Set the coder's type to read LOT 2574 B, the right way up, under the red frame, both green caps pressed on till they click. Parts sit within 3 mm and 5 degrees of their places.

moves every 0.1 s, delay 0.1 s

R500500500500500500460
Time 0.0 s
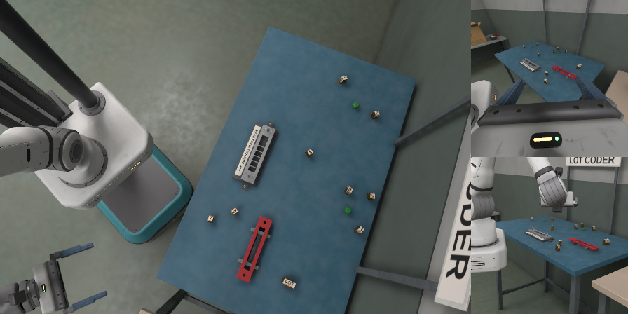C576 R426711232588531536540495408110e382621269

R501500500499500500460
R502500501499499500460
R505501503496496500460
R510503504492493500460
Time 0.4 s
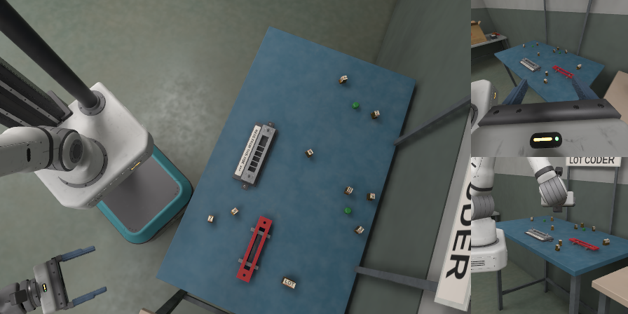C576 R427711232587531537541494409087e382621269

R515504506488491500460
R518504507486488501464
R519504508486487501500
R519505508486487500500
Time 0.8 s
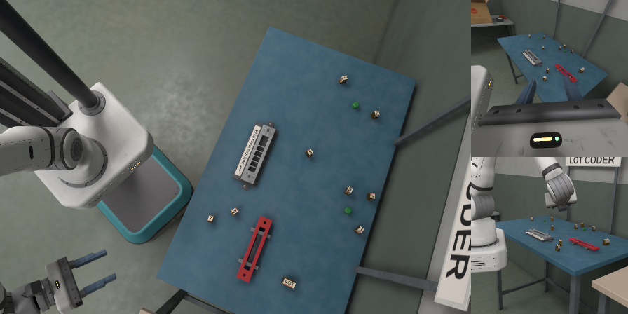C576 R433712235581539544554479419051e386621270

R518505508486486499500
R518505508486486499500
R519505507486486499500
R519505507487485499500
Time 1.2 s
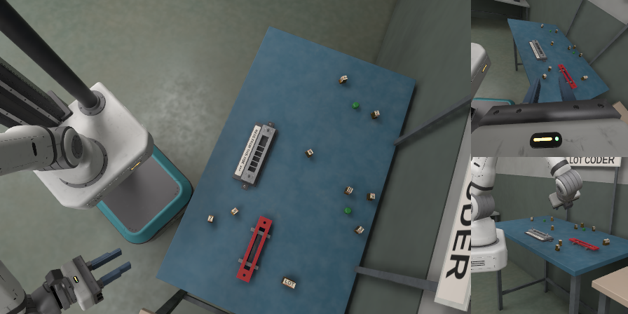C576 R441715238572547550568463437037e391620272

R518505508487485499500
R518506507487485499500
R518505507488485498500
R519505507489485498500
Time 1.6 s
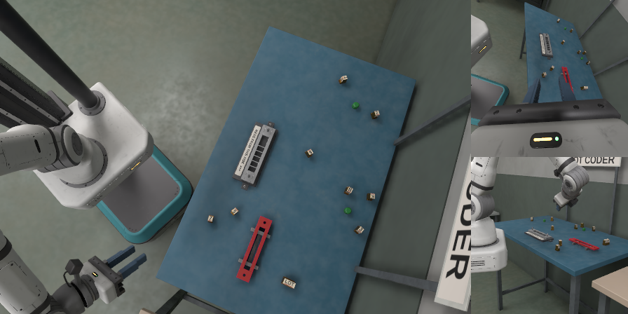C576 R449717241561557556579452462037e395620273

R519505507489484498500
R518506507489484498500
R518506507489484497500
R518505507490484497500
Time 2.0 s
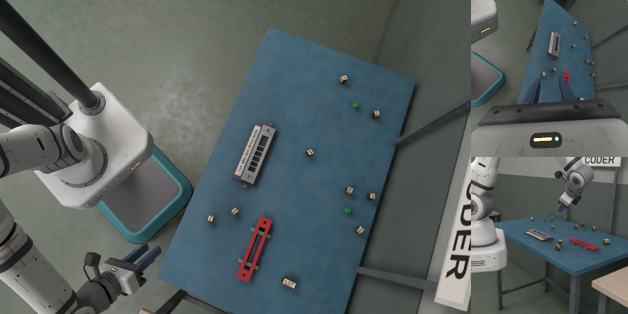C576 R457720244550564559583445490037e400621273

R519505507490483497500
R519505507490483497500
R519505506491484496500
R518506506491484496500
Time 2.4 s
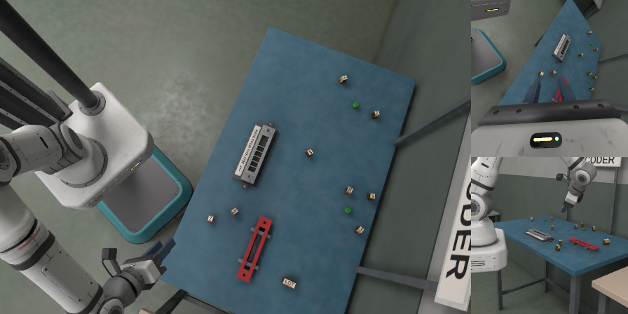C576 R464722247538570560579442519037e406621274

R518506506491483496500
R519505507490483496500
R519505507490483496500
R519505506491483496500
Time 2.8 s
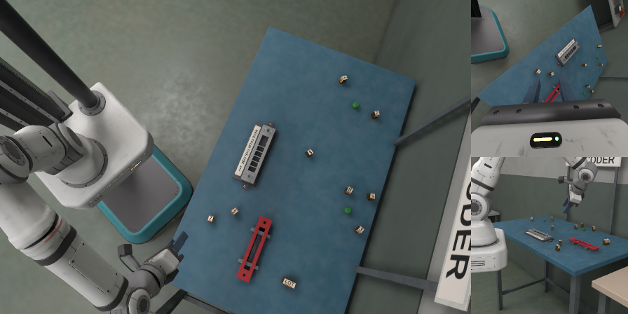C576 R472725250528577558567441545037e411623274

R519506505491484496500
R519506506490484496500
R519505507490483496500
R519505506490483496500
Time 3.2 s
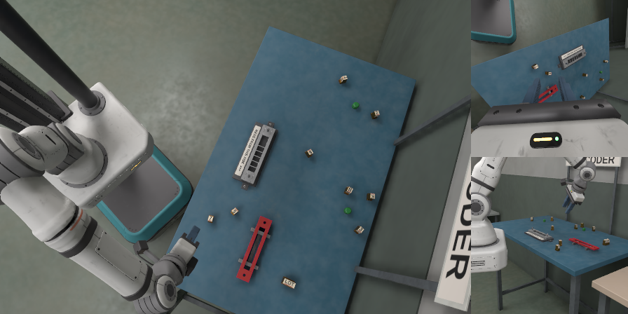C576 R480727253518583553550446568037e417624275

R520505505491483496500
R520505506491483496500
R520505506491483496500
R519506506491483497500
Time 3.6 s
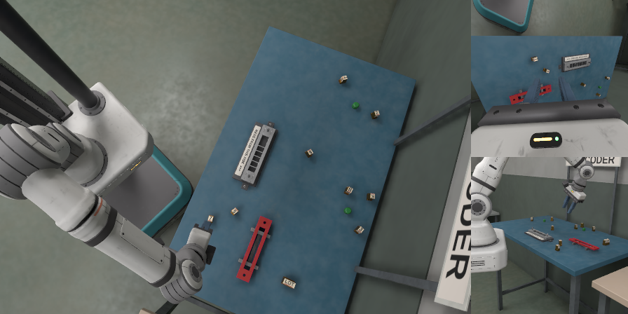C576 R489729255511589545527454585037e423625277

R520506506491483497500
R520505506491483496500
R521505506491483496500
R520505506491483496500
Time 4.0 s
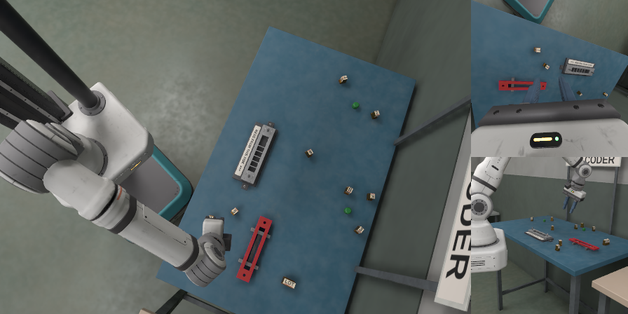C576 R497732257505594535502465594037e428627279

R521505506491483497500
R521505506491483497500
R522505506491483496500
R521505506491483497500
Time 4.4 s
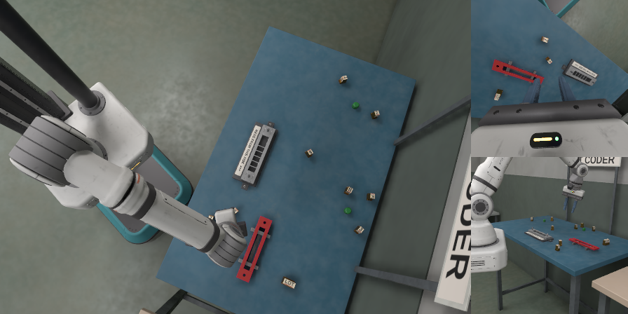C576 R506734260502597523476478595037e434629282

R522505506491483497500
R522505506491483497500
R522505506491483497500
R522505506491483497500
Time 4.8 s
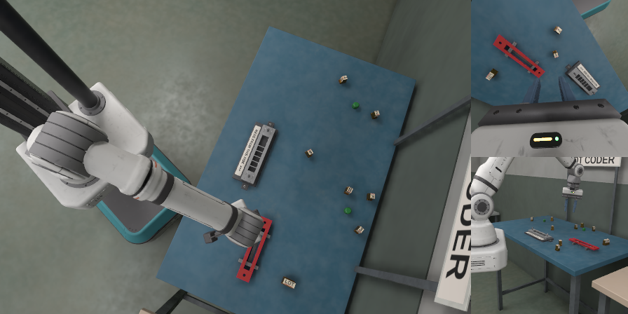C576 R515736262502599511452491587037e439631285

R523505507491483497500
R523505507491483498500
R523505506491483498500
R523506507491483498500
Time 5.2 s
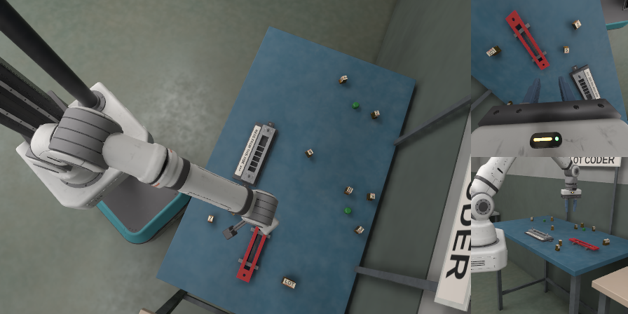C576 R525739265505600499431504573037e445634289

R524505507491483497500
R524505507490483497500
R524504507490483498500
R523505508490483498500
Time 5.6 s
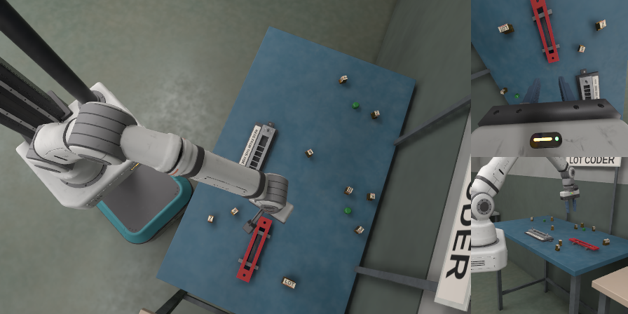C576 R535741268510599487416515552037e450637293

R524505508490483498500
R524505508490483498500
R525505507490483498500
R525505508490483498500
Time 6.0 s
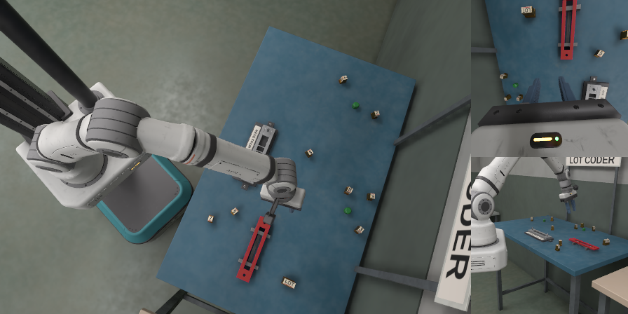C576 R546743271517596476406523526037e455641297

R525505508490484499500
R525504508490484499500
R525505508490483499500
R524505509490483498500
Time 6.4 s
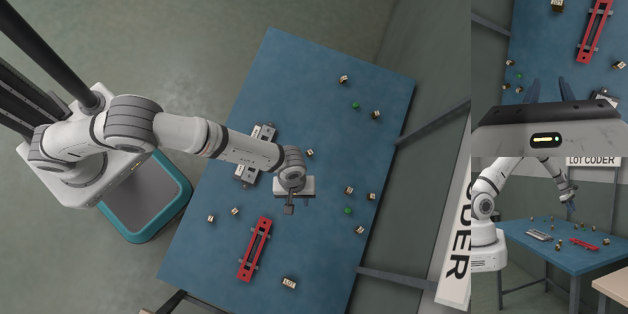C576 R557745275525591468404526499037e461646300

R525505509489483498500
R525505509489484499500
R526506509489484499500
R526505509489483499500
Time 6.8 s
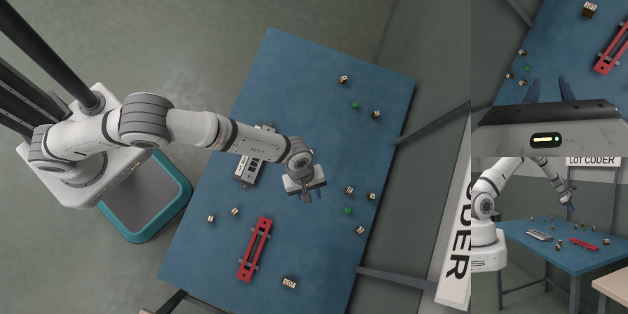C576 R567747278535585461408526471037e465651304

R526505510489483498500
R525505509490484498500
R526505510489484498500
R526506510489484498500
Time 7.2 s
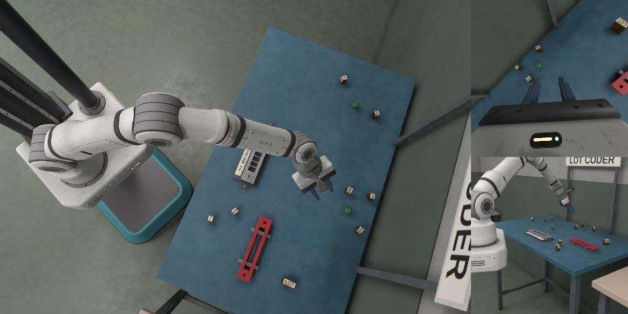C576 R578750282547578459418521446037e470657307

R519504508492488499500
R509501503496494499500
hold
hold
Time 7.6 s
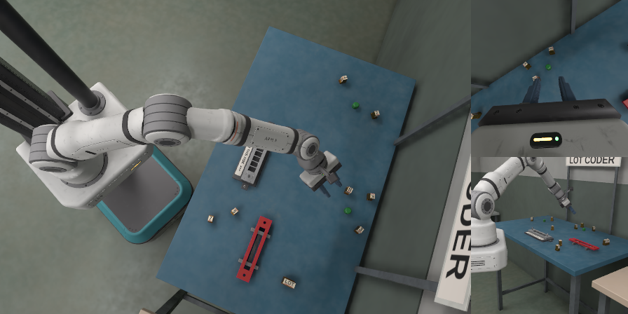C576 R585751285554573458427516433037e473662308

R501500501500499500500
R510502504496494499500
R521505507491488498500
R526507510489485498500
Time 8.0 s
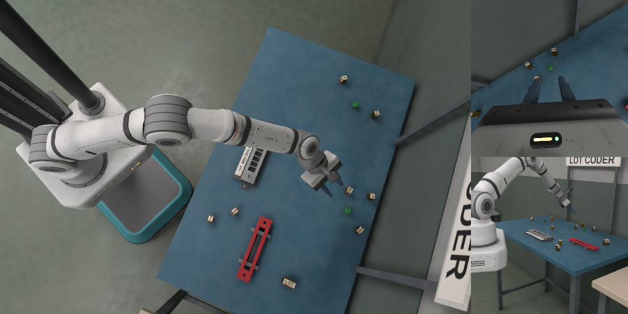C576 R588752286557571459432514428037e474663309

R526506511489484498500
R523504510489486497500
R520504508491488497500
R513503505494492499500
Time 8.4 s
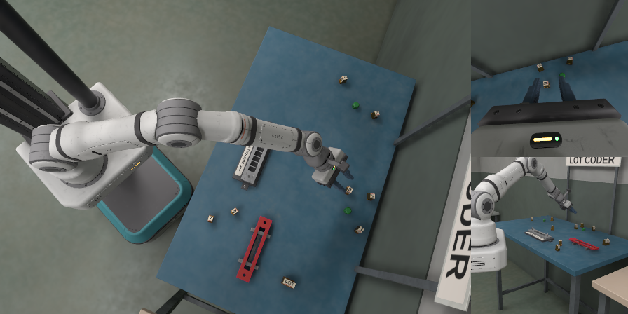C576 R598754291568562462449503414037e478671310

R507500502497496499500
hold
hold
R500500499500500500500
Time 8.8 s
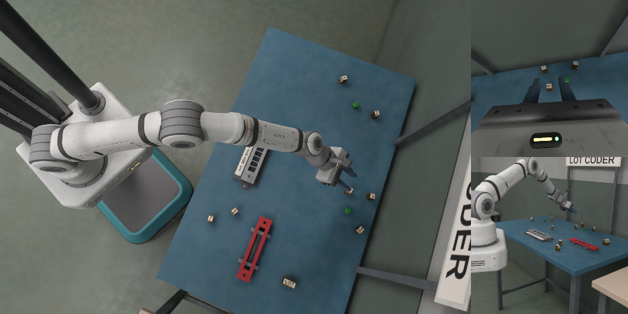C576 R601755292571560463454500411037e479674311

hold
hold
R500499500
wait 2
R500503501
R500508502
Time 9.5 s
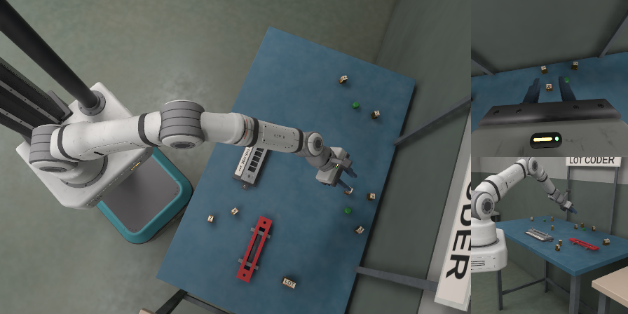C576 R601755291571560463454500411037e479674310

R500518503
R500527503500501500500
R500532504
R500530504
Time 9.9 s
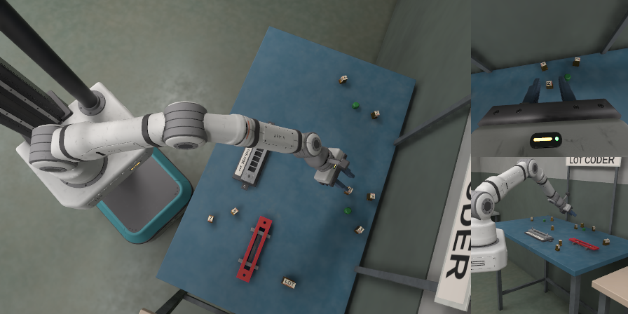C576 R601762292571560463453500412037e481678311

R500522503
R500513502
hold
hold
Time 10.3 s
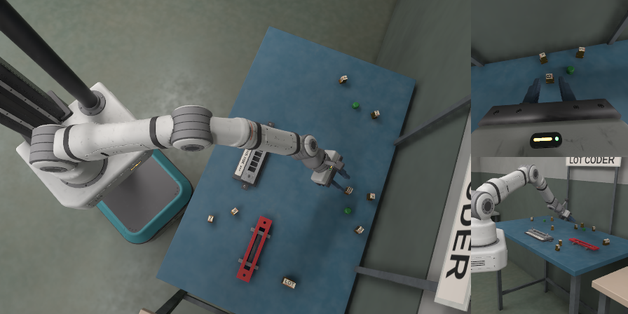C576 R602771293571560462453500412037e483685312

hold
hold
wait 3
R502502499
R504505498
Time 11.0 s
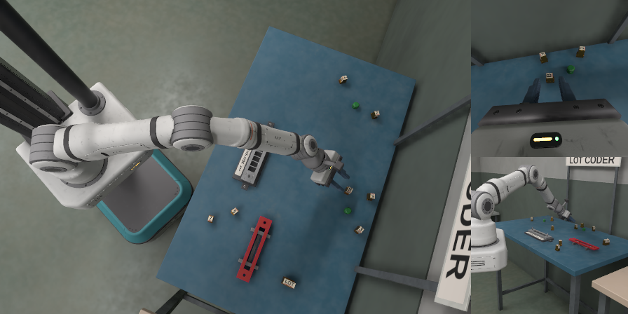C576 R601772294571560463453500412037e483685312

R509510495
R514514493500500500492
R516518491
R515517491
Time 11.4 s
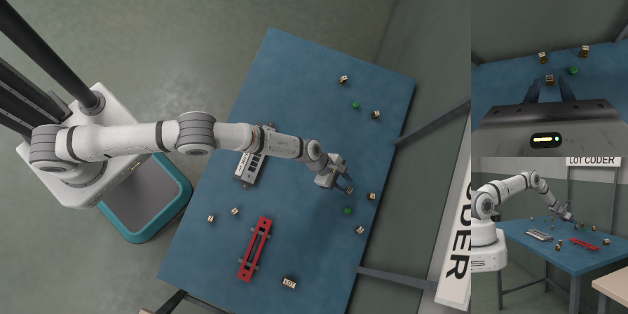C576 R606777291570561463453500412037e485692311

R511511494
R506506497
R503502499
hold
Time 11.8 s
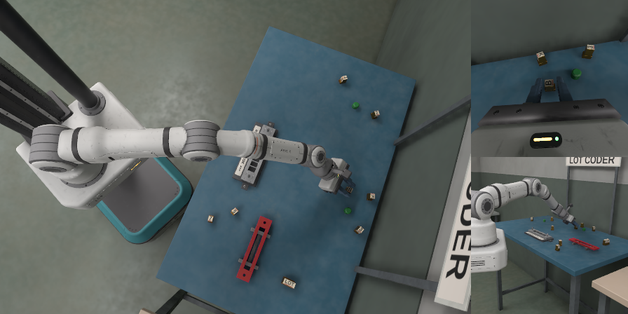C576 R610781289570561462453500412029e487702310

hold
hold
R500500500500500500471
hold
hold
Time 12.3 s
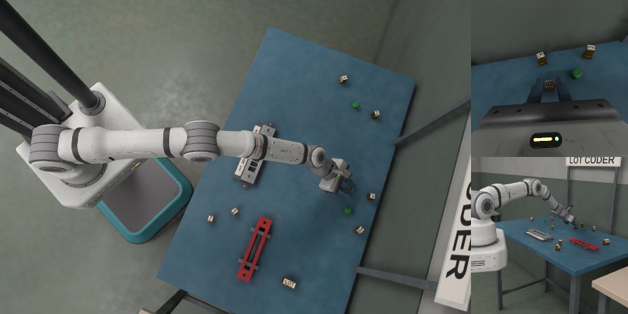C576 R610781289570560462453500412023e487703309

hold
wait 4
R499496501
R499492501
R499483500500501500500
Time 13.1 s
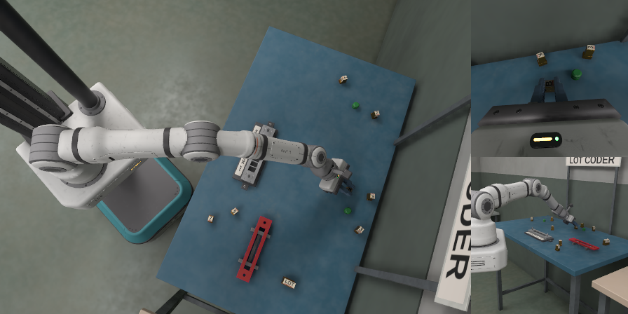C576 R610781289570561462453500412017e487702309

R497476500500502500500
R489471502500505500500
R479472504500510500500
R470477506500515500500
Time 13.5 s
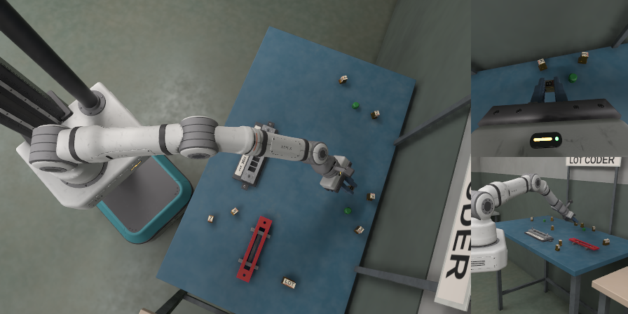C576 R608773289569561460450500413017e485694310

R463485507500518500500
R460493508500520500500
R459498508500521501500
R459501508500521501500
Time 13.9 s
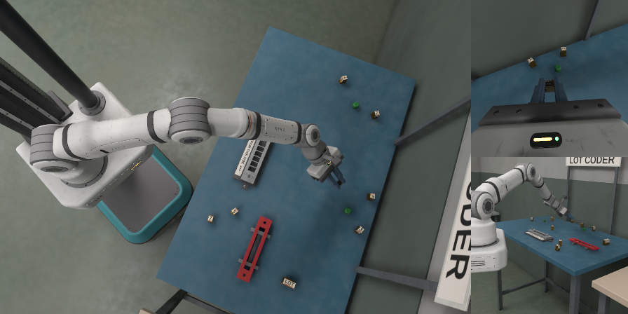C576 R594765292558560445431501428017e481681317

R459500508500521501500
R458500508500521501500
R458500508500520500500
R458501508499520500500
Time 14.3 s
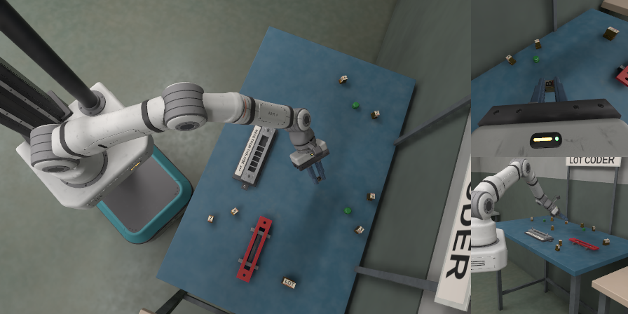C576 R577765295539561431413500451017e479677323

R458501508500521501500
R458501508500521501500
R459500509500521501500
R458500509500521500500
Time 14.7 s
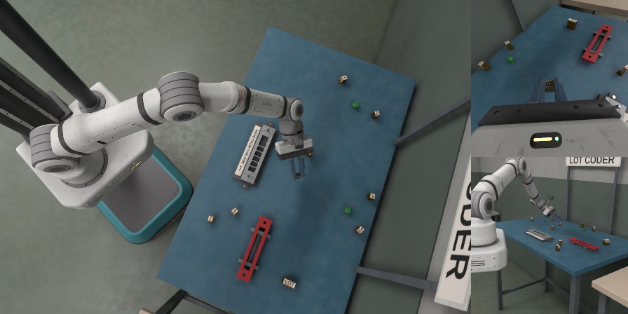C576 R559765298518560422402500478017e477674328

R458501509500521500500
R458501509500520501500
R459501509500520501500
R460501508500520500500
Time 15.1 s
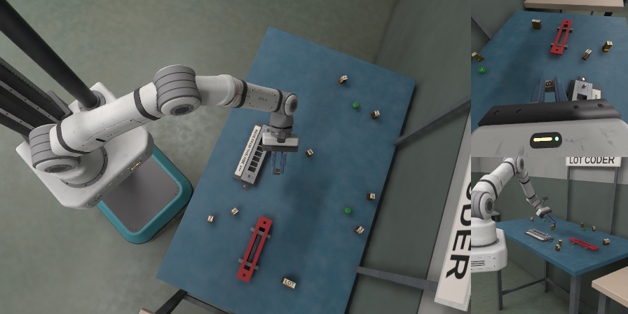C576 R542765302494560420400500507017e475672331

R462502508500519500500
R469503507500516501500
R478504505500511501500
R489504502501506500500
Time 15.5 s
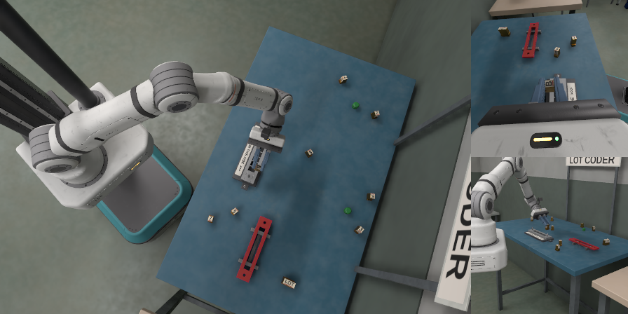C576 R526766305474560424405500532017e474670331

R496502500
R499501500500501500500
hold
hold
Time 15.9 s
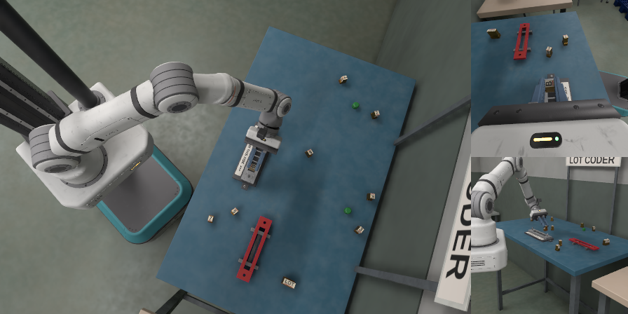C576 R523767305470560426407500538017e474670331

hold
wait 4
R500500501
R500501503500500501500
R499502503
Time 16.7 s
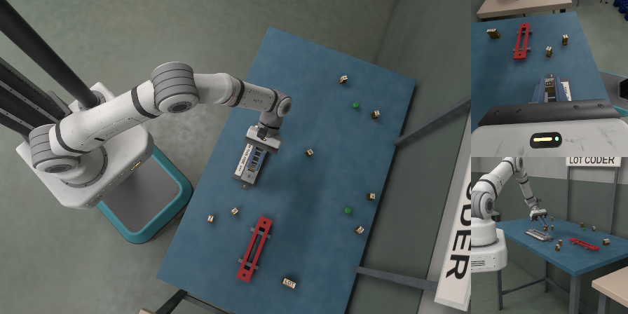C576 R523767306470560426407500538017e474670331

R500506502
R500511501
R500516501500501500500
R499518500
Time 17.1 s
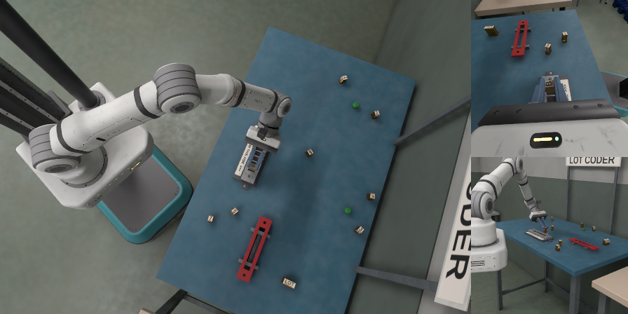C576 R523771307469560426407499538017e475673332

R500516500
R500513500
R499509500
R500504500
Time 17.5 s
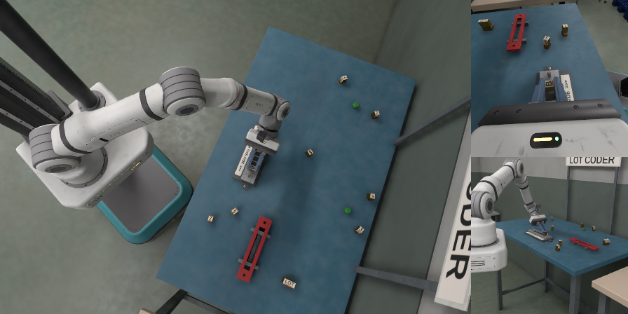C576 R523777307469560426408499538017e477678332

R500501500
hold
hold
R499501500500500500510
R499501500500500500509
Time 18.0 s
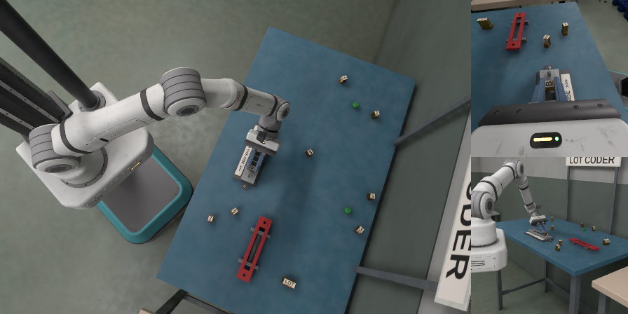C576 R523778307469560426408499538017e478678332

R500500500
hold
hold
hold
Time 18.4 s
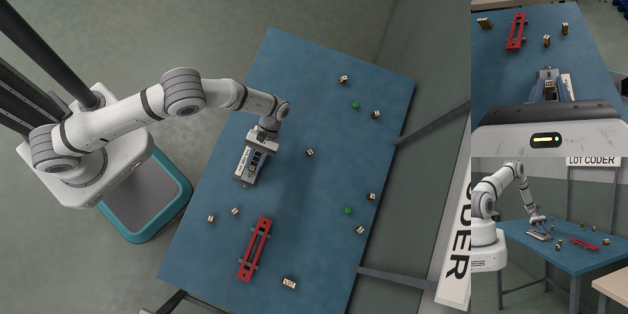C576 R523778307469560426408499538026e478679332

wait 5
R500498500
R500495500
R499488499500499500500
R498482498500498500511
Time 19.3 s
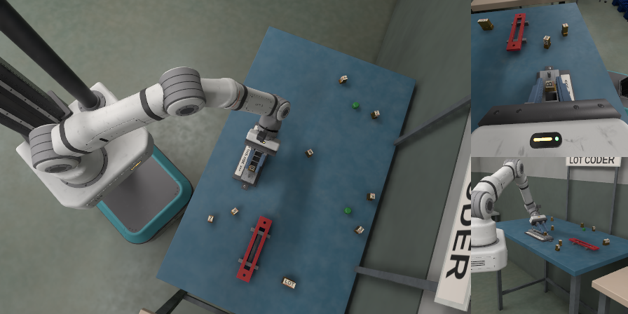C576 R523777307469560426408499538026e477678332

R497481495501494500500
R494485491501490500500
R491491486501486499500
R488496484501483499500
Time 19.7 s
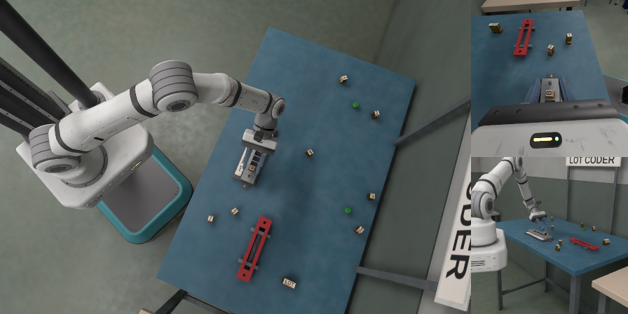C576 R522770304477561424404499528037e474669331

R487499482501481500500
R488500481501480500500
R488500481501480500500
R487499482501480500500
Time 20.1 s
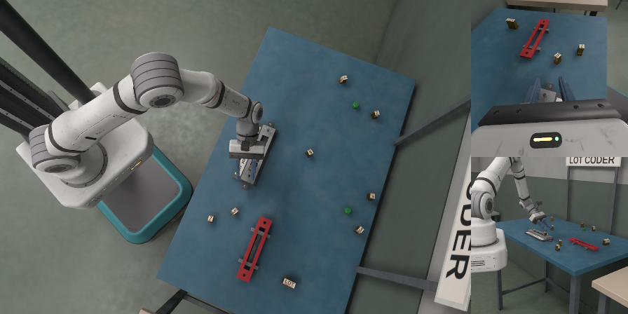C576 R517770296500562422400499500037e467658329

R487499482501480500500
R488499481501480500500
R488500481501481500500
R487500481501481500500
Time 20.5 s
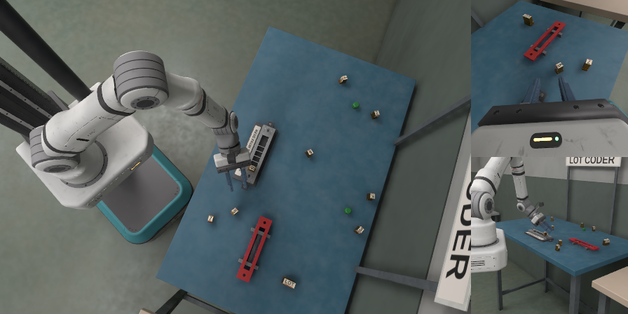C576 R511769288522563426404500471037e461649324

R487501482501480500500
R488502482501480501500
R489504484501482501500
R491505487501485500500
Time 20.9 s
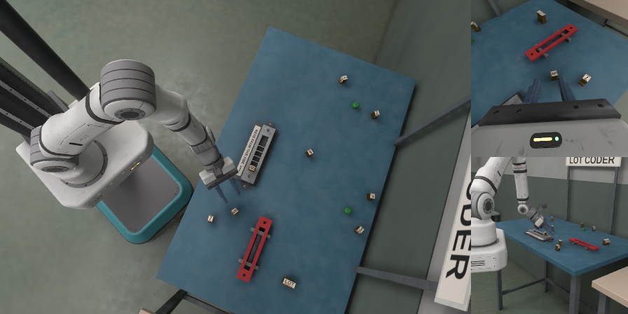C576 R506770280542565436417499445037e458643316

R494504492501490500500
R497502496500495500500
hold
hold
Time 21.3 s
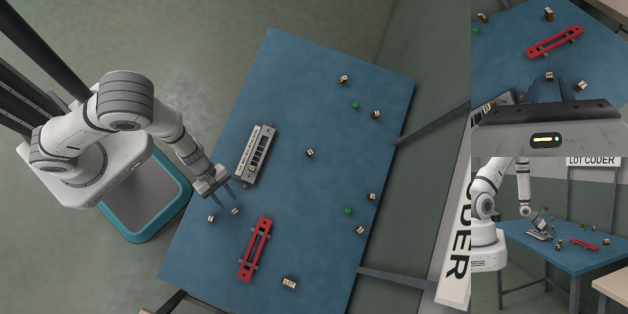C576 R504772277549566443424500435037e457642310

R500500499
hold
R500500500
hold
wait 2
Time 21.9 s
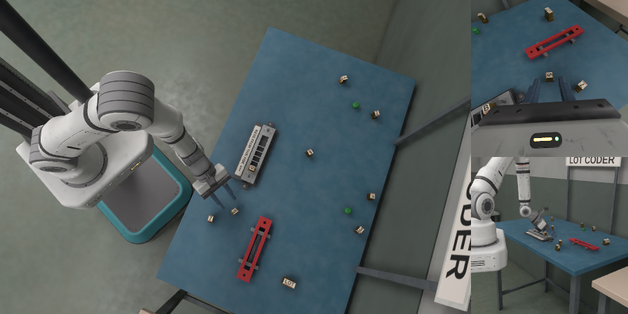C576 R504772277549565443424500435037e457642310

R501502499
R503504497
R507510492500499500500
R510515488500499500492
R512517487
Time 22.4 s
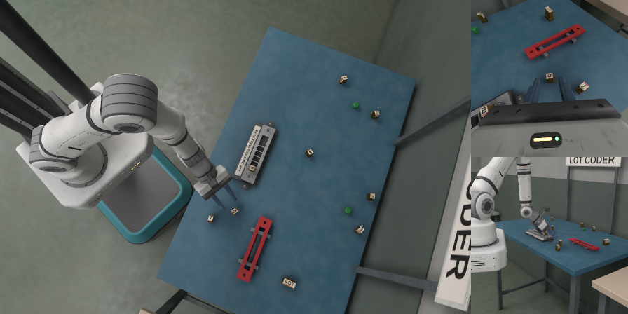C576 R505774276549565443424500435037e459644309

R511516488
R508511491
R504507495
hold
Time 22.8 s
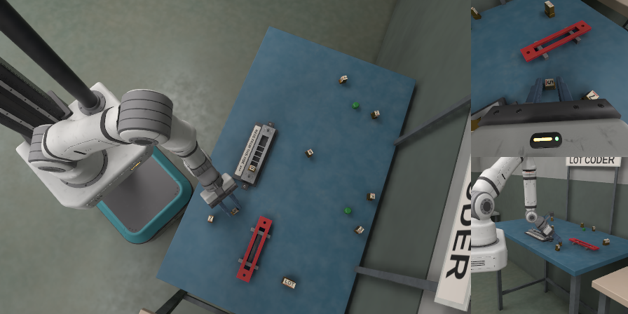C576 R510781271550566443425500434029e465651305

R500501500
hold
hold
R500499500500500500471
hold
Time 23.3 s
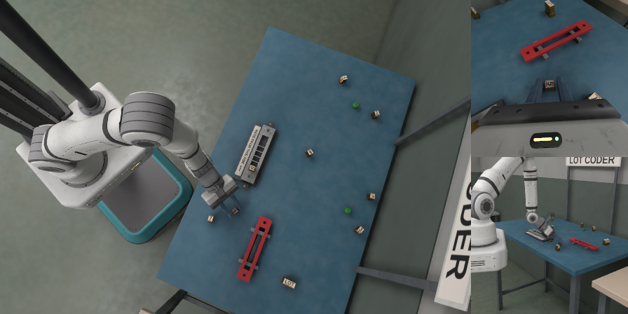C576 R510781270550565443425500434029e466652304

hold
hold
hold
hold
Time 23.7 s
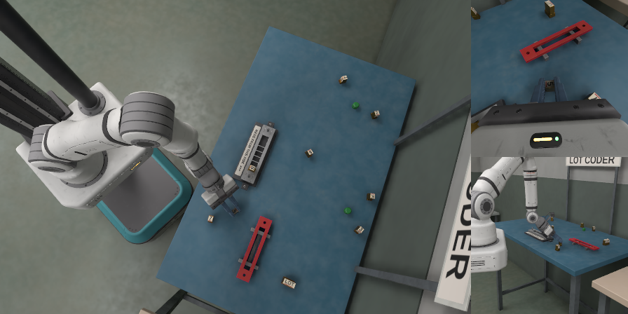C576 R510781270550565443425500434017e465651304

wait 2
R499497500
R499493500
R499484499500500501500
R498475498500500502500
R493469493499499506500
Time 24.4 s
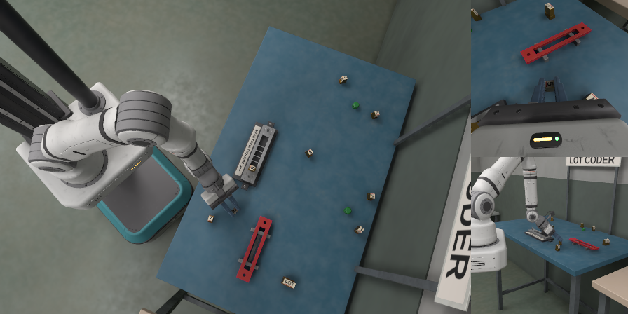C576 R510778270549566443425499434017e463649304

R487469487499499510500
R480472480499498514500
R473478474500498516500
R467486470502497517500
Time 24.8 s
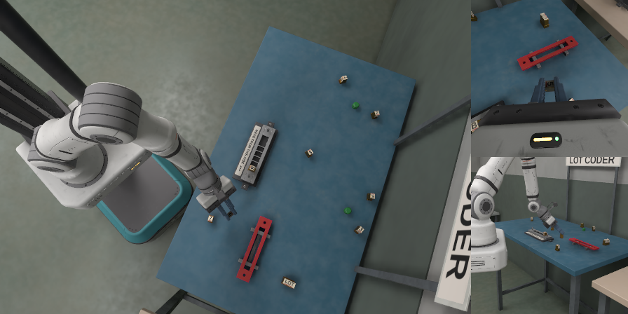C576 R505766265541571443427488433017e450636301

R463494467504495516500
R459499466507494514500
R457500466509494511500
R456500467510493509500
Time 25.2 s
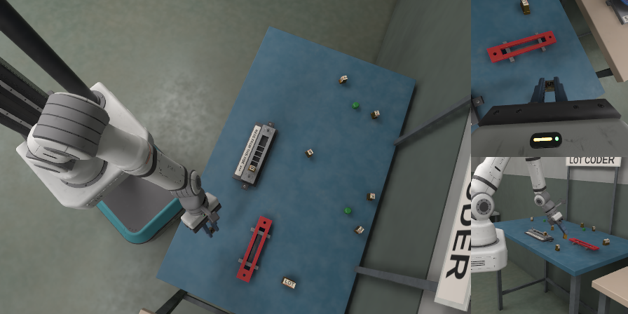C576 R489762251527582449435476427017e438629292

R456500469510493507500
R455500470510493505500
R454500471510493503500
R454500472510494500500
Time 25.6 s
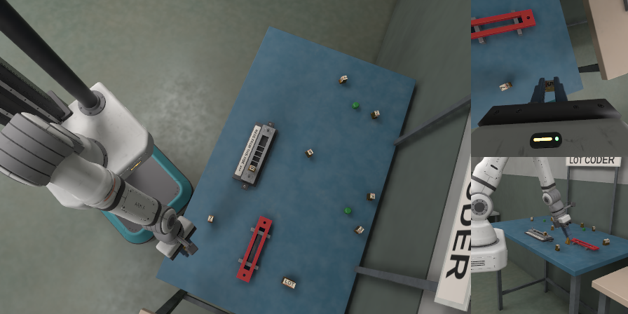C576 R471763238522591465446482418017e425625281

R453500474509494498500
R452500476507494496500
R452500476505495494500
R452500477504496492500
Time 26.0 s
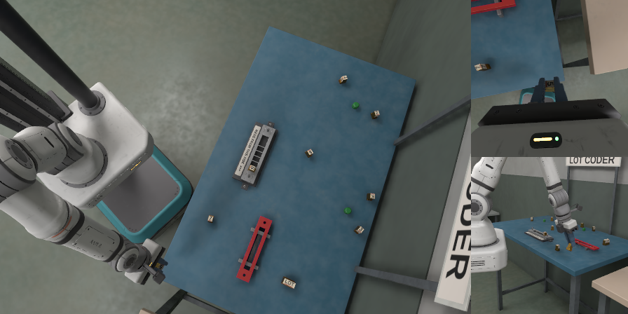C576 R451762227527594480453495412017e412624271

R451500478503496491500
R451500479501496491500
R450499480500496490500
R450499482499497489500
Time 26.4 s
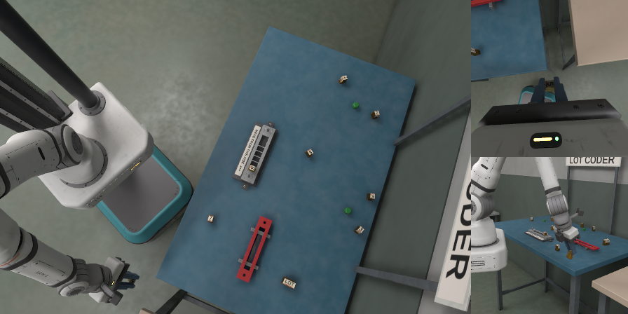C576 R431763217540591487459505409017e398625262

R449499483498497489500
R449499484497496490500
R449499486496495490500
R448499487495495489500
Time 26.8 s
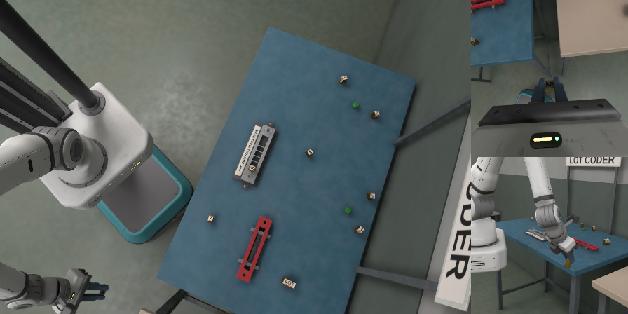C576 R410762210555583487465509407017e381629254

R448499487494494490500
R448500488493492491500
R449500490493490492500
R453500492494490494500
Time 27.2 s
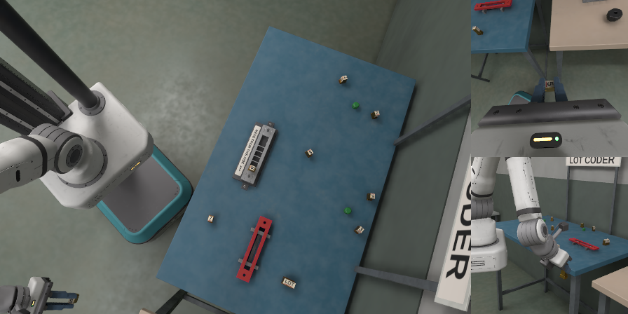C576 R388762204568572487475506403017e363636249

R461500494495491496500
R475500496497493498500
R487500498499496499500
R496499499
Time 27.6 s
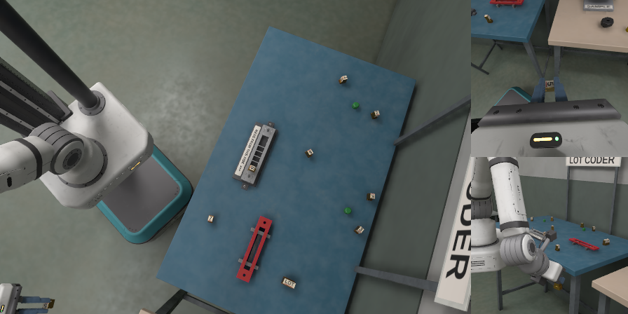C576 R371762201575566492489501401017e351643246

hold
hold
R500500500
hold
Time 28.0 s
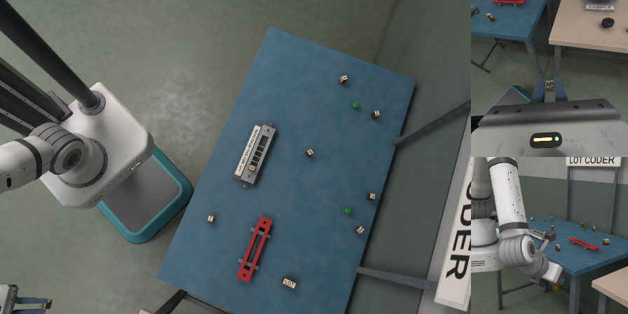C576 R370762201575566493490500401017e351643246

B499500504
B497500512
B495500524
R500500500 B493500536
R501500500 B491500548
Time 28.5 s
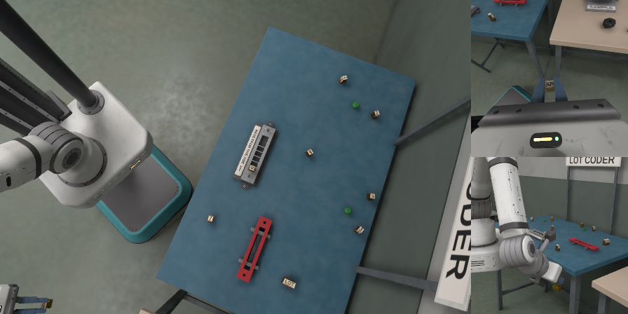C576 R371762202575566494491500400017e351643246

B489499559
R501500500 B487499570
B485499580
B484499589
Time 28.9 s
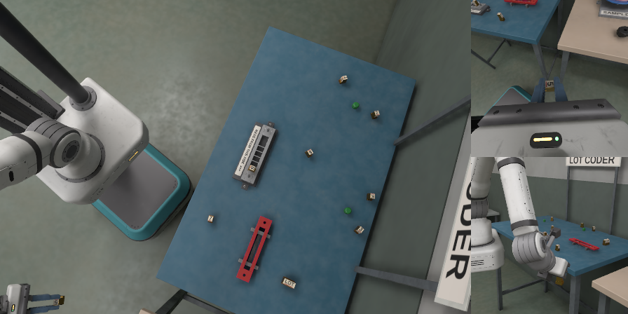C576 R381762204575566502502500400017e356643247

R500499500 B483499598
B481498607
B480497613
R499500500 B480498618
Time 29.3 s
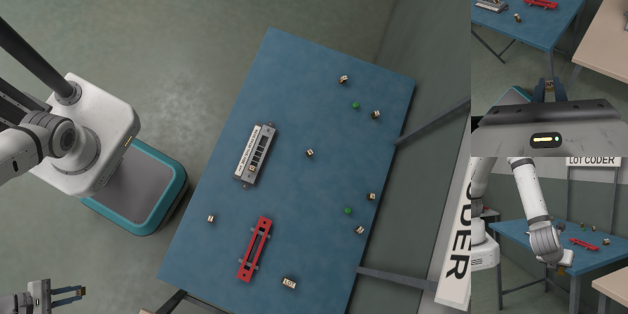C576 R397762212573566516521500402017e364643248

R501500501500499500500 B482498621
B480495620
B479494616
B481498608
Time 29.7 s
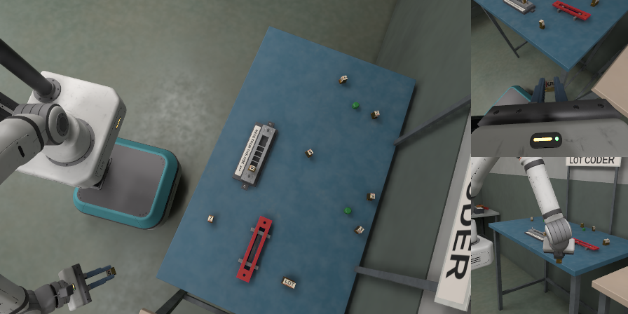C576 R418762227566566535546501411017e376643253

B481498609
R501500500 B479494605
B483498594
B486501588
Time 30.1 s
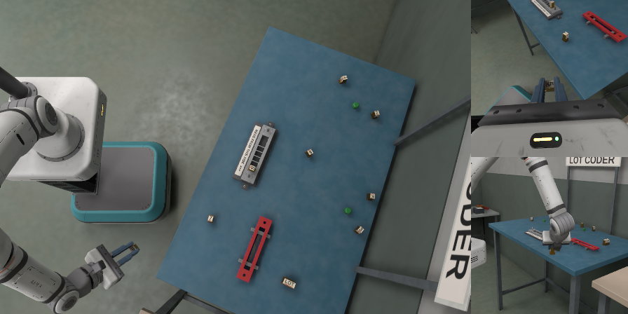C576 R432762243556566550567501425017e386643260

R504499505499500500500 B485496582
R497500495 B487496574
B491500563
B492498556
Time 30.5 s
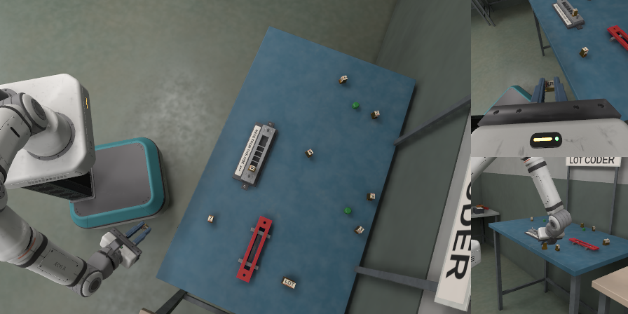C576 R440762260546565561580500440017e392643267

R499500498 B492496547
B495498536
B497498527
R501500501
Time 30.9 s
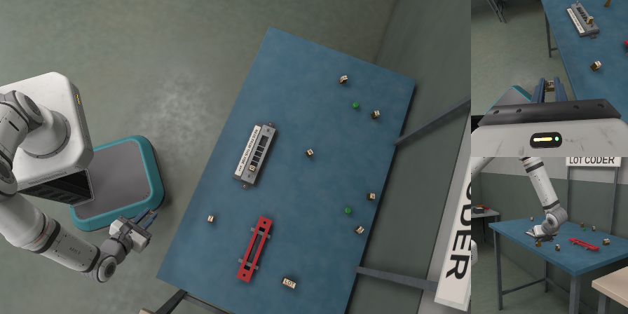C576 R444761271539566565586500449017e395644272

R499500497500501500500 B504498511
B510498508
B517498509
B523498510
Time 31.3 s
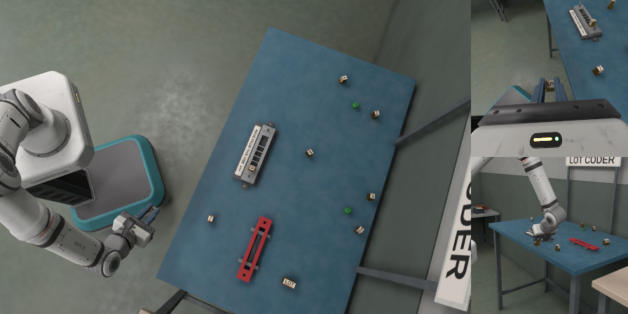C576 R446761273538566565586500450017e397643274

B530498513
B536499515
B541499518
B545500522
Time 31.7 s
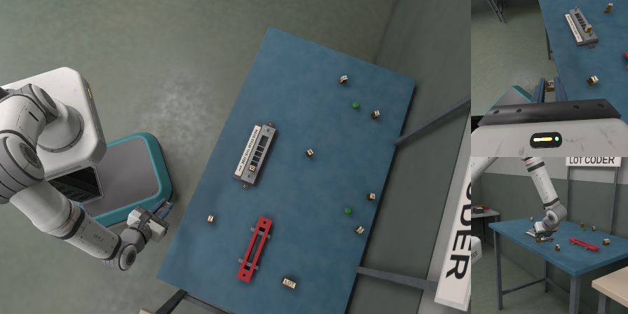C576 R457761278538566565587500450017e408643278

B549501525
B552502528
B554502529
B555503529
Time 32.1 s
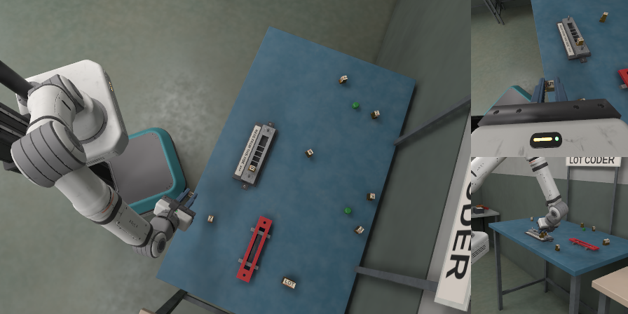C576 R477761286537566565587500451017e428643286

R500500500 B555504529
B554505527
B553505524
B550505521
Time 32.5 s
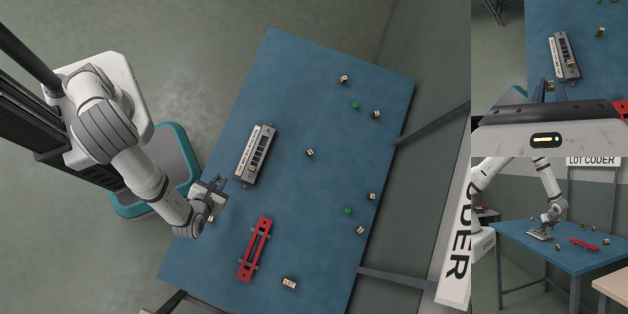C576 R501762299534566567589500454017e452643297

B547506517
R499500499 B542506513
B537506507
B532506502
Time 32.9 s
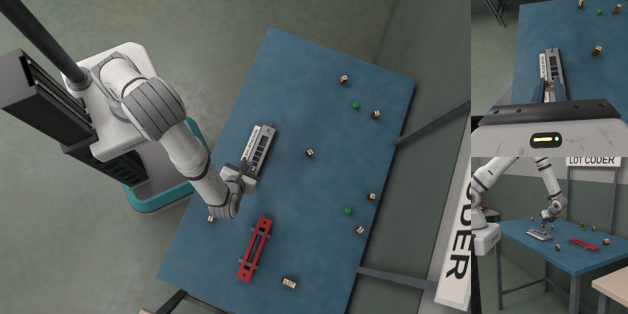C576 R522762313531566568591500459017e472643308

B526506496
B519506492
B512506491
hold
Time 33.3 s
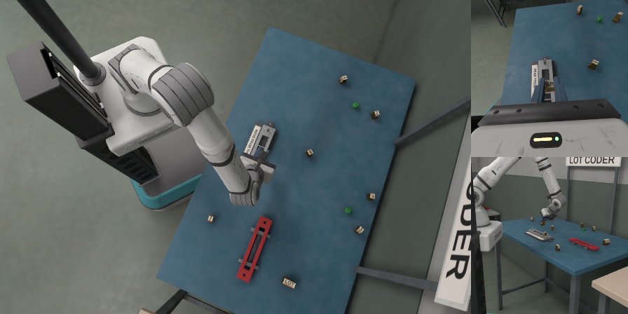C576 R533762320529566569592500461017e484643315

hold
hold
hold
hold
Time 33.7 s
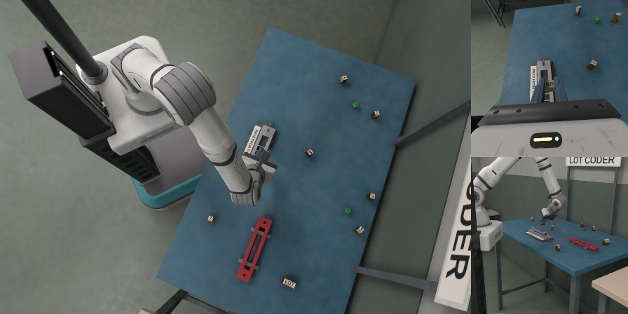C576 R533762320530566569592500460017e484643315

hold
hold
R499501500 B500500500
R498503501
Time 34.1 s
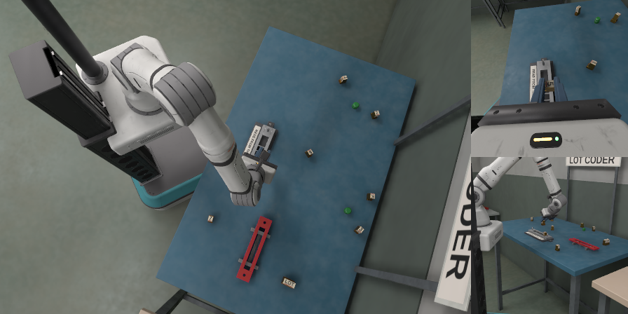C576 R533762320530566569592500460017e484643315

R496507503
R494509504
R494510503500499500500
R495508503
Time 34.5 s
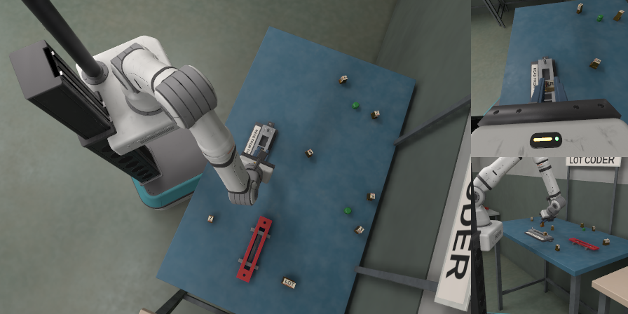C576 R532765321530566569592500460017e485644314

R497505502
hold
R500500500
hold
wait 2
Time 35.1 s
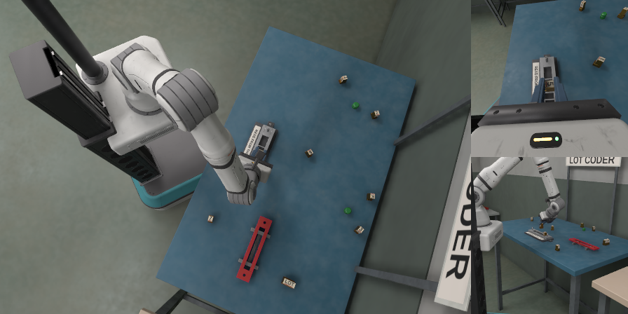C576 R531767322529566569592500461017e485646313

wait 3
R500500501
R500500502
R499500504
R499500506500499500500
R499502506
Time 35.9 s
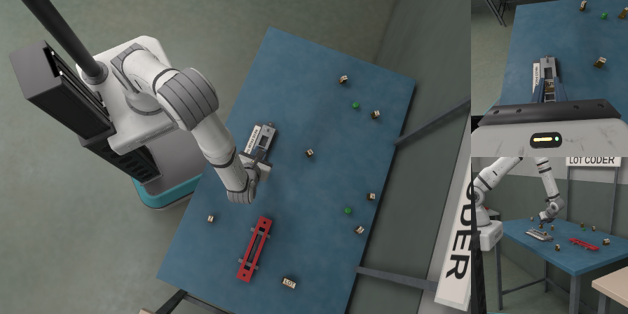C576 R530767323529566569592500461017e486646313

R499505504
R499510502499500500500
R500514501
R500517500
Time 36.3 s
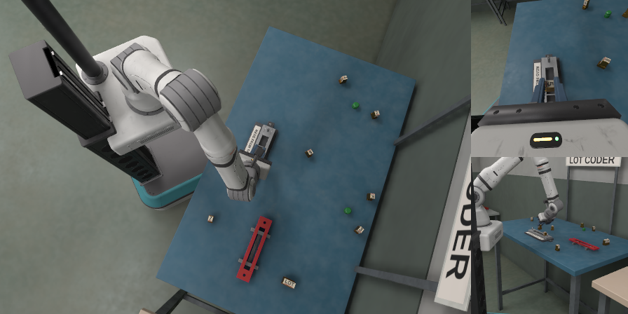C576 R530770325529567569593500462017e487646313

R500517500
R500515500
R500513500
R500509500
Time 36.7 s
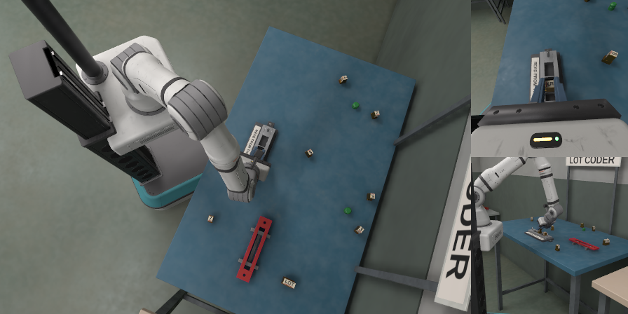C576 R530777325528567569593500462017e490651310

R500504500
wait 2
R500500500500500500510
R500500500500500500509
hold
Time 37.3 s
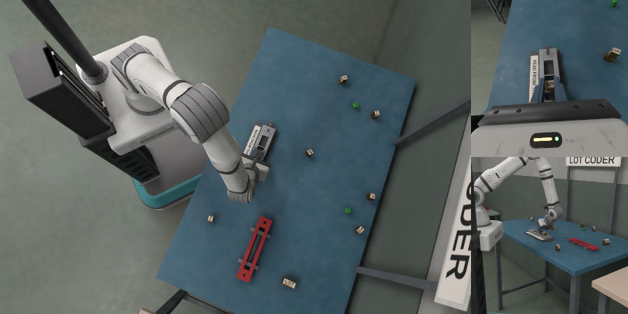C576 R530779325528567569593500462017e491653309

hold
hold
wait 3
R500498500
R500494500
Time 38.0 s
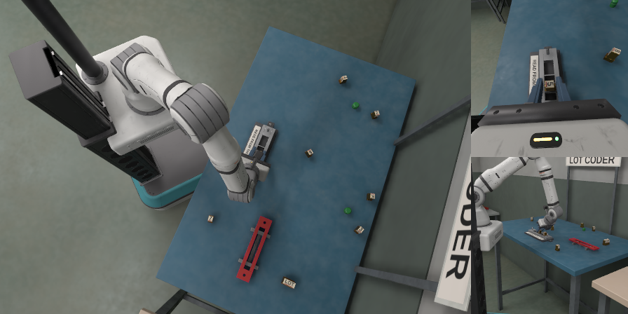C576 R530779325528567569593500462026e491653309

R501487500
R505482502500501500511
R516481506501504500500
R529484510501508500500
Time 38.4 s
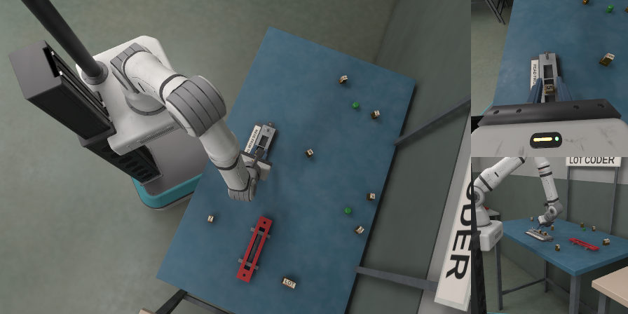C576 R532773325529567568592500461032e489650311

R542491514501512499500
R551496517501514499500
R556499519502515499500
R557500519502516499500
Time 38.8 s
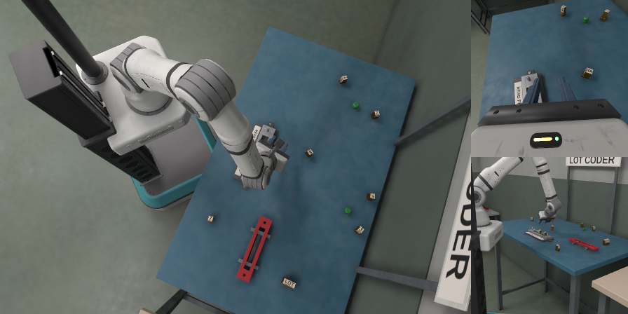C576 R550769332541565563584500446037e494648319

R557500518501516499500
R556500519501516499500
R557500519501516499500
R557500518501516498500
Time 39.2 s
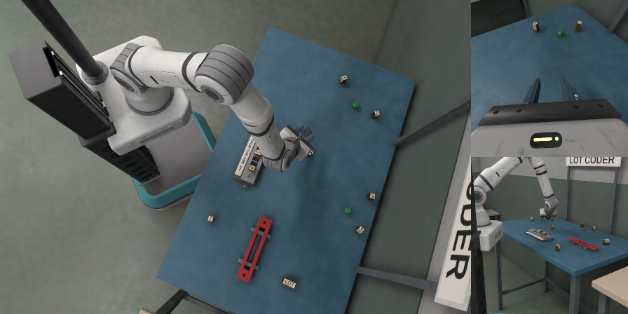C576 R574770340555564554570501428037e503650328

R557499518501516498500
R556499519500516499500
R556499519500516499500
R556500518501516498500
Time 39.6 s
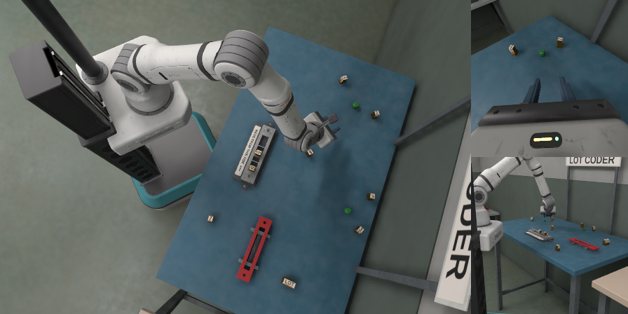C576 R598769348567563540552500414037e512653339

R555502518501516498500
R554503518500515499500
R549504517500514499500
R541505513500512499500
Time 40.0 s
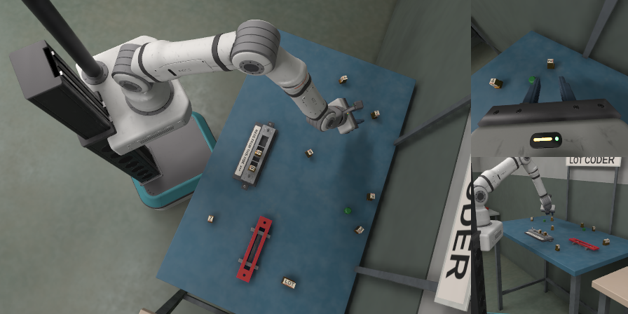C576 R621770356575561525532500405037e520660351

R527504508500508499500
R515502504500504499500
R505501501500502499500
R501500500
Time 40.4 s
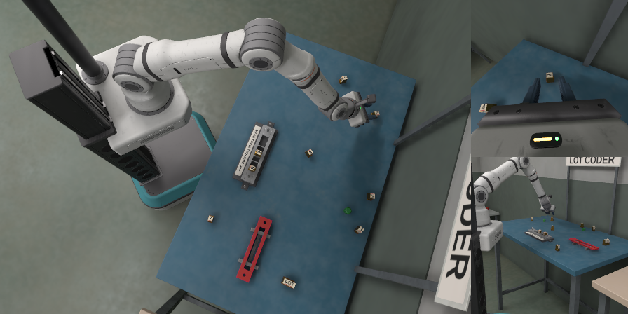C576 R631771359578560518522500402037e524666357

hold
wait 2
R502502500
R505505501
R511511503
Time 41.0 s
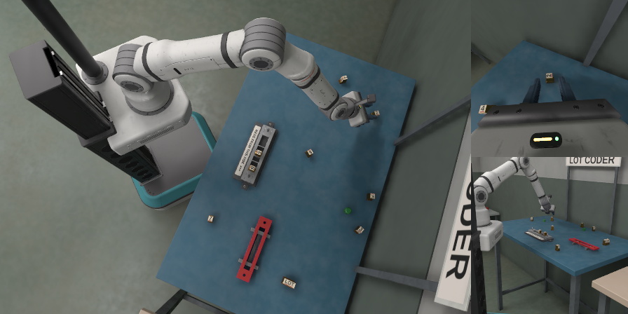C576 R631772360578560518522500402037e525667357

R516516504500501500492
R518519505
R518518504
R513513502
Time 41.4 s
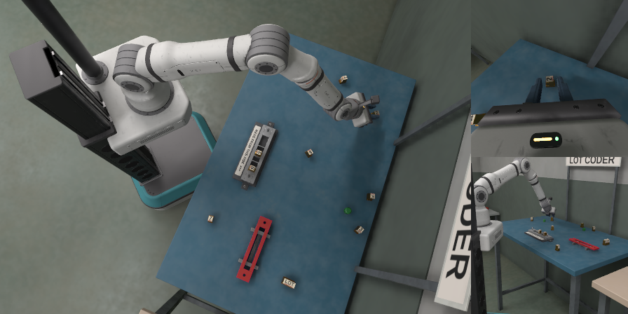C576 R637778361578560517521500402029e529675358

R507507501
R503502501
R501500500
hold
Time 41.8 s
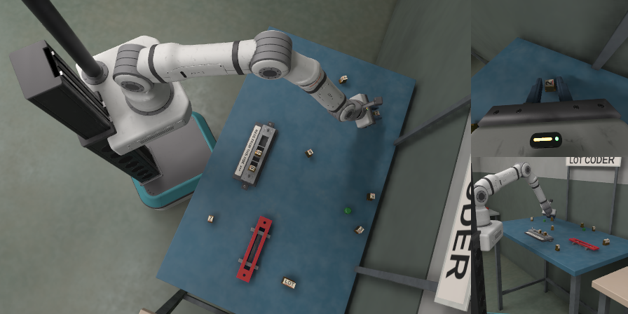C576 R641782362578560517521500402029e531680359

hold
R500499500500500500471
hold
hold
hold
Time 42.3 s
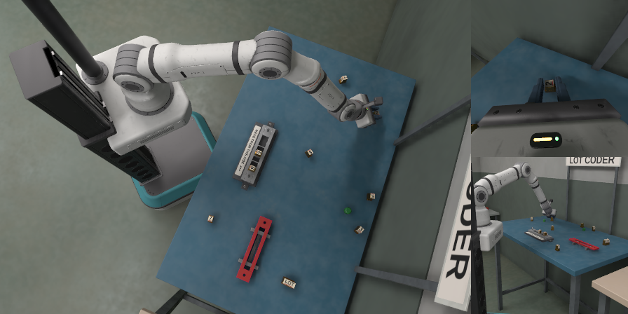C576 R641782362578560517521500402019e531680359

hold
hold
R499497500
R499493500
R499484500
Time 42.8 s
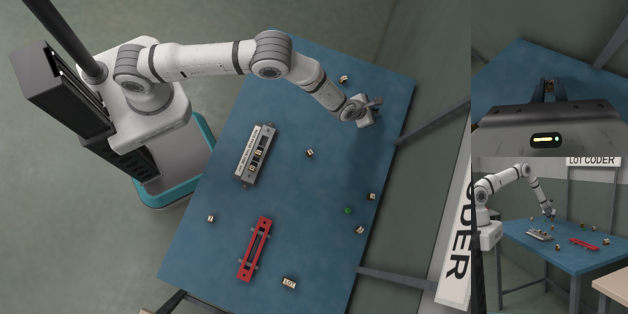C576 R641781362578560517521500402017e531680359

R498476499500501501500
R492471497500504503500
R486471495501508505500
R479476493503512507500
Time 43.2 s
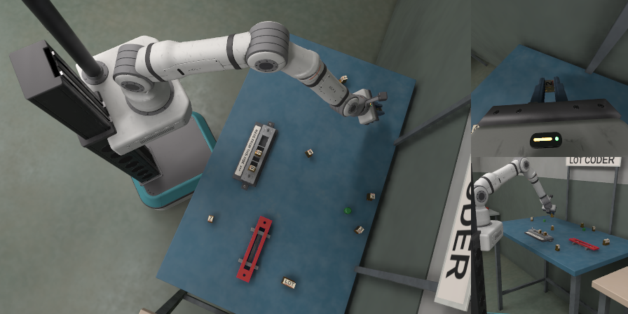C576 R639771361577562514517501401017e528672359

R474484491504515508500
R471492490505516509500
R471498490505516509500
R471500489506516509500
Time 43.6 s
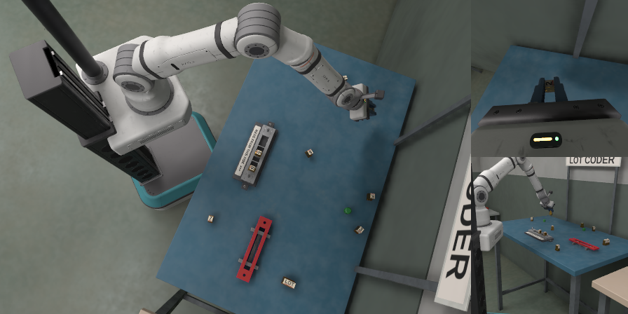C576 R628765357571570502495508400017e521660361

R471501489507515509500
R472500489508515508500
R473500489508515508500
R473501490509514509500
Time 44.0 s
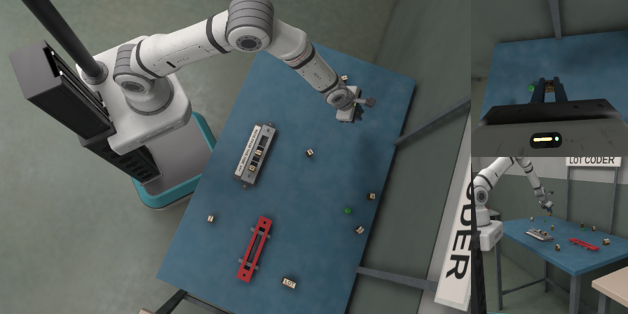C576 R616766352561579495471516406017e516653361

R473501491510514509500
R473501491510514509500
R473500490510514509500
R473501490509515509500
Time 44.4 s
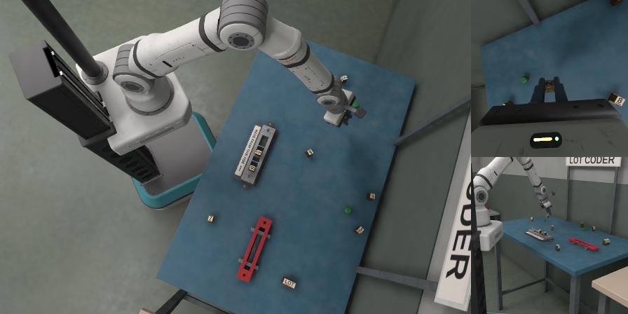C576 R604766348549587494450523417017e512649360

R474501491509515509500
R473501491509515509500
R473500490508515509500
R473500490507515509500
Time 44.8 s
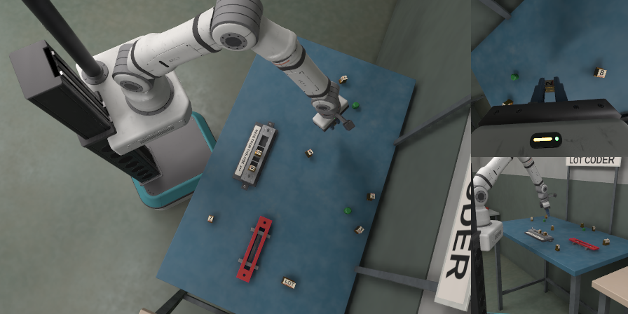C576 R593767344536593497430525433017e509645357

R474501492507515509500
R474501492506516510500
R474500491505516510500
R473500491503516510500
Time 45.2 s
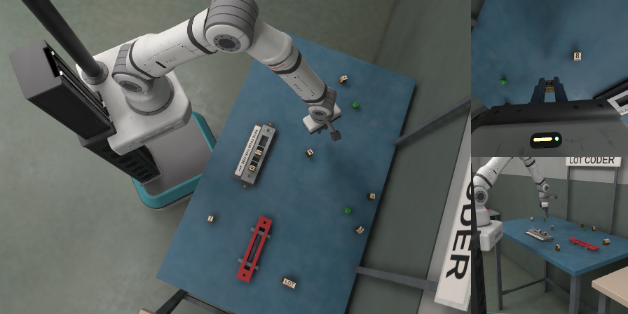C576 R582767340522597499414519454017e506643354

R473500491502516510500
R474500492501516510500
R474500492499516510500
R474500493497516510500
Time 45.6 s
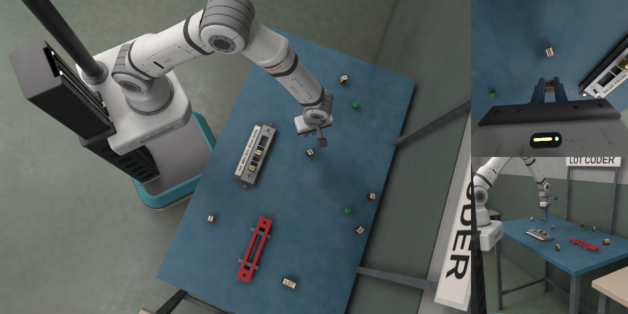C576 R570767337508600497403507476017e504641353

R474500493496516510500
R475499493494515510500
R476499493492514510500
R477499494490513509500
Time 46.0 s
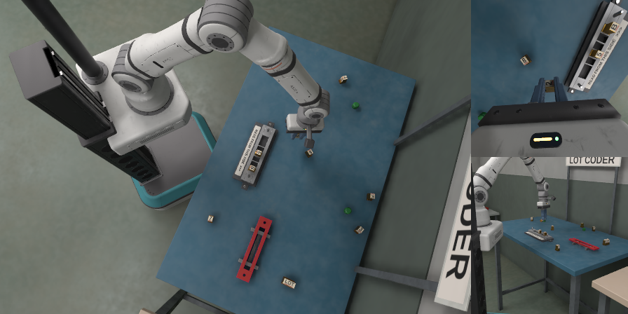C576 R559767333492599489400492499017e503640353

R477499494489513509500
R477499494487512508500
R478499494485511507500
R479499495484509506500
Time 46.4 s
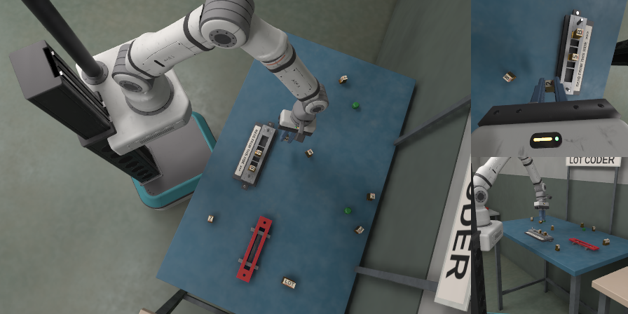C576 R550767330477594475404482519017e504641355

R480498495484508505500
R480498495483507504500
R481499496482505503500
R482499496481503502500
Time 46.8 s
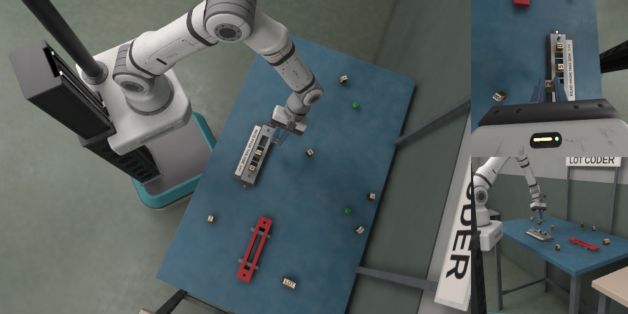C576 R541766328468584456408483534017e506642360

R482499496481502501500
R482500496481501499500
R484501497482500499500
R488502498486499499500
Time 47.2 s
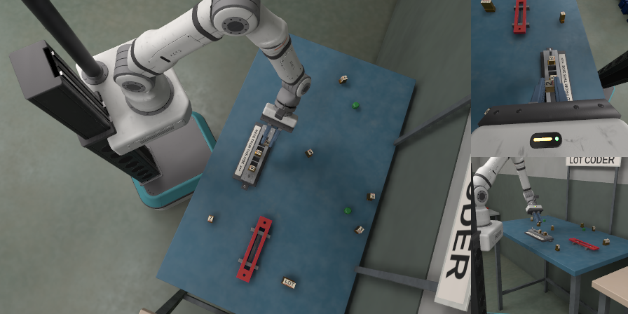C576 R534766326467568435408494539017e509644365

R492503498490498499500
R495503499495499499500
hold
R499500500500500500500
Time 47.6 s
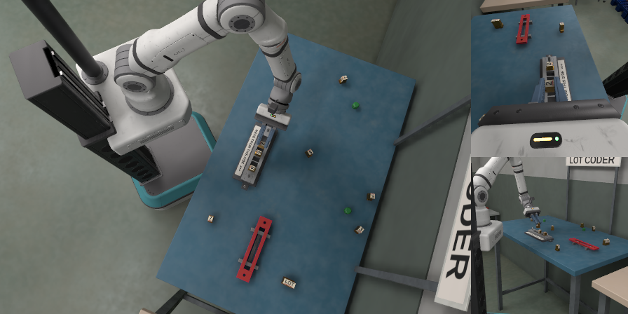C576 R531767326469560426408500538017e511647369

hold
hold
R500500500
hold
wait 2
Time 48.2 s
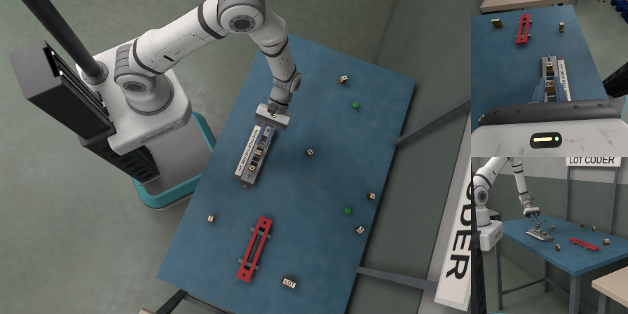C576 R531767326469560426408500538017e512647369

R500501500499500500500
R499503500
R499507500
R500511500499500501500
R500515500
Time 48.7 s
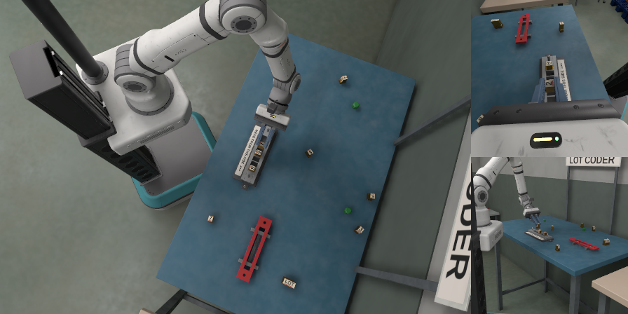C576 R531769326469560426408500538017e513648369

R500518500
R500517500
R500514500
R500509500
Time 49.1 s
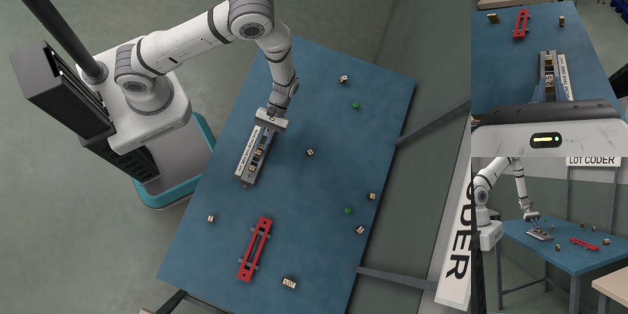C576 R531776326469559425408500538017e517654369

R500504500
hold
R499501500
hold
hold
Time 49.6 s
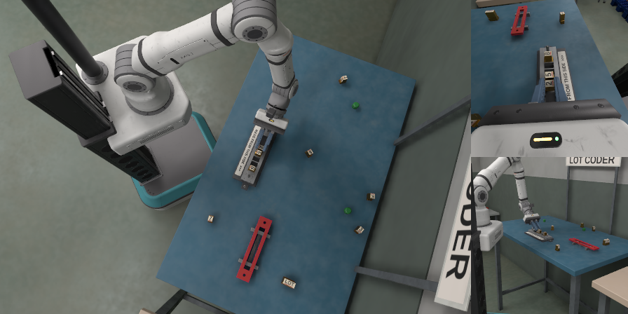C576 R531778326469559425408500538017e519656369

R500501500501500500510
R500501500501500500509
hold
hold
hold
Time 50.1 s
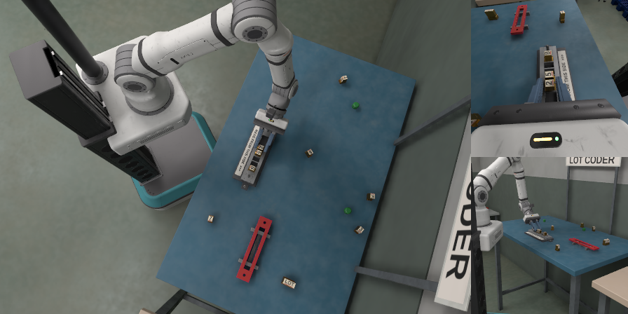C576 R531778326469559426408500538026e519656369

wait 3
R499497500
R499494500
R499488499
R499482498500498500511
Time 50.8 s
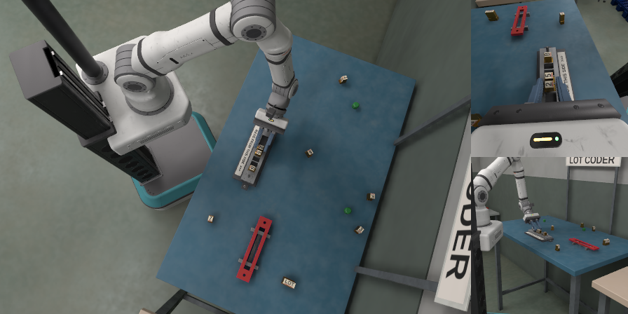C576 R531777326469559426408500538026e518655369

R497481495502494501500
R494485492504491502500
R490492488506487503500
R488497484508484503500
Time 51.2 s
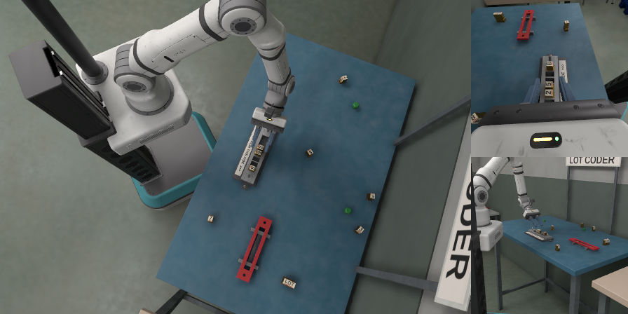C576 R529770323475562425404496529037e512648368

R486499482509483503500
R485500481510484503500
R484500480512485502500
R483500479513485502500
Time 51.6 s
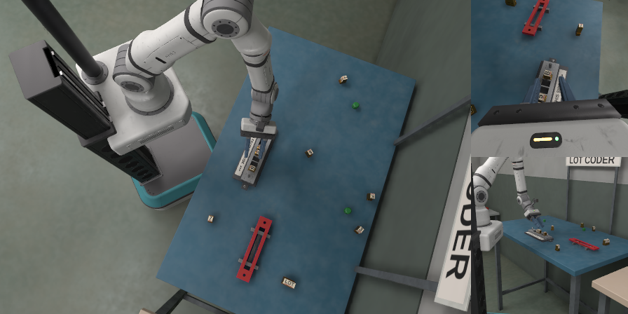C576 R523770315490571430401489504037e505640361

R482500478513485503500
R482500478513485503500
R481500478513485503500
R481500477512485504500
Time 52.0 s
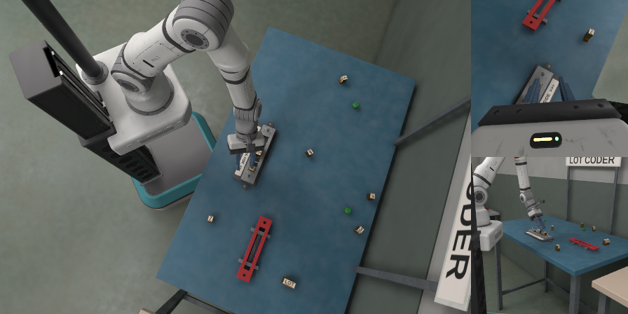C576 R516770306500583445403487480037e493633349

R481500476512485504500
R481500476512485503500
R480501476511484501500
R480500477510483500500
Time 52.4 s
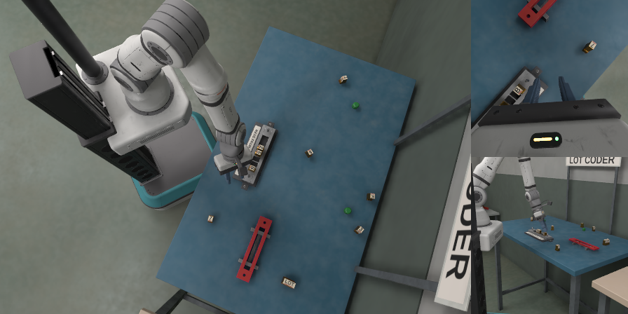C576 R507771296506592461411488456037e481629338

R481500477509482499500
R482500478508483499500
R485500483505487499500
R490499488503490498500
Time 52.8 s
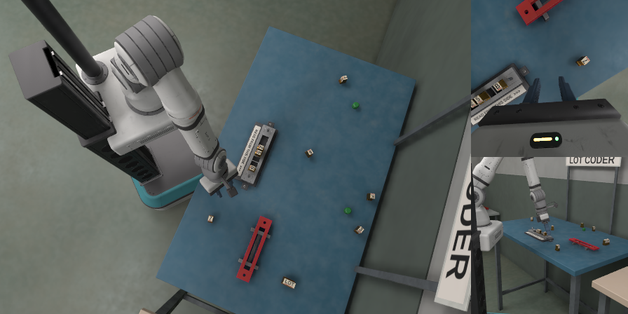C576 R499771287515596476425496434037e470628328

R493499491501492498500
R493500491501493498500
R491501491501492497500
R487500487501488495500
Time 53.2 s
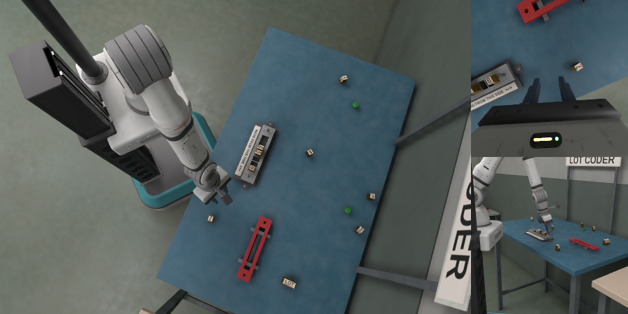C576 R496771283520596481433500426037e466629324

R484499482501484493500
R482499479500483491500
R482499480498483490500
R482500481495483490500
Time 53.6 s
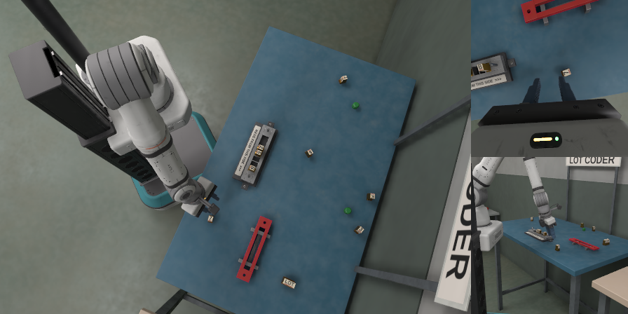C576 R490771275534593488452507413037e458630317

R482501482493485490500
R484503484492487491500
R488504487491490492500
R492504492493494495500
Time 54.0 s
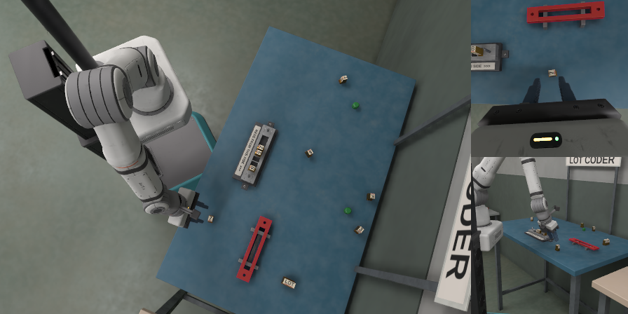C576 R483771268549586489472503404037e449634309

R496502496496497498500
R499501499499498499500
hold
hold
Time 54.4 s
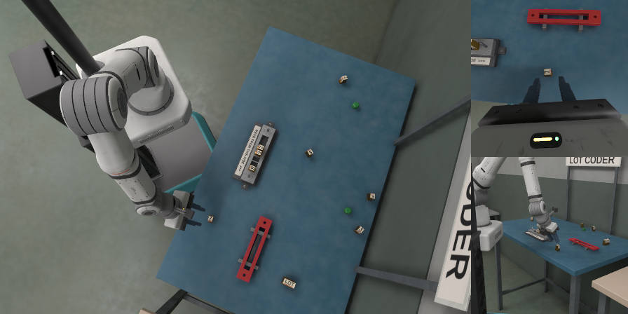C576 R481772267553584487477500403037e446636305

hold
hold
R502502500
R505505501
R511510500
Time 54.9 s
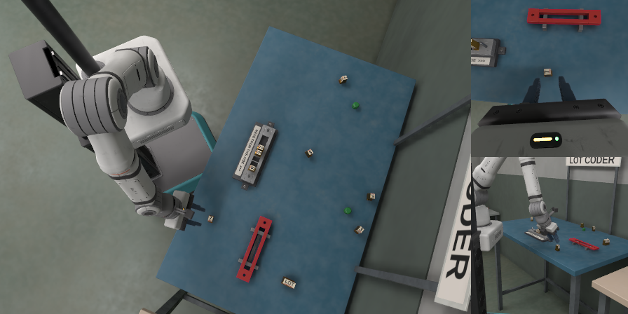C576 R481773267553584487477500403037e446636305

R515515499500500500492
R517519497
R516518496
R512513497
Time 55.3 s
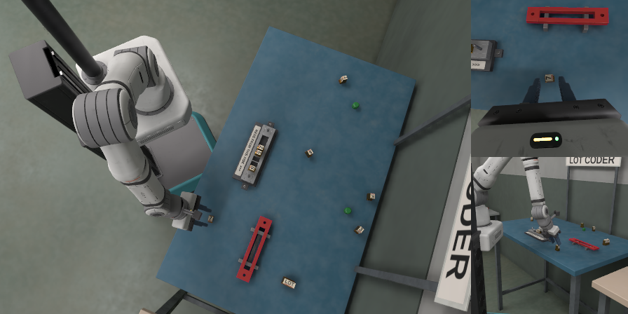C576 R487779266553584487476500403035e450641300

R507507499
R503502500
hold
hold
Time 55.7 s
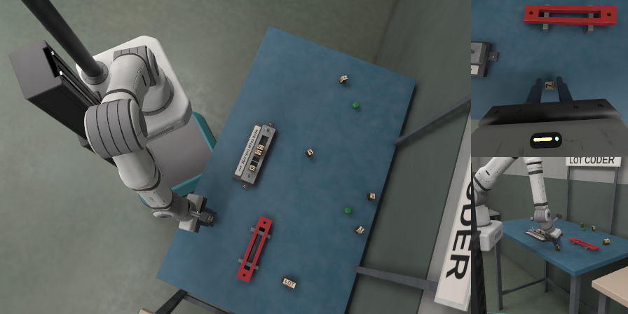C576 R491782266553584487477500403029e453644298

R500500500500500500471
hold
hold
hold
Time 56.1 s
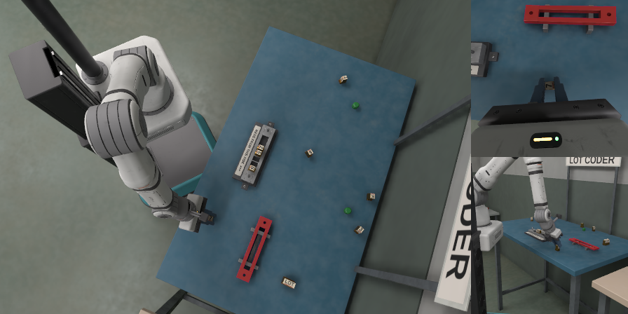C576 R491782266553584487477500403018e454644298

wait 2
R500497500
R500493500
R501484500
R502476500500502501500
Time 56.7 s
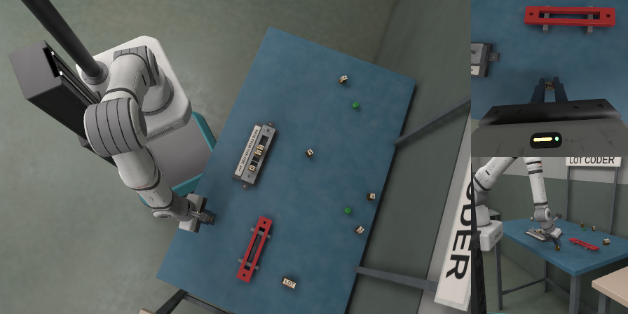C576 R491781266553584487476500403017e453643299

R507471502501505502500
R513471503501508504500
R519477504502512505500
R522484506503515506500
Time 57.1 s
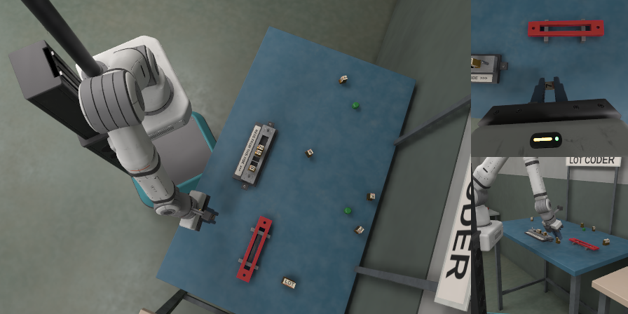C576 R493770266549586484470500405017e454635309

R523492507503517506500
R523497508503518505500
R522500509503518504500
R520500510503518503500
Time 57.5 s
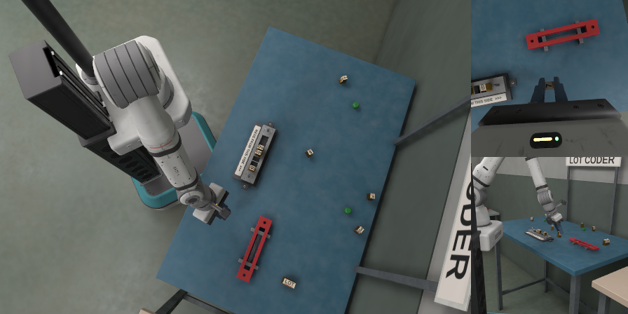C576 R503766269537590477448500415017e462630319

R519500512502518503500
R519500513502518503500
R518500514502518502500
R517500515502517501500
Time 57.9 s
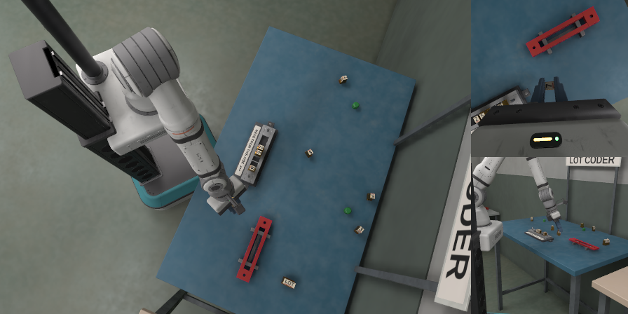C576 R511766274526592472427499432017e470630324

R515500516502518500500
R514500518501518500500
R513500519500518500500
R513500521499518500500
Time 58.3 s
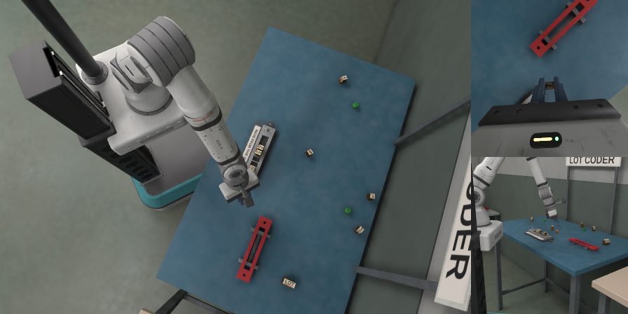C576 R517766280517593468412500453017e476630330

R512500522499519500500
R510500523498519500500
R509500523497519499500
R508500524497518499500
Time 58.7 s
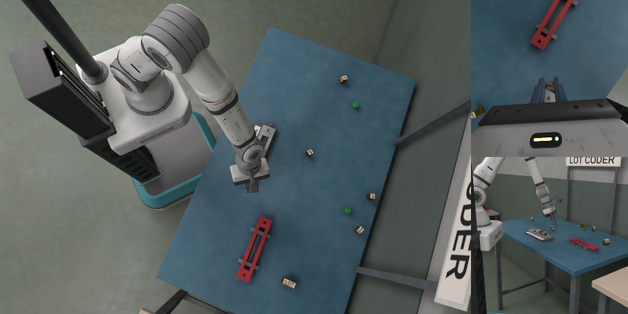C576 R522766289507592462402499479017e482630336

R507500526497518500500
R506500527496518500500
R506500528495518501500
R505500528494517501500
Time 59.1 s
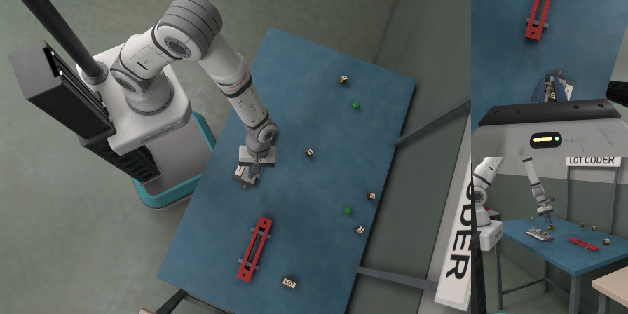C576 R525766300497590456400500506017e488631344

R503501528494517502500
R502503527494516502500
R502505522495512502500
R501506515497508501500
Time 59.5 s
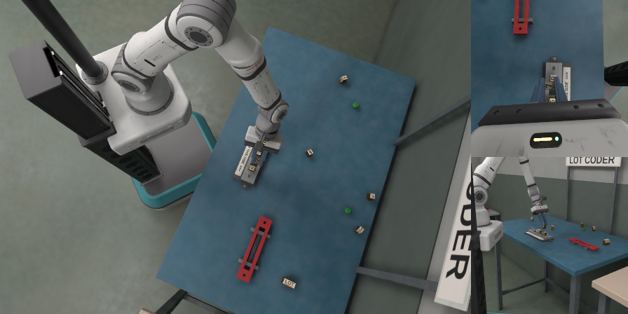C576 R527766312484585450405500530017e495634352

R500504507499505500500
R500502502
hold
hold
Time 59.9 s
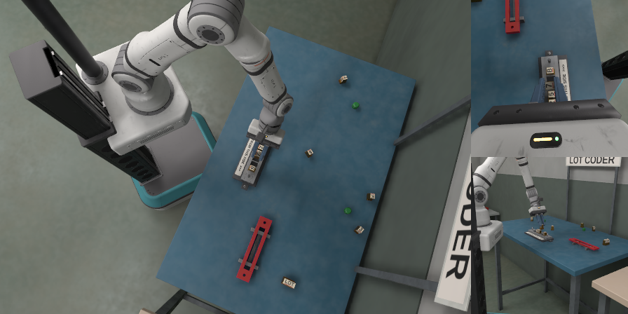C576 R527768316479584449408500538017e499636354

hold
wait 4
R499500500
R498502500500500501500
R498507500
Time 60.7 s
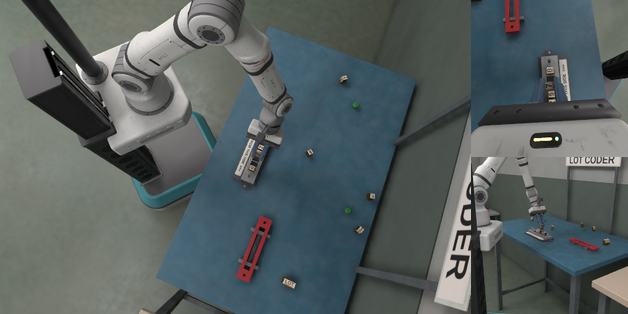C576 R527769316479584450407500538017e499636354

R499511500
R500515500
R500517500
R500516501
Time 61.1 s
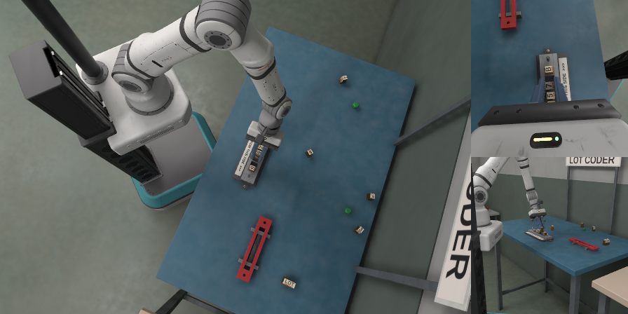C576 R526774316478584449407499538017e502639353

R500513501
R500508500
R500504500
hold
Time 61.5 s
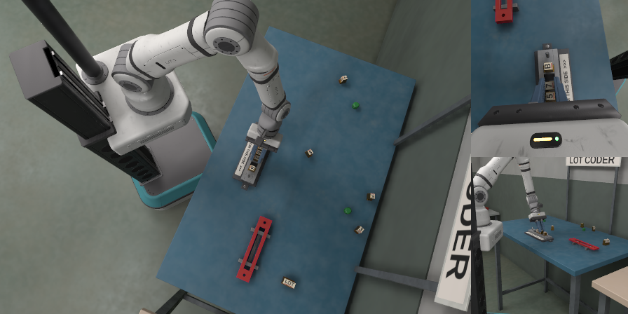C576 R527779316478584449407499538017e506643353

hold
hold
R499500500500500500510
R499500500500500500509
hold
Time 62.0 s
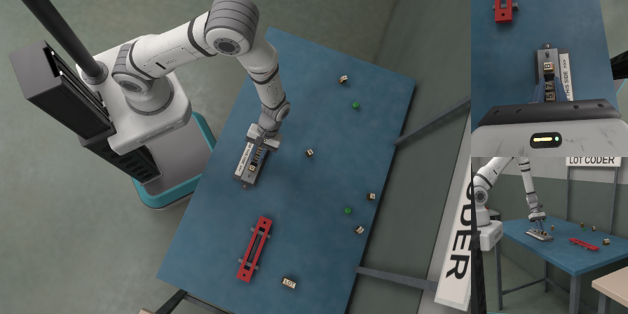C576 R526779316479584449407499538022e507644353

hold
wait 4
R500497499
R500494499
R500488499
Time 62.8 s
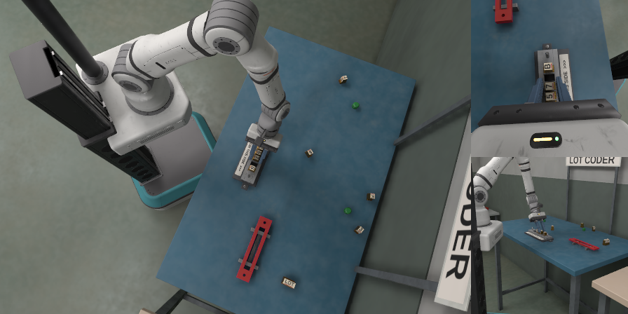C576 R526778316478584450407499538026e506643353

R501482496501499499511
R502482487501495497500
R504485476502492496500
R506491465503489494500
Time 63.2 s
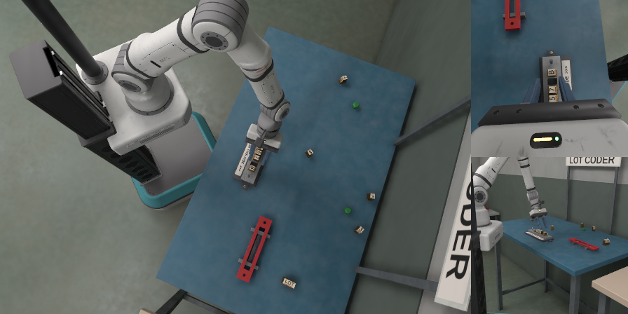C576 R527772312483585450406501533037e501638352

R507496457504486491500
R507499453504484491500
R508500452504483492500
R509500452504483493500
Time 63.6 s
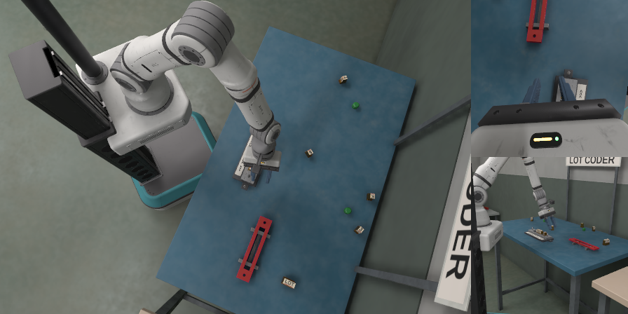C576 R530770294503589454401510514037e493635341

R509500452503482494500
R508499453502482496500
R508499455501482497500
R509498457500481496500
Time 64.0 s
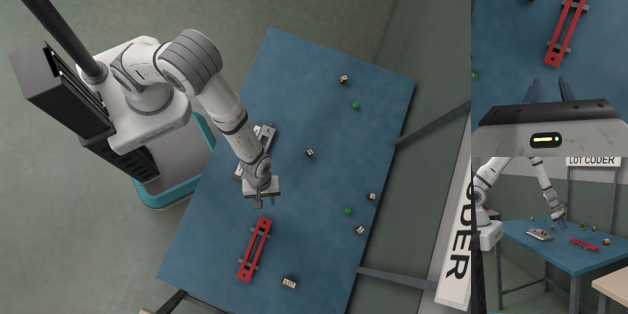C576 R534771274520590461402517489037e487637328

R508499458499481496500
R508498460498482496500
R508498462496482496500
R508497463495482495500
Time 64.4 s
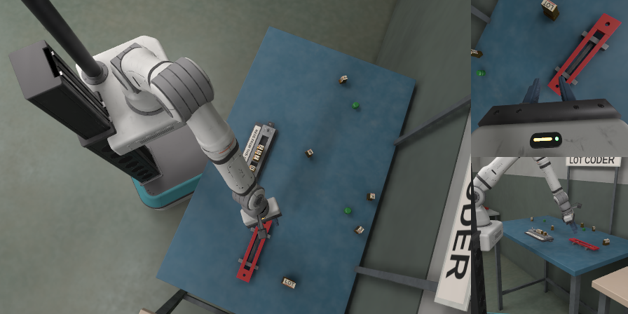C576 R538771257535588468410522462037e484642316

R507497464494483495500
R507498466492483495500
R507498468491484495500
R506498469491484495500
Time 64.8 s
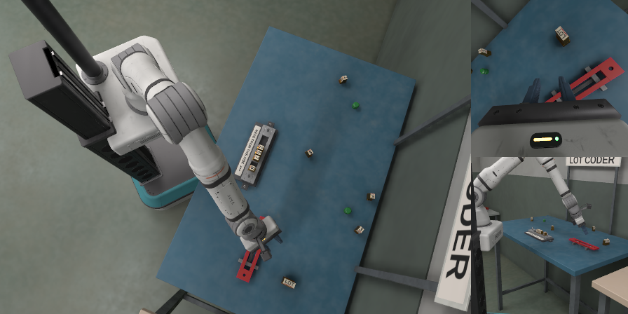C576 R541770243548583471424523439037e481647307

R505498469490485495500
R505499471488486494500
R505499473487487494500
R504500473486488495500
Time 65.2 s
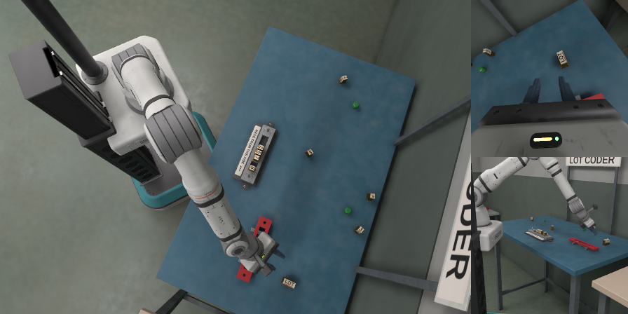C576 R543770230561574471441517421037e478654299

R504501474486489495500
R503503478487490496500
R503504482488493497500
R502503488491496498500
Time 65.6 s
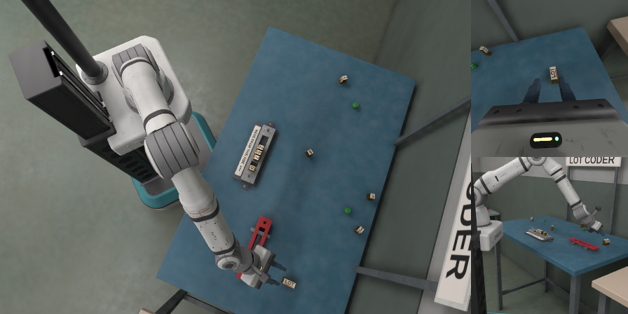C576 R545771220570564468455504411037e477662292

R501502495495498498500
R500501498498499499500
hold
hold
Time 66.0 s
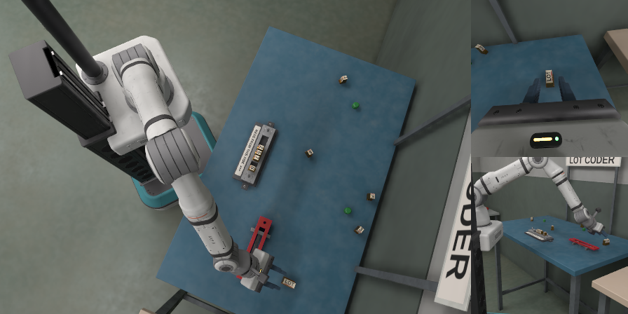C576 R545772217573560466458499409037e476665290

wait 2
R502501500
R505504499
R510511496
R514517494500500500492
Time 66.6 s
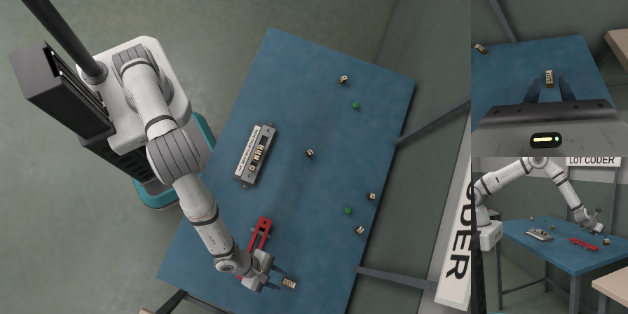C576 R546772217572560466458500409037e477666290

R517519493
R516518493
R511513495
R506508497
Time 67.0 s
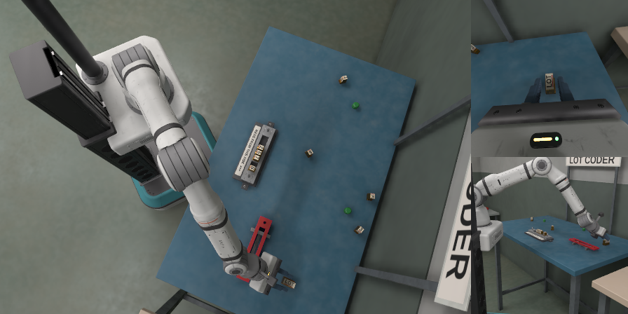C576 R553780214572560466458500409029e481674287

hold
R501500500
hold
hold
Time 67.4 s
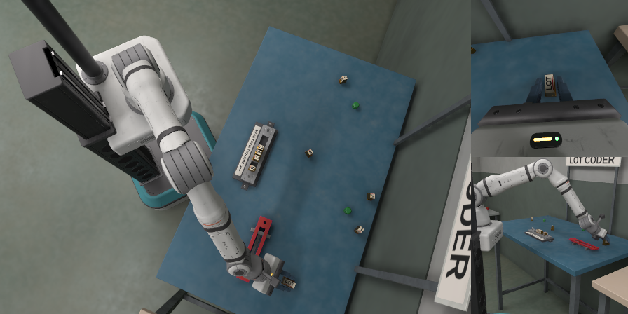C576 R555782214572560466458500409029e482677287

R500500499500499500471
hold
hold
R500499501
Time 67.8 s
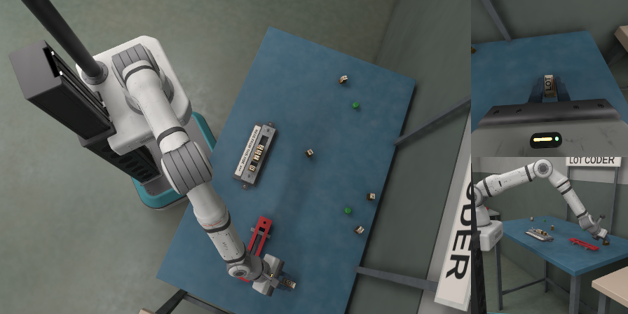C576 R555782213573560467459500409020e482677286

hold
hold
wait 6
R500496500
R500491500
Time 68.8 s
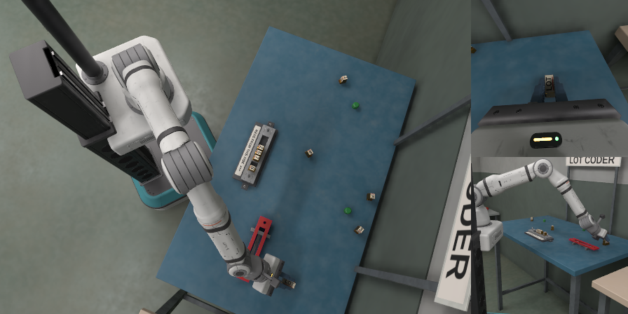C576 R555782214573560467459500409017e482677286

R499483501501501500500
R499476503502501500500
R499471508504503501500
R498471514508505503500
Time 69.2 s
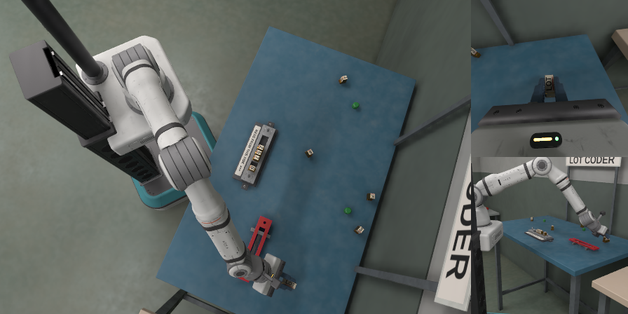C576 R554776214572561467458501409017e481672288

R497476521511508505500
R496483526512511505500
R496492530512513505500
R495497532511514506500
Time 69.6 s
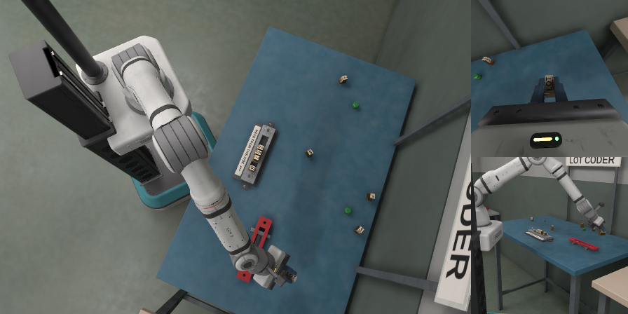C576 R553766222565569468448510415017e481659296

R495500534510515506500
R494500535509516505500
R494501537507516505500
R494501538506517505500
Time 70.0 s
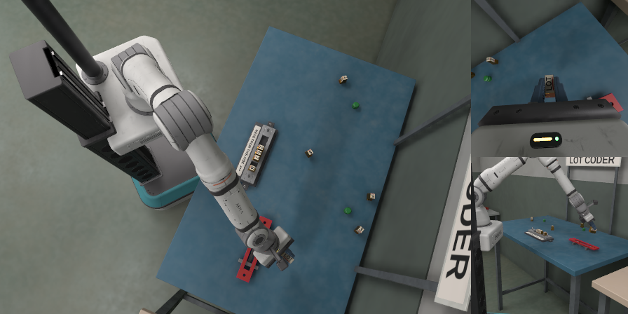C576 R551765236551579466429516431017e483650306

R494500539505518504500
R493500540504518504500
R492501540503517504500
R493502539501516504500
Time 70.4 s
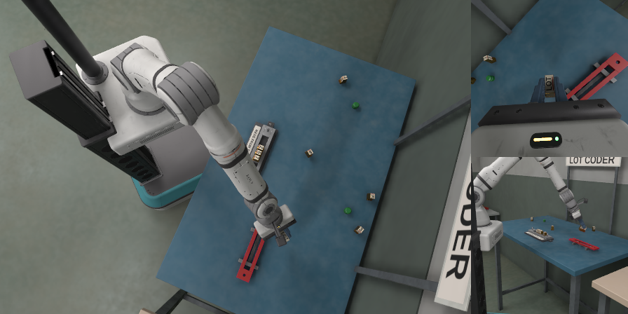C576 R548765252537584460413515453017e486643317

R493501541499516503500
R492500546498517502500
R491500550497518502500
R491500552495518503500
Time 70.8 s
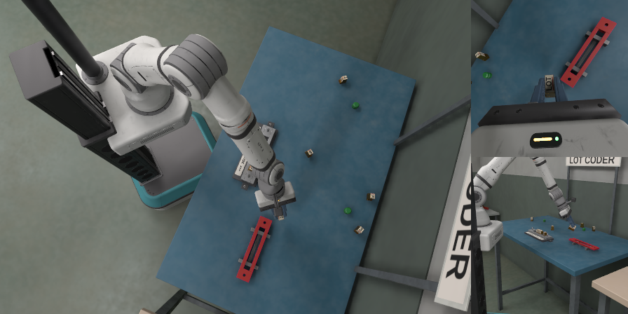C576 R544765270522585452404511475017e490639328

R491500553494517503500
R491500554493516503500
R491500553491515503500
R491500553490514503500
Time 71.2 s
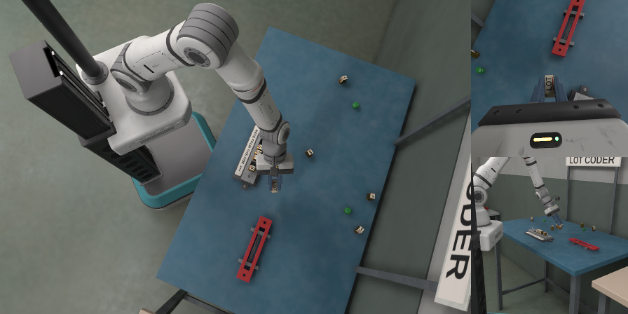C576 R540765292506581441400507499017e496637343

R492500554490514504500
R492500554490514505500
R492502552490514506500
R493503549491514506500
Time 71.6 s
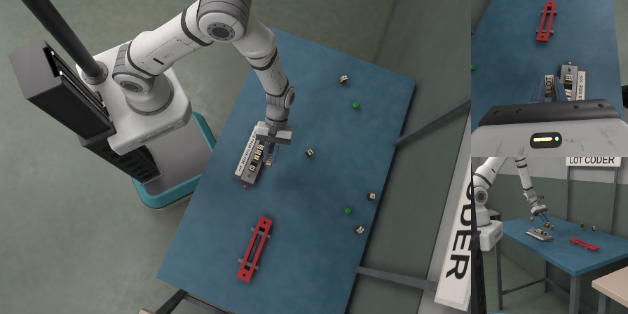C576 R536765314489570430402503518017e504640360

R494505541493513505500
R496506530496510503500
R497506517498507502500
hold
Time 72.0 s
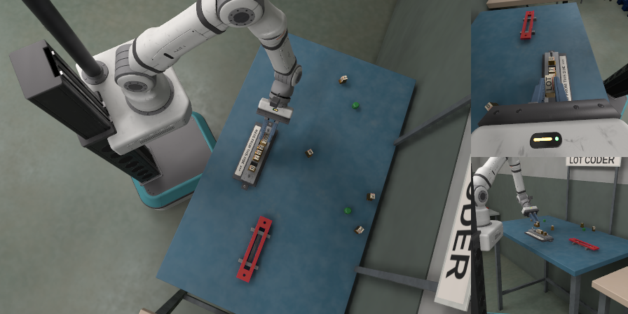C576 R534766331472561426406500535017e511647373

R500501501
hold
hold
R500500500
hold
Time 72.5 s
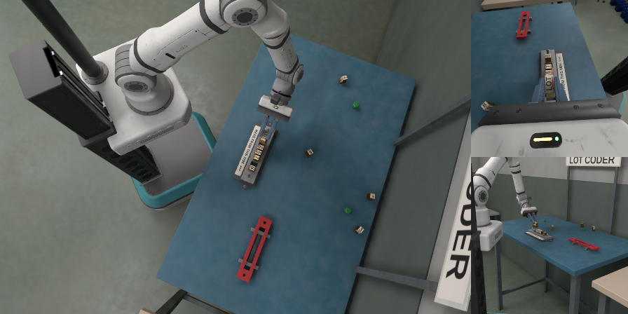C576 R533767333469560426407499538017e512648374

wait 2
R501500500
R501502500499500500500
R501507500
R501511500
R501514500
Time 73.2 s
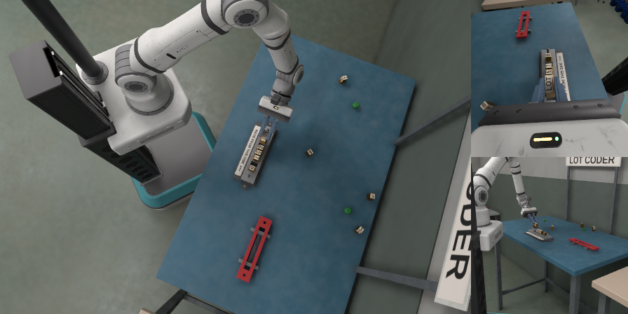C576 R534769333469560426407499538017e514650374

R500516500
R499516500
R500513500
R500508500
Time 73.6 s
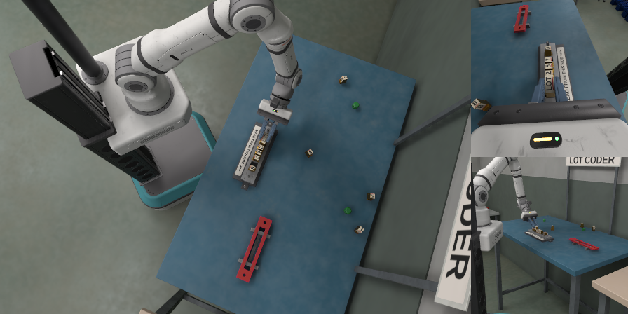C576 R534776333469559426407499538017e518655374

R500503500
R499501500
hold
hold
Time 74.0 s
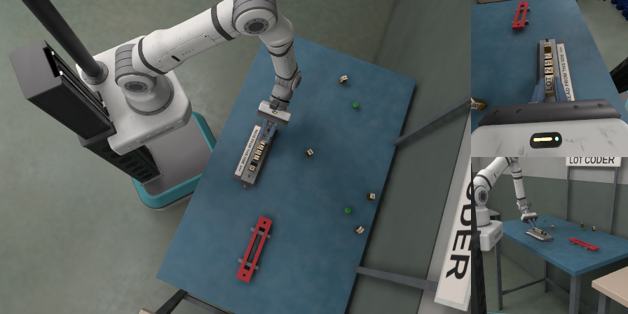C576 R534778333469560426407500538017e519657374

hold
R500500500500500500510
R500500500500500500508
hold
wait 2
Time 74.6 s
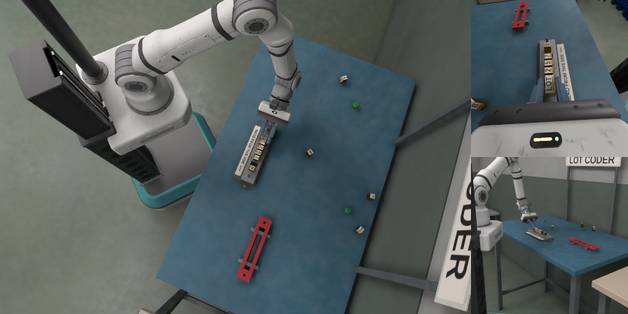C576 R534778333469559425407500538025e519657374

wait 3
R500497500
R500494500
R501488501
R503483503500499500512
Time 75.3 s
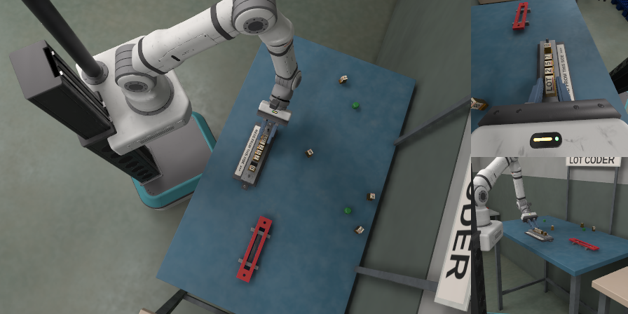C576 R534777333470559426407500538025e518656374

R512482511500497500500
R521486519500495500500
R532492529500493500500
R538497535500491500500
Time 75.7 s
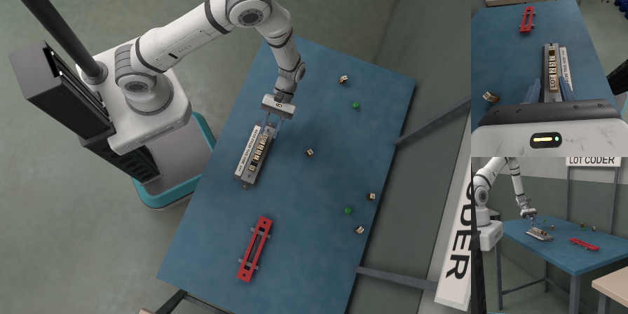C576 R539770337473559424406500534037e515652377

R541499538500490500500
R542500539500490500500
R542500539500489500500
R542501539500489500500
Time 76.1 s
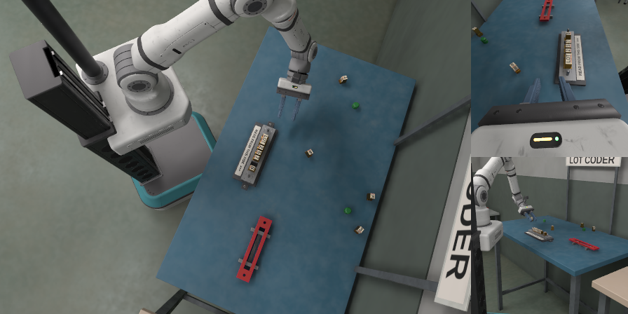C576 R556769353483559421402499521037e517657387

R543500539501489499500
R543500539501490499500
R542500539500490500500
R542500539500489500500
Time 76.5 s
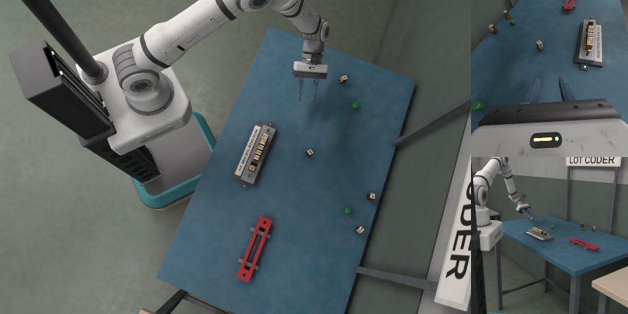C576 R574769370495560420400500506037e519664397

R543500539500489499500
R543500538500489499500
R543501538500489500500
R542502538500489500500
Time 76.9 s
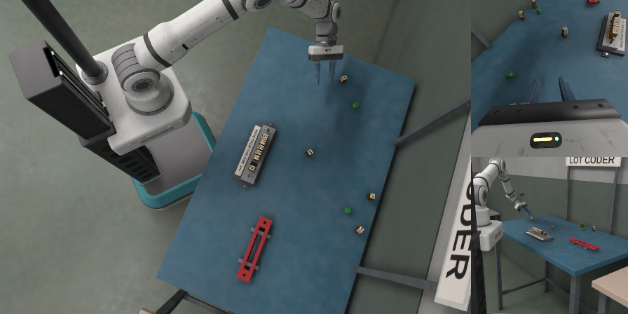C576 R592770387507560420400500491037e522676405

R538503534501490499500
R532503529501492499500
R521503519500494499500
R511502509
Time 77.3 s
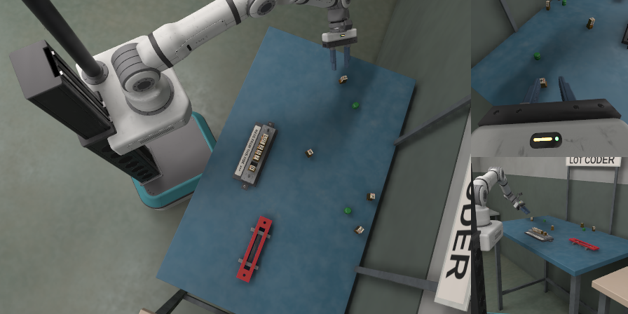C576 R607771402518560422403500477037e524690411

R504500503
hold
R500500500500499500500
hold
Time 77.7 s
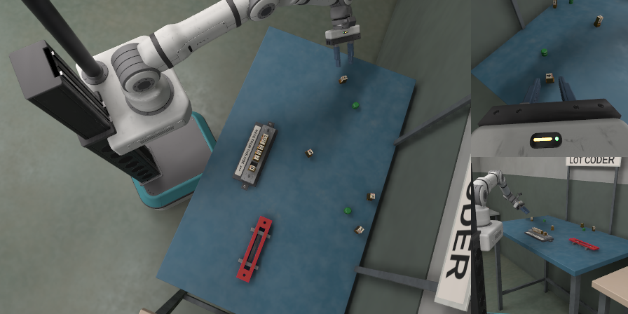C576 R610771405520560423403500475037e524694413

hold
hold
R501502498
R502504495
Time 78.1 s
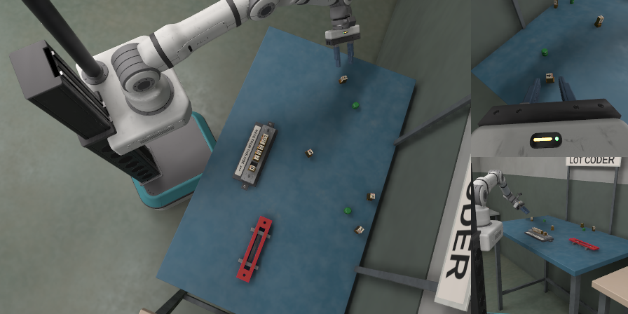C576 R610771405521560423403500474037e524694413

R503509489500499500500
R505513484500499500492
R505516481
R505516482
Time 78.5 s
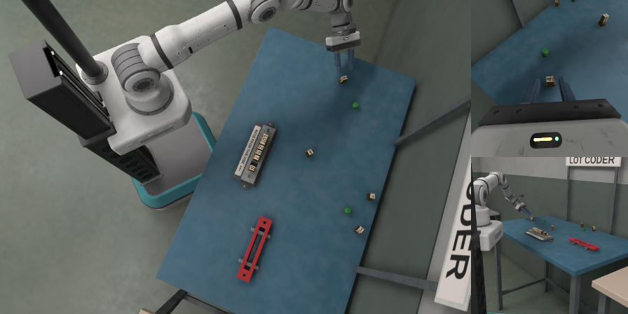C576 R612776400521560423404500473037e526695411

R503512487
R501506492
hold
R500500500
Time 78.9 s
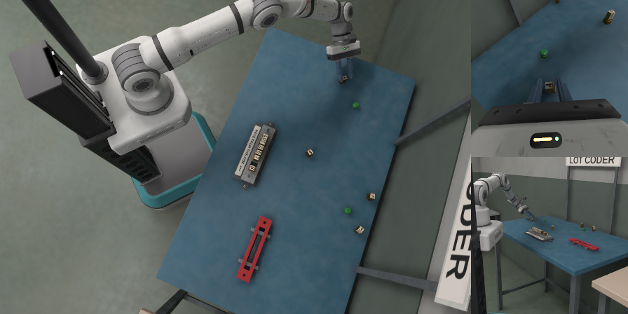C576 R613780395521560423404500473029e527698408

hold
R500500500
R500500500500500500471
hold
R500499500
hold
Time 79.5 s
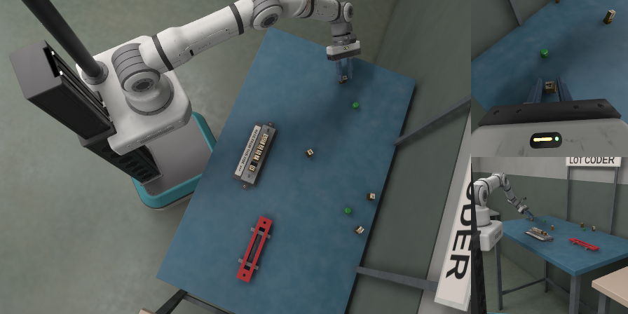C576 R613780395521560423404500473029e528698408

hold
hold
hold
hold
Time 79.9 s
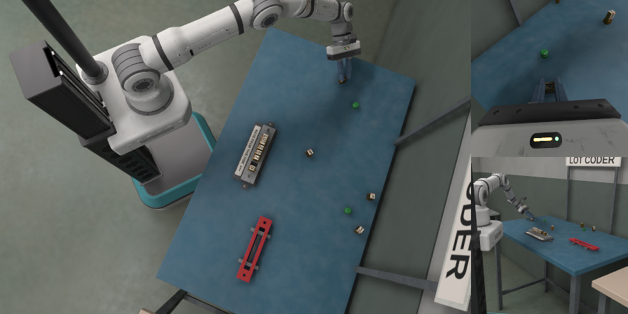C576 R613780395521560423404500473018e527698408

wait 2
R500497500
R500493500
R498484499
R496477496
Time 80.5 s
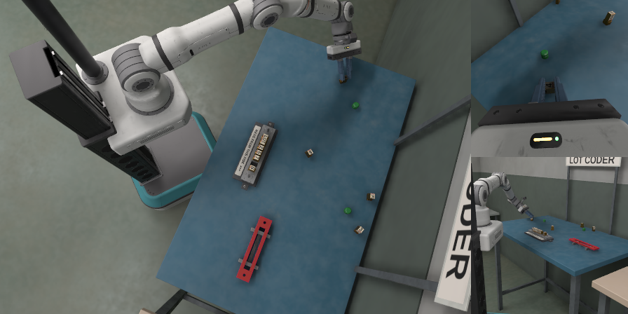C576 R614779395521560423404500473017e527697408

R488472489501503500500
R479472480500505500500
R469477471500507500500
R462485465500509500500
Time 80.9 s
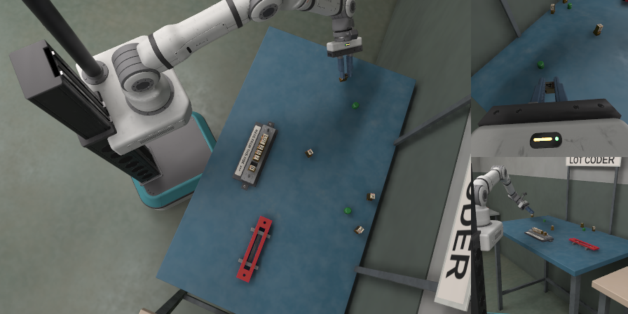C576 R609768390519560423403500476017e525684405

R458493461500510501500
R457498461500509501500
R457500460499509500500
R457500461499510500500
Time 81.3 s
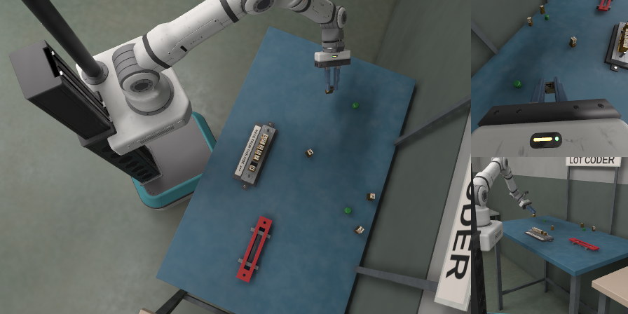C576 R592765374509560421401500488017e521668398

R457500461500510501500
R458500461500510501500
R458499461500510500500
R458499461500509500500
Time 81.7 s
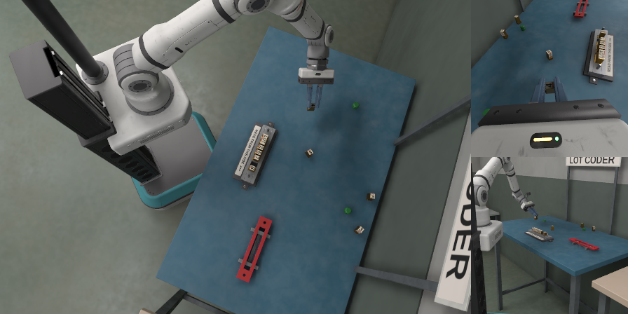C576 R574765358499560420400500502017e518659389

R458500461500509501500
R458500461500509501500
R458500462500510500500
R458499462499510500500
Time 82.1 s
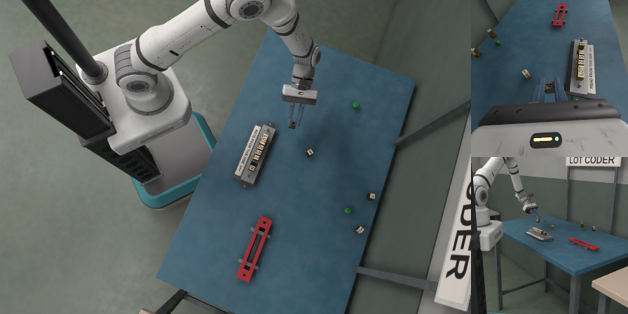C576 R557765341488560421401499515017e514652380

R458499462499509500500
R458500461500509501500
R459501462500509501500
R462502465500508500500
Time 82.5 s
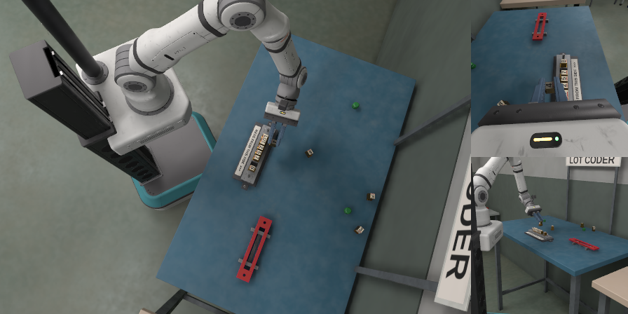C576 R539765324477560423404500528017e511647369

R470504473500506500500
R479505481500505500500
R489504490
hold
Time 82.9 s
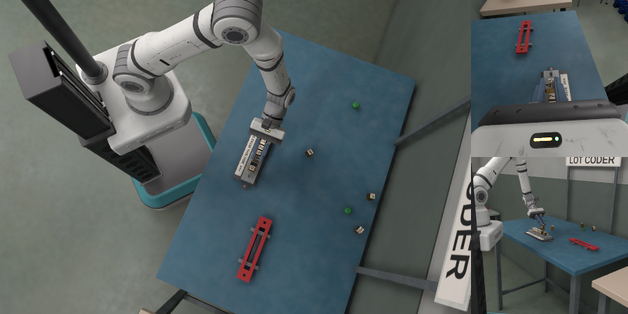C576 R526767312470560426407499537017e509645360

R500500500
hold
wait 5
R500501500
R500503500
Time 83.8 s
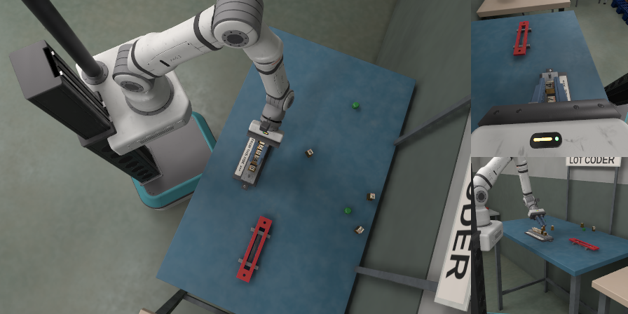C576 R525767311469560426408499538017e510646359

R500507500
R499510500
R499514500
R500516500
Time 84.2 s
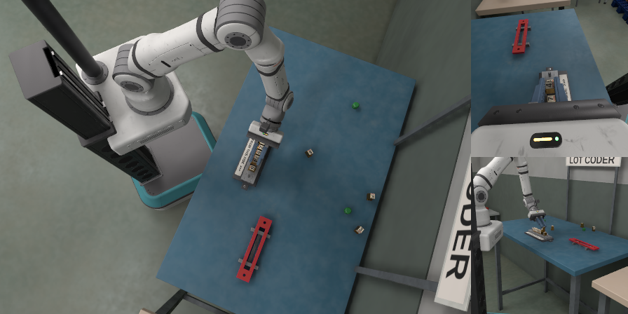C576 R525770311469560426408499538017e512648359

R500515500
R500512500
R499508500
R500504500
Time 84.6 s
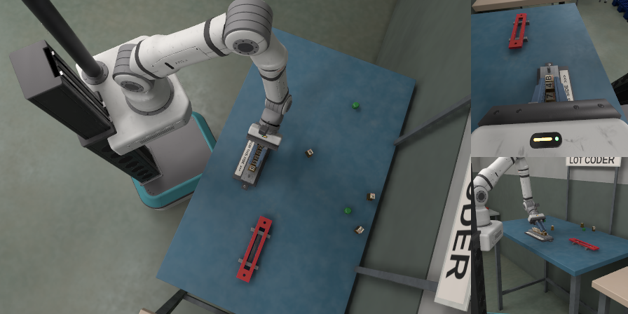C576 R525776311469560426407499538017e516653358

hold
hold
R500501500500500500510
R500501500500500500509
hold
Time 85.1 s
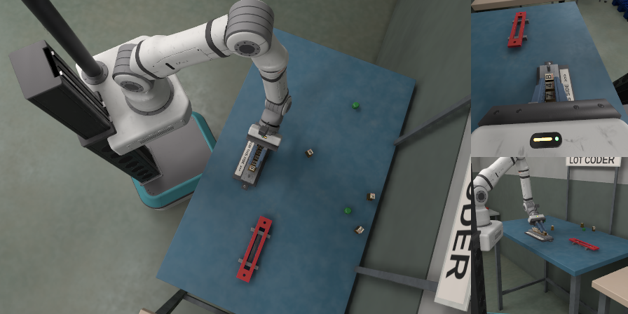C576 R525777311469560426408500538017e516653358

hold
hold
hold
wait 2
R500498500
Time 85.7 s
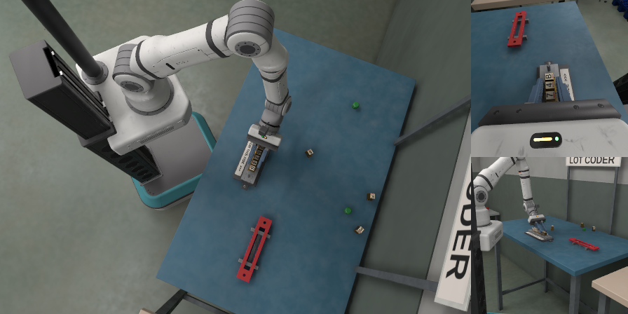C576 R525777311469560426408499538026e516654358

R500494500
R499488499
R499484495501500500538
R500484485
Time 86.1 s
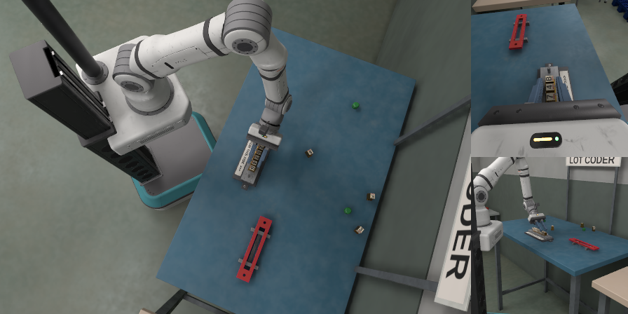C576 R525774311469560426408499538026e515652358

R500487473501500499500
R500493460501500499500
R499497451502500499500
R499500446502500499500
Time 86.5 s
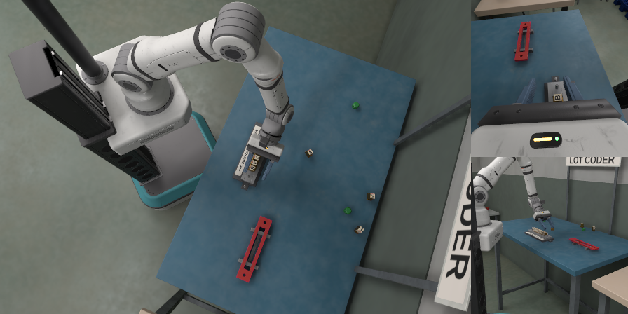C576 R525770298470562427408499538060e510647351

R499500446
R499500446501500499500
R500499446502500498500
R500499446
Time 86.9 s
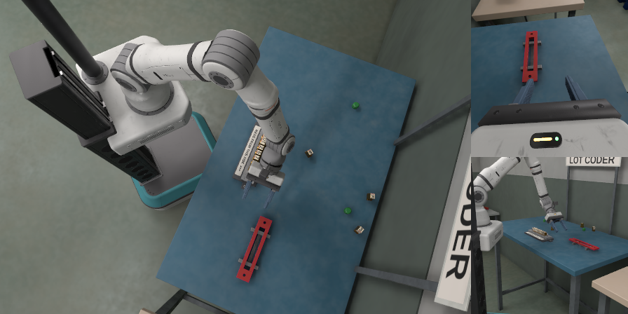C576 R525770275470564429408499539064e506649336

R499500447502500499500
R500501447502500499500
R500501448
R499504456501499499500
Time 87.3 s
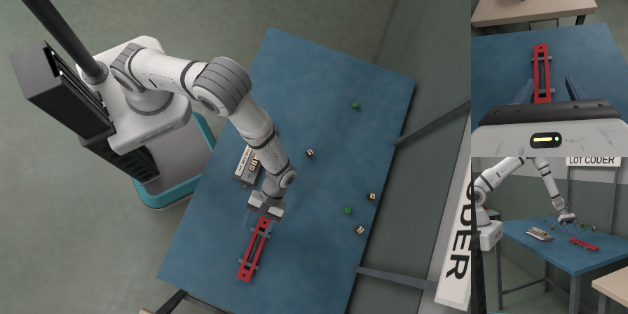C576 R525770252471567432408499539064e502652323

R500507467501499499500
R500510481
R500510492
R500507498
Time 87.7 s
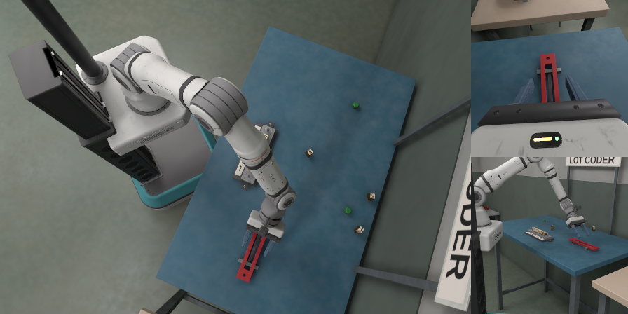C576 R525773240472568433408500538064e500657315

R500503500
hold
hold
hold
R500500500
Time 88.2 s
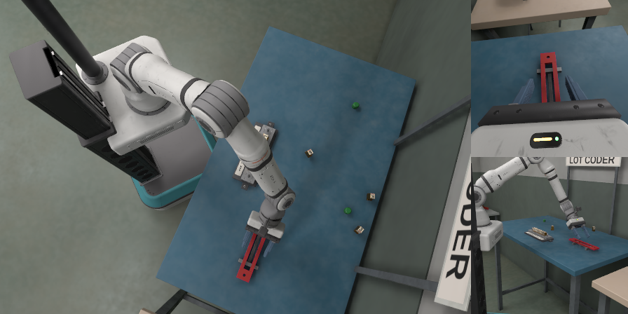C576 R525775240472568432408500538064e501659314

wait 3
R500502500
R500504500
R500508500
R500512500500500500491
R500515500
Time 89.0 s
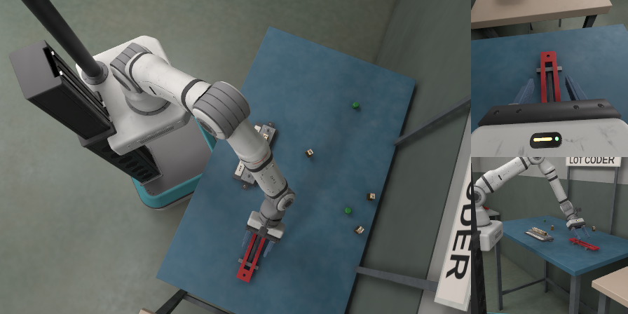C576 R525776240472568432408500538064e502660313

R500515500
R500511500
R500505500
R500502500
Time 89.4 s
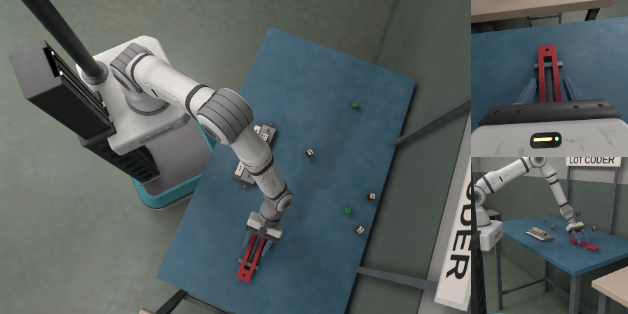C576 R525782240472568432408500538055e503664312

hold
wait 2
R500499500500500500460
R500500500500500500460
R500500500500500500460
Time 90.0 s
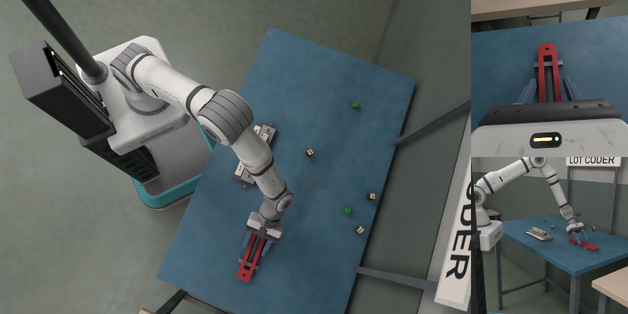C576 R525783240472568432408500538055e504665311

R500500500500500500460
R500499500500500500460
R499500500500500500490
R499500500500500500490
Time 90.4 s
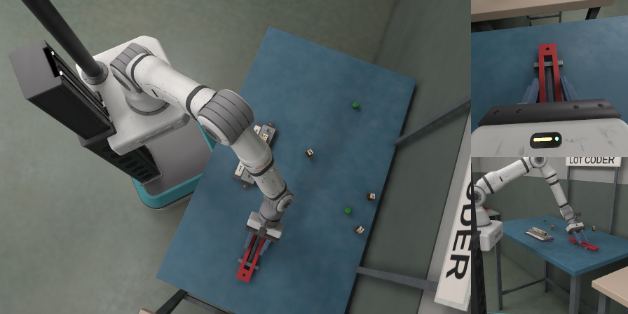C576 R525783240472568432408500538043e504665311

R500500500500500500490
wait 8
R500498500
R500494500
R500486502
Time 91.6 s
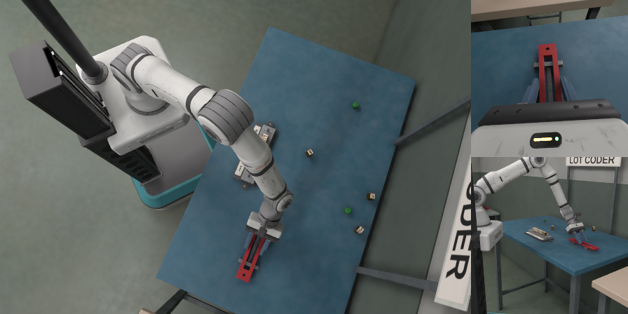C576 R525783240472568432408500538043e504665311

R500478505
R501475515
R502477528
R503484541
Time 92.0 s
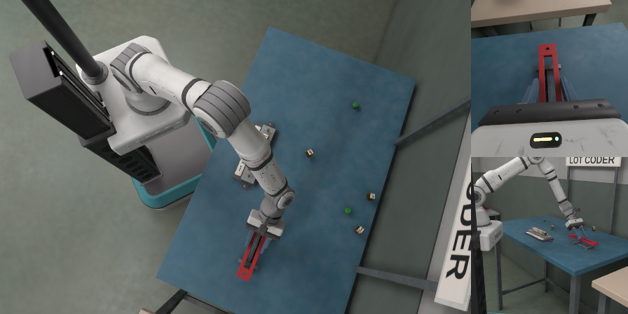C576 R525775242472568432408500538043e501658315

R503491550
R503497554
R503499555
R503501555
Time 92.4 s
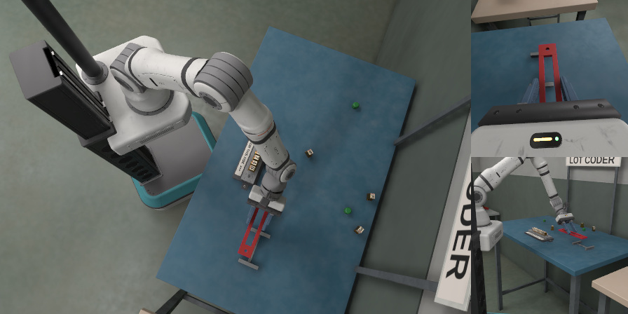C576 R526770262472568432407500538043e503651327

R504500555
R504501556
R504500556
R503500555
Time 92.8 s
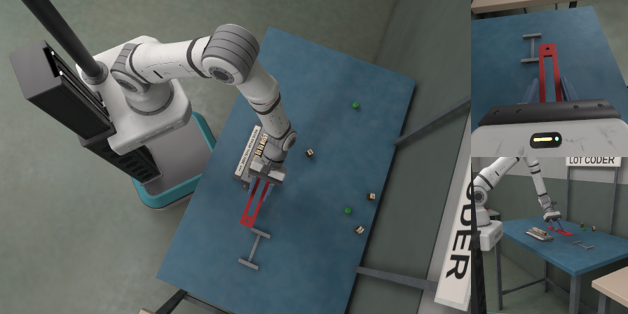C576 R527771285472568432407500538043e506647340

R503501555
R503503554501500501500
R504503551
R503505541
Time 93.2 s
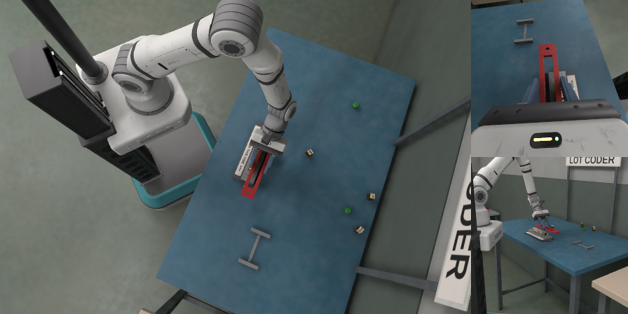C576 R528771308472568432407500538043e509646355

R501506528
R501505514
R500503505
hold
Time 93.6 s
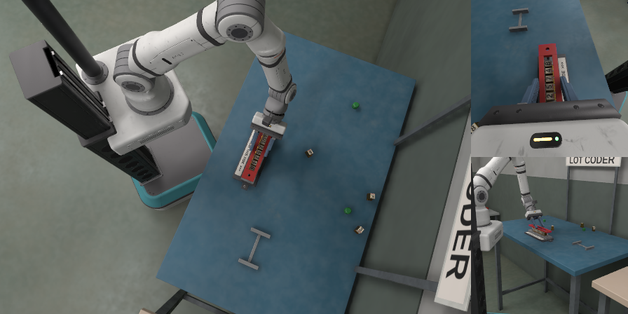C576 R529773321472568432407499538043e511647363

R500500500
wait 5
R500500500
R501501500
R501504499500501499500
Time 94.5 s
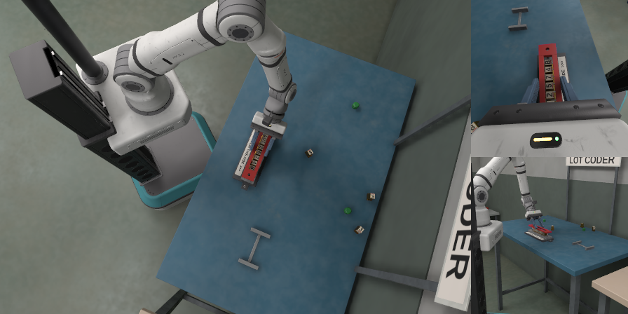C576 R529773321472568432407499538043e512647363

R500508499
R500510500
R500511500
R500511500
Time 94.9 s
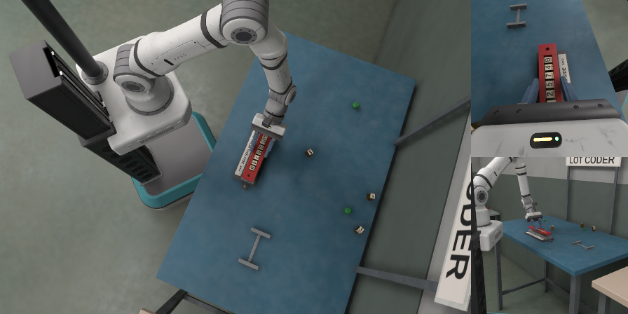C576 R529777321472568433408500539043e513649363

R500509500
R500506500
hold
hold
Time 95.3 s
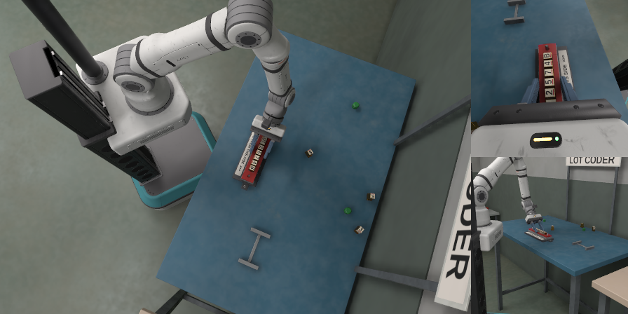C576 R529780321472568432408500539043e516653363

R500500500
R500500500501500500500
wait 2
R500501500500500500510
R500501500500500500509
hold
R500500500
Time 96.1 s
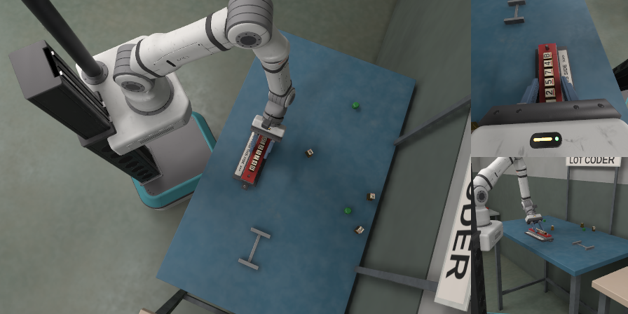C576 R529780321472568432408500539049e516653363

hold
hold
hold
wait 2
R500497500
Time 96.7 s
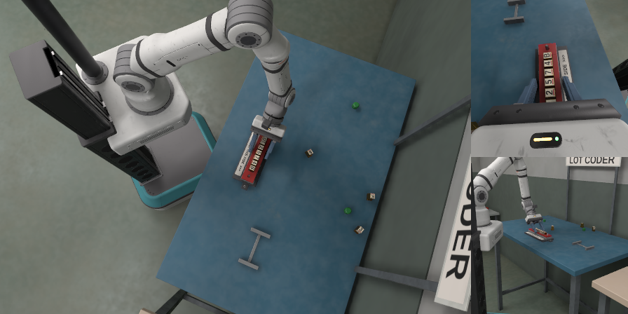C576 R529780321472568433408500539052e516653363

R500494500
R501487501500499500500
R504481502500498500488
R512479508500495500500
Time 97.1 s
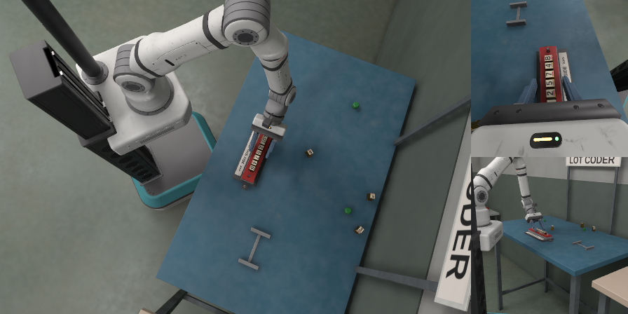C576 R530776321472568432407500538052e514651363

R522481514500490500500
R534487520499486500500
R542494524498483500500
R546499527498481501500
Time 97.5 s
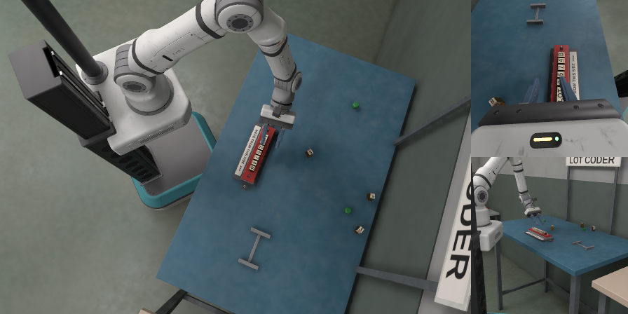C576 R540770328483568428403500523040e511646368

R546500528499480500500
R546500527499480500500
R546500527499480499500
R547500528499480499500
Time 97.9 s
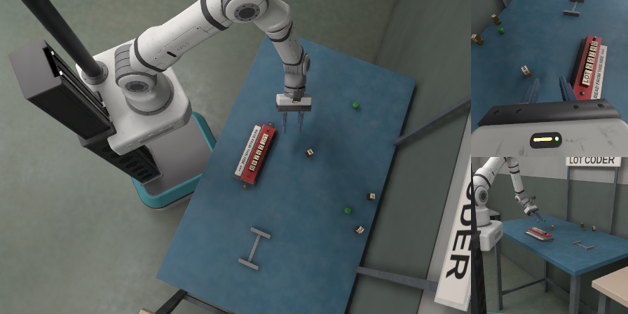C576 R560770340504566425400499494040e513649377

R546499528499480499500
R546499527499480499500
R546500527499480499500
R546500528499480499500
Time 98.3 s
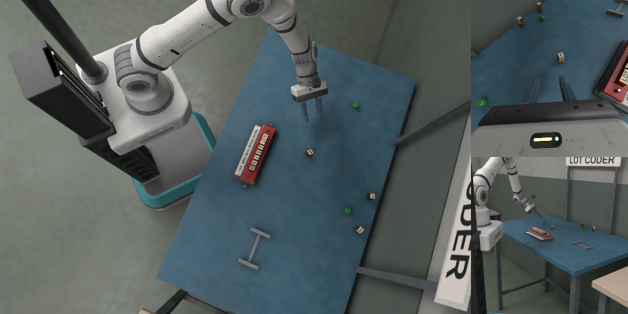C576 R580769352526565428406500466040e515653383

R545500528499480499500
R546499528499480499500
R546501527499480499500
R545503527499480498500
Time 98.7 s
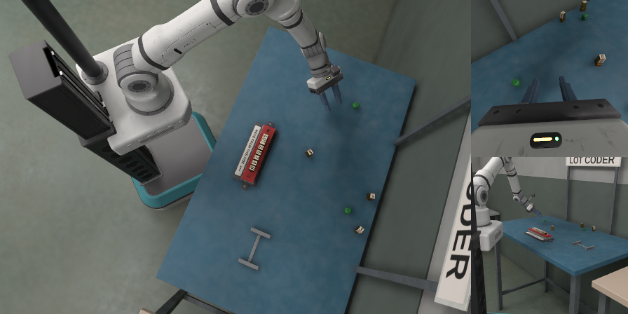C576 R599769364546563438420500440040e518658387

R541506525499481498500
R533508520500485499500
R523509514500490499500
R512507507500495499500
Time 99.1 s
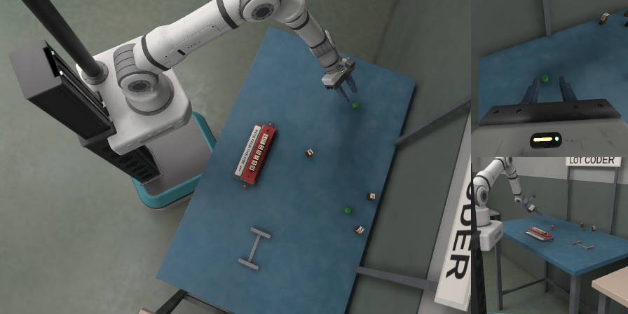C576 R615772374560562450436500423040e521664389

R504504502500498500500
hold
hold
hold
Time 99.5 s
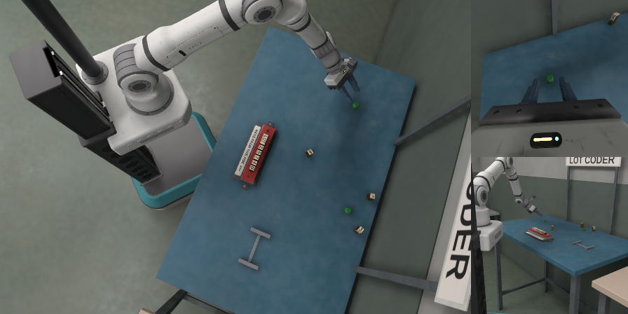C576 R617774375562562452439500421040e523667389

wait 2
R501502499
R503505498
R508512495
R511517491500499500493
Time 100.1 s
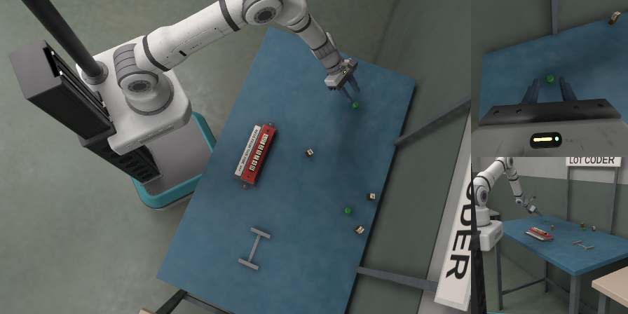C576 R618775375562562452439500421040e523668389

R513520489
R512519490
R509514494
R505508496
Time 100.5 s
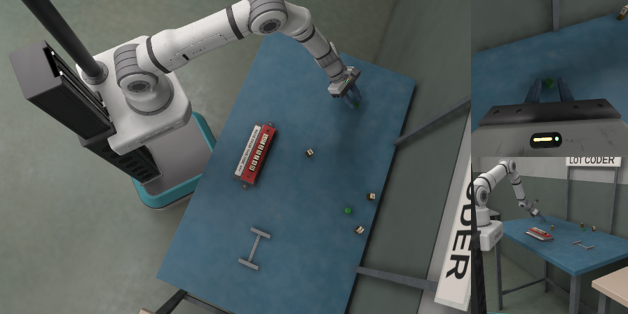C576 R623783371562562452439500421033e528676387

hold
hold
R500500500
hold
R500500500500500500467
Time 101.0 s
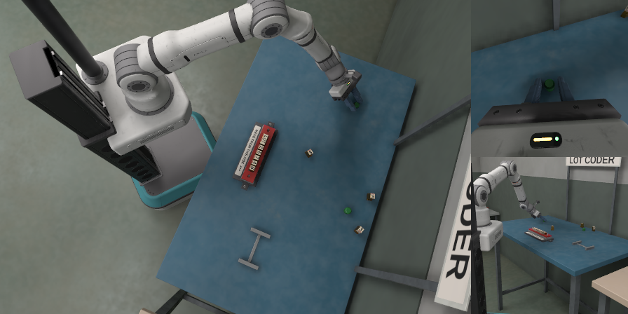C576 R624785370563562452439500421033e529678386

hold
hold
hold
hold
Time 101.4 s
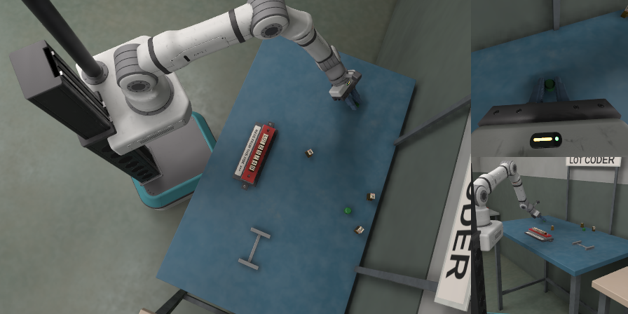C576 R624785370563562452439500421021e529678387

hold
R500497500
R499493500
R498484500500501500500
R495476499500502499500
R484472496500504500500
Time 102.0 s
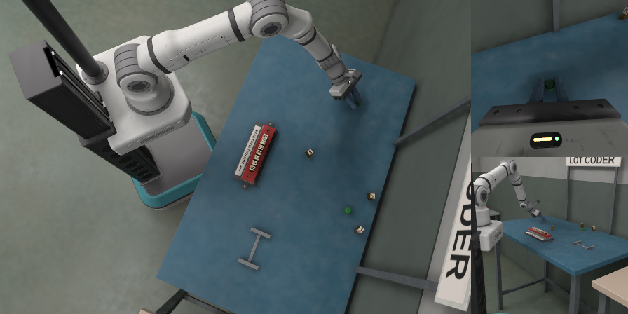C576 R624782370562562452439500421021e528676386

R471473493500507500500
R458478490500511500500
R448485488500513500500
R443493486500515501500
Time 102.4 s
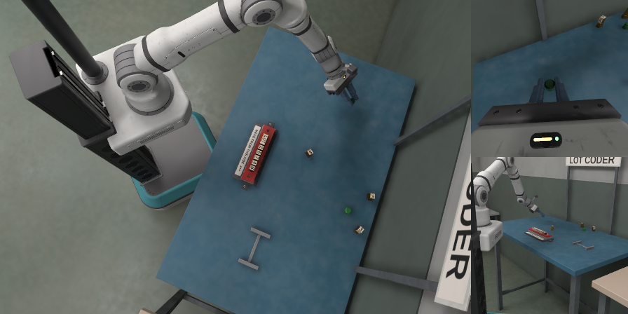C576 R613771367558561446432501427021e522664387

R441498486500515501500
R441501486500515501500
R441501486500516500500
R441500486500516500500
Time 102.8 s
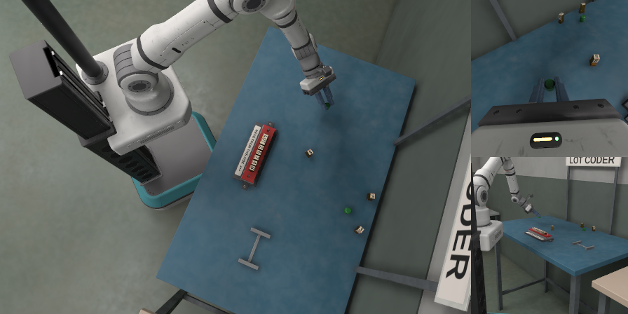C576 R589769361546562436418501442021e515654387

R441500486500515501500
R441501486500515501500
R441501486499516501500
R442502487499515501500
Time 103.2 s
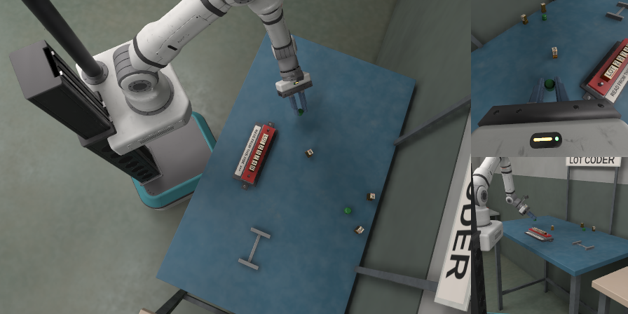C576 R564769355531562428408501461021e510648388

R446502488500514500500
R457504490500511500500
R470504493500508500500
R484504497500505501500
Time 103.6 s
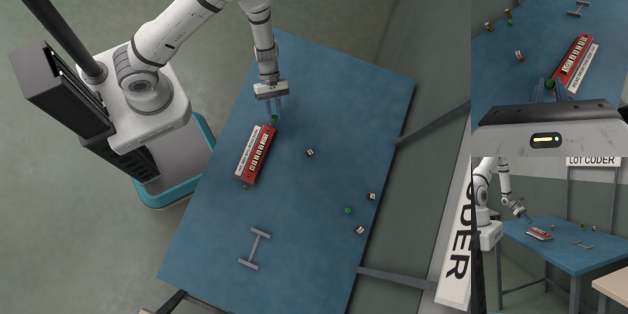C576 R542770350517562423402501479021e507645388

R494502499
R499501500
hold
hold
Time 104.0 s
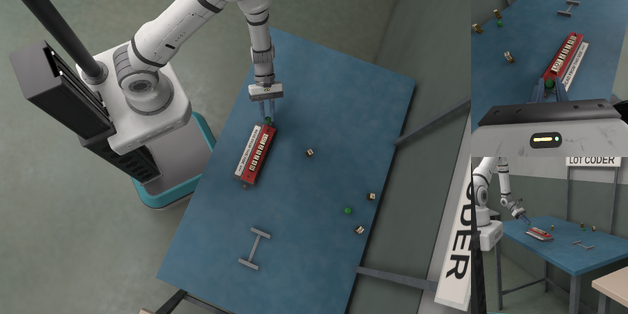C576 R538771349513562422401500484021e507646388

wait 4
R500500498
R501500496
R501500491
R502500488500500499500
R502501486
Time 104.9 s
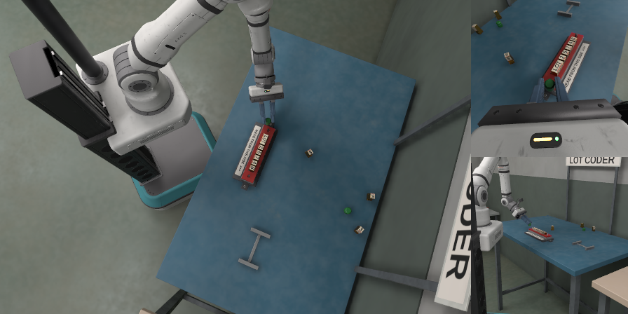C576 R538771347513562422401500484021e508646387

R502503488
R501507492
R500510496
R500512498
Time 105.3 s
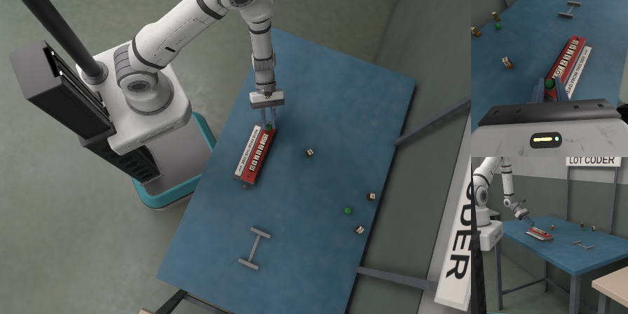C576 R539773343513562422401501484021e510647384

R500512499
R500512500
R500512500
R500514499
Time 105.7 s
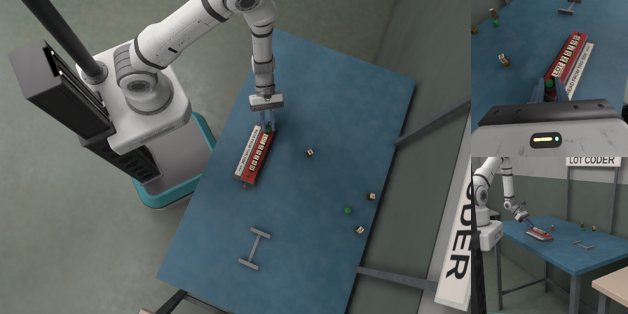C576 R539777342514561422401501484021e513650384

R500515499
hold
hold
hold
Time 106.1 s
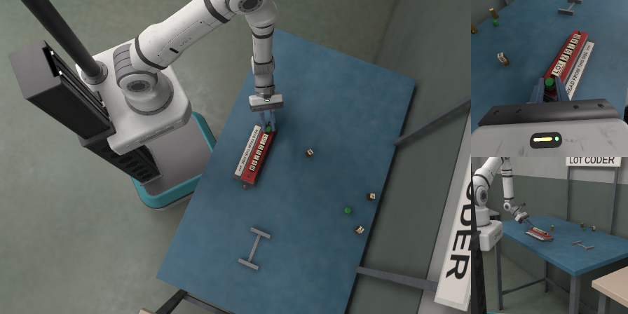C576 R539778342514560421401501484022e514652385

R500506499
R500504499
R500501499
R500499499
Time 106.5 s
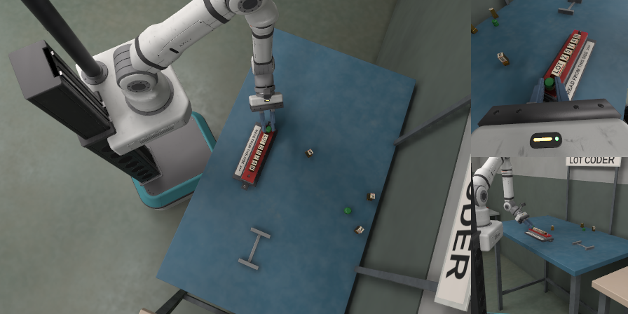C576 R539778342514560421401501484021e514652385

R500498499
hold
hold
R500498499500500500510
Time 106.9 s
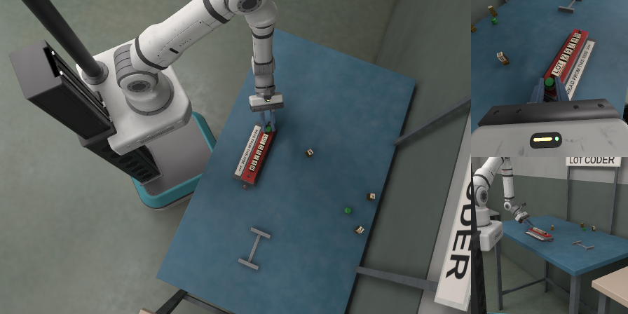C576 R539778342513561422401500484021e513651384

R500498499500500500507
hold
hold
hold
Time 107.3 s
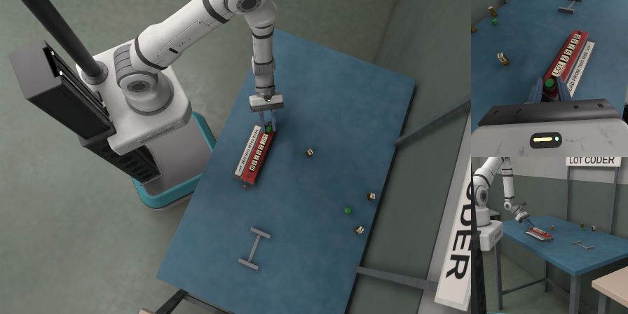C576 R539778342513561422401500484028e513651384

hold
R500498500
R500494500
R501488499
R503483497500500500512
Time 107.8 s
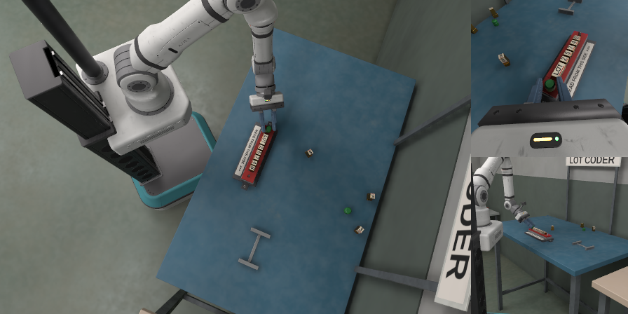C576 R539776342513561422401500483028e512650384

R510483489500499500500
R519487481500498500500
R529493472500497500500
R535497466500496500500
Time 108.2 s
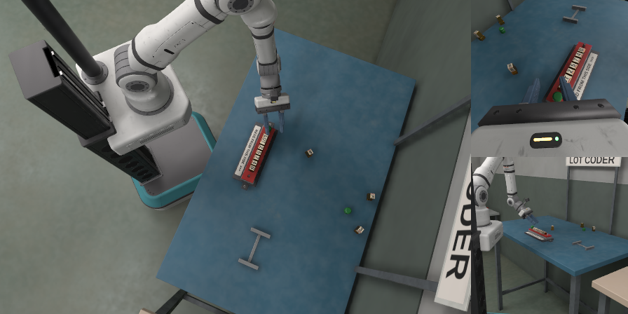C576 R545770337515562423402500482040e509645379

R537499463500496499500
R537500462500496499500
R538500462500496500500
R538500463500496500500
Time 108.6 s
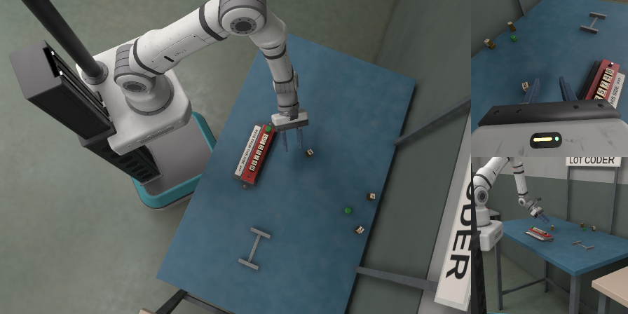C576 R561770321519562424403500477040e512648368

R538500463500496500500
R538499463500495499500
R538500463500495499500
R538500463500496499500
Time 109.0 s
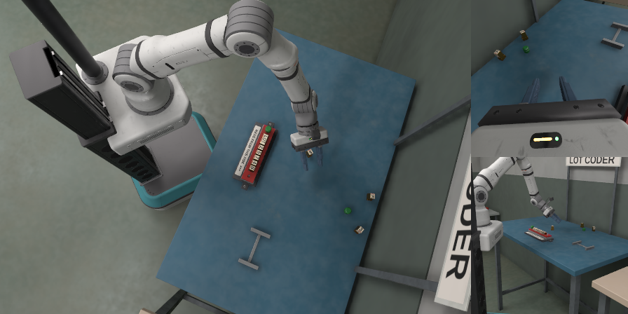C576 R577769305523562425404501471040e516653358

R538500463499496500500
R538501463499496500500
R537504464500496500500
R535507466500496499500
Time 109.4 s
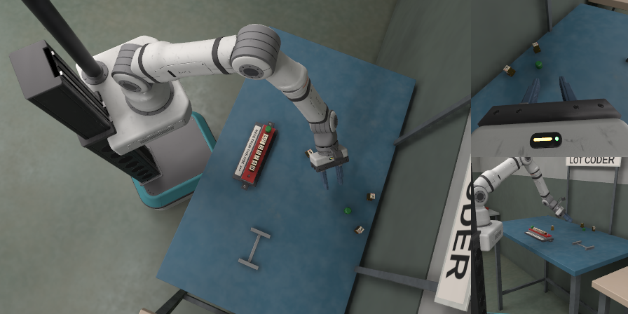C576 R593770290527561426406500466040e520661348

R528508474500496499500
R519509482
R511507491
hold
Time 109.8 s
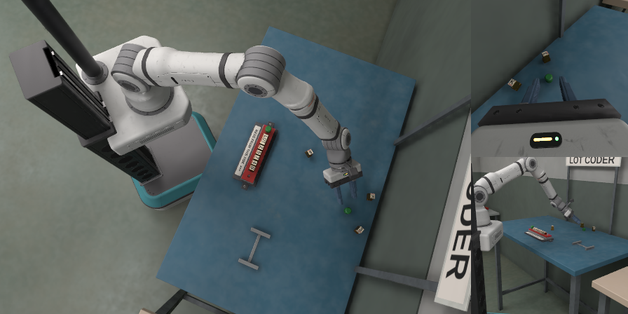C576 R604773279530562427407500463040e523671342

R501501500
hold
hold
hold
hold
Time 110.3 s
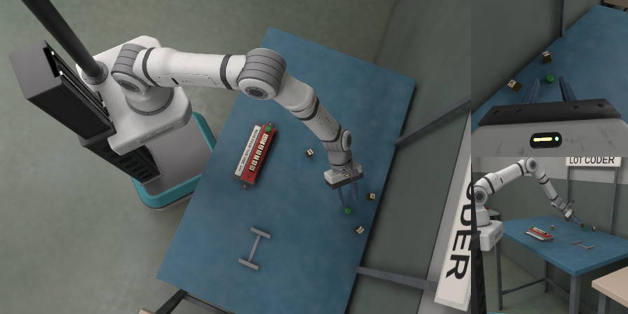C576 R604774279530561427407500462040e524672341

R500502499
R502505496
R504512491
R506518487500499500493
R506521485
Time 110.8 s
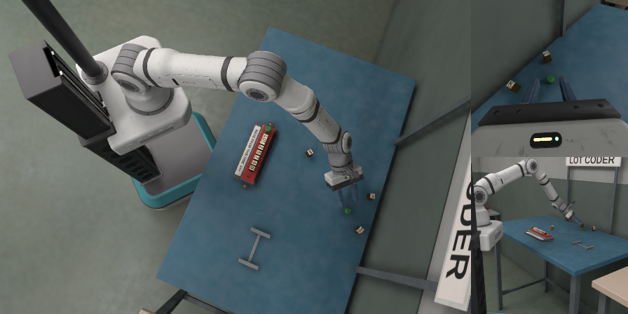C576 R605776277530561427407500462040e525675340

R506520486500500500500
R504514490
R502508494
hold
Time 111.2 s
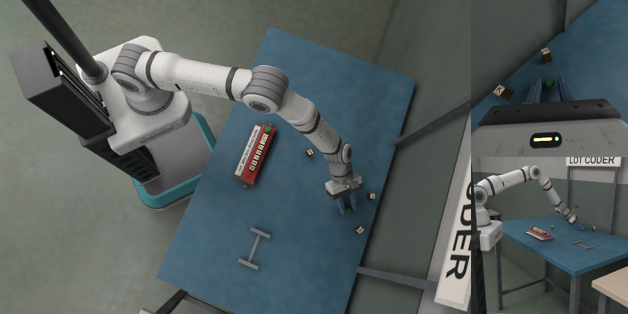C576 R608785272530562427407500462033e527684337

hold
R500500500
hold
R500500500500500500467
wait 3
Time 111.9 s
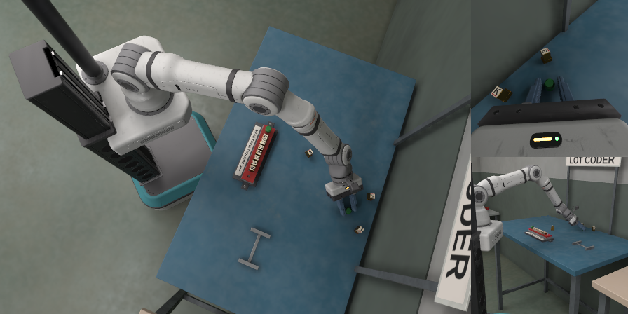C576 R608785271530562427407500462028e527685336

hold
hold
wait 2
R500497500
R500493500
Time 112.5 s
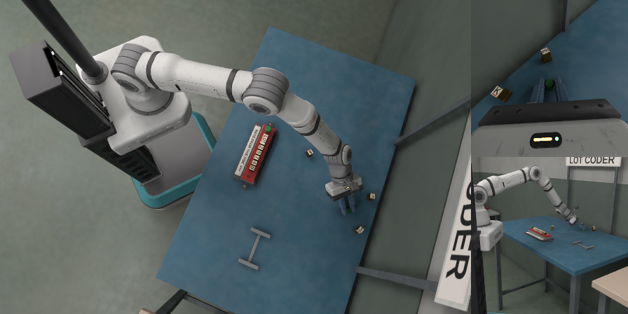C576 R608785271530562427407500462021e527685336

R498484501
R495477502
R486471506500501500500
R475472510500502500500
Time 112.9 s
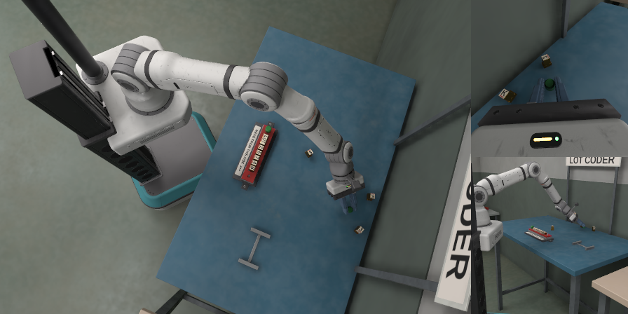C576 R606778272530562427407500462021e526680337

R463478515500503500500
R454485519500504501500
R449493521500504501500
R448498521500505501500
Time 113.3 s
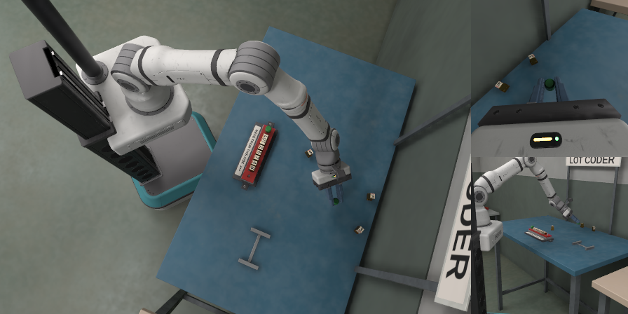C576 R590769279527561426406500466021e519664340

R448501521500505500500
R449501521500504500500
R448501522500504501500
R448500522500505501500
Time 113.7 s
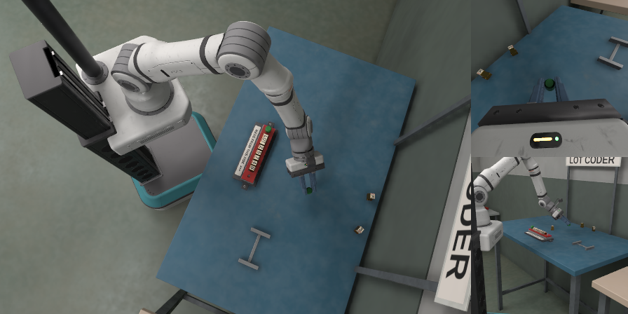C576 R568769287523561424404501471021e513653344

R448500521500505501500
R449501521500504500500
R449501521500504500500
R449501521500504501500
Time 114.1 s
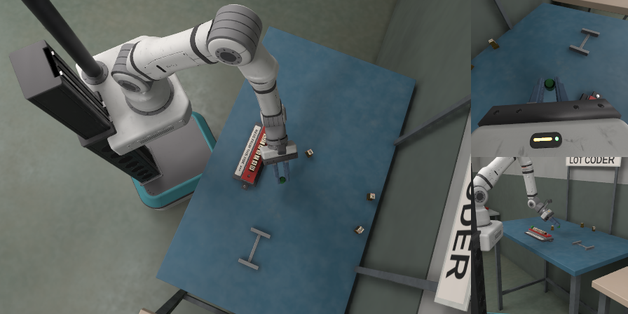C576 R546769296519561423403501477021e508646348

R450502521500504501500
R452504520500504500500
R463505515500504500500
R474505510
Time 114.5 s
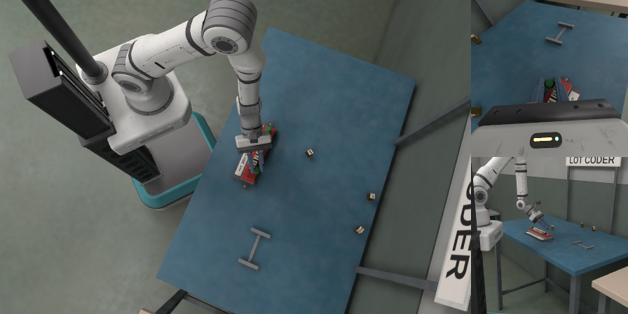C576 R525770305515561422402501482021e506643352

R486505505
R495503502
hold
hold
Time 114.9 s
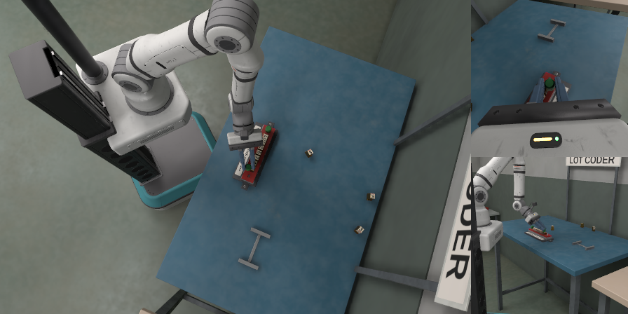C576 R520772307513561422401500483021e507643354

R500500500
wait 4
R500500498
R500500496
R501500492
R501500489
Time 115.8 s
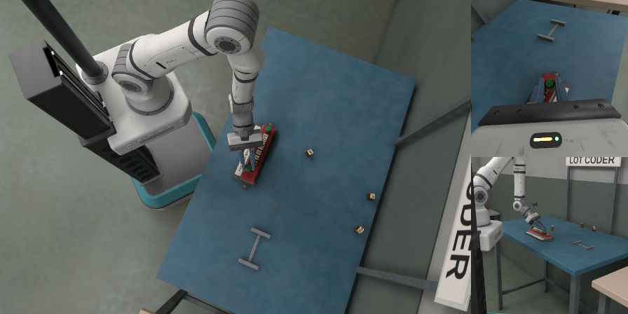C576 R521772306513561422401500483021e507644353

R501501487500500499500
R501503488
R501506492
R500510497
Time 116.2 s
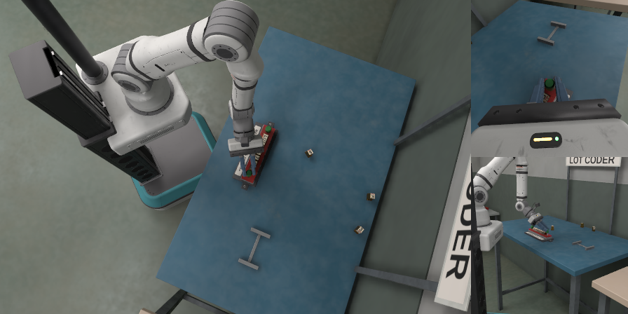C576 R521773301514561422401501483021e506644349

R500511499
R500512500
R500513499
R499512499
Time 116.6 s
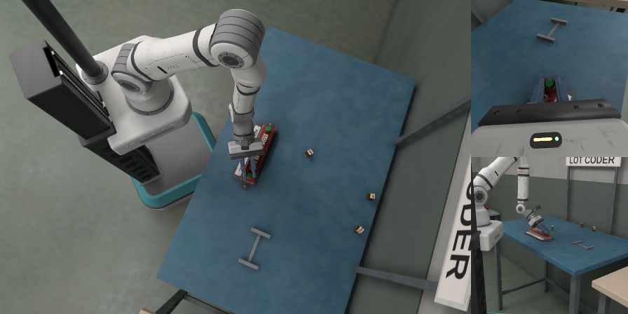C576 R521777300514561422401501483021e510648347

R499514499
R499515499
hold
hold
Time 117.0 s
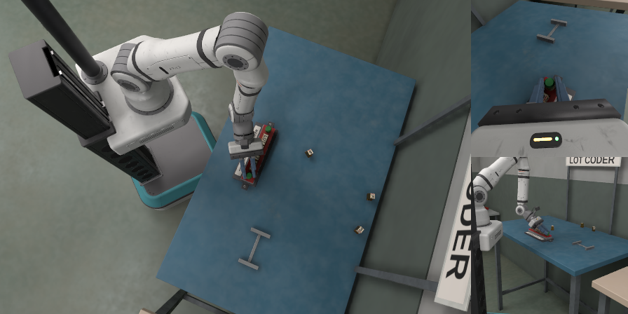C576 R522778300514559420401501483022e512651347

hold
R499507499
R499504499
R499501499
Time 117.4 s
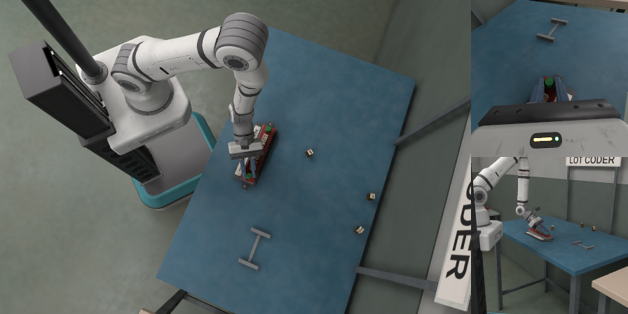C576 R522778300514559421401501483021e512651347

R499499499
R499498499
hold
hold
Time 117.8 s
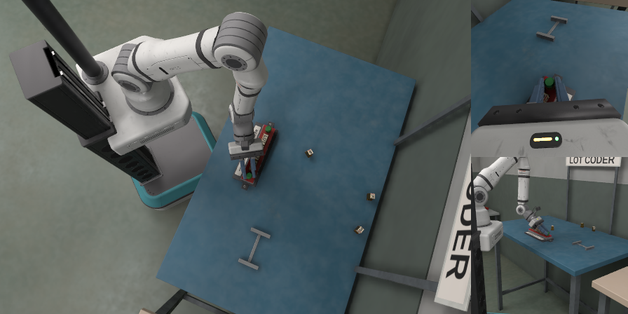C576 R522778300514561422401501483021e511650347

R499498499500500500510
R499498499500500500507
hold
hold
hold
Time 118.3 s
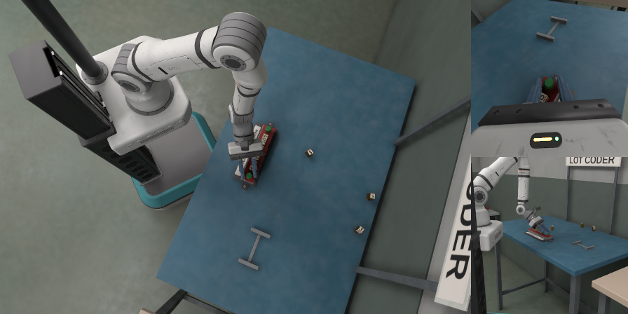C576 R521778300514561422401501483029e510649347

hold
hold
hold
R500496500
R500491500
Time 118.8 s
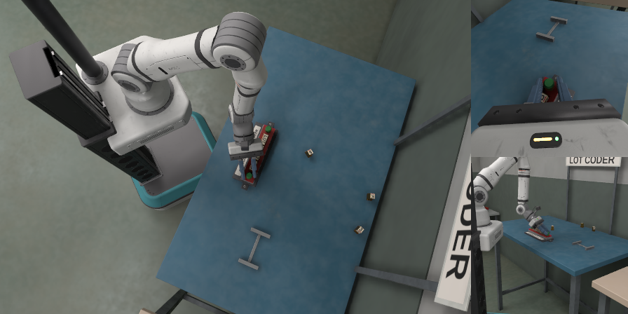C576 R521778300514561422401501483028e510649347

R500481500
R501471500501500500522
R500465500
R500463500
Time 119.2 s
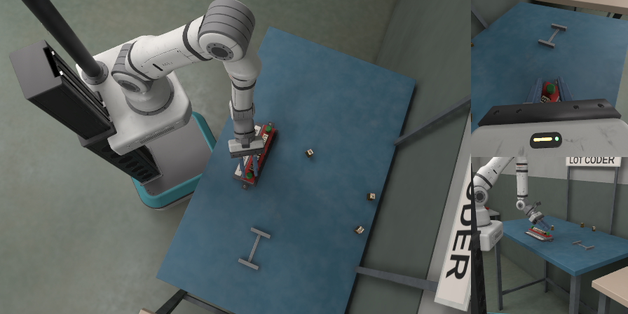C576 R522768300514562423401501483035e504642349

R500462500
R501463500
R500469500
R500476500
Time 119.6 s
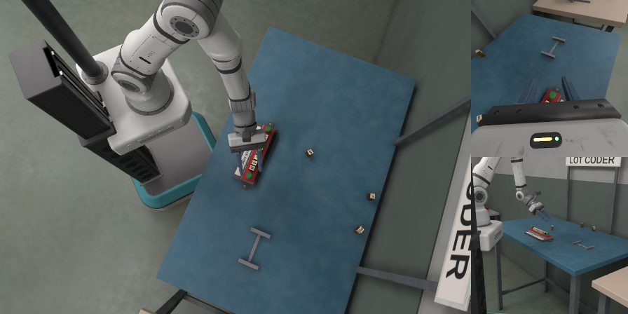C576 R521753300514562423401501483050e488629353

R500486500
R500494500
hold
hold
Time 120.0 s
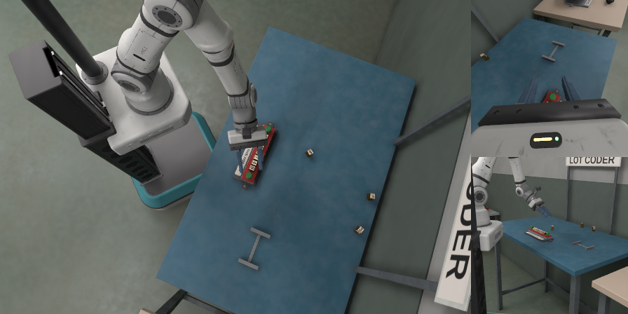C576 R521748300514562423401501483050e481625355

hold
hold
hold
hold
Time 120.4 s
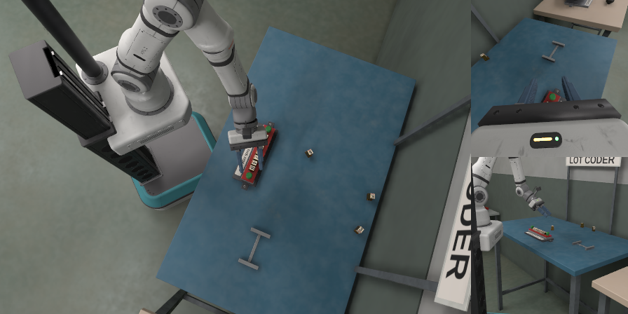C576 R521748300514562423401501483050e481625355

hold
hold
hold
hold
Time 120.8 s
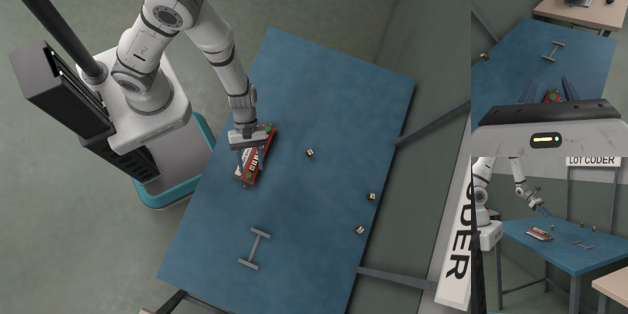C576 R521748300514562423401501483050e481625355

done
